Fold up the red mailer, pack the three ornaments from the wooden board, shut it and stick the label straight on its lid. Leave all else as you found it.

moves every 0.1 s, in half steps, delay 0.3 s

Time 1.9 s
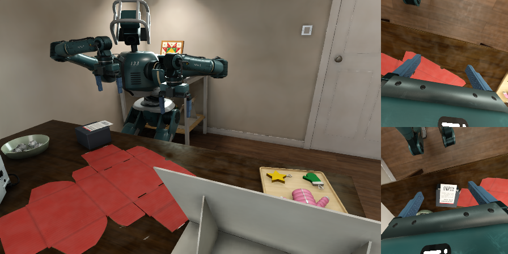C523 R403572524500600500592500461110e336527555 L484586481500600501592501460110e534547534

hold
B500501500
B500503500
B499506499
B499509499
B498512498
B498514498
B498517497
B497520497
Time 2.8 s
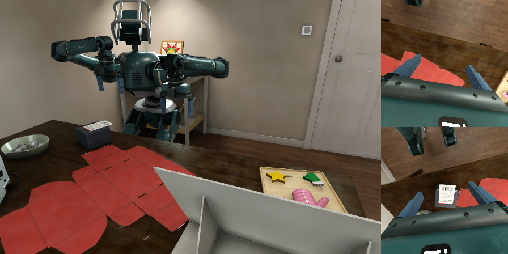C523 R405572523500600500592500461110e338527555 L486586480500600501592501460110e536547533

B497523497
B496525497
B496527497
B496529496
B496532495
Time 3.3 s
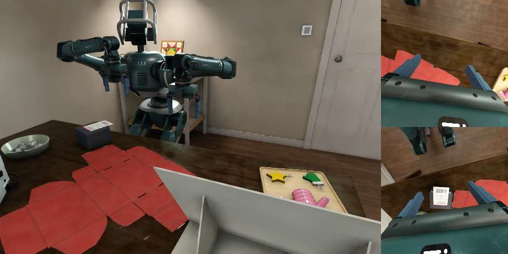C523 R414572521500600500592500460110e346527553 L494586477500600501591501459110e544547530

B496533495
B496535496
B495536495
B495538495
B495538495
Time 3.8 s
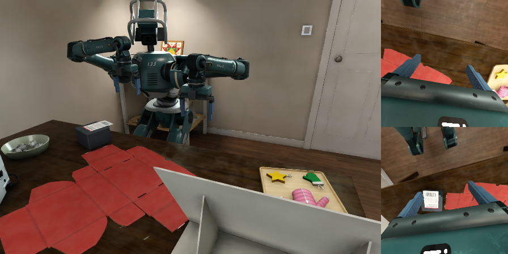C523 R428572517500600500591500459110e361527550 L508586471500600501591501458110e559547523

B495539495
B495540494
B495541494
B494540494
B494540495
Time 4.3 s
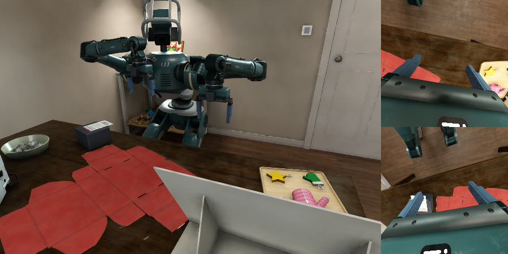C523 R448572510500600500590500457110e383527544 L526586464500600501590501456110e580547513

B495540495
B495540495
B495539494
B495538495
B495537495
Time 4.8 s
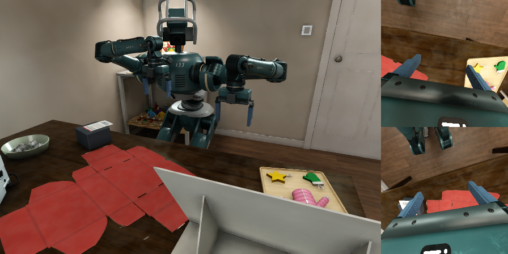C523 R465572505500600500589500455110e399527540 L542586456500600501589501455110e595547506

B495536495
B495534495
B496533495
B496531496
B496529496
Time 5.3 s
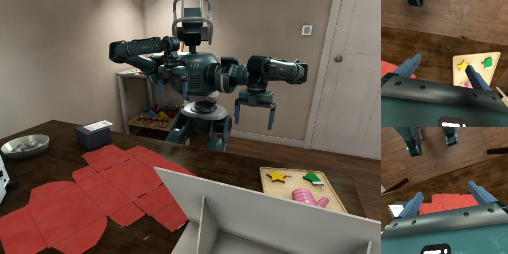C523 R484572498500600500588500453110e421527534 L561586448500600501588501453110e616547495

B496526497
B497524497
B498521497
B498519497
B498516498
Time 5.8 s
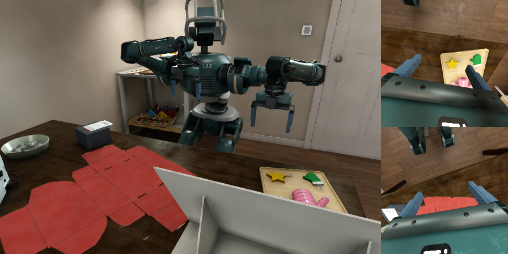C523 R497572492500600500588500452110e434527530 L573586441500600501587501451110e629547489

B498514498
B498511498
B499508499
B499505500
hold
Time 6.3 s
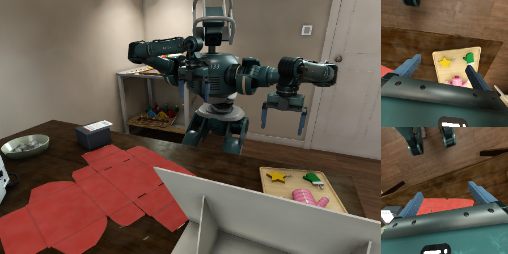C523 R505572489500600500587500451110e441527527 L580586437500600501587501451110e636547485

hold
hold
hold
hold
R475510484496516499460 L463506493497516503500
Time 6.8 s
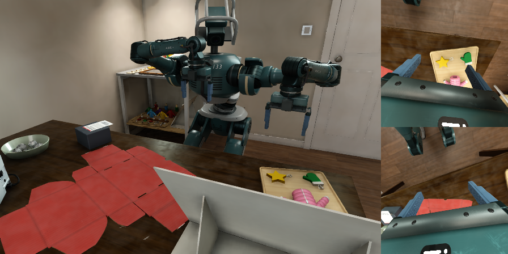C523 R507572489500600500587500451110e443527527 L582586437500600501587501450110e637547484

R452522466494530499460 L423510486495532505500
R440528459493536496460 L405512484493538504500
R442526460491538496460 L408512482492538506500
R441524462491538496460 L410512483490538506500
R442524460493536496460 L408512482490538506500e444468466
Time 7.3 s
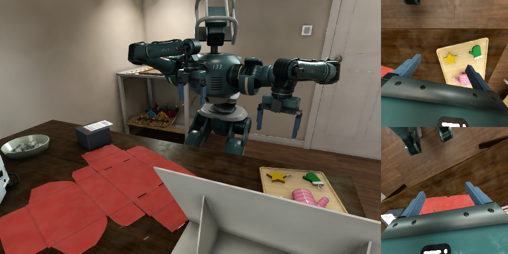C523 R499575483501600497577497437089e438530529 L569588434497600498577501436110e631541479

R442526460493536494460 L408512482490538506500
R444524460493538494468 L409512485491538504500
R441526462493538494500e478510515 L407512484489536504500
R442524460491536494500 L408512482489536504500
R444524460491536494500 L408512482489538504500
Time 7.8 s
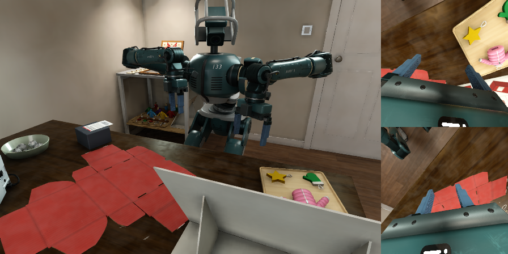C523 R485581473504599490554490416048e431534532 L548591430492599493553498415110e619535471

R442526460494536492500 L408512482489538504500e431492478
R443526462494536492500 L409512485487536503500
R441524462492536492500 L409510485487536503500
R444524460492536490500 L410512483487536501500
R442524460494536490500 L410512483485536501500
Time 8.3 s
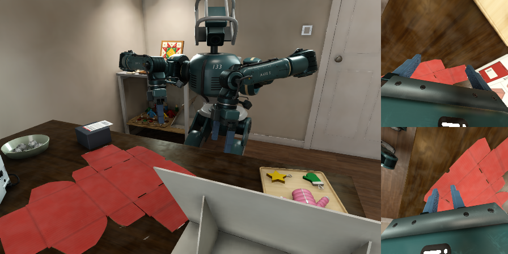C523 R470588462505598483522482404030e426538535 L524594425486598487522490403110e601532463

R441526462494536490500 L409512485485536501500
R443524462493536488500e496516501 L409510485485536501500e423508494
R442524460493534488500 L410510483486536499500e422510500
R442524460495534488500 L411510483484536498500e421518502
R444526460495536488500 L411512483484534498500e421524506
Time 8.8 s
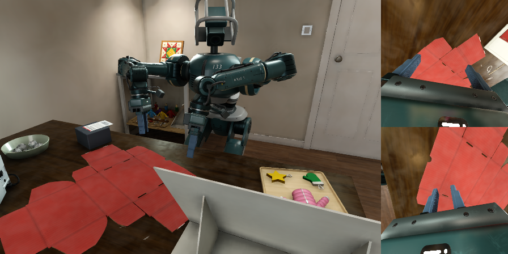C523 R454595452507597475487476404030e424544535 L499597420480596481488478403110e581534459

R444524460493536488500 L410512483484534498500e419526512
R444524460493534486500 L409510485482534498500e416526517
R444524460493534484500 L410512483482534498500e414530525
R444526460495534485500 L410512483482534498500
R445524462495532486500 L415510484482532498500
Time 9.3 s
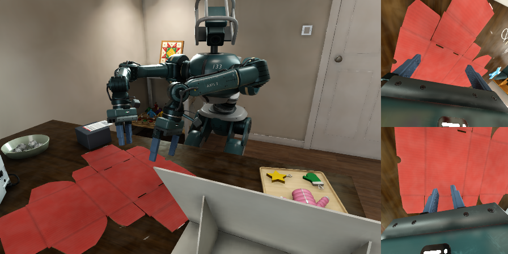C523 R439602441509594467454475415030e425550534 L475600416475594475458466416110e559540460

R467514476496520493500 L447506490488520497500
hold
hold
hold
R495524495498502501500 L495520495497500503500
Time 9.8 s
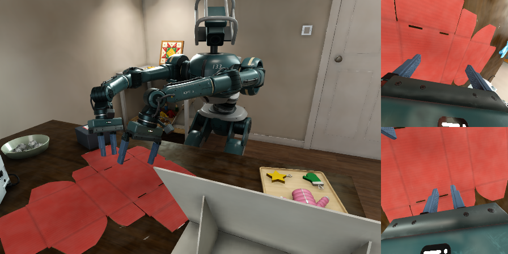C523 R427607432511592462432478430030e431556528 L456602412470591471438458434110e536549468

R494548490496502501500 L492542492494502507500
R495562486493502503500 L490554489492502506500
R493556486493502503500 L490550489493502504500
R496546493 L491540494495500503500
R499532498 L497530497
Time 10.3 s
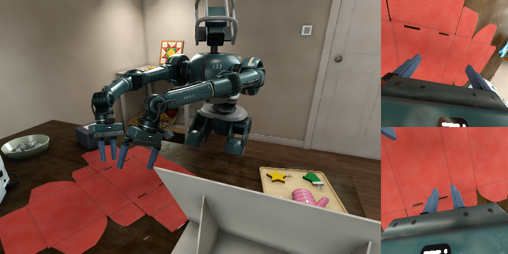C523 R427613431509591460432476431030e431559528 L455608411468589468438455436110e537551467

R500518500 L500518500
R500512500 L500512500
hold
hold
R508512510 L508512510
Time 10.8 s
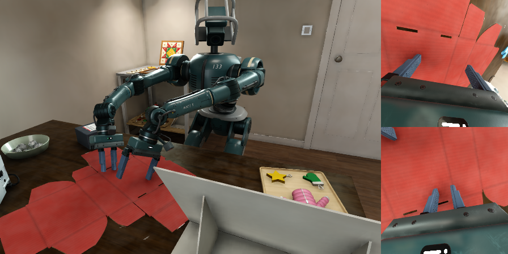C523 R426622429508590457432474432029e433564527 L454615409466587465439451437109e536557468

R518512521500498502500 L517512523e536476478
R528514537e451490542 L528512539e552464473
R536516548502496499500e451488544 L536514549502498500500e556462472
R542516549 L540514548502496500500e553466477
R543516545504496499500 L540514546e547468484
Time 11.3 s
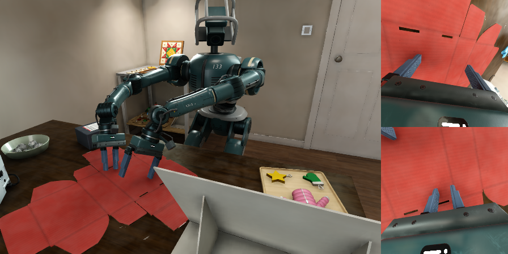C523 R428622432507589456432472432028e429564529 L456615412466587465439451437108e539554466

R543516543 L541514545502498499500
R540516540502496499500 L543514545502496499500
R542516541502496499500 L543514543
R544514539502496499500 L544514541
R549516538 L547514538502496499500e536476496
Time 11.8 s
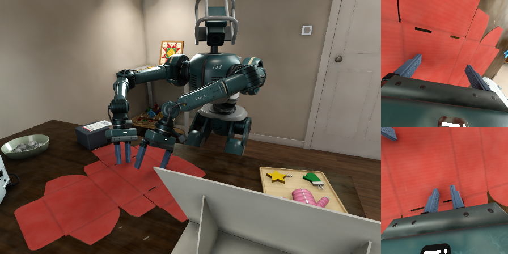C523 R437622443509589456434472430028e419560539 L466615424466587464441451436108e552544461

R547516536504496499500 L549514536
R547516536504496499500 L549514536500496498500
R549516534504496499500e497492503 L549514536500496500500
R551516535504496499500 L549514534
R549516534502496499500 L549516534502498499500
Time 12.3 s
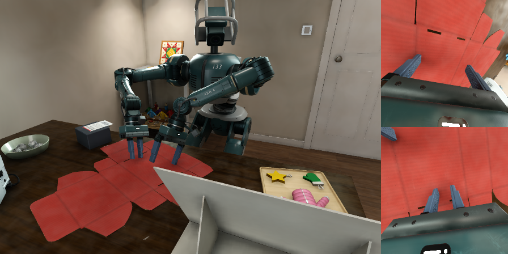C523 R447621452510589456436472429028e415559544 L477615434467587463443451434108e562538459

R540516530 L541514528502496499500
R529516523 L532514522
R519516515 L520514513
hold
hold
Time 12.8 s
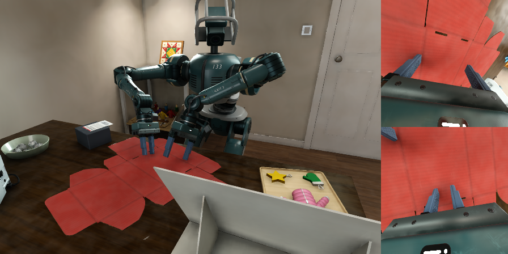C523 R458622459511589456437472427028e414557546 L487615442468587463445451433108e571535459

hold
L503500495
L502488484500500500500e503488503
L502484455
L503490433
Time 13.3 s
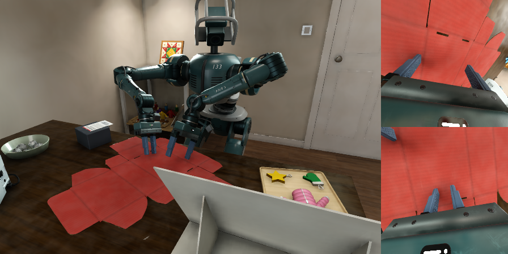C523 R459622460511589457437473427028e413557546 L489615443468587463445451432110e573534459

L506508440
L505520460500500498500
L502520482
R505512505502498500500 L503514497e503514497
R514514511 L513514507498498500500e518522494
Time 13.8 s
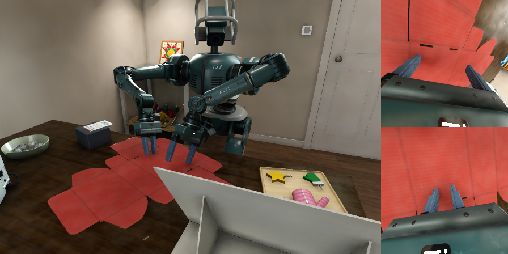C523 R459622460511589457437473427028e413557546 L490615431468587463445451432110e575535458

R524514522504496499500 L525512518498496500500
R536514531504494499500 L540512532500492500500
R543514537502490499500 L550514542500490500500
R546516540502490499500e496532509 L553514547500490500500
R546516542504490499500e495558513 L555514548500492500500
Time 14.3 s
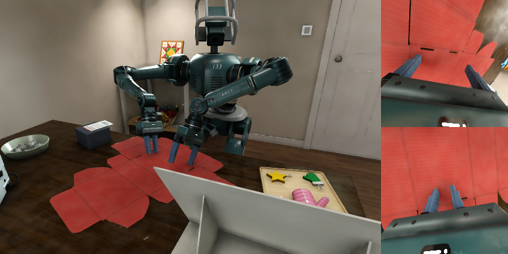C523 R461622463512590457439473426028e413557547 L493616433469587462446451432108e577538457

R544518541504492501500e500566510 L553514547502492499500
R544516541502492500500e502562511 L554516550502490499500
R546516540502492499500e506564510 L554514550500490498500
R544516539502492499500e508560508 L553514547500492498500
R538516531502492500500e509548504 L544514539502492499500
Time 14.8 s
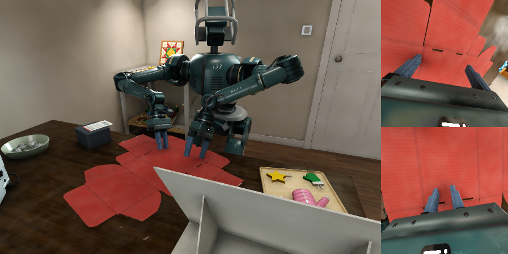C523 R472622472515590458445472421028e412565549 L505615444472587460451451428108e587537458

R529516523e510538502 L534514531502494500500
R519516515502496499500 L520514519
hold
hold
hold
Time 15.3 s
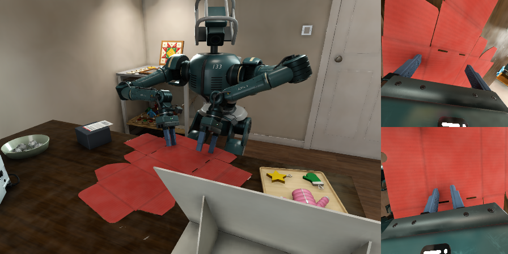C523 R480622479517590459450472418028e414577551 L515616454474587458456451425108e595536460

R509514512e503518505 L508512510
R514512520e506532508 L512510519
R514514526504500499500e510540511 L515510524
R513512524e510536509 L514506526
R504502511506502499500e506518501 L517484533
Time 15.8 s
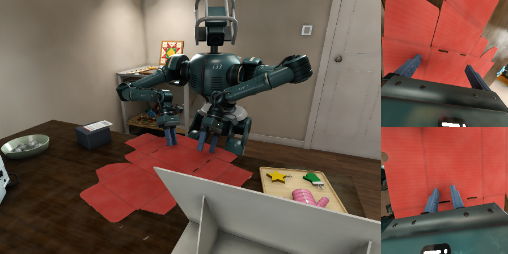C523 R481622480518589459450472418028e414578551 L516616455474587458456451425108e595537460

R494490492509502498500 L519460541502502499500
R471486465517508496500 L511456556505508495500
R451492439527514492500 L503474577511512490500e478466505
R443504429531516491500 L496500585513516489500e459474499
R444512431530514493500 L497518582512516491500e454490493
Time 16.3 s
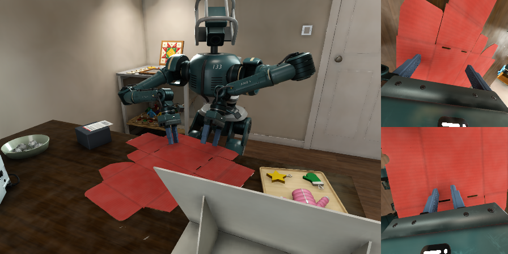C523 R481620482518591463449477417030e415584552 L520610463475588460455452425110e598534461

R462516452521510497500 L493544558509512496500e452514487
R479520475511506498500 L485564527502506500500
R490522491 L479570493495502505500
R497522497 L477560468489500510500
R498526500 L479520466490500508500
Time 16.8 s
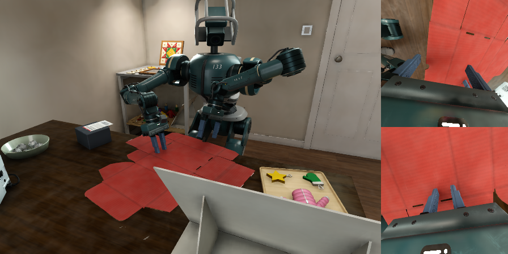C523 R469622466521597484439500421030e422579541 L518615482477593470443462427110e589531461

R498530500 L482476473492500506500
R498532500 L486450480495500505500
L486442482
L479444477
L472450471500500500500e507464512
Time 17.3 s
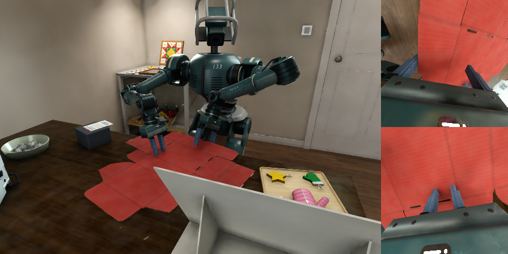C523 R468623465521596483438500422029e422580541 L514620476472589464445454430110e583538458

L467456464504500499500e501468513
L463464458509500496500
L462474454510498494500
L460484452508498494500
L460494452508500494500
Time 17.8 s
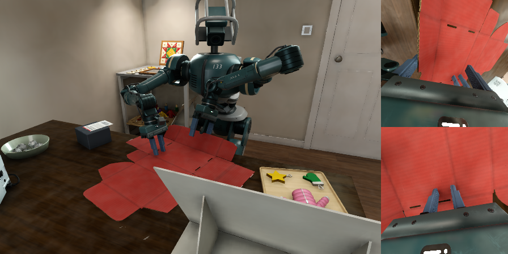C523 R468623465521596483438500422029e422580540 L509607470473590466443457430110e587529461

L460500452507500496500
L462510452507500496500
L462520454507500496500
L465530457507500496500
L469538464507500496500
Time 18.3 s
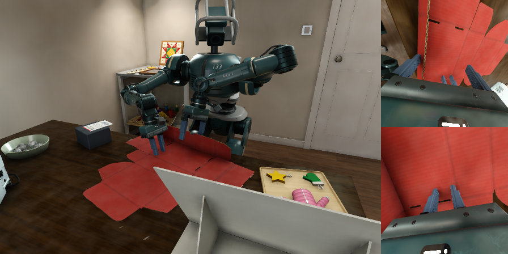C523 R468623465521596483438500422029e422580540 L500605459480594474441467426110e581528461

L476548470507500496500e464524496
L479554475505500495500
L483554477
L486550482497500503500
L487546485
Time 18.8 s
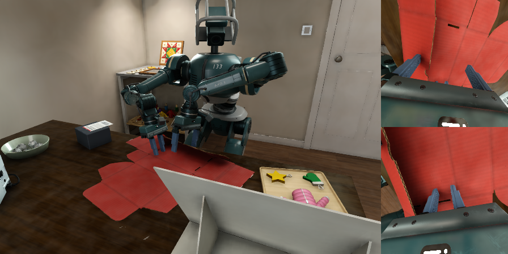C523 R468623465521596483438499422029e422580540 L494612452486598483439478424110e572534459

L489546485
hold
hold
hold
hold
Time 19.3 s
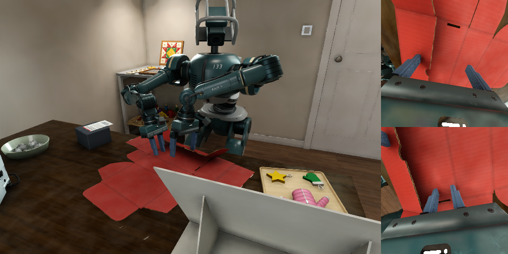C523 R468623465521596483438499422029e422580540 L493615450490599487438483423110e569537458

hold
hold
hold
L501496502492498508500
L510466511
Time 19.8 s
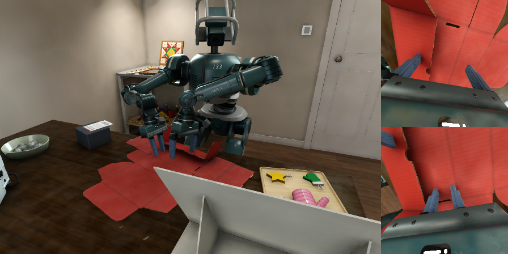C523 R468623465521596483438500422029e422580540 L493616450489598485438481424110e569537458

L519456523
L527460533
L536480541502500499500e529474507
L537500546506500493500
L533510545506498483500
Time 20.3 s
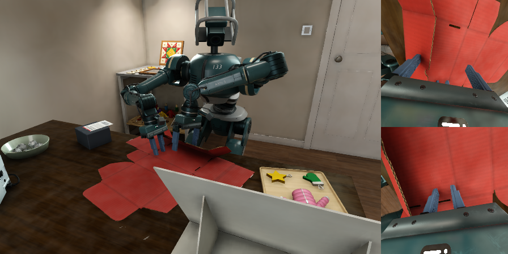C523 R468623465521596483438500422029e422580540 L496609454486597482439477424110e573534459

L525510541504498476500
L521508540501498471500
L520508538501498471500
L513506522500498482500
hold
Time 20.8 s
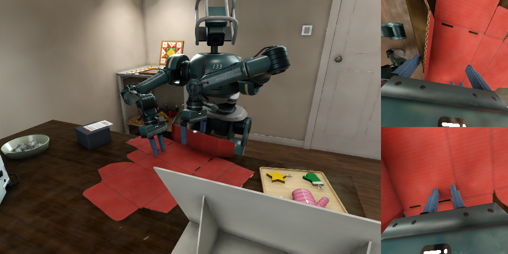C523 R468623465521596483438500422029e422580540 L504609466499599485438487423110e575529460

L500502500
hold
R499526504501500502470 L499504498500500498460
R494496507 L502512500501500496460
R487462513500500500500 L507522506501500494460
R483438527495500495500 L510526509500500492460e483502502
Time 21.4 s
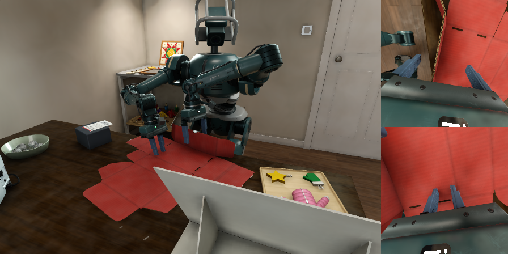C523 R468623465521596483438500422029e422580540 L507609470510598485438494422110e568528461

R482438549492500492500 L510524511500500492460
R488458567489500487500e452494571 L510526509500498492460
R497470575488500483500 L510524509500498492460
R502478581486498480500 L507516506499500496460
R503484583484498480500 L501508502500500498460
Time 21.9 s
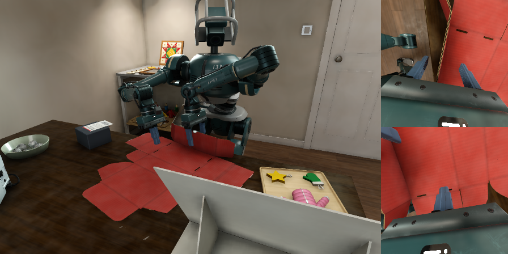C523 R465613471523595481438500422000e417577546 L508614472515598485438498422072e565529462

R507490584484500480500 L500502500500500500460
R509494582484500480500 L500500500500500500464
R511498583485498478500
R511504583483498477500
R516508582483500477500
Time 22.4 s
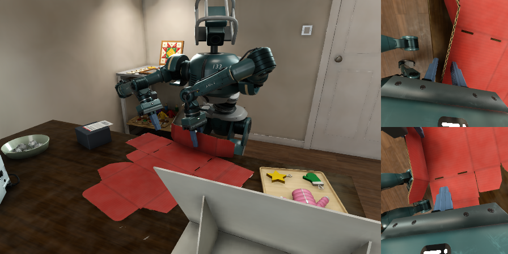C523 R464607492539587469438499422000e406580572 L510617473519597485438500421027e563530461

R525510576483500477500
R544516558483498477500
R562522533484498480500
R573522486491500488500
R572518449
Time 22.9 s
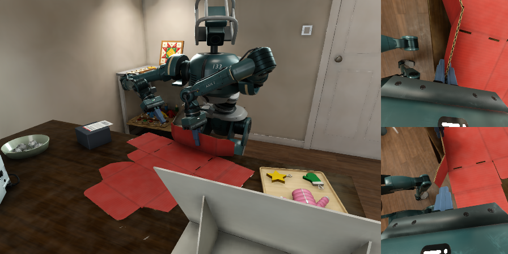C523 R468608514555571456438500422000e404575605 L510617473519597485438500421003e563530461

R528512443499500498500e502552429
R477506460
R452502466
R456502461
R464502452
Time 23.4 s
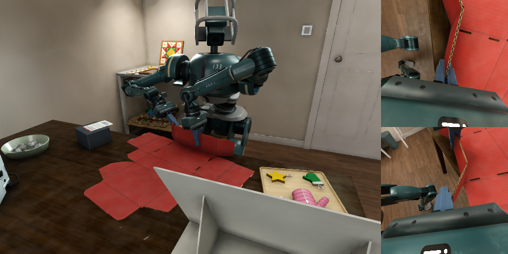C523 R482613509562561451438500421000e406584598 L510617473519597485438500421003e563530461

R469502450
R475504447
R482506446
R500508447
R520510449
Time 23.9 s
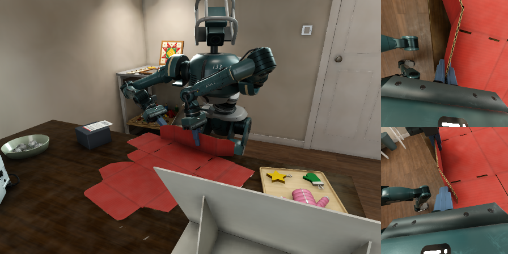C523 R473613499562561451438500421000e406586593 L510617473519597485438500421003e563530461

R536510459
R546508470
R553506484
R552502496
R534500502
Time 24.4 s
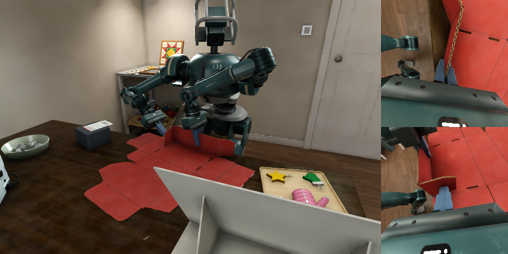C523 R476615485562561451438500421000e410592578 L510617473519597485439500421003e563530461

R508498502
R464496506
R427490512
R420482516
R434478519e482470541
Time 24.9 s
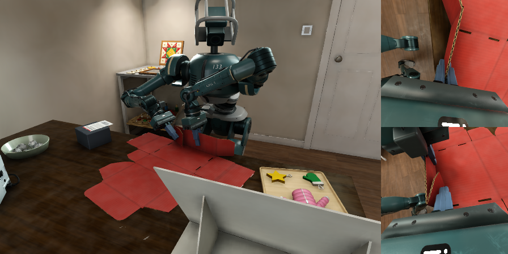C523 R485615484562562451438500421000e412594574 L510617473519597485438500421003e563530461

R440476521e483468539
R444478522
R464486514
R487496503
hold
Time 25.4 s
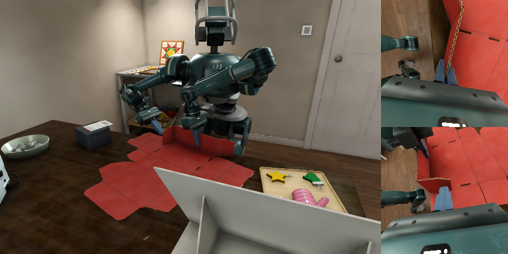C523 R467611488562561451438500422000e407587585 L510617473519597485438500421003e563530461

hold
R474500523500500500540
R447498543
R432494552500498500500 L500494498501500504500
R433492548 L502486499506500508500
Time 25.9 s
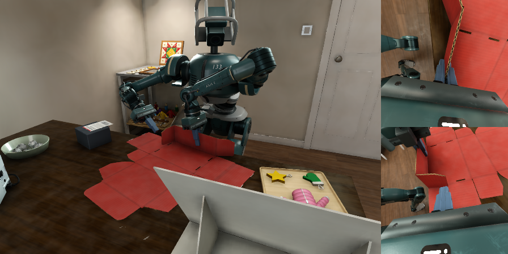C523 R462609490562561451438500421000e406585588 L510617473519597485438500421003e563530461

R432488546 L503478497509500512500
R430486545502500500500 L505474495513500515500
R432480544503500503500 L506470493514500518500
R436474536506500508500 L508472494515500516500
R449472515511498513500 L507476496511500513500
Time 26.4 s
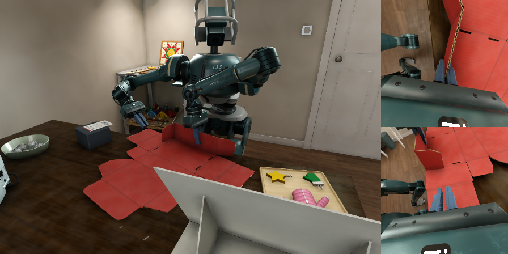C523 R444607503562561451439500421018e405576606 L510614472513599489438499422003e571530460

R466474488513500515500 L505484497508500510500
R497496458510500511500 L501492496
R524514440503500503500 L500496498503498503500
R536506433499500498500
R536480434497500497500
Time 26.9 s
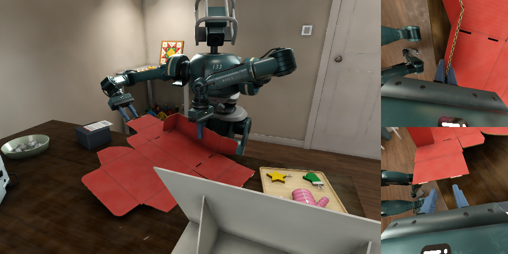C523 R431601508557569456439500421040e404572606 L512608471501600499438500422003e581531460

R532446442
R537426449498500500500
R542422454e499480436
R547428458e501476436
R548444460
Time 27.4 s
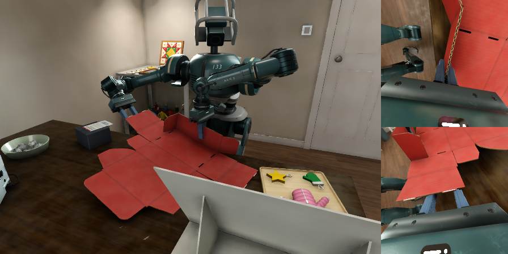C523 R438597492557570456439500421040e403578588 L513608470502600500440501420003e582531460

R543456465
R525476479
R504490491500502498500
R477498486505506487500
R456500475510512476500
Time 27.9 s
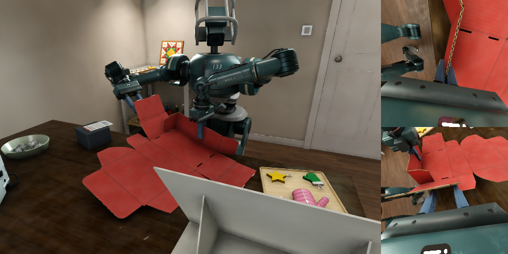C523 R450580481557570456439500421040e404574572 L512608471499600500439500421003e583531460

R450504470513514470500 L498502500500502500500
R454504471515514471500
R457506471517514471500 L500500500
R465506473517514473500 L502500500500502500500
R473506475519514474500
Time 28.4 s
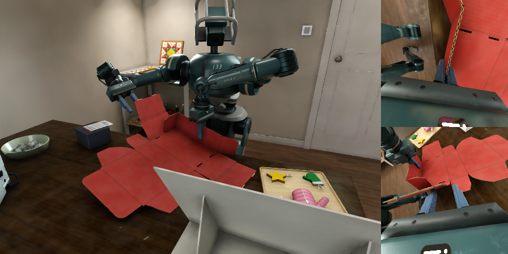C523 R443579476563564456434514426040e405574568 L512608471500600500439500421003e583531460

R483508477520514474500 L500500500
R489512477520514474500
R493516478522512474500
R495518478522512474500
R497520479522512474500
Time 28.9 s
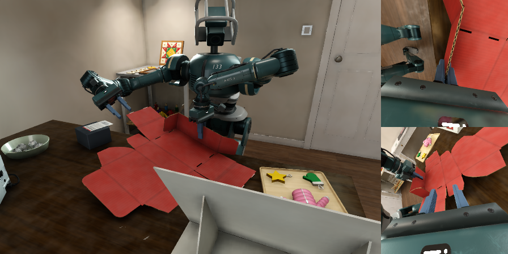C523 R435581468574553458434546441040e409576560 L512608471500600500438500422003e582531460

R498526481524510477500
R498528481526508477500
R500528484526510477500
R499528485526510477500
R501528488524508477500
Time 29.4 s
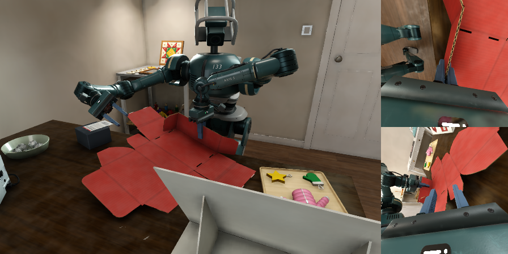C523 R434586463580545461441569458040e412577554 L512608471500600500438500422003e582531460

R500526490524508477500
R501526494526508477500
R500524498528506476500
R501524502528506476500e508496483
R501522502526504477500e501476486
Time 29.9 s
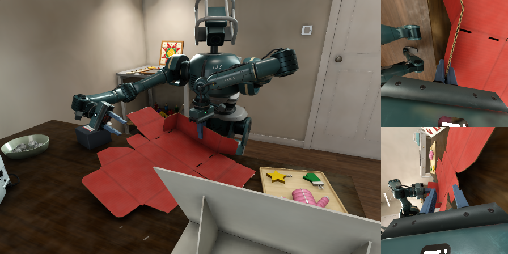C523 R434593459586536464456588481040e416579548 L512608471500600500438500422003e582531460

R499522504526504477500e501468486
R500520502525506479500e502472484
R523518491515504487500e501484494
R552516481e496492501
R567518477502500500500e497500503
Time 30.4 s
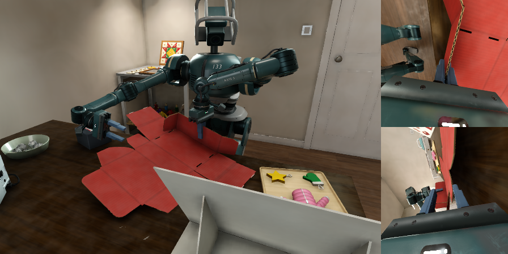C523 R434600460591525468476597507040e419576543 L512608471500600500438500422003e582531460

R563516478e500504498
R550514481500500500500
R536512486
R520506492
hold
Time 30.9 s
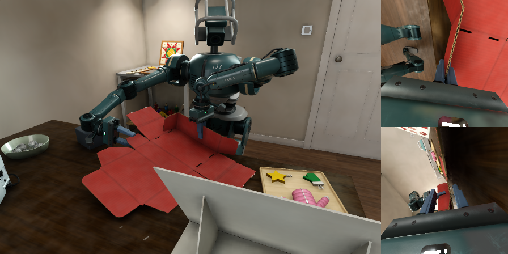C523 R447605455592523468481597515040e419575542 L512608471500600500438500422003e582531460

hold
hold
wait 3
R500498500
hold
hold
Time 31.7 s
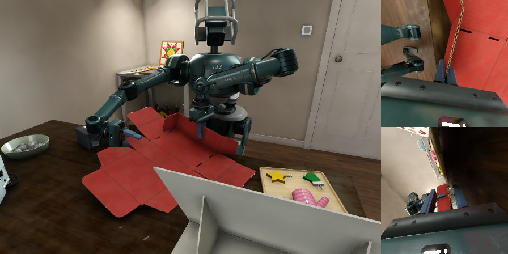C523 R451606454592523468481597515040e420575542 L512608471500600500438500422003e582531460

hold
R500500500498500500460
hold
hold
hold
R500500500
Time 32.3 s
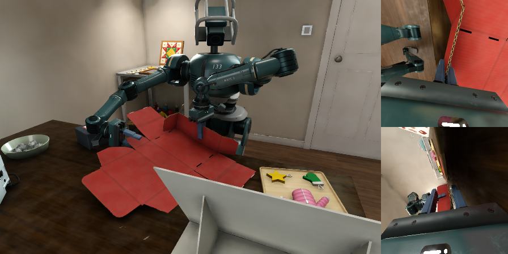C523 R451605454592522468481597514030e419575542 L512608471500600500438500422003e582531460

hold
hold
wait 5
R502498500500498502500
R502494500495498505500
R502490500488496509500
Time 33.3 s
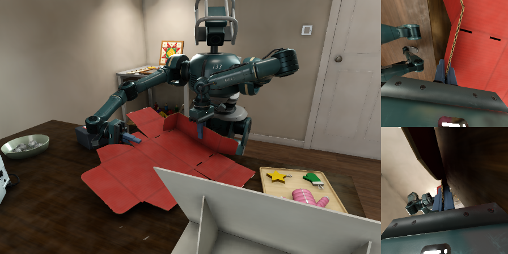C523 R451606454592522468481597514002e419575542 L512608471499600500438500422003e583531460

R504490501483494512500e496504507 L500500500499500498500
R504490501477492517500e496506507 L500502502
R504490501473492518500e493504511
R505490503471490520500 L498504500499500496500
R505492503470490522500 L498504501
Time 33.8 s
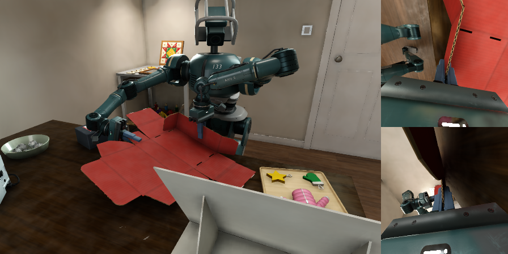C523 R451604454591527468473596504002e418575543 L512608471499600499438499421003e583531460

R507492506468490521500 L498504501499500496500
R506494508466490521500 L498506501499500496500
R506498508466490521500 L498506501499500496500
R506500510469490519500 L498506501497500495500
R506502510469490519500 L498508501497500493500
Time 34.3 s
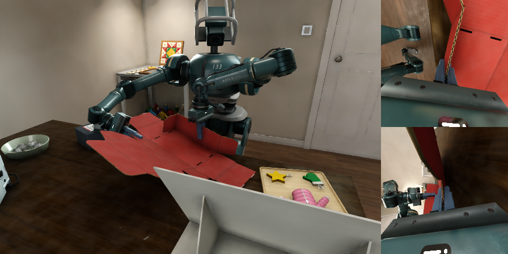C523 R452602454588534466457587476002e416574546 L512609471502600498438499421003e581531460

R507504512467490519500 L498508501497500493500
R507508512467492519500 L498510501496500493500
R507508514467494519500e487502528 L498510501496500493500e474490506
R507510514467494519500 L498510501496500493500e474492504
R507510514467494519500 L496508501496500493500
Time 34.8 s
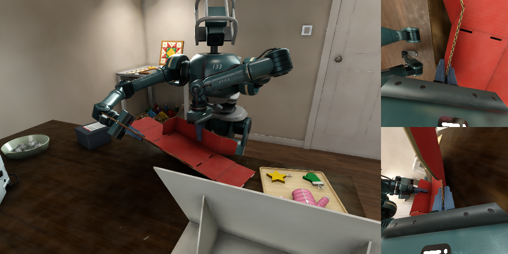C523 R454602457584537461446567448002e412576552 L511611472505600495438500421003e577531460

R507514516467494519500 L495510503494500492500
R507516516467494519500 L497512503494500492500
R508518516467494519500 L498512501494502492500
R508520516467496517500 L498512500494502490500
R507522516465496516500 L498512501494500490500
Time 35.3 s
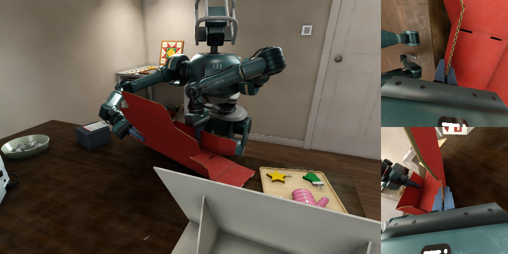C523 R455605460580537452440538430002e409578561 L510614472511599491438500421003e571530460

R508522516465496516500 L498512501494500492500
R507518512474498514500 L498510501493500494500
R503508507488500507500
L498500500499500498500
R502502500
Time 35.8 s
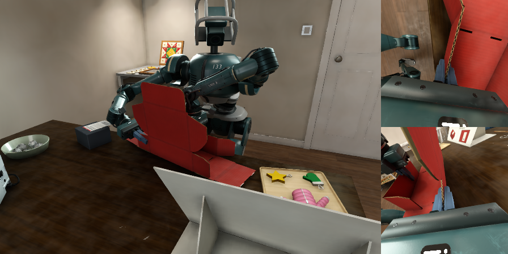C523 R457610465576532443439505421002e409585570 L510617472517598486438500421003e565530461

hold
hold
L500496500499500498540
L498486501499500498540
L488452509498500500540
L482416516500500500537e500456518
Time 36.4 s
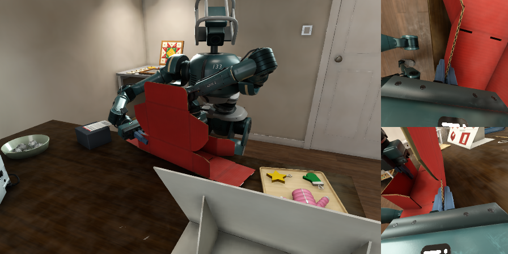C523 R457610465575531442438502421002e409587572 L510617473518597486438500421003e564530461

L485396511e510450521
L494396501503500505500e529456517
L504404482511500515500e563474504
L512412468517502523500e587492496
L516428459520502527500e590510492
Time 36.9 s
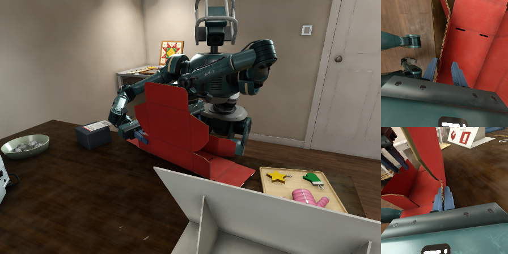C523 R457610465575532442439502421002e409586571 L507602475518597486438500421040e565523464

L516442457522502530500
L517450455522500530500
L515458454522500528500
L513462454522502528500
L511466451522502530500
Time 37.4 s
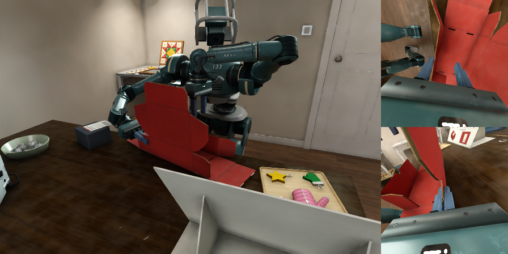C523 R457610465575531442439503421002e409586572 L510579466494600502437498422050e590523464

L509468451522500530500
L508472448522500530500e531528499
L503476443521502532500e519528496
L499480436521502532500e508528494
L494482429521500532500
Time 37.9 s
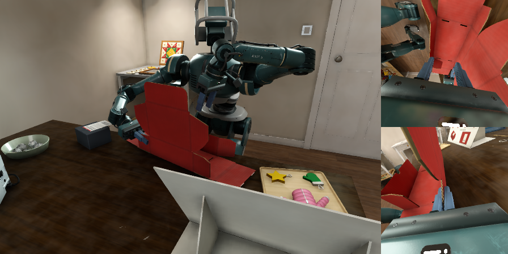C523 R457610465575531442439502421002e409586572 L513570455471593520437497422050e600531463

L491484424519500531500
L488484421520500529500
L483486422520500529500
L477498441521500523500
L467516466522500513500
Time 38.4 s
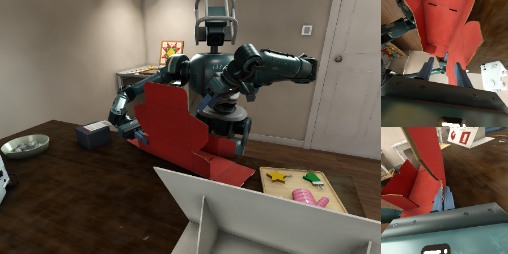C523 R457610465575531442439503421002e409586572 L513564437446575537438493422050e601539461

L452540505518500504500e458546488
L442556536511500496500
L447552543508500494500
L457536535506500493500
L477520519
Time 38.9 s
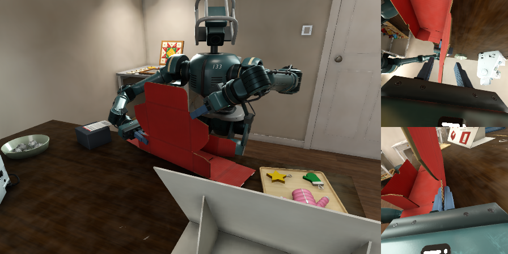C523 R457611465575531442439503421002e409586571 L505566425434557550438497422050e586548456

L492508506
hold
hold
L500500500500500500460
L500500500500500500460
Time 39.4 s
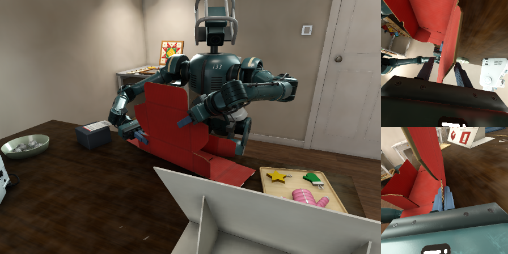C523 R457610465575531442439502421002e409586571 L496574432437557552438503422050e584553456

L500500500500500500460
L500500500500500500460
hold
hold
hold
hold
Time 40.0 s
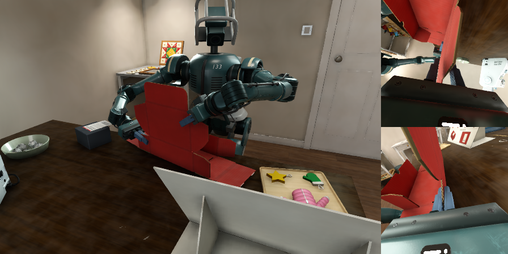C523 R457610465575531442439503421002e409587572 L496574432437557552438503422022e584553456

hold
hold
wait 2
L499502498502498499500
L495508495505498497500
L496514493505498495500
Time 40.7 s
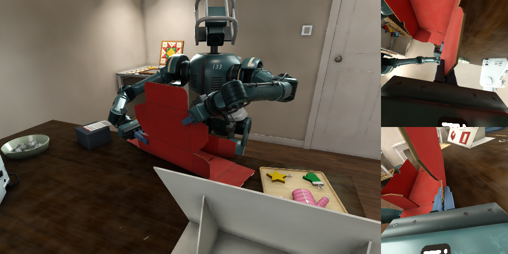C523 R457610465575531442438503421002e409586572 L496574433437557553438504422003e584553456

L495518495505498497500
L497518497
hold
hold
R498496500496498499510 L498522500
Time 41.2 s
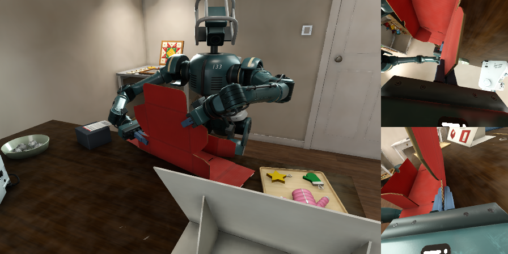C523 R457611465575533443438503421002e408586571 L496576431438556555438508422003e580553455

R493494504 L498526500499500498500
R473486520499500504500 L498528500
R452486536506500510500
R436476547511500515500
R432480546516500518500e479450538
R432504511517502523500e488460499
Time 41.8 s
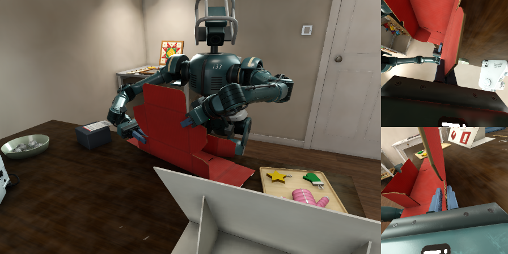C523 R453609468575534443439501421012e406583575 L495576431438557554438506422003e580553455

R442530468513500522500e502482457
R492536449501500504500e512512449
R542528454489500487500
R558518489489500487500
R549508520495502495500
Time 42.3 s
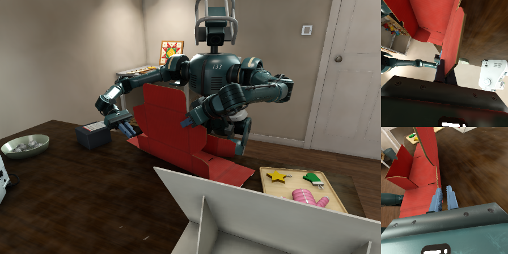C523 R438608472567552447438500421012e404576576 L495576431438557554438506422003e580554455

R542504532499506498500
R544506531500510498500
R550508522499518498500
R550508514497524497500
R551510500495526495500
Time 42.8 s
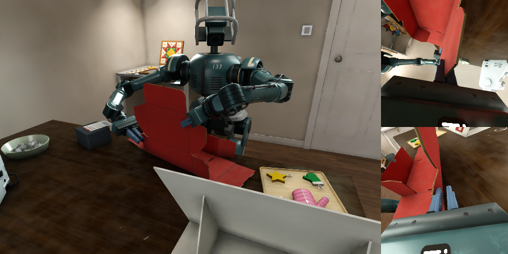C523 R449612471570544443437499422012e405581577 L495576431438557554437506422003e580553455

R548510487495526495500
R537508482497520497500e493468476
R524504485499512498500e492460473
R526500486499506496500e495452462
R541498485497502493500e500430438
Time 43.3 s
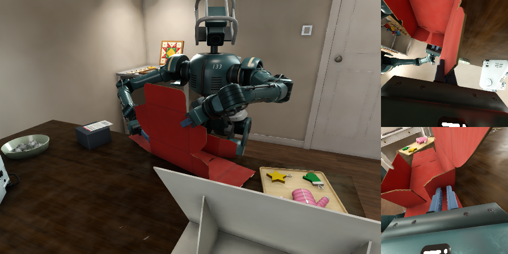C523 R462614473557539428422500438012e404579582 L495576431438557555437506423003e579554455

R525500483499506498500e505400427
R500506475501510502500e511412435 Le504506501
R495506460503510505500
R501506461e514488460
R503504478e506506485 L501526502503500495500
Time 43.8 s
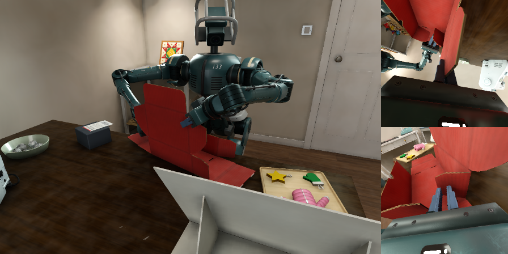C523 R470614470553536423417501444012e403562569 L495576431438556554438506422003e580554455

R496502509500494500500e492526525 L503526505e500508498
R489496537502486500500e479564571 L505526505e509506498
R479494553503484503500e480590602 L506526508
R470488557503482503500e489574600 L506526508
R465486553505480505500 L506526508
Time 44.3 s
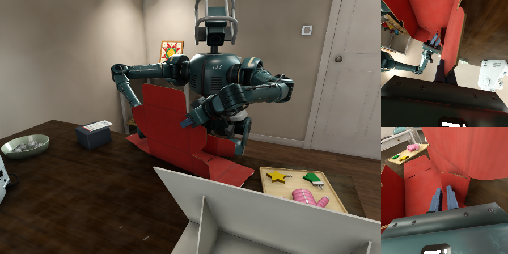C523 R469615465550537422416500446012e405557563 L495576431437556553439506421003e580553455

R463480551505478503500 L506526508
R462478549505478503500
R471482534503484503500 L505528505
R488492516502492500500
hold
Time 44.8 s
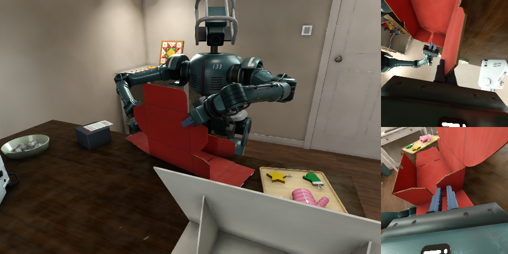C523 R461611479561542433426500432012e402572585 L496576432437556553439506421003e583553455

hold
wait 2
R499502496
R499506494
hold
hold
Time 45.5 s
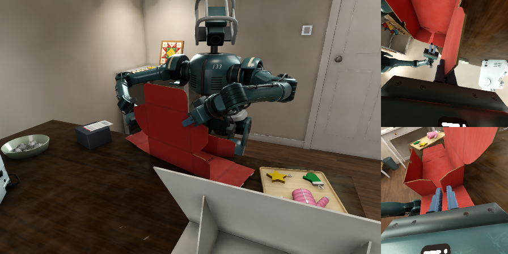C523 R458608484566544438432500427012e402572589 L496576432437556553439506421003e583553455

hold
R489470520497500503540
R482438543493498504540
R477424552491498504540
R477424552491498504540
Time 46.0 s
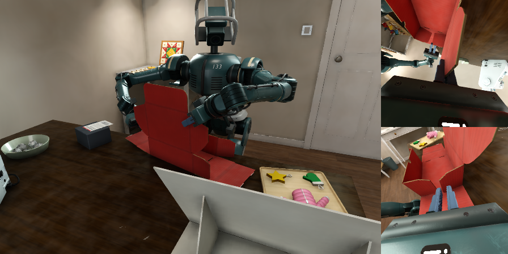C523 R458609484566544438432500427012e402572589 L496576432437556553439506421003e583553455

R477424552491496504540
R480430549491496504540
R489456528494498501540
R496484507498498500540
R500500498500500500540
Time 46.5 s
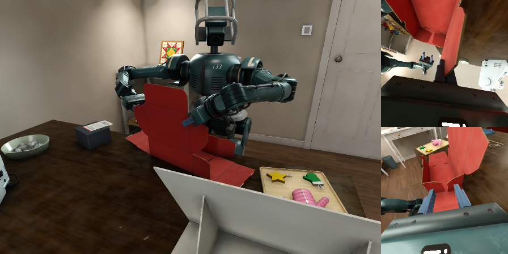C523 R452590497565541436433491426051e402564606 L496576433437556553439506421003e583553455

R501502496500500500532
R500502498
hold
hold
hold
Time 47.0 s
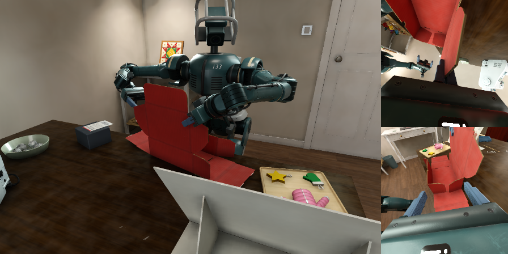C523 R450584501565540435434488426096e404562610 L496576433437556553439506421003e583553455

R497502495500500502500
R494504492497500505500
R490504489491500512500
R483506486485500519500
R477506482480502526500
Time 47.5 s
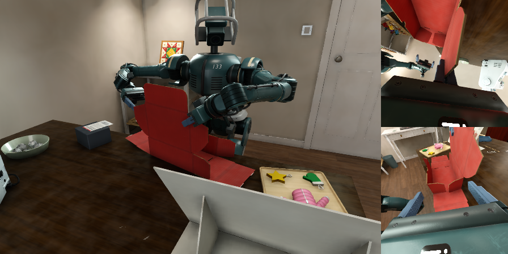C523 R450584500565540435434487426110e403562610 L496576433437556553439506421003e583553455

R470506479474502533500
R465504475470500540500
R459500472468500548500
R456496469464500555500
R452492468459498562500e502510500
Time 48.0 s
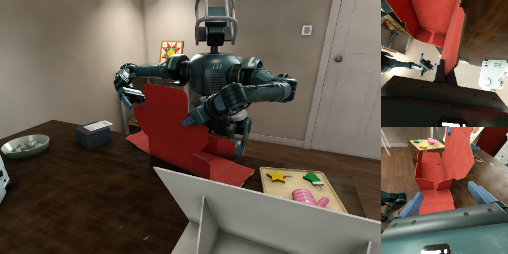C523 R443585496553541426441455433110e404562611 L496576433437556553439506421003e583553455

R448486469455498568500e503516505
R448478469454498573500e502512500
R447468471452498581500e502508500
R450460476452498589500e503510507
R453454481451498595500e503512503
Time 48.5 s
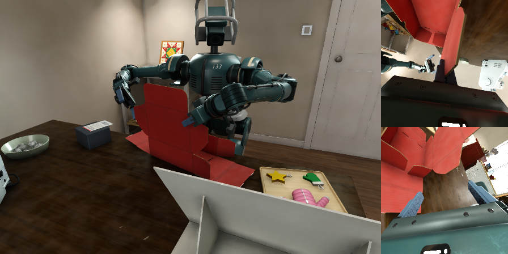C523 R431582488532533411484410460110e404564611 L496576433437556553439506421003e583553455

R460448485450498599500e505512505
R469442491449500605500e503508503
R480440497450500609500e504510507
R491438504451500612500e504512507
R500444510451502614500e504514507
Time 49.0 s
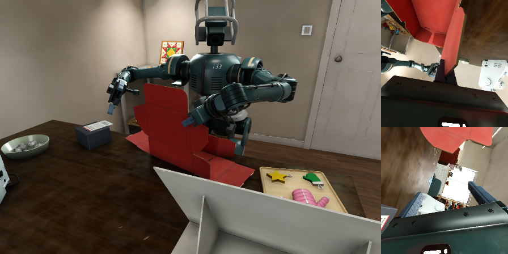C523 R420570483516510402557418500110e404567612 L496576433437556553439506421003e583553455

R514450518452502618500e506514510
R526458522452504618500e506512510
R535468525452502618500e505512505
R543482529452502618500
R548498530452500616500
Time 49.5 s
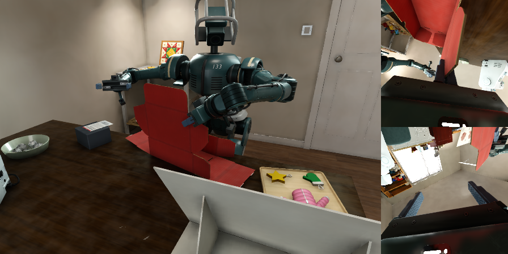C523 R421555487521481404597515518110e405570614 L496576433437556554439506421003e583553455

R550512532453498612500e505510512
R548526532455496611500e506512510
R546542533458494607500e506512508
R540552532460492601500e506508510
R533562533463488598500e506508510
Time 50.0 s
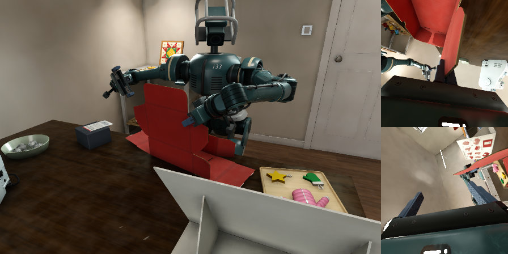C523 R434554496550476417522596485110e407572617 L496576433437556554439506421003e583553455

R526568531466486593500e506506510
R517572531469484587500e505504512
R510572529473482580500e504504507
R500572527478480575500e503504505
R494568527482480568500e504502509
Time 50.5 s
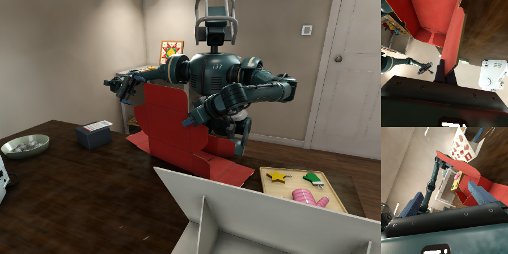C523 R442568505569499427452574454110e408574619 L496576433437556554439506421003e583553455

R490564526484482560500e504500507
R488560524488482553500e504502507
R485552521491482547500e503502505
R483544519495484540500e501500504
R486536515497488532500e501498504
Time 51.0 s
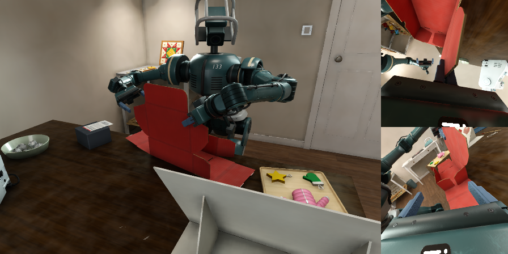C523 R441586513571530437430523432110e410575622 L496576433437556554439506421003e583553455

R489528512496490524500e501498502
R490518508498492516500e501500502
R493512504500496510500
hold
hold
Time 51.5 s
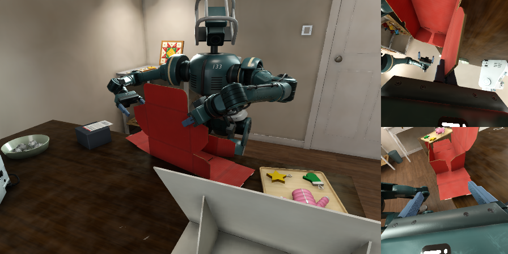C523 R437596518566549443436497423110e410575623 L496576433437556554439506421003e583553455

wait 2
R501528496503498497500
R503556495505496495500
R503568495505496495500
R503566495505498497500
R498560500
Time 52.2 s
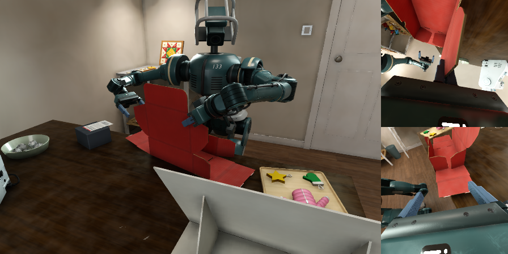C523 R437599518566550444437496422110e411576623 L496576433437556553439506421003e583553455

R493554503
R493552504502500500500
R498548501
R513532489
R529514474501500502500
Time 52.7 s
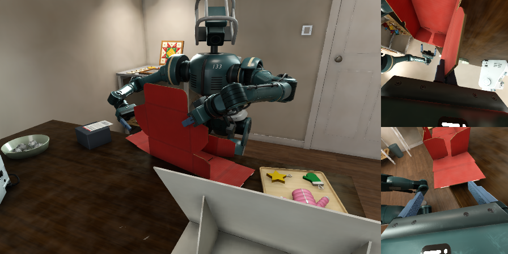C523 R437616518568550447438500421110e413586620 L496576433437556554439506421003e583553455

R536500467503500503500
R536496469503500505500
R535486475505500505500
R534474479506502508500
R534460479507504516500
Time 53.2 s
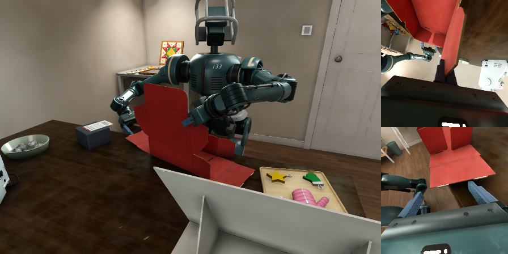C523 R441622514568551448439501421110e414590617 L496576433437556554439506421003e583553455

R542452477509502523500
R549448477509502525500
R553452474509502525500
R552456469507502524500
R550456469504504526500
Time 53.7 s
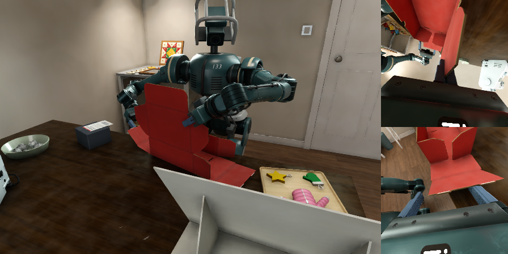C523 R449613509559562448436496424109e410588611 L497576432437556554439506421003e583553455

R553462467502506527500
R551468465502506527500
R550476462501508529500
R550484462499510533500
R548492462498510534500
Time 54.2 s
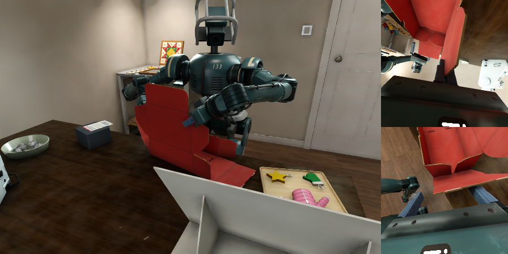C523 R463601501539576449435484426110e408591589 L497576432437556553439506421003e583553455

R546498460499510533500
R548506454501508531500
R545514447504506528500e544458399
R535522440511506525500e535434412
R520526439515506524500e536428424
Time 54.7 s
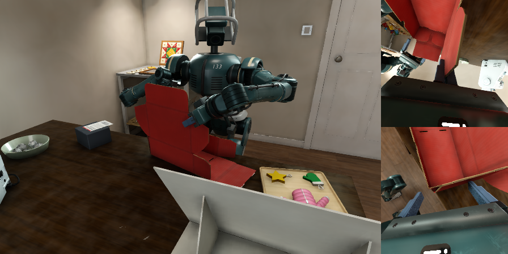C523 R477597492510583446436464432110e415589556 L497576432437556553439506421003e583553455

R515528452517506523500e537442439
R516530469514506518500e534450452
R513536480513504515500e529460464
R507540489513504513500e525470473
R500544498516504510500e519480482
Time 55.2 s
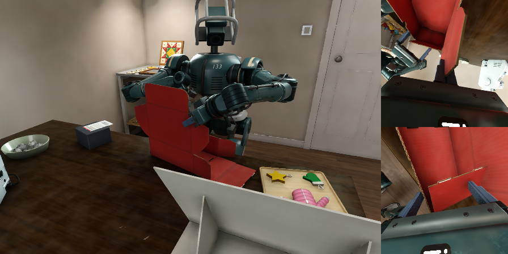C523 R485602478486588454442455432110e427574534 L497576432437556553439506421003e583553455

R492544506521504507500e513490489
R487540513528504503500e508482492
R486528515533504500500e503482495
R489516510523502497500e503490497
hold
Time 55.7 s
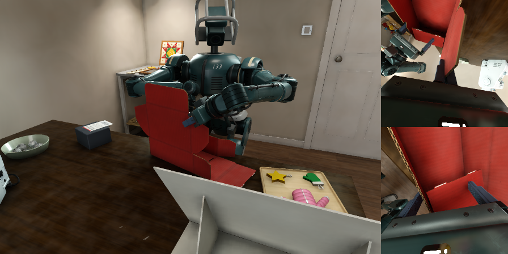C523 R486612476473591467444458429110e433567527 L497576432437556553439506421003e583553455

hold
hold
R499496504509496488500
R498490508518488475500
R496488509520480474500
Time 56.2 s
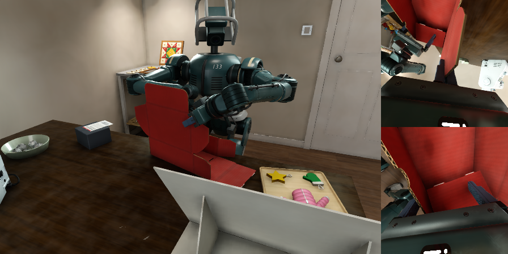C523 R485616479473595482443469424109e434564526 L497576432437556553439506421003e583553455

R491490510519474480500
R489492510516470483500
R485494511513468487500
R484498508510466492500
R482500508507464496500
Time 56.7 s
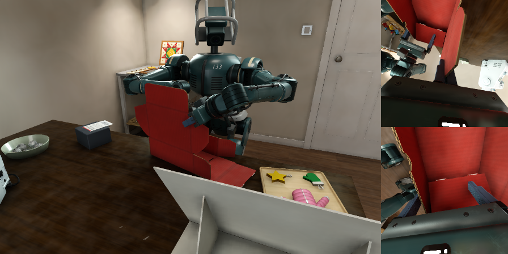C523 R484613481490599492451488413110e429565530 L497576432437556553439506421003e583553455

R482500508505464497500
R482500506504462499500
R481500504504462501500
R481502504502464500500
R479502501502464499500
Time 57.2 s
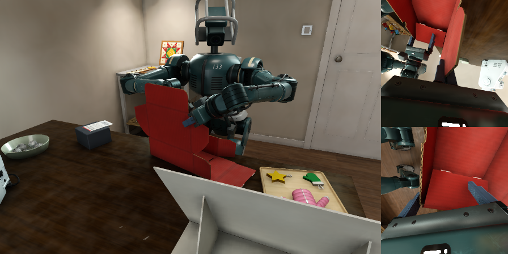C523 R480612483500600498482498402110e425565534 L497576432437556553439506421003e583553455

R479502501502462500500
R480502499502462500500
R480502497500462500500
R481502495500464502500
R479504495498462501500
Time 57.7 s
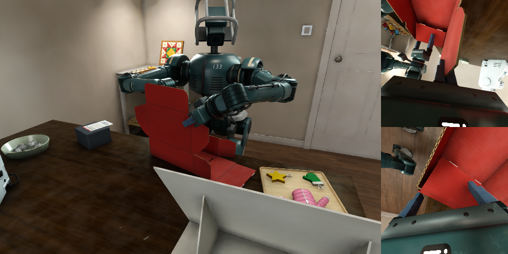C523 R475611484501600500517500402110e422564536 L497576432437556553439506421003e583553455

R479504495498462501500
R479504493497464503500
R481504492497464503500
R482504490495464503500
R482506490495462505500
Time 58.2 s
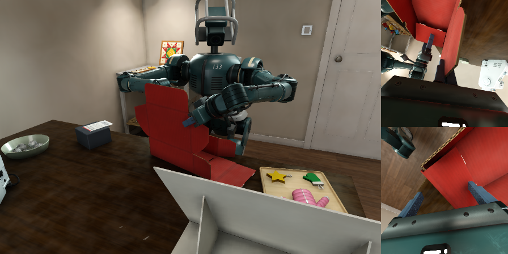C523 R470612483501600498551498414110e419564539 L497576432437556553439506421003e583553455

R484504488495466505500
R490504491497480503500
hold
hold
R498502500
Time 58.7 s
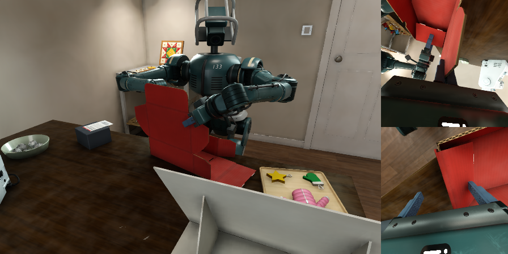C523 R466612481499600493577496436110e418563541 L497576432437556554439506421003e583553455

R500502498500500502460
R507506487497500503460
R514508477494502507460
R516512477494502509460
R514514485494500509460
R513516489494500509463
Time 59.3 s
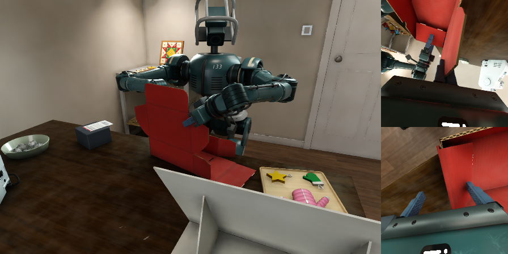C523 R466612480498600491579496439097e418563541 L497576432437556554439506421003e583553455

R511516488492500508500
R508516494492500506500
R500518498494502507500
R498518500494502509500
R498518500494500509500
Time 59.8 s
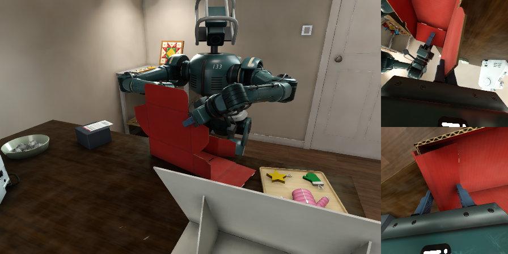C523 R470615475490598484579498439052e422563536 L497576432437556554439506421003e583553455

R498518500494500509500
R498518500494500507500
R500512498495500505500
R499506498
hold
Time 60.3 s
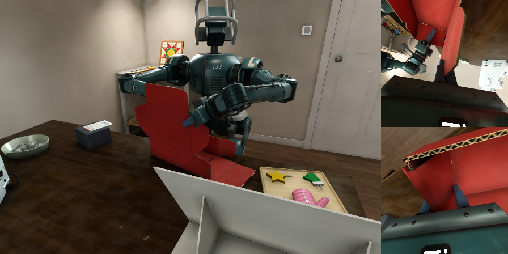C523 R470619475483596478579500439042e422565536 L497576432437556554439506421003e583553455

hold
R490500506502500500460
R483498512502500500460
R483496510500500500463
R486498509
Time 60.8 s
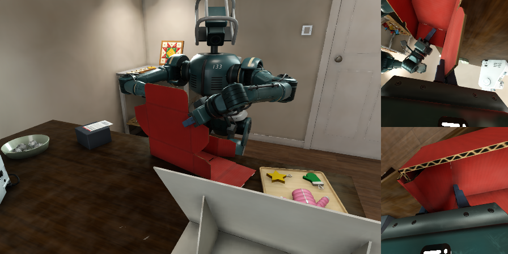C523 R471620475481595475579500439042e422565536 L497576432437556554439506421003e583553455

hold
hold
hold
R501502496
hold
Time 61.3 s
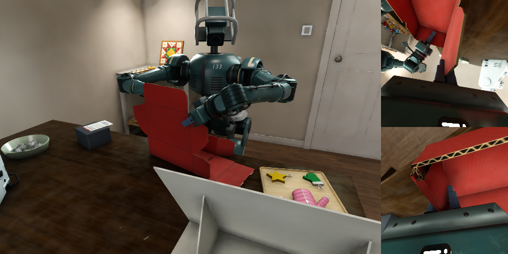C523 R467619478482595475579499439015e419565539 L496576433437556554439507421003e583553455

hold
R501510496500500498505
R501520496
R501528496
R501534496
R501534496
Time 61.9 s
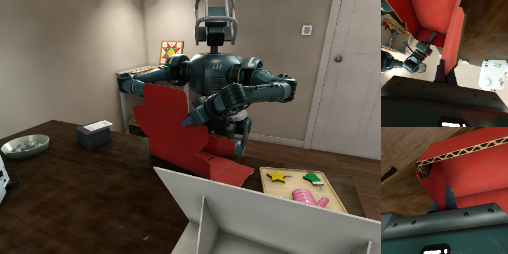C523 R467620478481595476579500439009e419565539 L496576433437556554439507421003e583553455

R502532499
hold
hold
hold
hold
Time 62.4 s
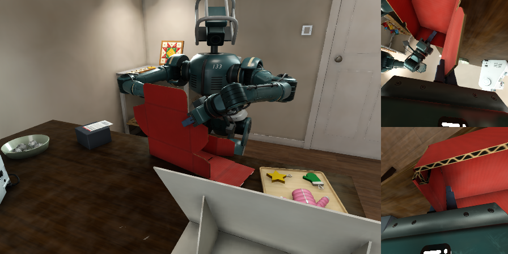C523 R467622478482595476579500439010e419566539 L496576433437556554439507421003e583553455

R500524498500500500490 L502520499501502494527
R502518499 L502514499
R502510499 L500500498502500499500
R502502499 L503484497
R502500499 L518478484497500503500
L535470471492500506500
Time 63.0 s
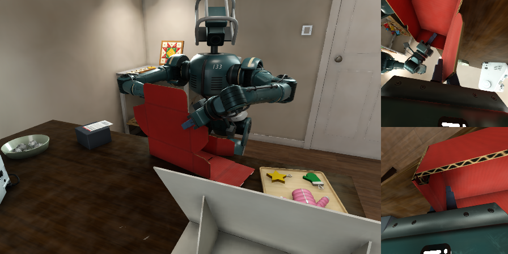C523 R467622478481595476579500439009e419566539 L496578433439557554439508422015e583554455

L545468465490500506500
R500500500 L545472465490500506500
R489498502500498500500 L543476467492502506500
R478496507500496500500 L538478470498496501500
R460498511500496498500 L521488482525474481500e507482504
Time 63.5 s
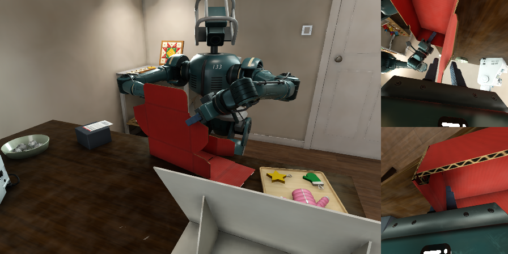C523 R467622478481595476579500439009e419566539 L503571428436557552439503421030e586552456

R445500516500494498500 L508496494555450458500
R432498519498492500500 L500500500570438447500
R428498520498492500500 L500502502572436445500
R427500522500492500500 L500502500572434445500e502506499
R427502522500492500500 L500500500575434444500
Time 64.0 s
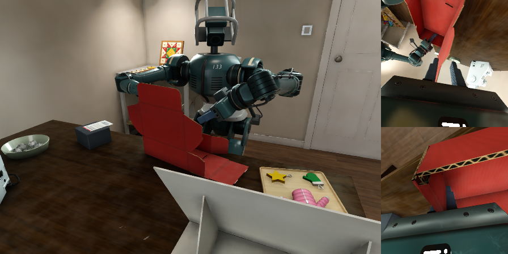C523 R459621480483596476581500442009e414565546 L510567422434557549456523413030e587548456

R431502521500492500500 L500502500575436444500
R441500517500492500500 L500500500573436443500e498502501
R454498514 L500502500573434443500
R469500509498496500500 L500504500570436447500
R485508505 L497520497554452463500
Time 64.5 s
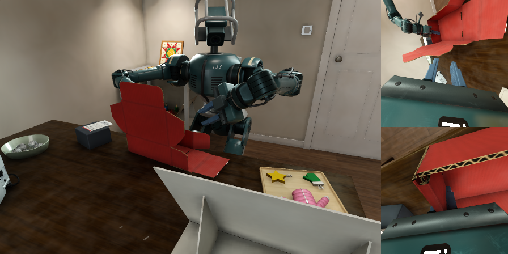C523 R440621485485595474586500449009e406563562 L510567422434557549530579447030e588548456

R496512501 L494536492536466478500e502524499
R500510500 L492546492526474486500e503534497
L491546494524476487500e503536497
L491546496524478487500e504528501
L491546496526478488500
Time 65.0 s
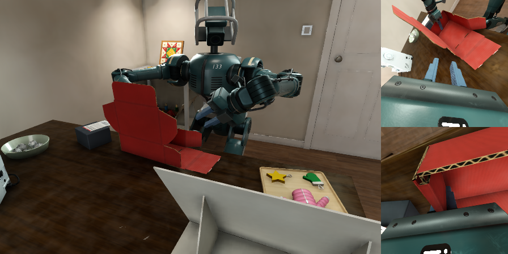C523 R433622487486595473588500452009e404563568 L510571422433557548570570515030e588550456

L488544499526478488500
L485546501524478487500
L487546503525478489500e506530501
L487544503525478489500e507530504
L486546505526478488500
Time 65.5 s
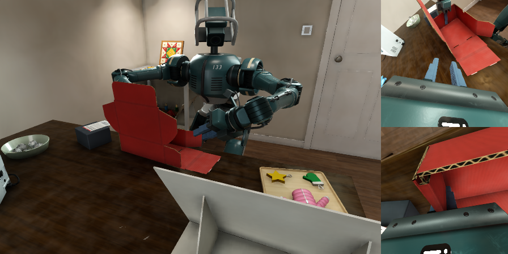C523 R433622487486595473588500452009e404564568 L507584421430554546571552547030e589558456

L482546508526478488500
L476546513526478488500
L474546516527478490500e503534505
L471544520527478490500e501534504
L468544521527480490500
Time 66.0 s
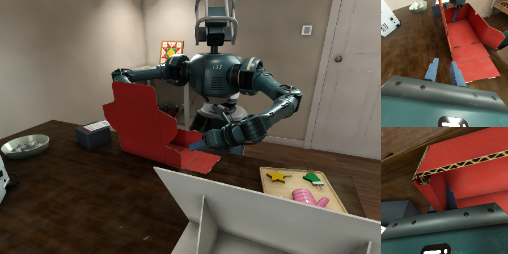C523 R433622487486595473588500452009e404563568 L503594422426551544564533569030e589564456

L465544525527480490500
L467544525525482489500
L480528516516488493500
hold
hold
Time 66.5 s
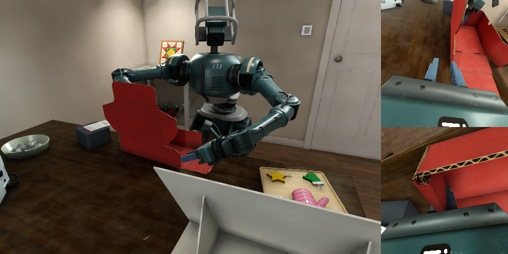C523 R433622487486595473588500452009e404563568 L495606427423547542551508585030e589572457

hold
L499500498500498500470
L492502500500496500500
L465508518501498502500
L441514540503500505500
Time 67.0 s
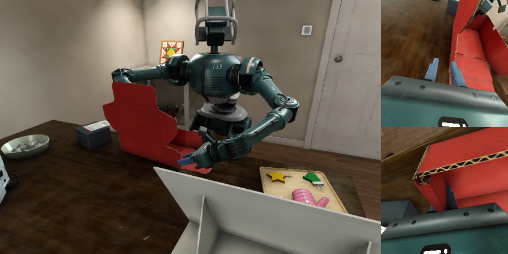C523 R433622487486595473588500452009e404563567 L492610429422546542547500588030e589573458

L461512551
L498508553501498502500
L515504551501494502500
L508504551501488502500
L498506551501480504500
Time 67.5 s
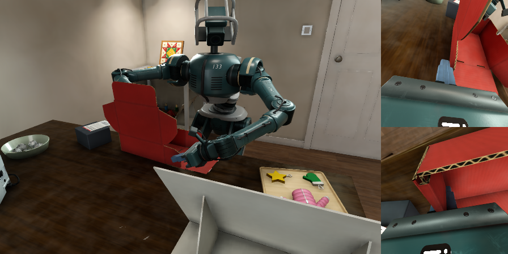C523 R433622487486595473588499452009e404563568 L484612436420544541546500589000e587576458

L490508551503476507500
L479508544503474507500
L469508538503472507500
L456508529501474504500
L449506517501480502500
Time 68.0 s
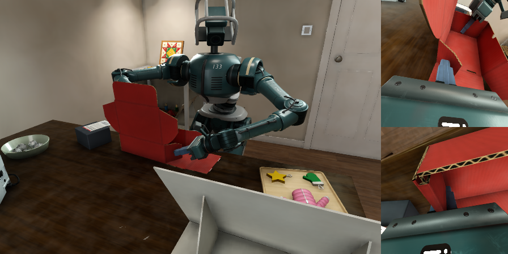C523 R433622487486595473588500453009e404563568 L485613449414541530533500595000e600577461

L446502502500488502500
L448500492
L467500492
L493500496500502500500
L537496500500510498500
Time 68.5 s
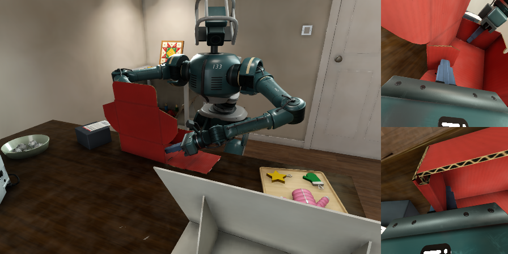C523 R433622487486595473588500452009e404563568 L473615455408537511512500599000e593575459

L571490502499522496500
L577490497497530493500e552502514
L564492497497532493500
L557492495499534494500
L560490498499532494500
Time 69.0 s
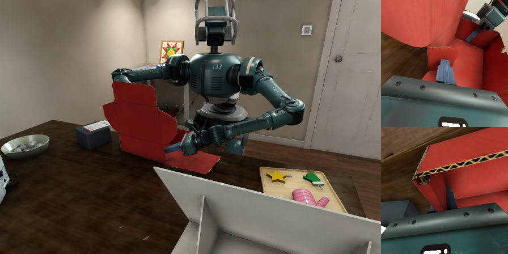C523 R433622487486595473588500452009e404563567 L477613455410539518520500598000e598577461

L578488510496520491500
L598488529495508488500
L597492552495502488500
L584498571496500491500
L568504586497500493500
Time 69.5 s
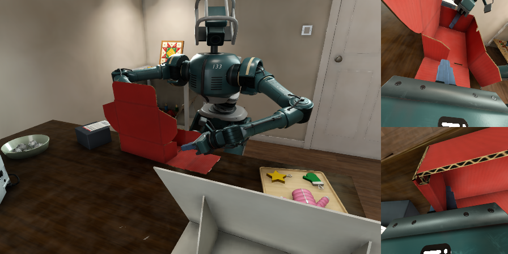C523 R433622487486595473588500452009e404563568 L495611455420545540545500589000e607574463

L558506594499502494500
L540502600
L522498600500500500500
L489502573e502494500
L461506542
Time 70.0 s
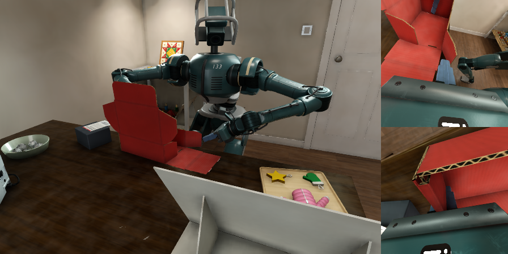C523 R433622487486595473588500452009e404563568 L516610475424553538545500589000e628567474

L445508524
L447508516
L464506487
L482504455
L488502440
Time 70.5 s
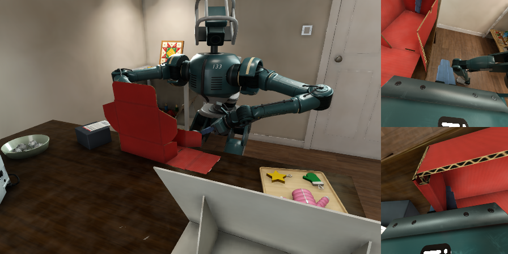C523 R433622487486595473588500452009e404563567 L512611492424553538545500589000e626567473

L481502440
L474504443
L470504444
L462504450
L457504457e452504476
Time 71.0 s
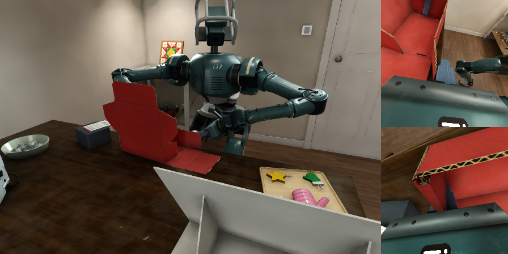C523 R433622487486595473588500452009e404563568 L505612482424553539545500589000e620570469

L449508474
L442510493
L441510513
L447508526
L459506542
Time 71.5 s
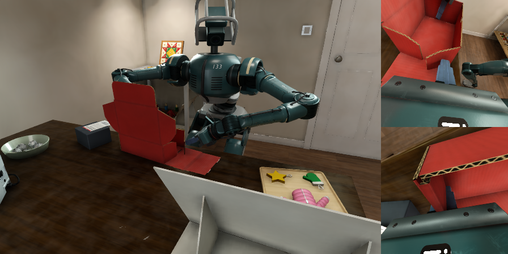C523 R433622487485595474587500451009e404563567 L493613470424553539546500589000e606573462

L474504551
L487500536
L498498508
L520496468
L539490437
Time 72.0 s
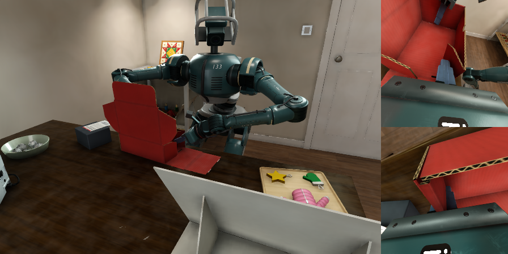C523 R433622487486595473588500452009e404563567 L483615478424553538545500589000e598573460

L547484433
L544480445
L542478450e533486510
L541478456e529486509
L525486473e514488503
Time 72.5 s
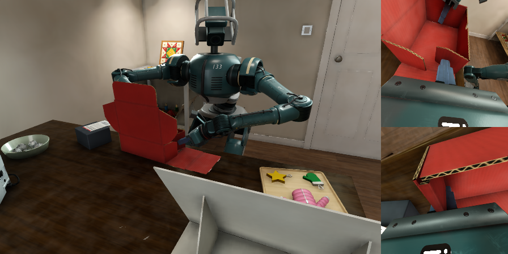C523 R433622487486595473588500452009e404563567 L489613470424553538545500589000e604573461

L509496490e504496501
hold
hold
hold
hold
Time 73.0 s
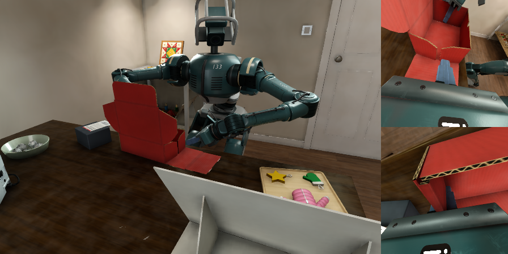C523 R433622487486595473588500452009e404563567 L497608461424553538545500589000e609570463

hold
L498502500
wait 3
R503504505 L526486488499502498540
R504498509 L553472474497502495540
R505498512 L569470467495500495540
R506498510 L571480467495502495540
R506498510497500493500 L574490466495502497540
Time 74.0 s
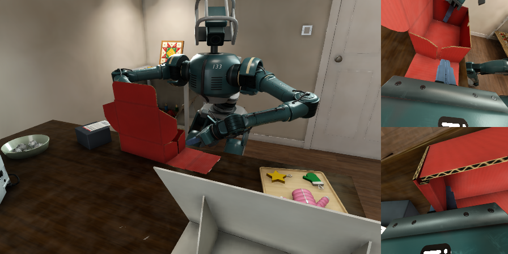C523 R433622487486595473588500452009e404563568 L499608460425553539546500589004e610570464

R506498510495500488500 L574500466497502497539
R503500507492500484500 L574510466497502495500
R499500504492500484500 L567518468496502493500
R498498501492500484500 L549524477491500486500
R498498500490500483500 L521526490489500479500
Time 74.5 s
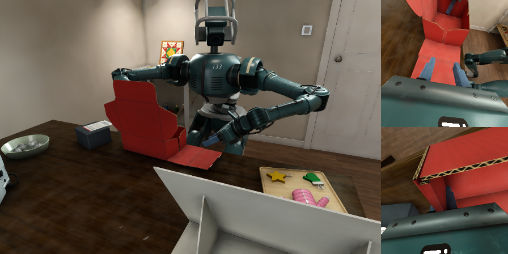C523 R434621491491595471587494452009e403564573 L520603451427558537547502588053e624566471

L481530510489504485500
L453532526491506496500e474506481
R502498500501500502500 L453506526488512505500e479498485
R502498500503500505500 L467474519481520510500
R502500500503500507500 L478462515476524513500
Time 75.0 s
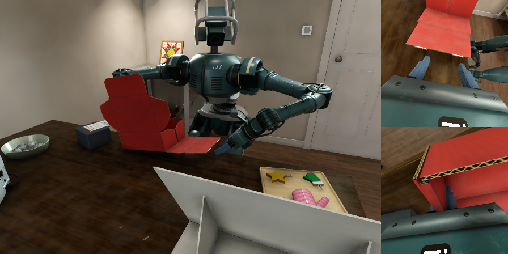C523 R434621491502594465586480453009e402565579 L527609448435568533548503587070e624565471

R500500498504500507500 L482466514476526513500
R500500500504500507500 L480474514476526513500
R500500500504500507500 L476482513474526512500
R502502500504500507500 L476490513474526512500
R502502499504500509500 L476494513474528512500
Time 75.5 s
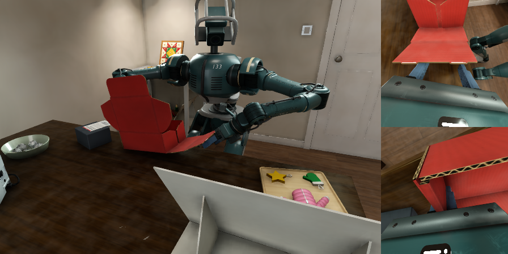C523 R434621491498594467587485453009e402564576 L518605453435569533562522576070e620564468

R502500499504502507500 L479498511475528511500
R502498499503502507500 L479498510477528511500
R500498498503502505500 L477498509477526511500
R500500500503502505500 L477496509475526511500
R500500500503502505500 L475494509475528511500
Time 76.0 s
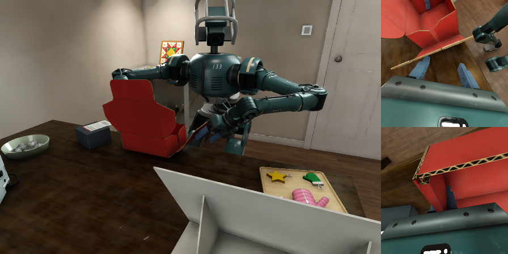C523 R434622491492595470588493453009e403564573 L512602456436569533574544551070e617565466

R500500500503502505500 L475494509475528511500
L473492508475526511500
R500500500501502502500 L473488508475526511500
L471482508475528509500
L471480508474528506500
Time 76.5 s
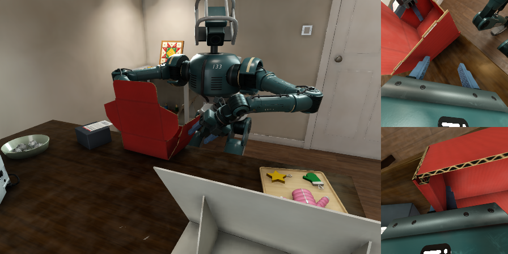C523 R434621491487595472588498453009e403564571 L506601458437571533578560520070e611566464

L471480510474526506500
R500502500 L467482511474526506500e464488487
R500506500 L453492516477526503500e446488483
R500510500 L439504523478522497500e430490482
L441520525476510490500e432488484
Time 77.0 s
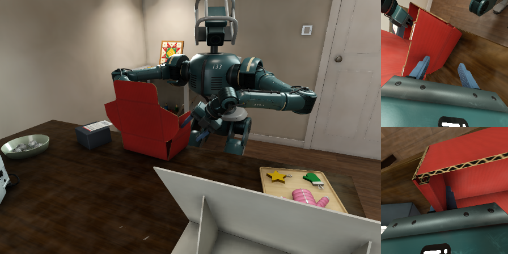C523 R434621491487595473588499452009e403564570 L499597460440574531574566485070e604566460

L452528522473500483500e437476487
R500508500e500502498 L468532515472496479500
L482530506470494479500
L492528500470494479500
R500508500500500500500 L499530498471494477500
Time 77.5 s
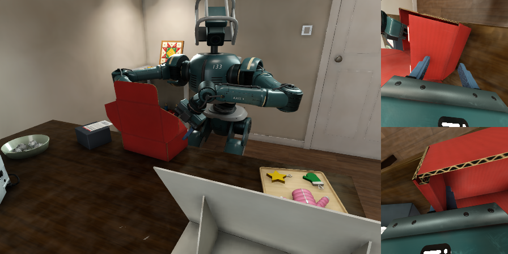C523 R434622491486595473588499452009e403564570 L486599465449583521574555461069e588562456

L503528495469494476500
L508524492473494477500
L506514493483496486500
hold
L500504498
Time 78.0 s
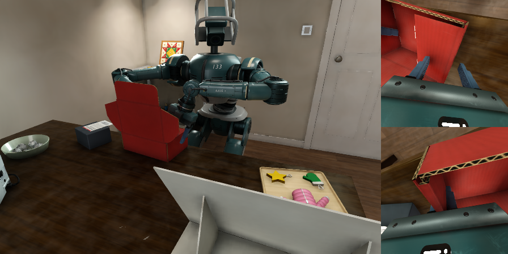C523 R434622491486595473588500452009e403563569 L484607465469595491585524453070e573553455

L500504498500500498500
hold
hold
L489510504497498497472
L480518508492498492500
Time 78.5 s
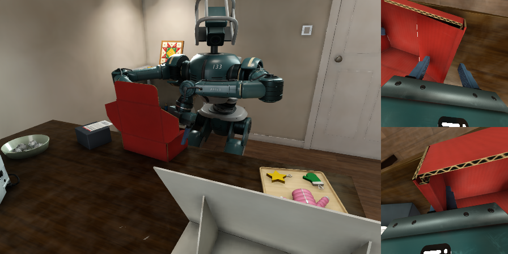C523 R434622491486595473588500452009e403563569 L484608464473595486586518453070e572553456

L482526506490498489500
L493528503490498491500
L498532501491498494500
L495540503494500492500
L497542503494500492500
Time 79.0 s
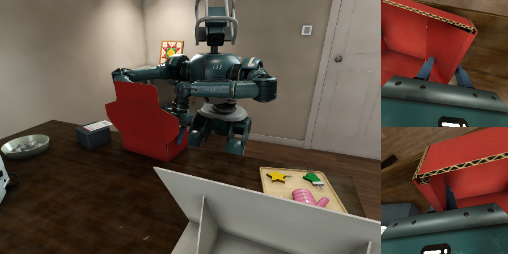C523 R434622491486595473588500452009e403563569 L482610465478596482588511453049e566553456

L497540503493498494500
L495530503497498497500
hold
hold
hold
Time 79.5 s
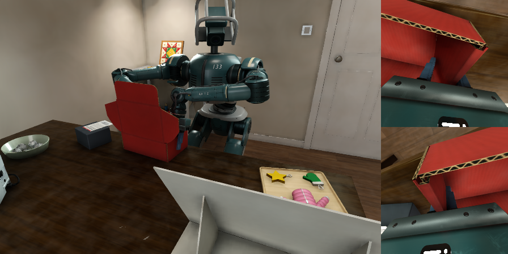C523 R434622491486595473588500452009e403563569 L482618465486595472589500454043e560555457

L507504497500500500490
L514502493500500500490
L516500492502500500490
L512498493500500500466
L508500494500500500500
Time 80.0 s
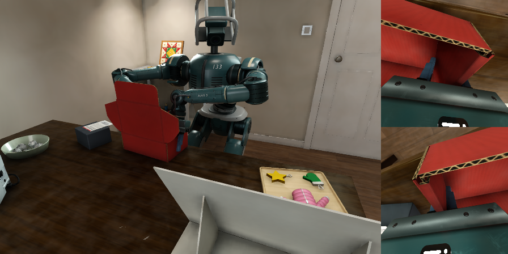C523 R434622491486595473588500452009e403563569 L482619465486595472589500455040e560555457

L505500495
hold
hold
hold
hold
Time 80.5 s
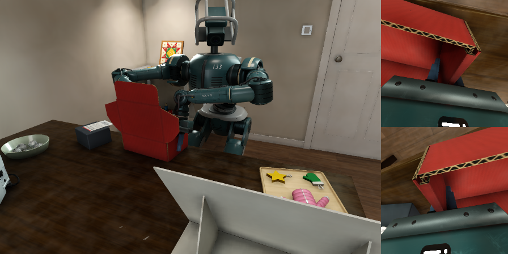C523 R435622490486595473588499452009e403563569 L485619463484595473589502454020e564555456

hold
hold
hold
hold
L495502503
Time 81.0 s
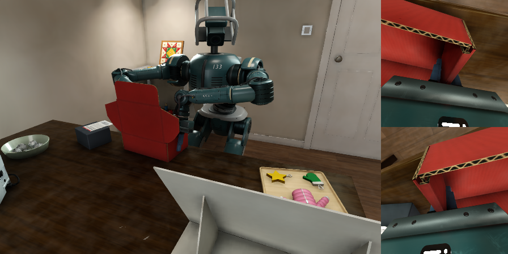C523 R435622490486595473588500452009e403563569 L485619463485595473589501454015e564555456

hold
L495498503
L494494501501498502500
L494492501503500505500
L494492501
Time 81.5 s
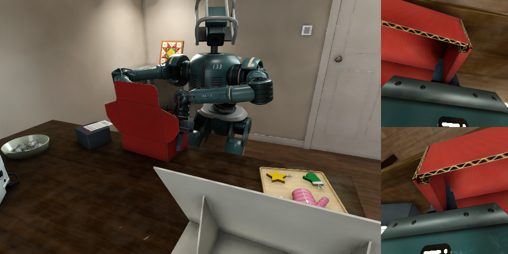C523 R434622491486595474588500452009e403563569 L486619463486595472589500454009e564555456

hold
L496494501503498505500
L496496501
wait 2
L496508501503498505505
L496520501
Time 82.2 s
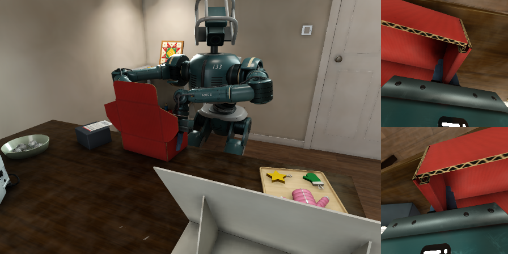C523 R434622491486595473588499452009e403563570 L485618463486595472589499453009e563555457

L498528501
L498534501
L498538501
L498538501
L500530502503500503505
hold
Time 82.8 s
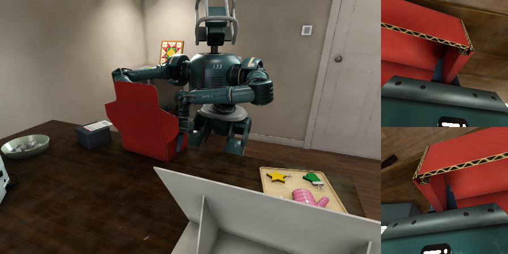C523 R434622491486595474588500452009e403563569 L485620463485595472589501454010e564556456

L500530502502500500500
hold
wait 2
R502506499 L498514501500500500490e498498500
R503502495 L500502498
R514502483 L508500483
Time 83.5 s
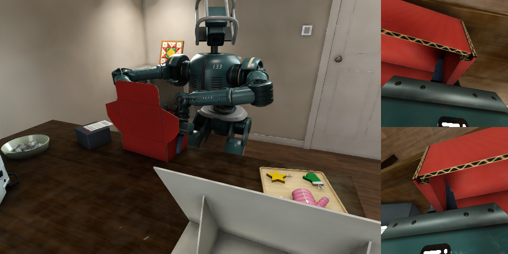C523 R434622491486595474588500452009e403563569 L485621463485595472589501454010e564557456

R528502468500502498500 L520498466
R544502451 L535498447500502502500
R553502441500504500500 L544498434500502502500
R550502446 L541500440
R536502459500502498500 L531500456500500502500
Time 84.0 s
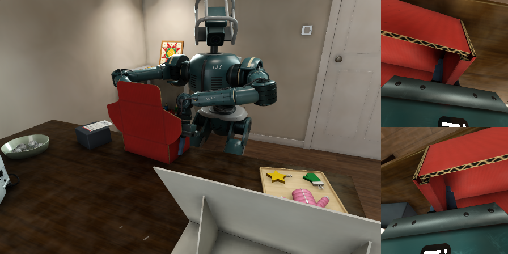C523 R438622486485595474587500451009e405563565 L489621458485595473588500453009e567556456

R520502478 L514498477e518494500
R510502492 L504498491
R504502499
hold
R504502501500500500536 L498500500500498502536
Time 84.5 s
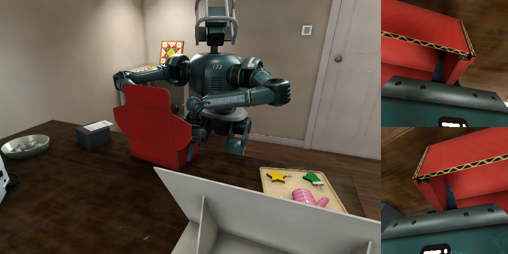C523 R447622476485595474586500449009e411565551 L497621447484595473587500451009e579556455

R502502500
R502502500
L500502500
hold
hold
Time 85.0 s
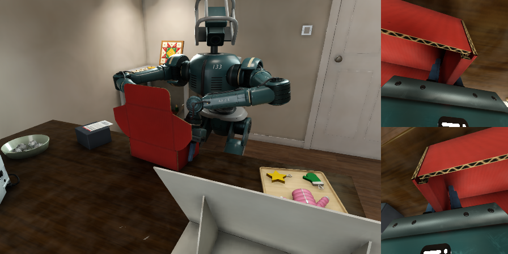C523 R447622476485595474586500449030e411564551 L497621447484595473587501451030e579556455

hold
L500500500
R500498500 L502498500
R503484505 L503482505
R506464510 L506462510
R510434519500500500500 L510434519
R515412524 L517412525
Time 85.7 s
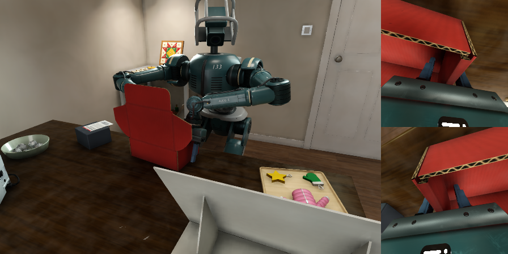C523 R447621476485596475586500449045e411564551 L497620447484595473587501452045e579556455

R511398525500502498500 L525404516e525452506
R505400524501506496500 L535408500502500499500e535454508
R493406523500516492500 L554420480505500497500e555466511
R484416523499526485500 L573438468505500497500e571480515
R478432522500530484500 L585454460505500497500
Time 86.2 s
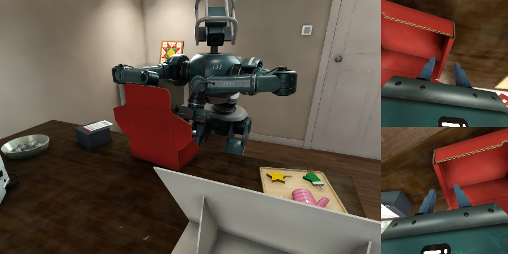C523 R450600481486596474586499449045e410556553 L501600451484595472587501451045e583547456

R477448521502532484500 L590464459505500497500
R473462520502532484500 L593472456505500495500
R473468518502532482500 L594476456505500495500
R471474518502532482500 L594480456505500495500
R472476516502534484500 L596484457505500495500e563504531
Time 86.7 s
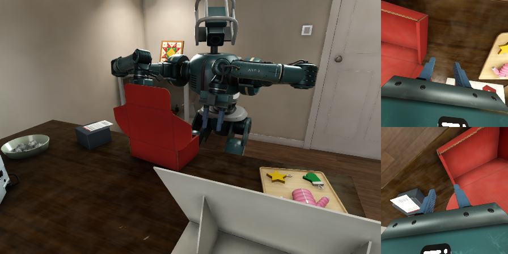C523 R445582487492597477570489429045e407548558 L522586443485596477587502451045e602543460

R472480516504534484500 L596486457505500495500
R471484518504532484500 L597488455505500495500
R472488516506532485500 L597492455505498495500
R470490515506532485500 L595492455505498495500
R470490515506532485500 L595494455505500495500
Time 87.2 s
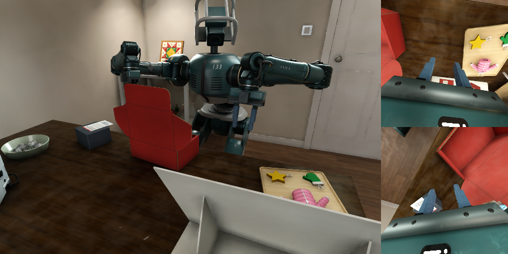C523 R437575492501598481543482411045e405547565 L548581432489598482587501451045e619545468

R469492517505532487500 L595496455505500495500
R472494516507532487500 L597498455503500495500
R472496516508532485500 L597498455503500495500
R470498515508532485500 L595498455505500495500e513498513
R470500515507532487500 L588498459505500495500
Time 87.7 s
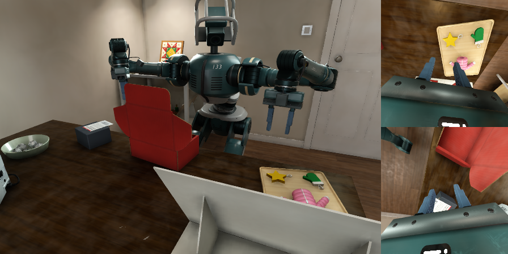C523 R429572496509598484513483402045e403547570 L573579420492599487587501451045e629548475

R481500510506520493500 L555500474
L521502490
R500500500500500500500
hold
hold
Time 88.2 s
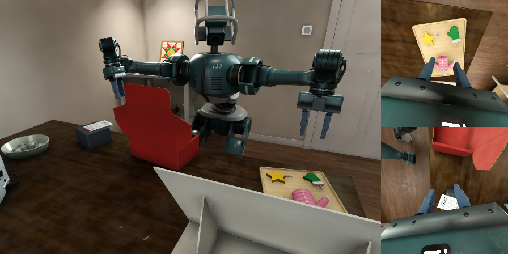C523 R423572499515598488487490401045e402548574 L593579411495599491587500451045e631549477

hold
hold
R502498500
hold
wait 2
L491508504502484500535
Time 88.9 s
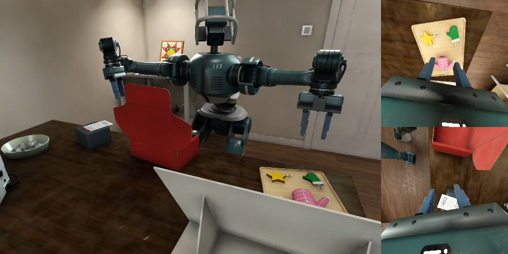C523 R423572499515598487487489401045e402548574 L593579411495599491587500451045e631549477

L482516508502468500500
L475518509502462500500
L477518509502462500500
L477520511502464500500
L477520511500464500500
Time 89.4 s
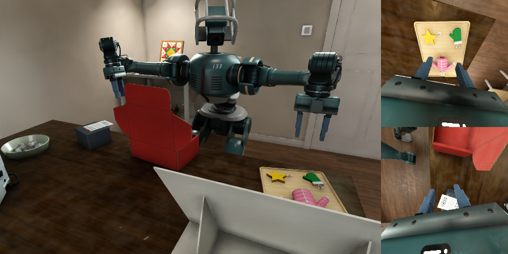C523 R423572499515598487488489401045e402548574 L591581412496600491593500464061e631549477

L477518509500462500500
L477518509502462500500
L477518509502462500500
L477520511500462500500
L477520511500464500500
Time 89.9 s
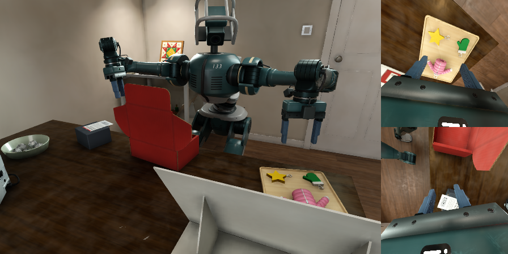C523 R423572499515598487488489401045e402548574 L584587415500600491600500502080e630550475

L477518509500464500500
L477518509498462500500e491494494
L477520509498462500500
L477518511498462500500
L477518511500462500500
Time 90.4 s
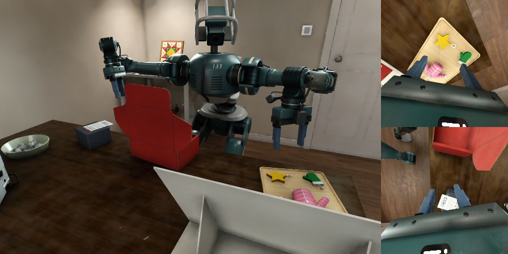C523 R423572499515598487488489401045e402548574 L578592417504600492593500536080e628550474

L477518509498462500500
L479518510498466500500
L486512507500480500500
L495504503500492502500
L500500500
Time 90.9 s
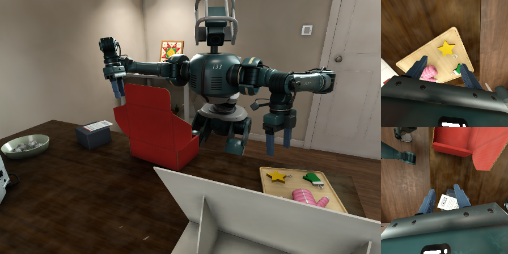C523 R423572499515598487488489401045e402548574 L572596420507599492578500563080e625550472

L500500498500500500500
hold
L500500500
hold
hold
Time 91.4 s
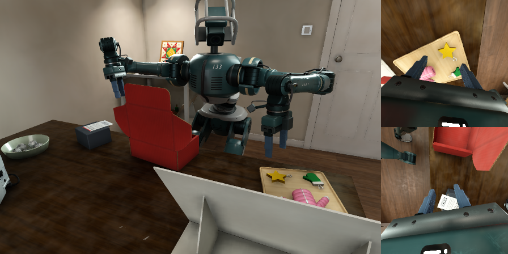C523 R423572499515598487488489401045e402548574 L571597420507599492573500568080e625551471

hold
L502498500
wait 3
L507542497
L512586495
R500500500 L512606491
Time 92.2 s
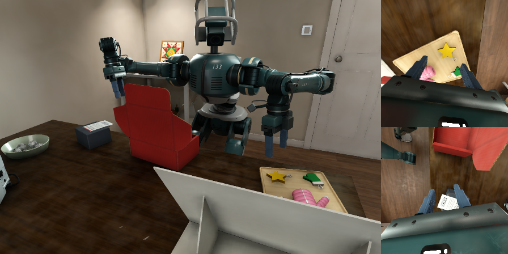C523 R423572499515598487488489401045e402548574 L571597420507599492573500568080e625551471

L510598492e500518500
L507570496e500508500
L503540497
L500518498
hold
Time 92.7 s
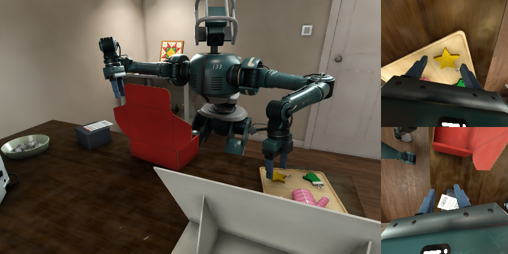C523 R423572500515598487488489401045e402548574 L574620418507599493573500568080e625555472

hold
hold
L500498500500500500495
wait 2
L500500500500500500495
hold
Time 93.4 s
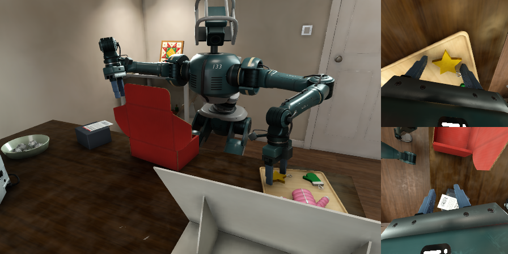C523 R423572500515598487488489401045e402548574 L574622418507599492573500568080e625556472

L500500500500500500495
hold
L500500500500500500495
hold
L500500500500500500495
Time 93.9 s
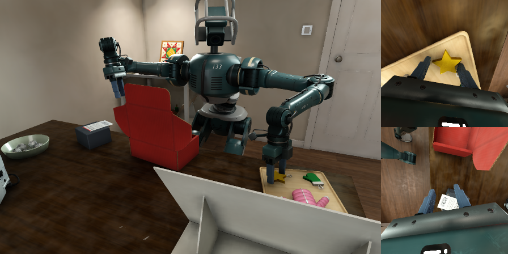C523 R423572500515598487488489401045e402548574 L574622418507599492573500568065e625556472

hold
hold
L500500500500500500495
L500500500500500500495
L500498500500500500504
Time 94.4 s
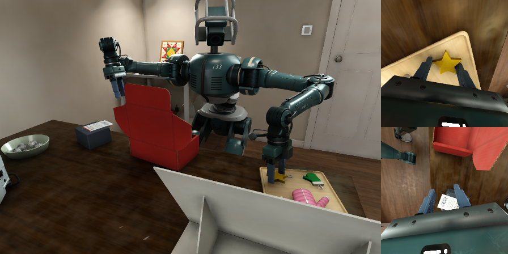C523 R423572500515598487488489401045e402548574 L574622418507599492573500568058e625556472

L500494500
L500468500500500500504
L500430500
L493406504500504500504
L479406510502510500500
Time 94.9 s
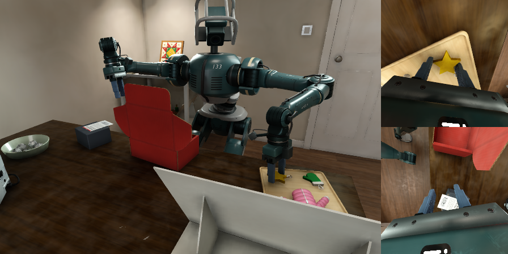C523 R423572500515598487488489401045e402548574 L574621418507599492573500568055e625556472

L461424518502518500504
L441450525502528500500
L427470530502534500504
L424480534502536500500e466482480
L422484533502536500504
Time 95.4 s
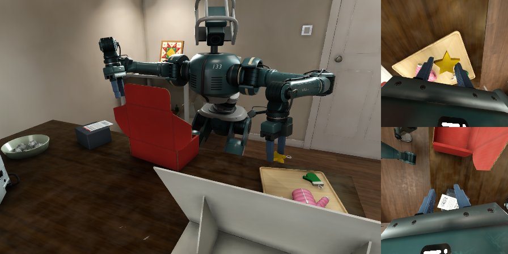C523 R423572500515598487488489401045e402548574 L570600420506600492578500562052e625552471

L422486535500536500500
L420490535502538500504
L419490537501538502500
L420492535500536502504
L418496536500536502500e443486480
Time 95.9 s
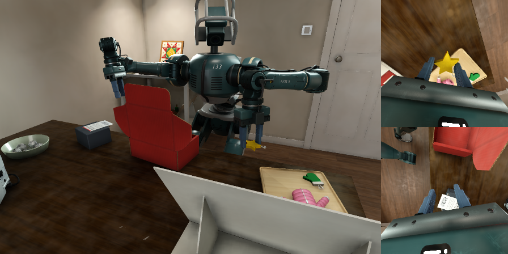C523 R423572500515598487488489401045e402548574 L550594428504600492594499534049e615548465

L413496537500536500504e437486481
L410496541500536500500e432490482
L408500542500536502500e426492485
L404500543500536502504e423494488
L404500543500534502500e415492492
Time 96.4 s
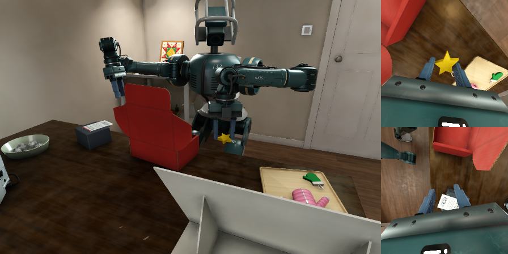C523 R423572500515598487488489401045e402548574 L528592438500600491600500500046e600545459

L404500543498532501504
R500500500 L404500543498530501500
L404500543500528500500
L405510535500526500504
L408528524498520501500
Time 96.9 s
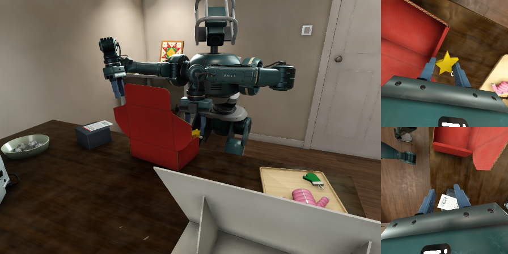C523 R423572500515598487488489401045e402548574 L503592449497600491595500469043e579543456

L426554509498512501500e435522514
L455580498500506502504e459534507
L482598490e482548500
L495606488e492552498
Re500496500 L498588491
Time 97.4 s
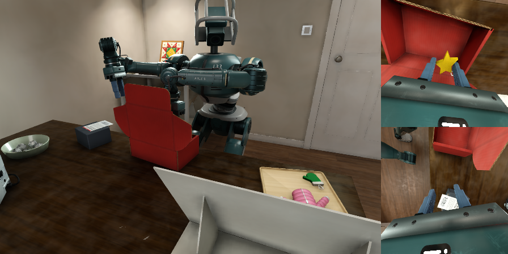C523 R423572500515598487488489401045e402548574 L478598456495600491587500450041e556546459

L499554496498500500504
L499524498
hold
hold
L502500500
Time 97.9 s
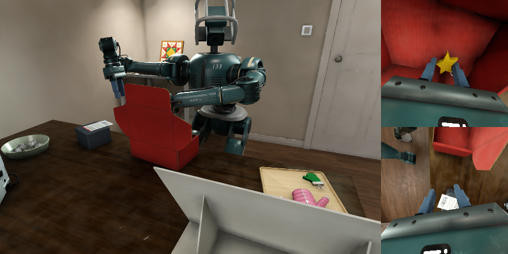C523 R423571499515598487488489401045e402547574 L476620454495599491586500449040e552556459

hold
L500500500500500500532
hold
hold
hold
hold
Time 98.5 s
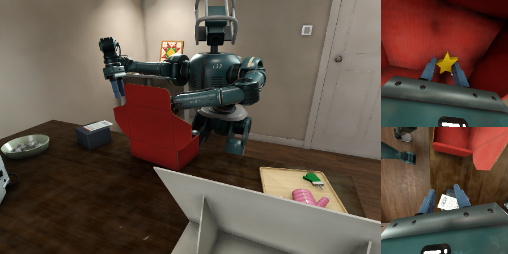C523 R423572500515598487488489401045e402548575 L476622454495599491586500449045e552557459

hold
L500498500
hold
L500496500
L502494500
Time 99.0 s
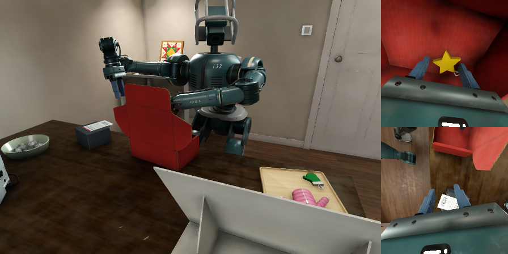C523 R423572500515598487488489401045e402548575 L476622454495599491586500449071e552557459

L502470500
L501432502
L503402507
L507396512
L529408509502498500500
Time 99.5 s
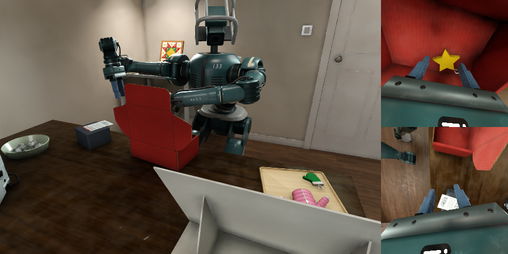C523 R423572499515598487488489401045e402548575 L476617454495599491586500449071e553555459

L560428500502496500500
L585456487500492500500e581472486
L595480473500490500500
L599496464500488498500
L600500458500486498500
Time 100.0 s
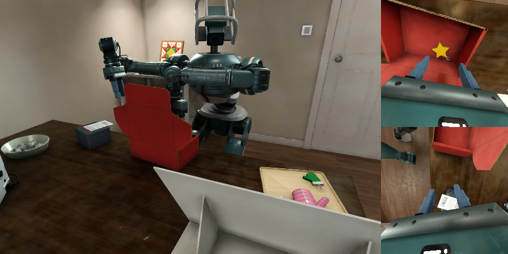C523 R423572500515598487488489401045e402548575 L485594455494599491587500451071e560545458

L598502457500486498500
L598502457502486499500
L600502458502484499500e589506513
L598500457500484500500e586504518
L596498459498484500500e581504523
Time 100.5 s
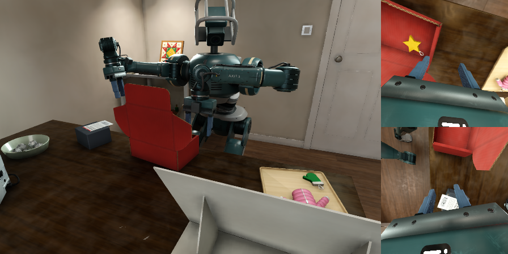C523 R423572500515598487488489401045e402548574 L511592446496599490592500461071e585544457

L598500459500484498500
L600500460500484498500
L602500460500486500500
L601502462500486500500
L599504462500486498500
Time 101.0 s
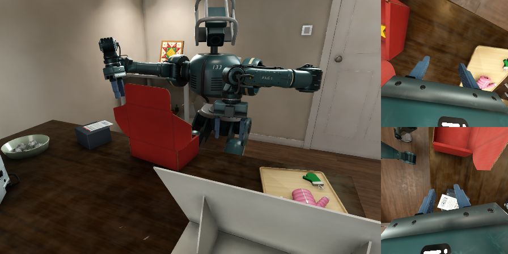C523 R423572500515598487488489401045e402548574 L537592435497600491597500475071e607546462

L599506464499486498500
L602506467499486498500e554510540
L602506468500486500500e547504538
L602508468500486500500
L604510469500486500500
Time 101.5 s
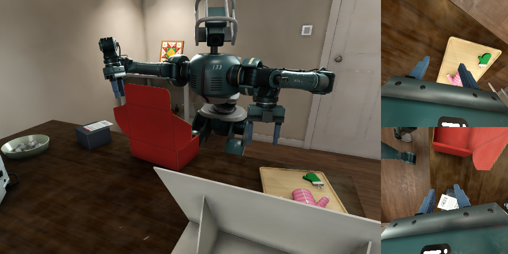C523 R423572500515598487488489401045e402548574 L564593426499599490599500488071e625551471

L603510471500486498500
L601508470499486498500
L601510470499486498500
L581508480500490500500
L541504491
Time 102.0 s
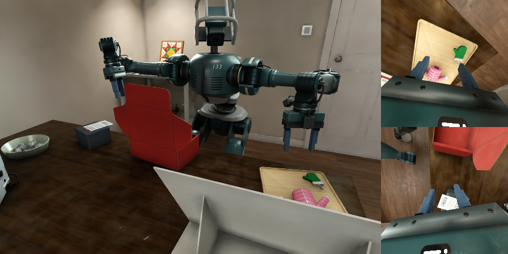C523 R423572500515598487488489401045e402548574 L594596417500599490600500502071e637554483

hold
hold
hold
hold
hold
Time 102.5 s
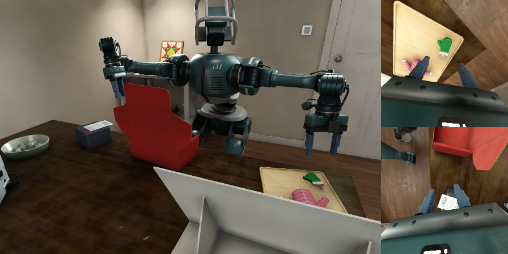C523 R423572500515598487488489401045e402548574 L605597415500599490600500506071e639555485

L498500500
hold
L498500500
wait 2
L499542494500500500479
L500586490
L502606490
L502598490
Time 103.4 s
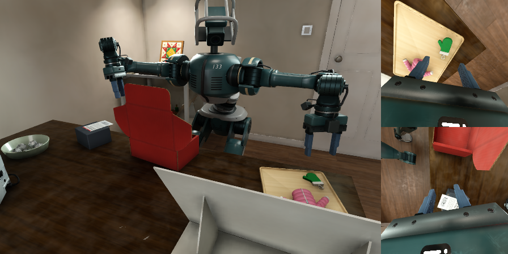C523 R423572500515598487488489401045e402548574 L604597415500599490600500506071e639555485

L499570494498500500500
L499542496
L500516498
hold
L500500500
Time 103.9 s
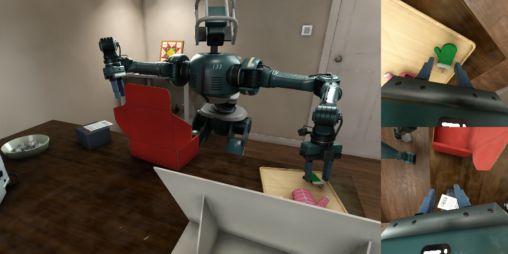C523 R423572499515598487488489401045e402548574 L604620412501599490600500506050e638557484

hold
L500500500500500500495
hold
L500500500500500500495
hold
L500500500500500500495
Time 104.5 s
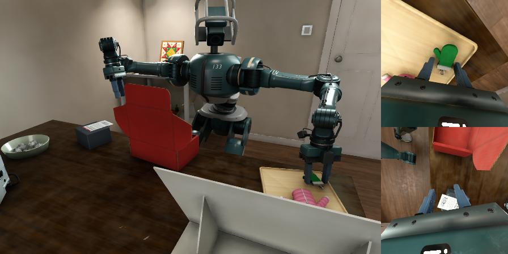C523 R423572500515598487488489401045e402548574 L604622412501599489600500506045e638558484

hold
L500500500500500500495
hold
L500500500500500500495
L500498500
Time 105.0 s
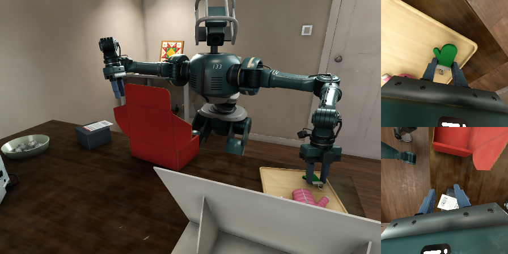C523 R423572500515598487488489401045e402548574 L605622412501599489600500506036e638558484

L500496500500500500495
L500494500500500500495
L500484500500500500504
L500448500
L498412501500500500504
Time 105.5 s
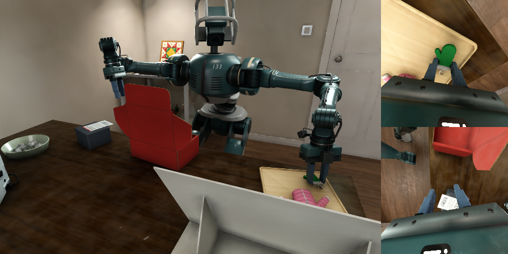C523 R423572500515598487488489401045e402548574 L604621412501599489600500506031e638557484

L480400508500504500500
L458414515502510500504
L430440525502516499500e483484484
L410462534502520499504e480484481
L399476538502522500500e477486476
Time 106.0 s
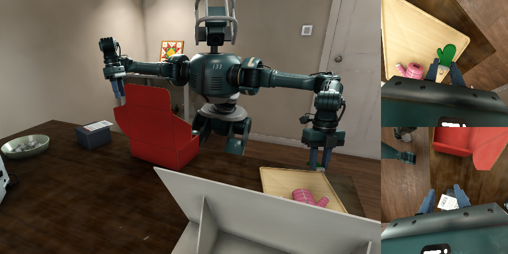C523 R423572500515598487488489401045e402548574 L602603413500599489600500504027e638555483

L399482538502524500500
L398486540502524500504
L398488542502524500500
L396490541501524502500
L396492541500524502500e454482467
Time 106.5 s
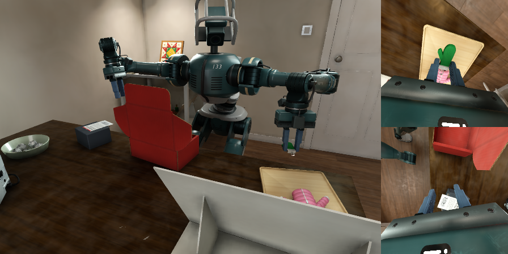C523 R423572500515598487488489401045e402548574 L580595421499600490599500487026e633552478

L398496542500526500500
L397496544500526500500
L397500546501526502500
L398500548501526502500
L400500548500528502500e429486471
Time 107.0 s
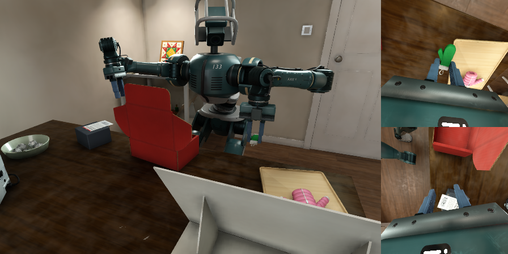C523 R423572500515598487488489401045e402548574 L550592433497600491593499463025e617548467

L400500548500528500500e424484474
L400500550500528502500e421488477
L400500550500528502500e414488482
L402500549500526502500
L401502547500524502500
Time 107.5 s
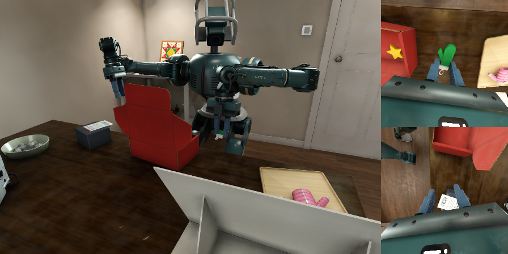C523 R423572500515598487488489401045e402548574 L526592444495600492582500443025e602545460

L402516541500520502500
L409534530500516500500
L435564515500510500500
L463590501e467538499
L483606494500502502500e488546497
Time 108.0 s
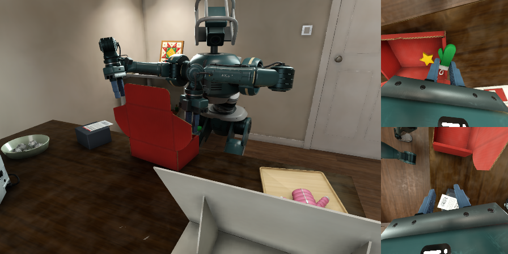C523 R423572500515598487488489401045e402548574 L499594455492599493567500426025e578544456

L492604492e492546498
L497576495
L499538498
L498514500
hold
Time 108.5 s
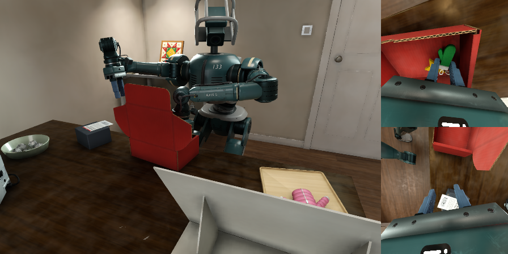C523 R423572500515598487488489401045e402548574 L489617456492599494563500422025e567554456

hold
hold
hold
L500500500500500500500
hold
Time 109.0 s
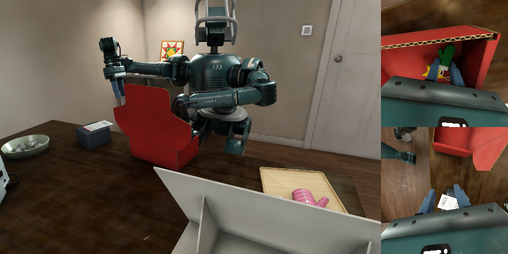C523 R423572500515598487488489401045e402548574 L488621456491599493563500423025e567556456

hold
hold
L500500500
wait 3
L500502500500500500522
hold
L502504500
hold
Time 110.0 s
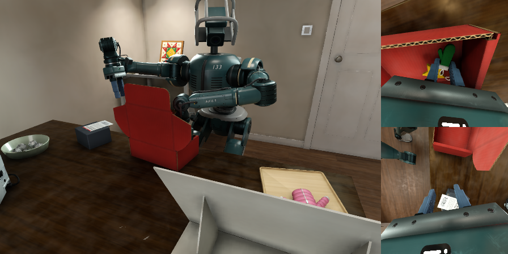C523 R423572500515598487488489401045e402548574 L488621456491599493563500423025e567556456

hold
hold
hold
L500498500
L500494500
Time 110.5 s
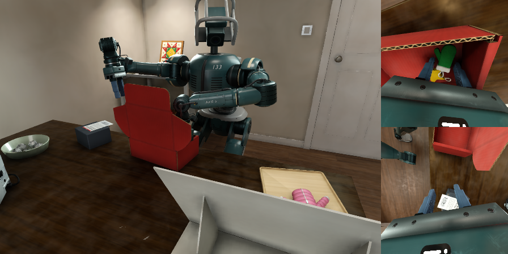C523 R423572500515598487488489401045e402548574 L488621456491599493563500423047e567557456

L502466500
L503424503
L509398506500500498500
L515394508e514448503
L535410500500496500500e534454502
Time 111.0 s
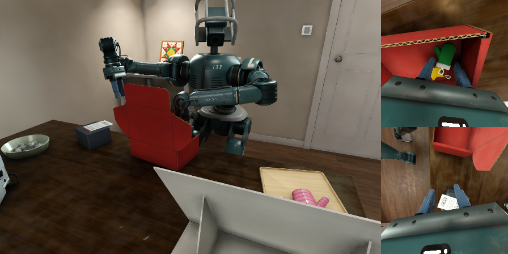C523 R423572499515598487488489401045e402548574 L489613456491599493563500423047e568553456

L564432488500492500500e562468500
L586460473502488499500e582484501
L594484456502484499500
L595500446500480498500
L593502444500476498500
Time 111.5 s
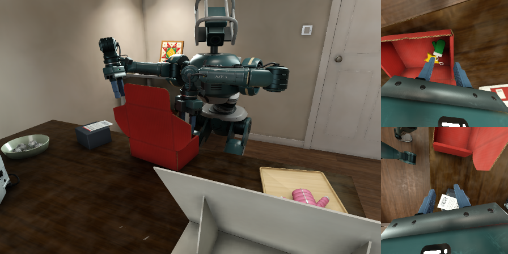C523 R423572500515598487488489401045e402548574 L499593456492599492566500425047e576544456

L592500441500476500500
L592500441500478500500e575506520
L592502440500480498500e569504522
L590502439500480498500
L588502439500482498500
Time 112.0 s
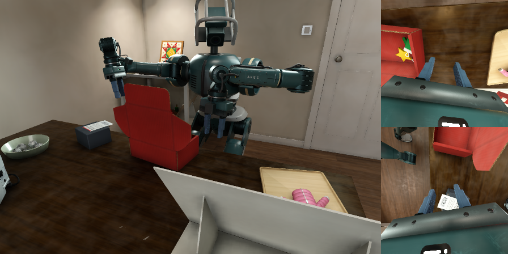C523 R423572500515598487488489401045e402548574 L524592442493599492579501439047e599546459

L589504437498482500500
L587504434498482500500
L588504432500482500500
L586504432500484498500e523502514
L586506432499484498500e520498513
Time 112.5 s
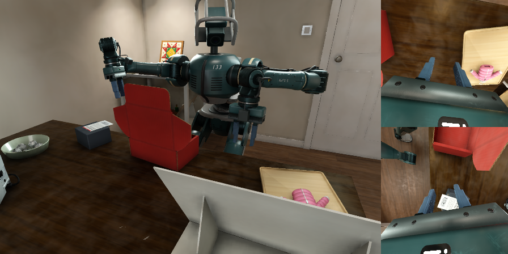C523 R423572500515598487488489401045e402548574 L548593426495599491589500454047e615549465

L582506431498484500500
L582508429498486500500
L580508429498488500500
L579508428498488500500
L558504446500490500500
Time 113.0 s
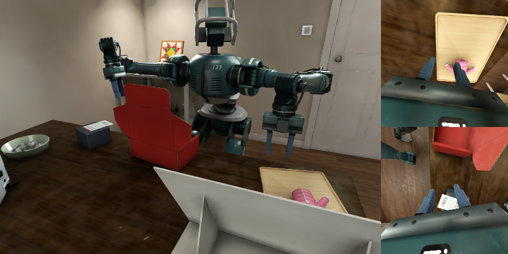C523 R423572500515598487488489401045e402548574 L573595406497599491595500469047e621550469

L524502475
L503500495
hold
L498500500498500500530
L499526494
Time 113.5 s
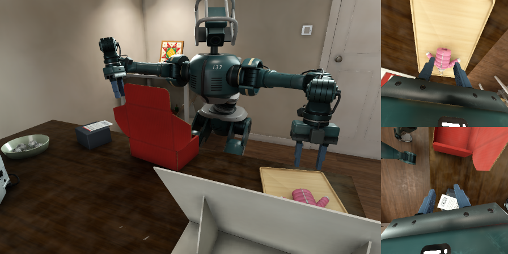C523 R423572500515598487488489401045e403548574 L585596395497600491597501475047e619551467

L501566486
L502598482e490524491
L499604485e488524491
L498584491
L499554494
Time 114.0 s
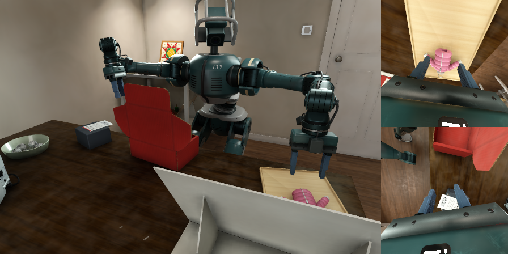C523 R423572499515598487488489401045e402548574 L585608393497599490597500475077e618554466

L499524498
L500508500
hold
hold
L500500500500500500492
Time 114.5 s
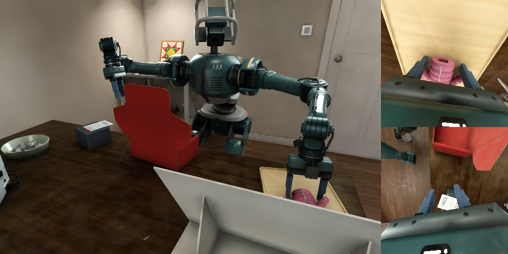C523 R423572500515598487488489401045e402548574 L585621392497599490597500475077e616558465

hold
L500500500500500500492
L500498500500500500492
hold
L500500500500500500492
hold
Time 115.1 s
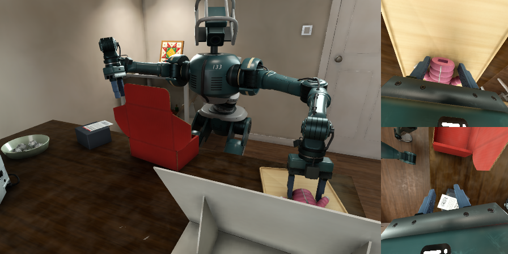C523 R423572500515598487488489401045e402548574 L585621391497599490597500475068e616558465

L500500500500500500492
hold
L500500500500500500492
hold
hold
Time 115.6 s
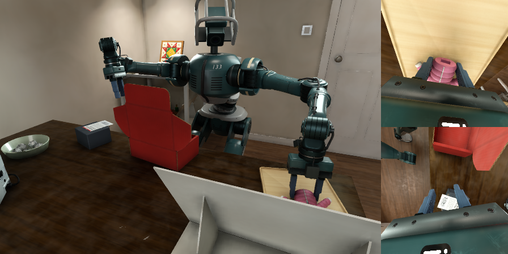C523 R423572500515598487488489401045e402548574 L585620392497599490597500475055e616558465

hold
L500496500
L500492500
L500464500
L500424500
L491404510
L480410524500502498500
L465434545502504499500
L448458566502506500500e525484518
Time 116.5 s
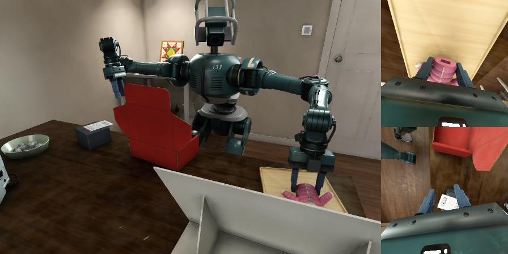C523 R423572499515598487488489401045e402548574 L585612391497599489597500475054e617556466

L436476579500506500500e523486516
L433482585500506500500
L431488584502508500500
L431490582503508503500
L427492582501506502500
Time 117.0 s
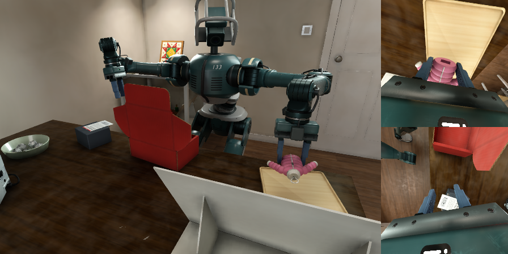C523 R423572500515598487488489401045e402548574 L575596405497599489596499472054e621551469

L427494583502506500500
L425496581502508500500
L424494579502508500500e469486482
L422496576502506500500e462484479
L421496574501506502500e452486476
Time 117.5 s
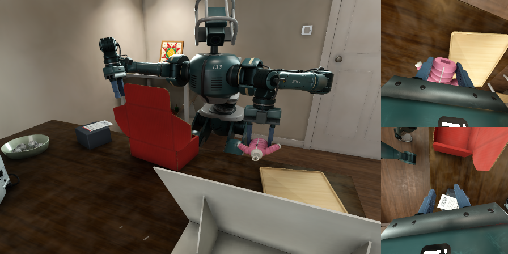C523 R423572500515598487488489401045e402548574 L556594426497599490594499466054e622550469

L418498571501508502500e444486475
L414498568500508500500e430482473
L413498566500506500500e422484473
L412500561502506500500e417486476
L410500559501506502500e412486481
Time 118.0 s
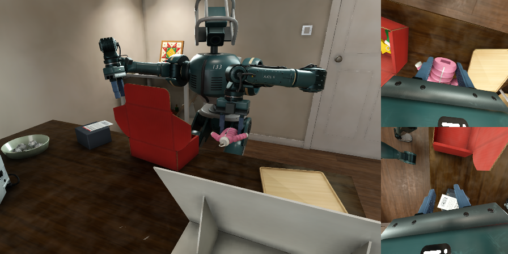C523 R423572500515598487488489401045e402548574 L535593446496599491592500460054e611546463

L408500559500506502500e407486486
L408500559500506502500e405488492
L407500556500506500500e400488499
L407500554502506500500e400492505
L406500552500506502500e398494513
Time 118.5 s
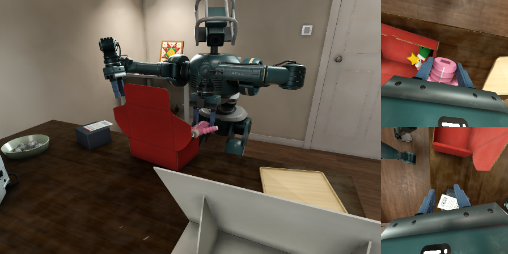C523 R423572500515598487488489401045e402548574 L511592462496599491589500455054e587542457

L405508545500504502500e401500518
L405522535500504502500e404510523
L425548521e428522518
L458580504500502500500e461536507
L481598493
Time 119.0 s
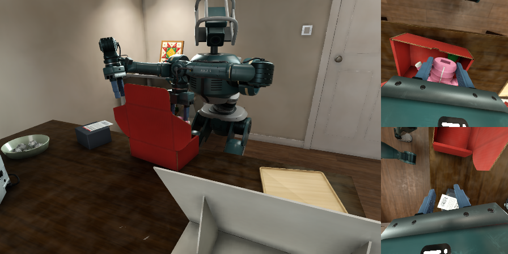C523 R423572500515598487488489401045e402548574 L486593475495599491587500451054e560540459

L492606490
L496586491
L499552494
L499522498
hold
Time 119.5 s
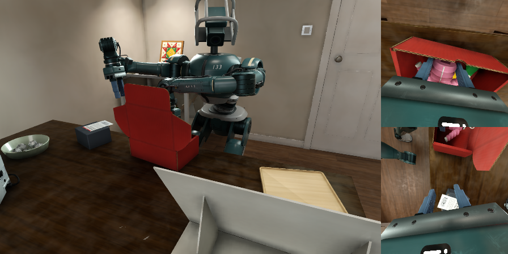C523 R423572500515598487488489401045e402548574 L474613477495600491586500449054e548550461

hold
hold
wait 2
L502500499
hold
hold
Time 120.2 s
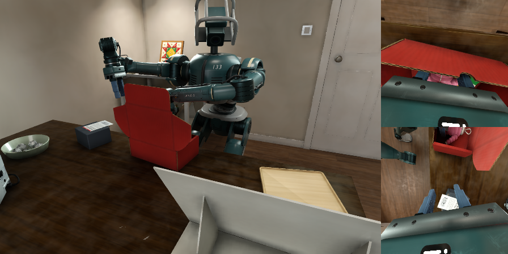C523 R423572500515598487488489401045e402548574 L474620476495599491586500449054e548554461

hold
L500500500500500500514
L500498500
hold
hold
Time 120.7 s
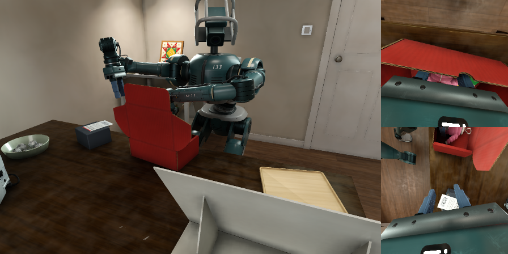C523 R423572500515598487488489401045e402548574 L474620476495599491586500449055e548554461

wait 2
L500498500
L501494502
L501484502
L503458503
L503432505
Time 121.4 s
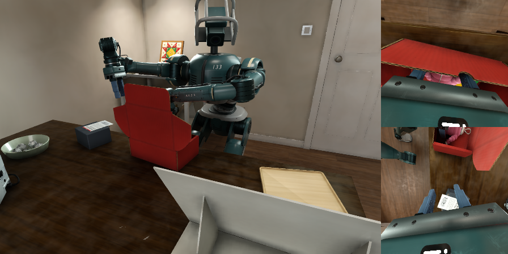C523 R423572500515598487488489401045e402548574 L474620476495599491586500449068e548554461

L503420507e508456502
L504420507e507452504
L504420507
L504426507
L503456505
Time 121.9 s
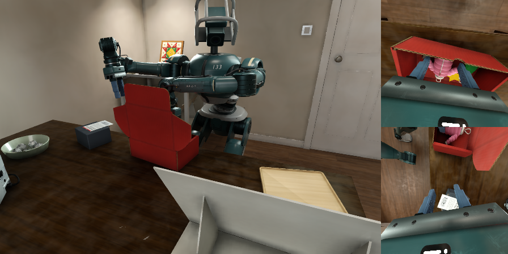C523 R423572500515598487488489401045e402548574 L475605477495599491586500449068e550545461

hold
hold
hold
L500500500
L500500500500500500477
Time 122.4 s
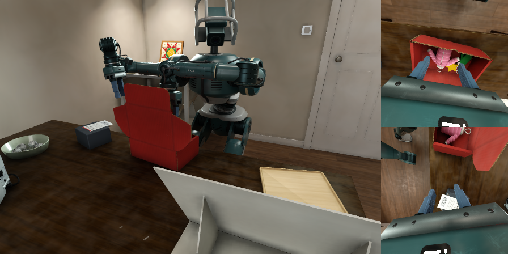C523 R423572500515598487488489401045e402548574 L476593479495599491586500449068e550540462

R523490507503510497500 L512488495501510502500
R557474518506524491500 L528468486504522507500
R572462509507532487500 L541454481508530510500
R557460485509534488500 L544454479508534510500
R525464448509528488500 L540456479505534512500
R495472415506522491500e529464429 L538454480505534512500
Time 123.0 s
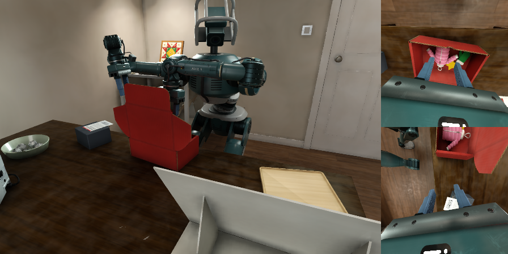C523 R431568502518598488476493403045e403547574 L480589477491599494580504441045e555540461

R477482398506516493500e539460423 L535454482504534511500
R469488394503512497500e546466416 L533456483503534513500
R469508394500510498500 L531456483503532513500
R473532397500506498500 L529456482503532513500e541498499
R481538426500504500500 L525458483501532515500
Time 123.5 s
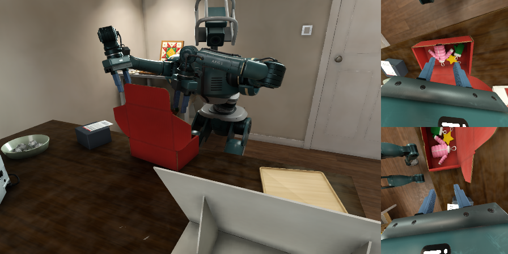C523 R433561484524597491456503410045e409539559 L490576472479598503557515419045e572541457

L520458484500532516500
R496504493 L518456486500532516500
L516456485500532516500
L512458482498532516500
L507456479498530518500
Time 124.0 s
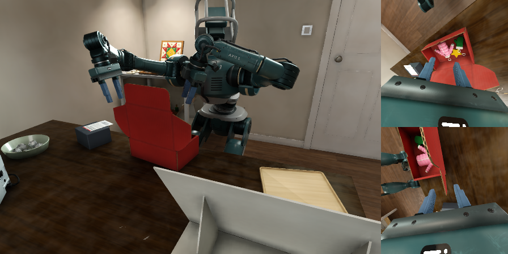C523 R429565466525596491452504413045e420538541 L497565468468594513528522406045e583541457

L502454474498530518500
L498454467498530518500
L493454459495530519500
L490456455495530519500
L485458449493528521500e475490500
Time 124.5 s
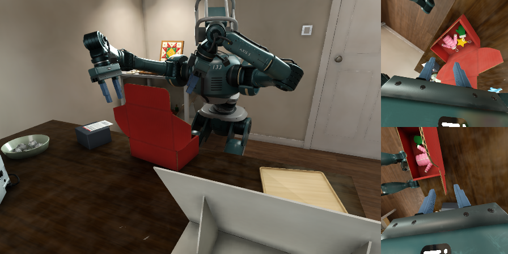C523 R428565465524597490452503413045e420538542 L499553462458588522496522403045e586543457

L480464444493526521500e471488501
L474474436493526523500
L467486433493526523500
L452508433493524521500
L436530440492518517500
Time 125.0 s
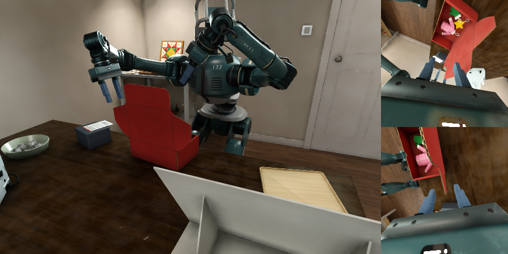C523 R428565465524597490452503413045e420538542 L496542449449581530467514407045e580541457

L447534457495512511500
L474518480497504503500
hold
hold
R500504500500500500460 L496506501500500500460
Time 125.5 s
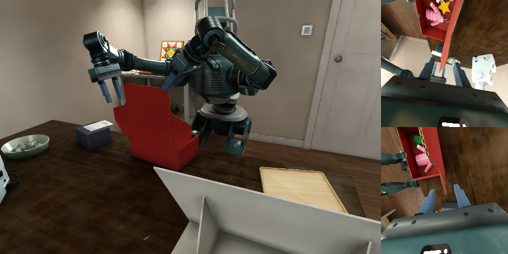C523 R428566465524597490452503413045e420538542 L484545434443574536449504414045e563541458

R504524499502500499460 L479524510500500500460
R509544496502502499460 L462544520502500500460
R510552494502502499467 L460548523502500500467
R509544496500500500500 L469540519e497520497
R507526497 L483522512
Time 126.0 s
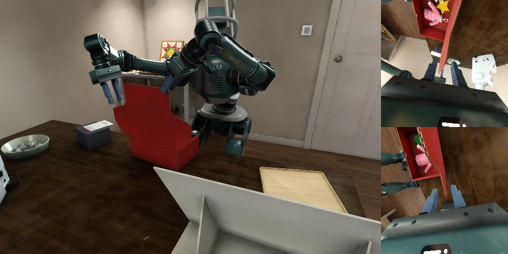C523 R429569465525596491452504413028e420539542 L481548435443574536450503414029e562542458

R502510499
hold
L498502501498500500500
R504504501498502501500 L501502506488500507500
R505504503495504503500 L505502514476500515500
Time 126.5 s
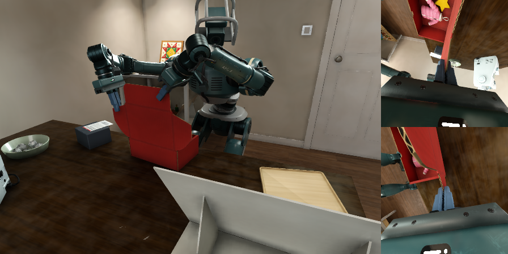C523 R431576465525597491451504413002e418543542 L476555438443574536450504414003e561547458

R505504503 L507502514469500517500
L505502514467500519500
L504504509467500519500
L504504509466500521500
L504504509466500521500e553516500
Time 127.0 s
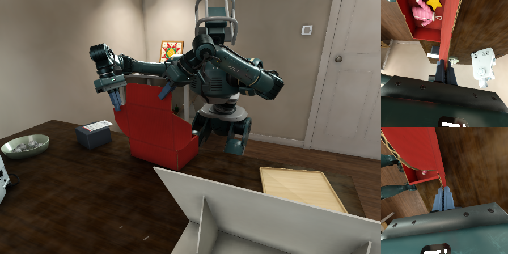C523 R431576465523597488449502414002e417543544 L477555441436573523450484415002e570550456

L504506509466500521500
L504506507466500521500
L503506507467500519500
L503506507471500518500
L503504505475500517500
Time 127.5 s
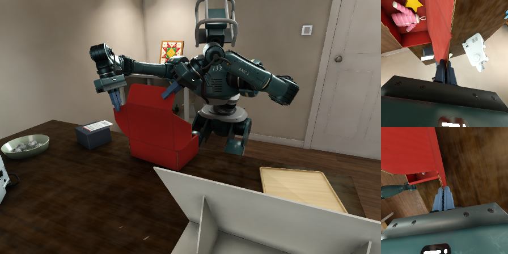C523 R431576465523597488449501414002e417544544 L478557444424565503456451425002e584555456

L501502502485500511500
hold
hold
L498498500498498501540
L498498500497498503540
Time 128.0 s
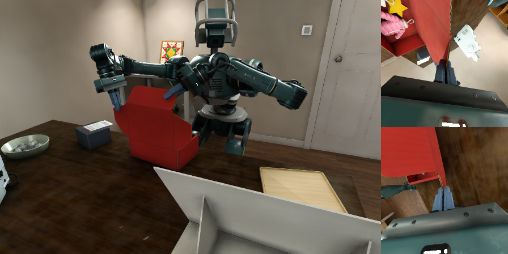C523 R431576465523597488449501414002e417544544 L479558445417555491462432437002e592560457

L500504500500500502537
hold
hold
hold
hold
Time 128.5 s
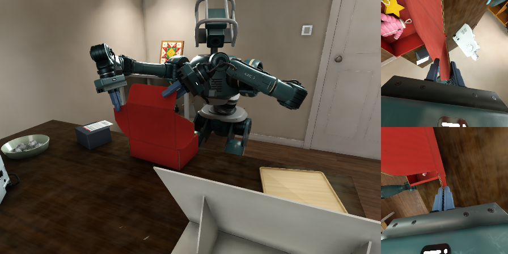C523 R431576465523597488450501414002e417544544 L479558445416554490463431437035e593560457

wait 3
L504498499
L520488501
L541476501
L563466496502500499500
L575468487506498493500
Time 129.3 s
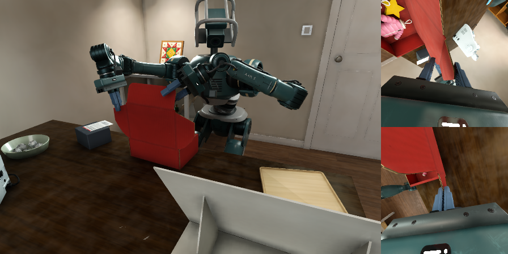C523 R431576465523597488450501414002e417544544 L480557445416554490463431437045e593560457

L566486474512498484500
L546508462519498474500
L529518457521498470500
L519520461521496470500
L512520466522494468500
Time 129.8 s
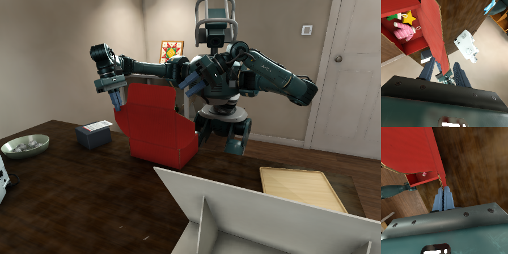C523 R431576465523597488450501414002e417544544 L496552442421561493459438433045e603557459

L507520469520494468500
L505520470520494468500
L503522472518494467500
L497526477518492467500
L495530478518492469500
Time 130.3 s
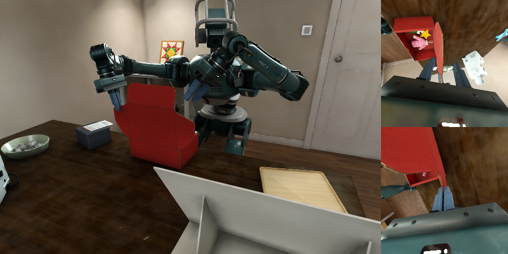C523 R431576465523597488450501414002e417544544 L501556433441581504448466421045e592552457

L495536478518492469500e436476503
L492538482515494471500
L487546495509496480500
L485554505502498492500
L486550507
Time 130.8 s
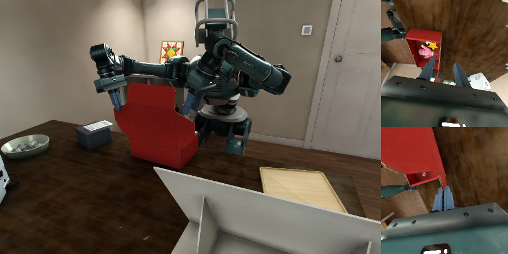C523 R431576465523597488450501414002e417544544 L500565426468593518449499414045e572545457

L490536506
L493520504
hold
hold
hold
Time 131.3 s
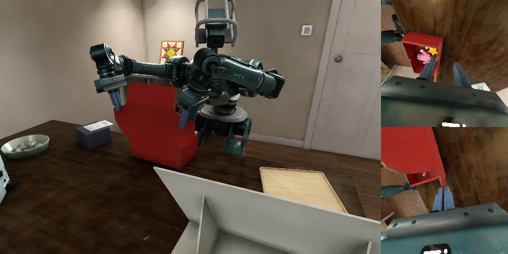C523 R431576465523597488450501414002e417544544 L497575427471594518449501414045e571549456

L500500500500500500460
L500500500500500500460
L500500500500500500460
hold
hold
hold
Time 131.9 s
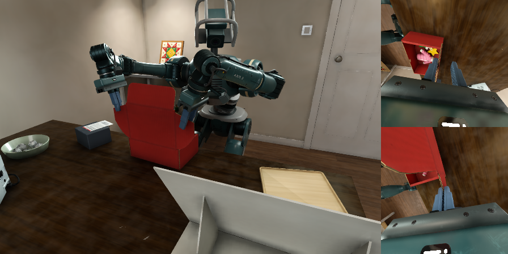C523 R431576465523597488450501414002e417544544 L497576427471594518449501414027e571550456

hold
hold
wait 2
R503504503500508500500 L501500502500492500500
R506504508498522500500 L504500509500478502500
R510504511498532501500 L505500514498468501500
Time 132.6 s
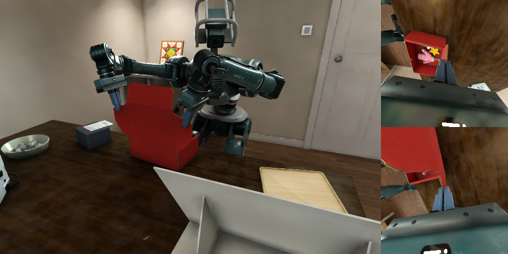C523 R431576465523597488449501414002e417544544 L497576427471594518449501414002e571550456

R509504512498536500500 L507500516498464501500
R512504511498536500500 L505500515500462502500
R512504511498538500500 L505500515500462502500e536494502
R512504509498538500500 L503500515500464502500e532494503
R512506509498538500500 L503500515499464504500
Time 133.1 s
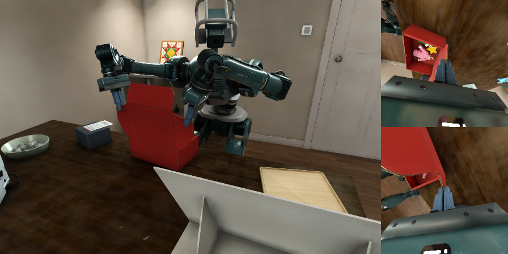C523 R433576467519597482433499426002e414544549 L498576430467594510468499405002e578551456

R513506507498538500500 L501500515499464504500
R513506507496538499500 L499498514499462504500
R513506505496536499500 L499498514499462504500
R514506503498536500500 L498500516499464504500
R514504503498538500500 L496502516499464504500
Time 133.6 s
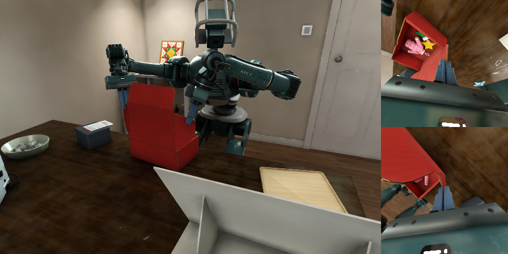C523 R436576470510596474411497455002e410544555 L499576435464593495505497400002e586550456

R514506503498538500500 L494500515499464504500
R514506501498538500500 L494500515501464504500
R514504501499538498500e505484495 L493500513501464504500
R513504499499536498500 L493500513501464504500
R513506499498536500500 L491502512501464504500
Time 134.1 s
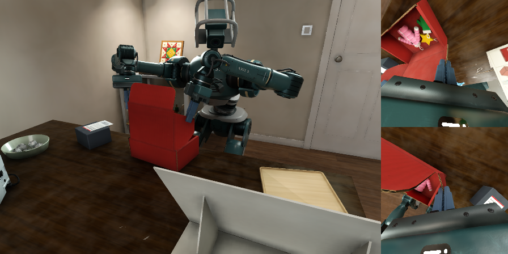C523 R439576471501595469401496484002e410543556 L498576438465592482535495406002e588550456

R513506497496538499500 L491502512501464506500
R513506497496538499500 L491502510501464506500
R512506495496536499500 L489502510501464506500e479486501
R512506495494536499500 L488502509499464506500
R512508495492536500500 L488502509496466507500
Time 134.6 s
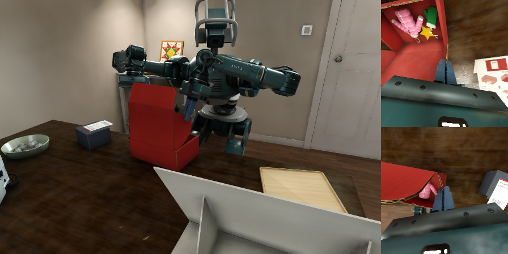C523 R443577471491594467402497518002e412539554 L496577441470591471564497423002e585548456

R512510495487534501500 L489506510493468511500
R511514496482530506500 L493510511488472516500
R510518500477524509500 L495516511483476519500
R507522504473514512500 L498518510477486519500
R503526505470506515500 L501522506473496518500
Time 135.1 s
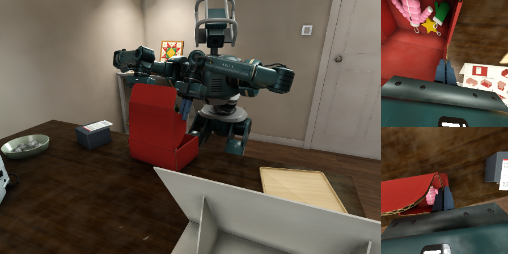C523 R446578471481592465413500549002e414538551 L494577444476588459585499448002e579545456

R501530504469500519500 L503524505471502518500
R499532504470496522500 L505528503469504517500
R499532504472494522500e492516508 L505530503470506515500e519522496
R499534506472494522500e493518503 L505530503470506515500e516524502
R500534508472496522500 L505530505470506515500e511532498
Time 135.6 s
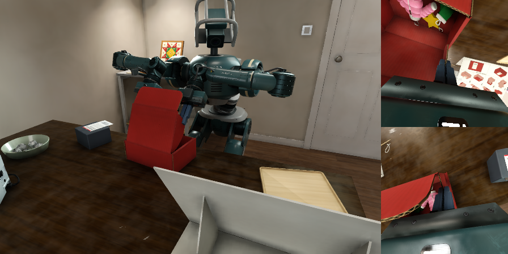C523 R448583471466577446418504557002e412540553 L493583446467571437590503457002e582549456

R500536508472496522500 L505532505468506515500e504538499
R501528506480498516500 L505526505475504511500
R501516504490498508500
L500500502500502502500
hold
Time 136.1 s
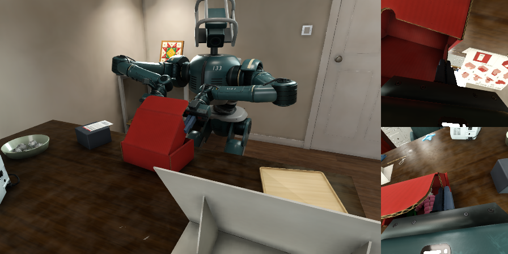C523 R448591473456549425414502551002e410547553 L495592447455541421587501451002e585559456

hold
R500500500500500500500
hold
hold
hold
R500500500
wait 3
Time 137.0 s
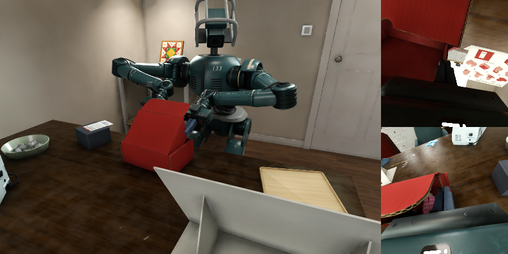C523 R448592474456547423414502551002e410547553 L495592447454538420587501451002e585559456

R500500500500500500540
R500502500500500500540
R500502500500502500540
R498502500500502500540
R499500498500500500540
R498500500500500500540
R500500500500500500540
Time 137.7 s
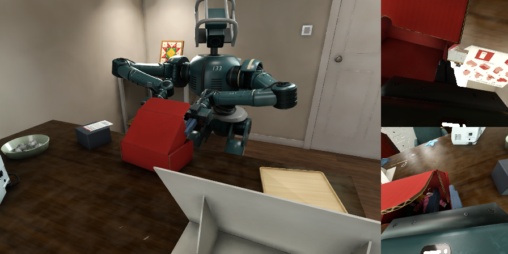C523 R448592474455547424414502552033e410548553 L495592447454539420587502450002e585559456

R500500500500500500540
R500500500500500500540
hold
hold
hold
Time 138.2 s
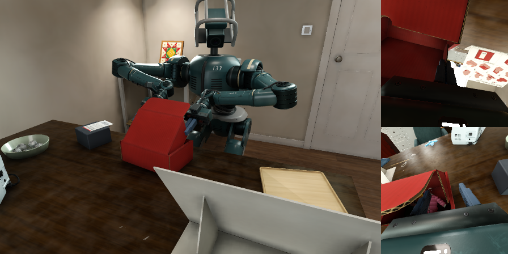C523 R448592474455547424414502551073e410548553 L495592447454539420587501450002e585559456

hold
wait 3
R503498503
R511490515
R518482527
R519480533
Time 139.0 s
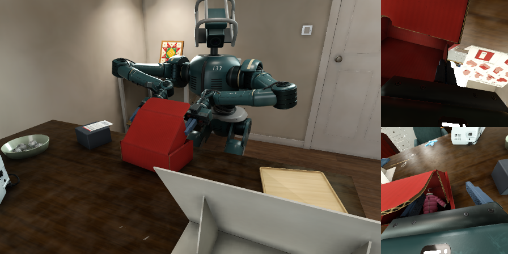C523 R448592474455547424414502551100e410548553 L495592447454539420587501450002e585559456

R508480535502498500500
R470478540509494496500e473480572
R434478546515488489500e456484634
R424482544518482484500
R435490532521478480500
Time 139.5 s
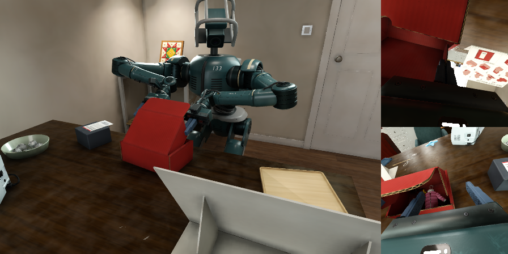C523 R451588481456547424414501551100e410546555 L495592447454539420587501450002e585559456

R448496512521476480500
R456498496519476480500
R461502481517474479500
R466502471517474479500
R469502468515474479500
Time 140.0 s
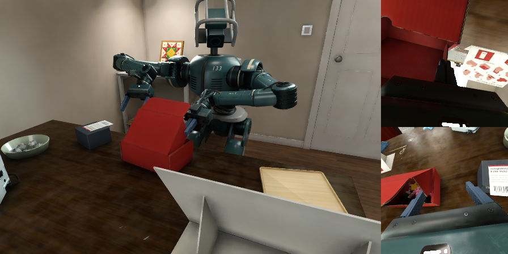C523 R435585489476565428407507537100e402545588 L495592447454539420587501450002e585559456

R474502463513472478500
R479502460513472478500
R485502459512470476500
R491502459510470476500
R494502455508472475500
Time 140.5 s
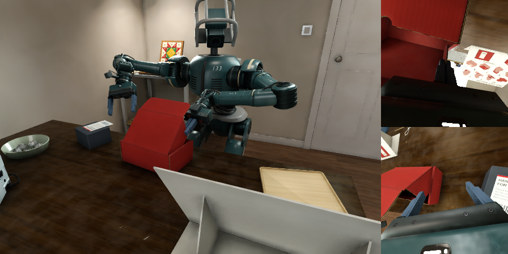C523 R426585482506577436404521516100e401546589 L495592447454539420587501450002e585559456

R499502452505472477500
R499502451504472476500
R504504449502474474500
R510504449502474474500
R517506453500474473500
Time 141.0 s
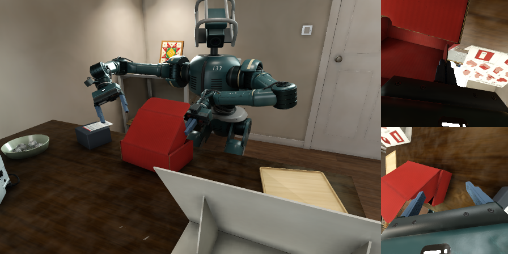C523 R424585470539577450410542494100e403550573 L495592447454539420587501450002e585559456

R529508455498476473500
R553516459498480475500
R578520459497482479500
R592524458498486483500
R590526459499492487500
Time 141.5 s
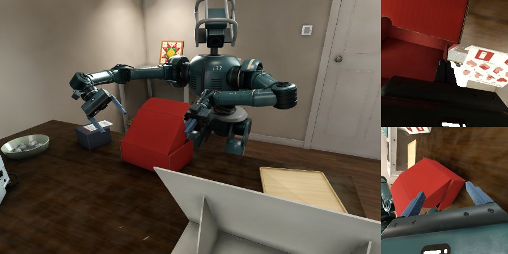C523 R428587457568564464427563474100e412556549 L495592447454539420587501450002e585559456

R573530468
R555530478499500498500
R539526484e508508494
R529518488
R517508496
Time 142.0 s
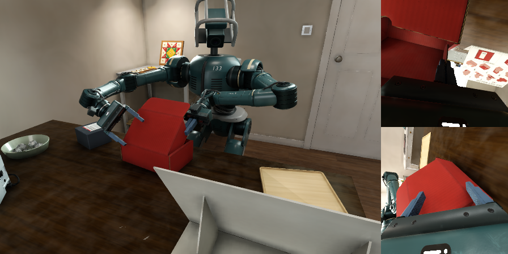C523 R450593447580553471440572466100e421564537 L495592447454539420587501450002e585559456

R506506499
hold
hold
L500498498498498500540
L500498498498498500540
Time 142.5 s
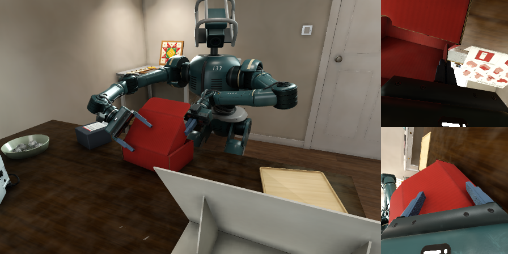C523 R456597445580552470440572465100e422565536 L495593448453539421587502450002e585559456

L500500500498500501540
L500502502500500502540
L500500502500500500540
L500500500500500500540
L500500500500500500540
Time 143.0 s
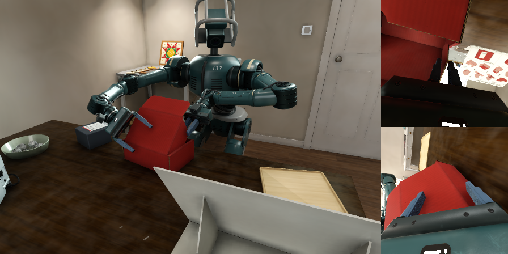C523 R456597445580552471440572465100e422565536 L495592447454539420587502450026e585560456

hold
hold
hold
hold
hold
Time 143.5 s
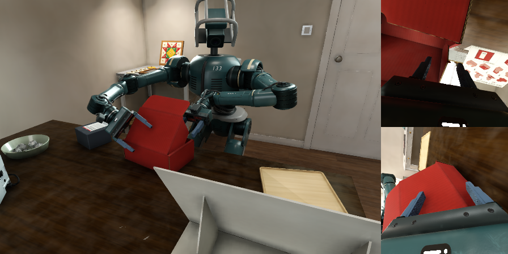C523 R456597445580552471440572465100e422565536 L495592447454539420587502450066e585560456

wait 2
L503498503
L510492517
L518486527
L522484528
L528486519502500499500
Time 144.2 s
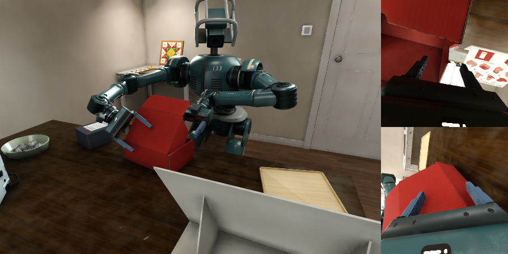C523 R456597445580552471440572465100e422565536 L496592448454539420587502450079e585559456

Re500500500 L539492499514500491500e546478507
L550496481527500482500e571468513
L551496475532500479500e574466517
L546494478534500479500
L536494486534500479500
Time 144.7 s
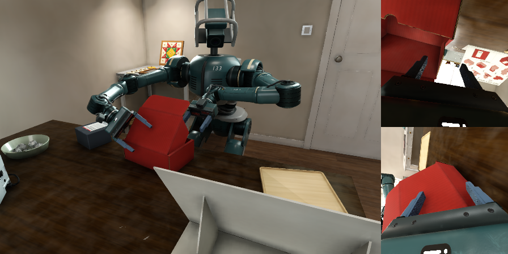C523 R456597445580552471440572465100e422565536 L502589453455543422587501450079e590557456

L528494494534500479500
L518494502534500479500
L510492511534500479500
L505492522534500479500
L505490530533500481500
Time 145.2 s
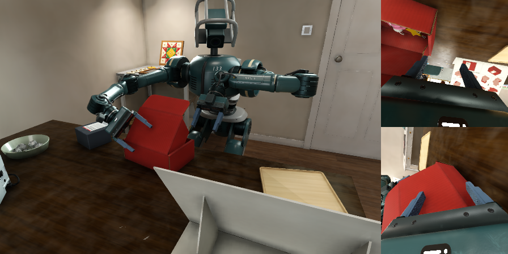C523 R456597445580552471440572465100e422566536 L513588448465572440587500450079e604550460

L506490536534500479500
L505490540534500479500
L503488542534500479500
L500484543534500479500e464478496
L496482544534500479500
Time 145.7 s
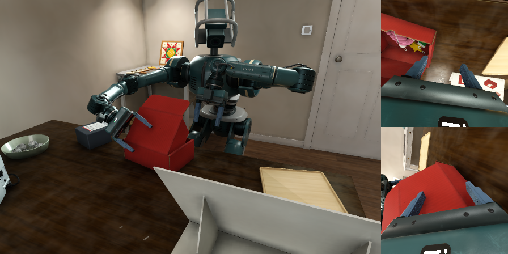C523 R456597445580552471440572465100e422566536 L516585454480592466587500450079e599546459

L489478545533500481500
L472472549535500482500
L452466556534500479500e414478500
L434462563534500479500e399462511
L425460567531500481500e394458522
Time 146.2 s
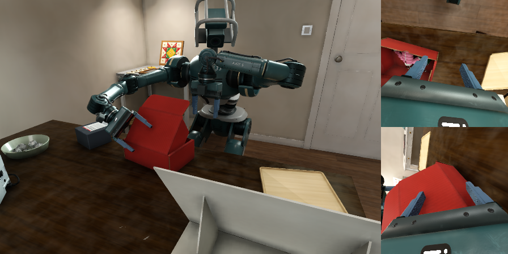C523 R456597445580552471440572465100e422565536 L515580466498600496587500450079e588541458

L421458566531500483500e394458533
L419464557528500484500e395472537
L426486518519500490500
L437512481509500496500
L457528465500500500500
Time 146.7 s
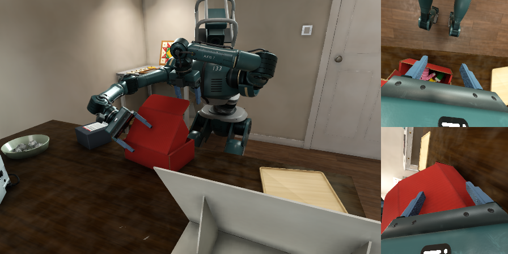C523 R456597445580552471440572465100e422565536 L498570482516595526586500450079e562532462

L476536470495500503500
L490542479490500506500
L495550486488498507500
L497554487486498509500
L495556485483498510500
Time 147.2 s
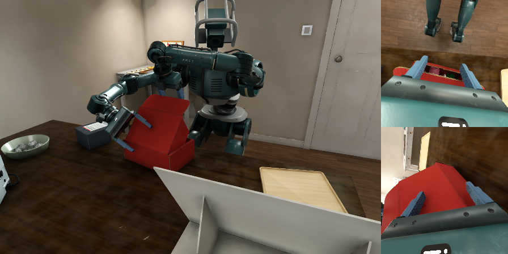C523 R456597445580552470440572465100e422565536 L483572480520592534586500449080e546534467

L492556480481498510500e518502492
L491556477479496511500e518502492
L488550473474498514500e516506492
L485546468472498516500e512516491
L482542463472498516500
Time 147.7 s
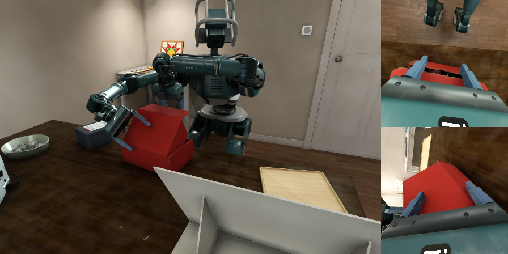C523 R455596444580551469441573466101e422565536 L483585479513597522586501448080e550537464

L480538462471498518500
L482530463469498519500
L486522470471498518500
L492510482483498512500
L496502491493498504500
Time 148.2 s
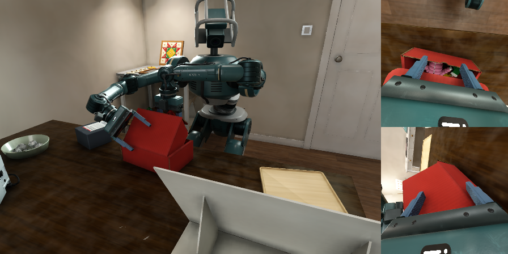C523 R455596444581551469441574466100e422565536 L479597473499600499586500448080e553540462

hold
L499496496
hold
hold
R503508505494496507500 L499498496500498502460
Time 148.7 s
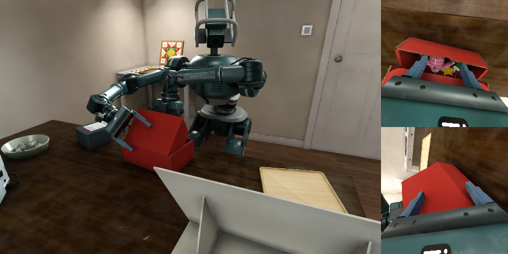C523 R456596445581551470441573466100e422565536 L477601469492599485586499449080e554539462

R505510505489496510500 L499500496500498502460
R504512507483498512500 L499500498500500502460
R504512507478498515500 L500500498500500502460
R504512507475498517500 L502500500
R506518508477498519500 L502498500
R508522510477496519500 L502498500
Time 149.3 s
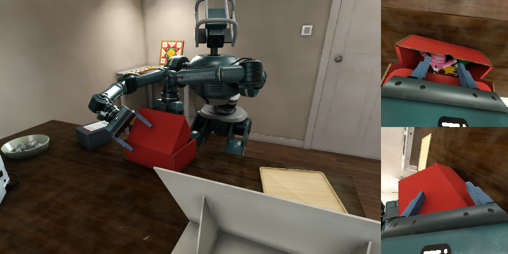C523 R456597445578552465437566459100e418566540 L477601469492599485586500449057e554540461

R508528510477494521500 L502496500
R507532512476494523500 L504494501
R509538512478494524500 L505490503
R508540510478494524500 L508486510
R503522503477498519500 L513484522
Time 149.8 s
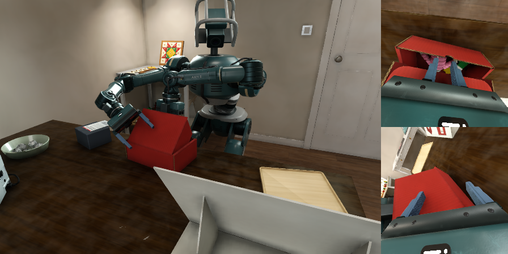C523 R456596445571552453430550449100e414566546 L478602471492598485586500449030e554540461

R501514504475498519500 L520474529
R501516504473498520500 L523462534e516470504
R500516502473498520500 L523444534e517460508
R501514502475500519500 L519424531
R500514502477500517500 L513414522
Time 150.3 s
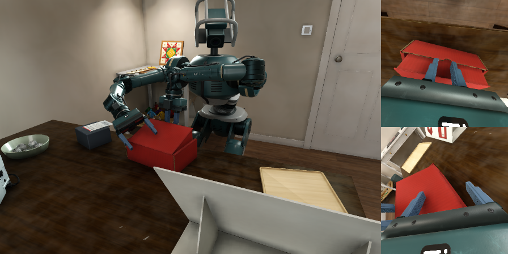C523 R457600447565551443425528440100e410569553 L481598476491598485586500449030e556538461

R500512500478500513500 L507416512
R498510500486500509500 L503446505
R498512501494500507500 L501482502
R498502500499500506500
R498484500
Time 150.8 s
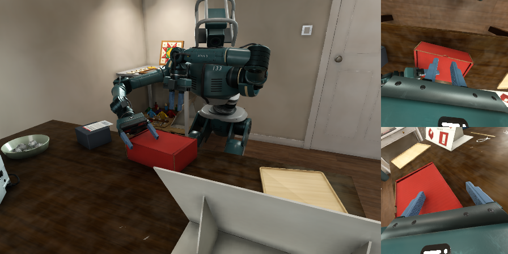C523 R457602447558545432423503436100e408572558 L485579483491598485586500449030e560527464

R500454500e494462499
R500426500
R500422500
R498432500
R500458500
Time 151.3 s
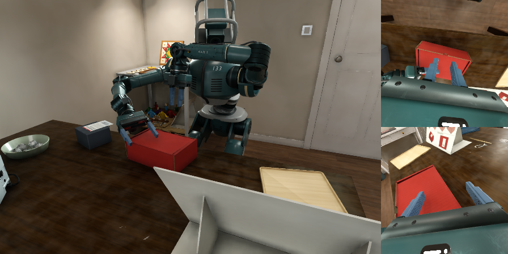C523 R457597447557545431423500436100e408569558 L485577483491598485586500449030e560526465

hold
R500500500
hold
B500500499
B497504490
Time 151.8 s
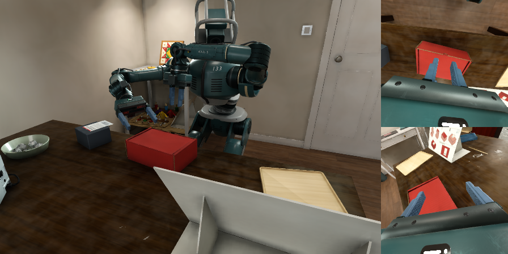C523 R457584447556545431423499436100e407562558 L485576483491598485586500449030e560526465

B492510475
L500498500 B487518457
B483523444
B481526436
B481526435
B483524441
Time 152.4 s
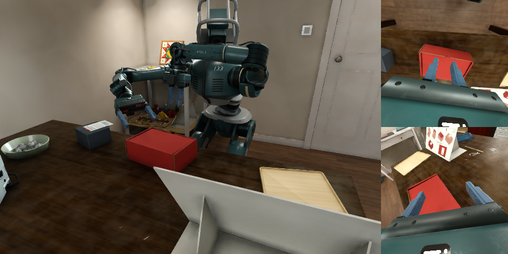C523 R454584454552545427419499442100e411562567 L484576487490598485583500444030e557526464

B486520452
B490514467
B495506485
hold
hold
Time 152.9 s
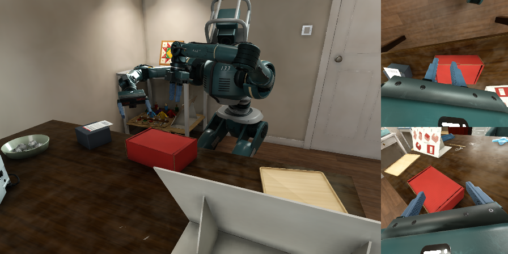C523 R446584475535545418408499461100e429562595 L483576501487598488568500427030e549526462

hold
hold
hold
R485498511505510489460e499486512 L491498477499516498470e502498492
R472496522509520480460 L484494455497530495500
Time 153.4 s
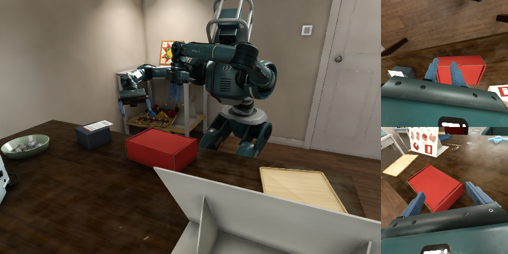C523 R445584477532545417407499463100e432562598 L483576503487598488566500425030e548526462

R465494527512524476460 L480494444497536493500
R467500527512522474460 L480496446496538493500
R467496527510522474460 L480494446496538493500
R466496529510524476460 L480492446497538493500
R467494527510524476466 L480494446497536493500
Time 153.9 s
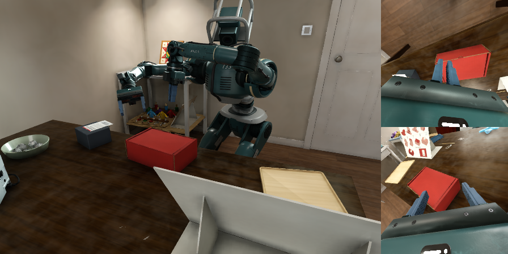C523 R439583482527547416404515477078e431558602 L479575494488599490549497413006e549528460

R465494527510524474500 L480494446497536493500
R465494527508524473500 L480494446497538493500
R467494527508524475500 L480494446497538495500
R467496527506524475500 L480494446497538495500e491500504
R467496527506524475500 L480494446497538493500
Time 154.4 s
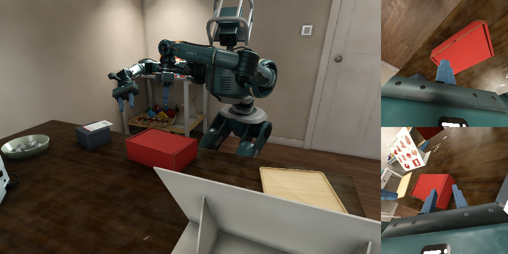C523 R430582489520549415408539500033e431555609 L474573479491599492516493402000e548531459

R465496527506526475500 L480494446497538493500
R467494527506526475500 L479494448497538495500
R465494527504524474500 L480492446499538496500
R467494527502524474500 L480494446499538496500
R465496527502526474500 L480496446499538496500
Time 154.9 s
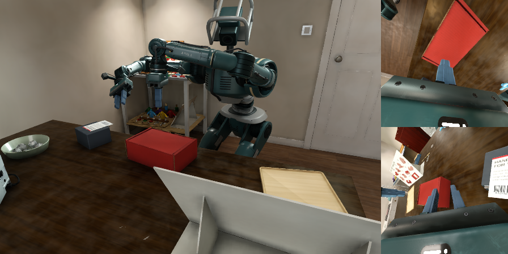C523 R421580496512550414422558523030e432552616 L469572465494600493481492402000e545533460

R467494527502526476500 L483496451497536495500
R465494527502524476500 L489496469499522498500
R467496527502524474500
R467494527500526473500
R467494527500526475500 L500500500498500500500
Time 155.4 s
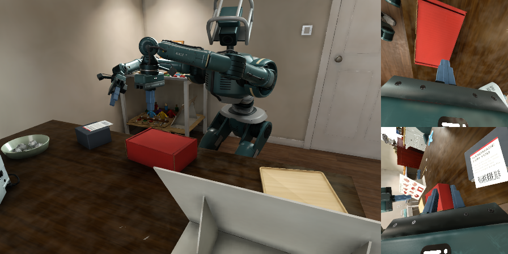C523 R412579503504551414445573541030e433550622 L464570451496600494450493414000e538534465

R465494527500524475500
R465494527498524475500e505490514
R466496529496526474500
R467494527496526474500
R465494527496524474500
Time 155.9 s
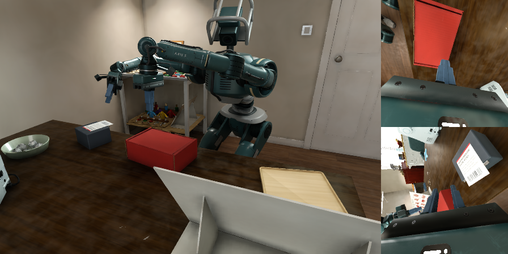C523 R403577510496551414475583550030e434548626 L464570451497600494449493414000e537534466

R467496525498522475500
R482498516497514485500
R494498507499506496500
hold
hold
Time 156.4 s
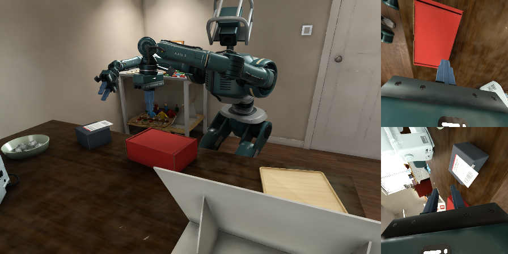C523 R394576517489550414506586550030e436547630 L464570451496600494449493414000e537534466

R514528511494500501500
R526554520485500503500
R531568526481502504500
R530566521479502503500
R523560516481500504500
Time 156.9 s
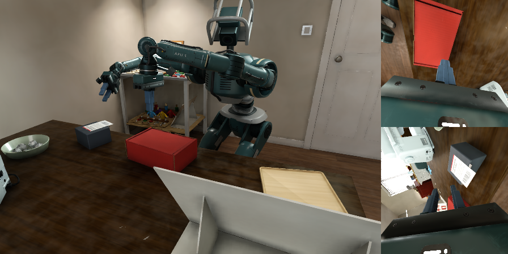C523 R396580519488547413507588547030e436548633 L464570451496600494449493414000e537534466

R514552510481500504500
R511546505481500504500e510554511
R508544502481502504500e509558504
R503538497481502504500e510564500
R501538494481500504500e512570495
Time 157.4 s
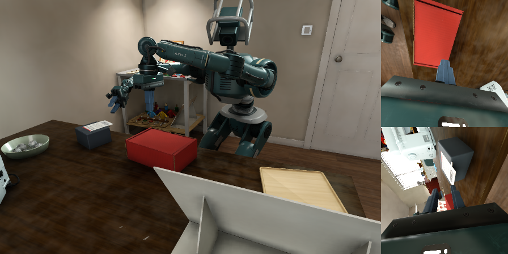C523 R402595523486530406505595530030e440562642 L464570451496600494449493414000e537534466

R492530482485500503500e507564481
R480520454491502502500
R474510436
R477504441
R486502462
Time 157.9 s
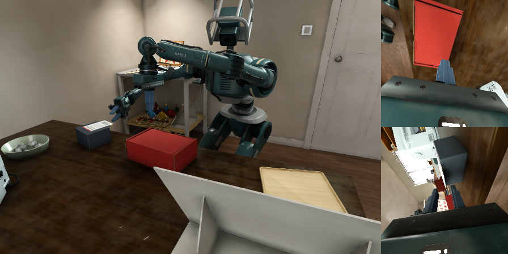C523 R401604521484515402503599514030e443578641 L464570451496600494449493414000e537534466

R494502482
hold
hold
hold
R500500500500500500470
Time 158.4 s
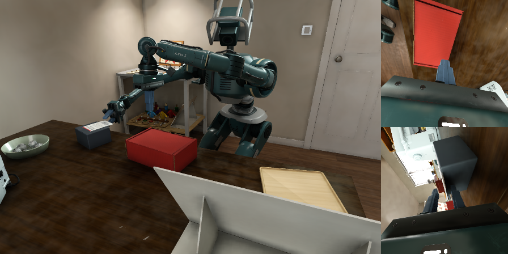C523 R397606510484514402502599514030e439582629 L464570451496600494449493414000e537534466

hold
hold
hold
hold
hold
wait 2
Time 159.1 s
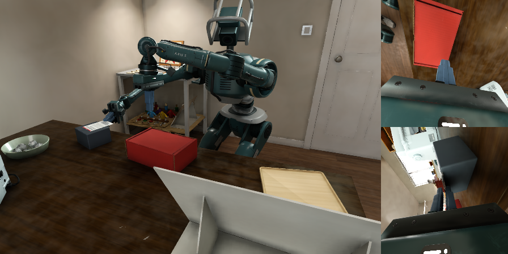C523 R397606510484514402502599514003e439582629 L464570451496600494449493414000e537534466

hold
hold
R503502503
R508498508
R518492519
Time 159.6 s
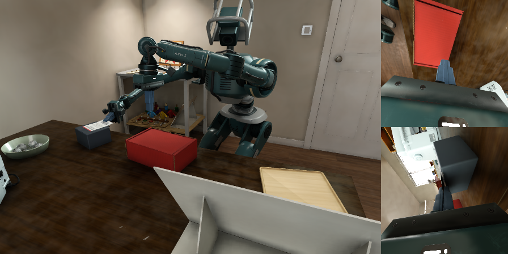C523 R397605510484513402503599513000e439582629 L464570451496600494449493414000e537534466

R528484531
R533468536
R538454540
R536436539
R531420534
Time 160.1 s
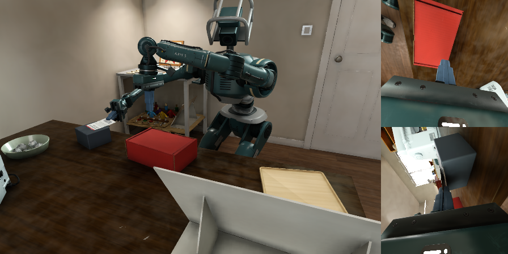C523 R400603513484514402502599513000e440581634 L464570451496600494449493414000e537534466

R536424506500498500500
R554454461498494500500
R568480428498492500500
R577490415498492500500
R579488416496492501500
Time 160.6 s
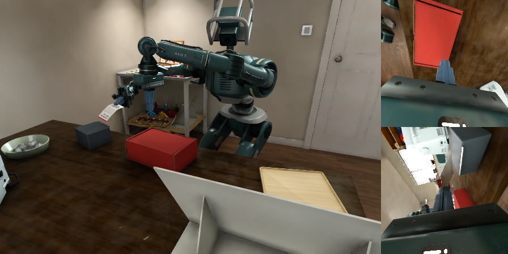C523 R410587521484514402502599514000e443567645 L464570451496600494449493414000e537534466

R579492418496492499500
R576492419498492500500
R578490420498492501500
R582492421496492501500
R582494423496492499500
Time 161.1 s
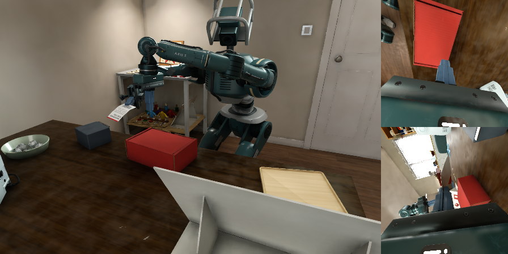C523 R430583501491511401502599511000e436567630 L464570451497600494449493414000e537534466

R580494422496492499500
R582492423496492501500
R583494427496494501500
R584498429496494501500
R571520445498494500500
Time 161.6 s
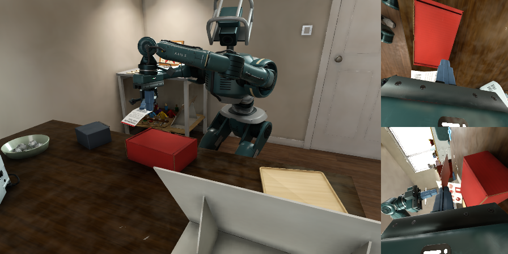C523 R451581480499508400501600508000e432571607 L464570451497600494449493414000e537534466

R540564479498496500500
R515586506
R503570513
R504540507e510528511
R503524505e505512505
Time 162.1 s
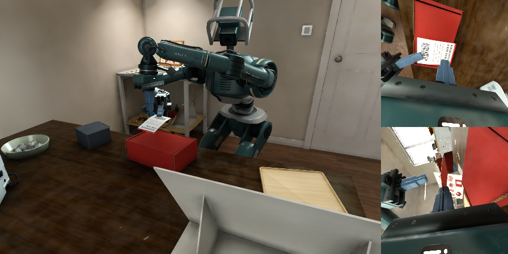C523 R470589466504505400500600505000e438585590 L464570451496600494449493414000e537534466

R501516502e503508503
Re501504502
hold
hold
hold
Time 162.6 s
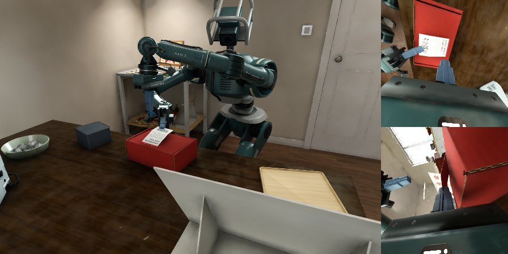C523 R471597467504505400500600505000e440590591 L464570451496600494449493414000e537534466

R497500503500502500500 L490536500
R495500505500504500500 L480572497
R493502504502506500500 L478592497500502500500e486540497
R495500505 L484590498e497538493
R499498504500502500500 L494590501
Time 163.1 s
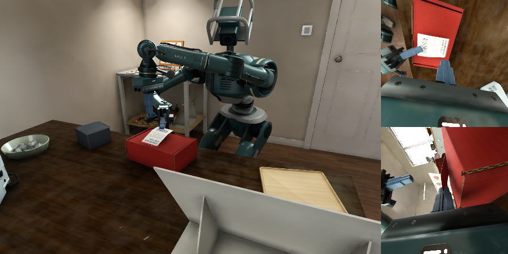C523 R471597468503505400500600505000e440589592 L463575451496600494449493414000e537535465

L498586500
R499500498 L500564500
R497500497 L500540500
R497500497 L500522500
R499500498 L500516500
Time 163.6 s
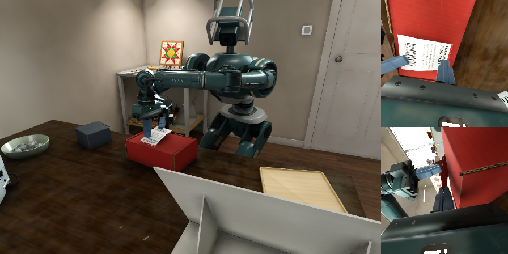C523 R470597468500506400500600506000e440589592 L460598450497600494448493415000e536547463

hold
L500510498
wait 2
R500496498500500500513
R499494496
R497492493
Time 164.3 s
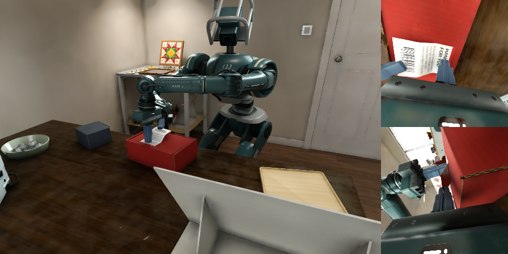C523 R469597468500506400500600506000e440589592 L460602450496600494448493415000e536550462

R496492491
hold
R498500501
R506500526
R517500551
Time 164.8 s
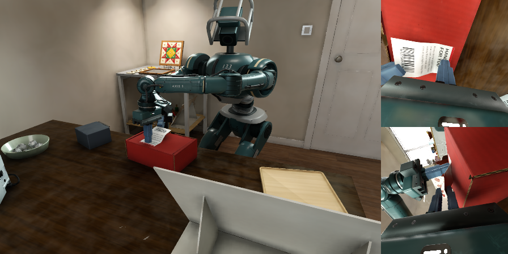C523 R469595467500505400500600505013e439588590 L460602450496600494448493415000e536550462

R521500560
R519504552
R525528533500498500500
R530550513500496500500
R524554493500496500500
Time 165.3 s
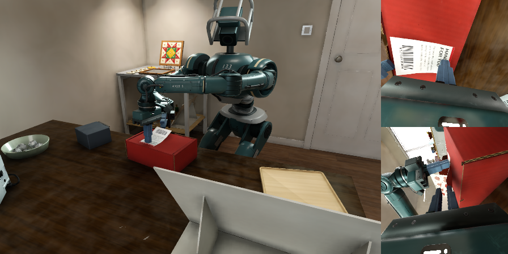C523 R472595475500506400500600506013e438588598 L460602450496600494448493415000e536550462

R510542484
R503526486500498500500
hold
hold
hold
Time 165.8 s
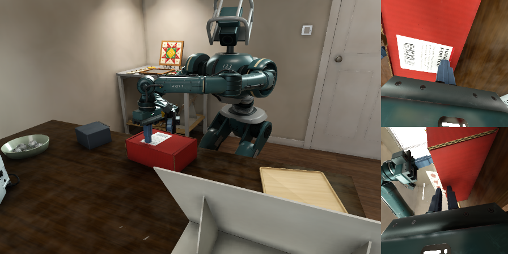C523 R477606478502505400500600505013e443598600 L460602450496600494448493415000e536550462

hold
hold
R497500497
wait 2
L503510505
L509510512
L516510526
L524512538
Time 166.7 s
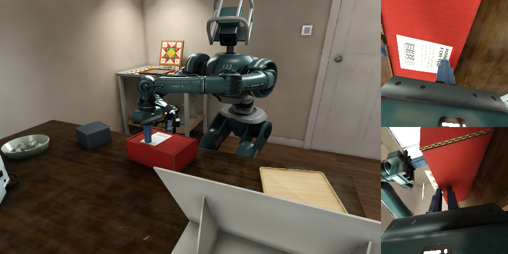C523 R477606478503506400500600506013e443597600 L460602450496600494448493415000e536550462

L526512545
L530512548
L529512550
L529512550
L530512548
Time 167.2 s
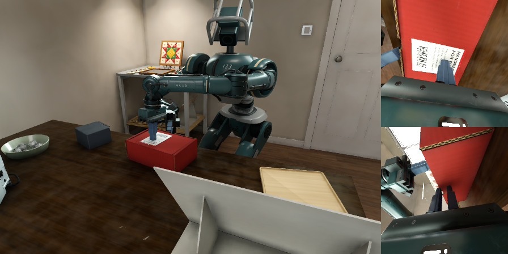C523 R477606478503505400500600505013e443597600 L464603457495600492448491415000e541550459

L528512546
L523512540
L521512534
L515512524
hold
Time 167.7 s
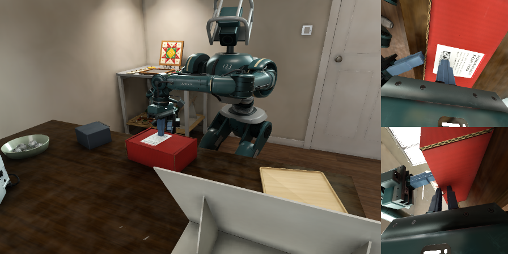C523 R477606478503505400500600505013e443597600 L471603468495600492448491415000e546549456

L504512509
hold
hold
R505500512500500500527 L503486505505500497540
R514498526 L503460505
R520496536 L498438500
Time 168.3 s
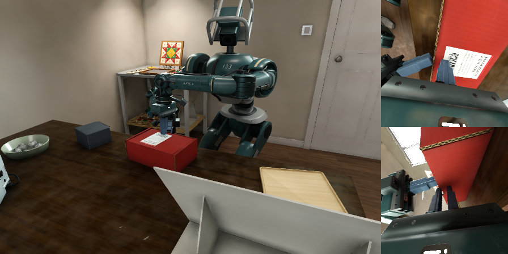C523 R477606478503505400500600505013e443598600 L473603471496600492448491415000e547550455

R520492538 L497432497
R514480544 L491420486e493458513
R510460554 L486404472e490452518
R502444554 L479400460502500499500e479450528
R496440544 L474412455e474460533
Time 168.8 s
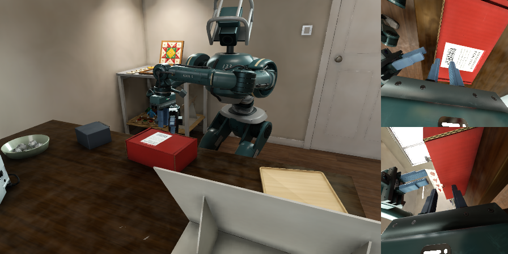C523 R480605484503505400500600505040e443598605 L473593471497600494448493415027e546545456

R494460525 L481446469
L495482488
R500500500
hold
hold
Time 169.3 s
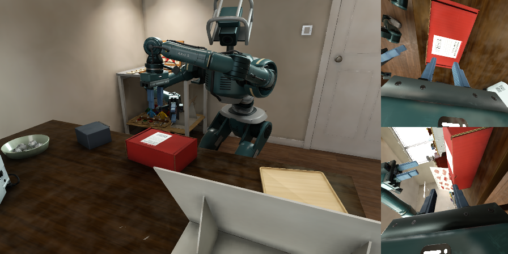C523 R481593496503506400500600506040e438588614 L468570462497600496448495415040e541534462

hold
L498502500
hold
L498502500
hold
hold
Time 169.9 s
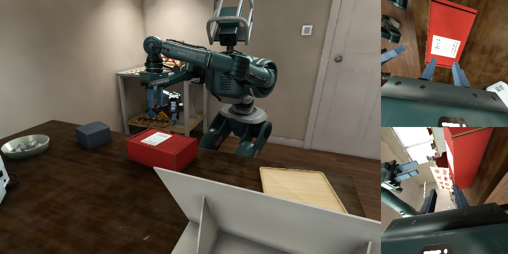C523 R481593496503505400500600505040e438588614 L468570462497600496448495415040e541534462

hold
hold
hold
hold
hold
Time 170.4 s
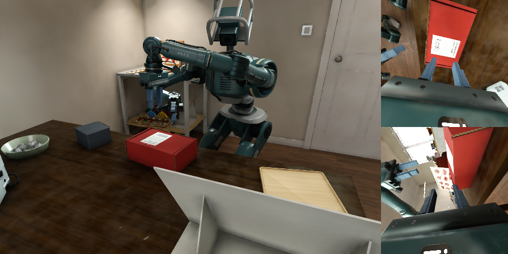C523 R481593496503505400500600505040e438588614 L467570462497600496448495415040e541535462

hold
hold
hold
hold
hold
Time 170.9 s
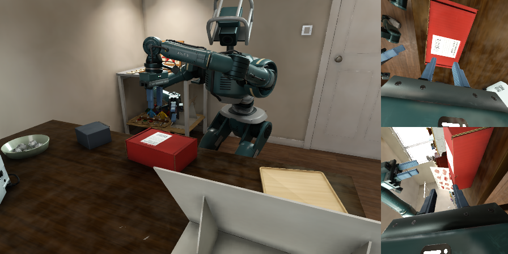C523 R481593496503505400500600505040e438588614 L467570462497600496448495415040e541535462

done
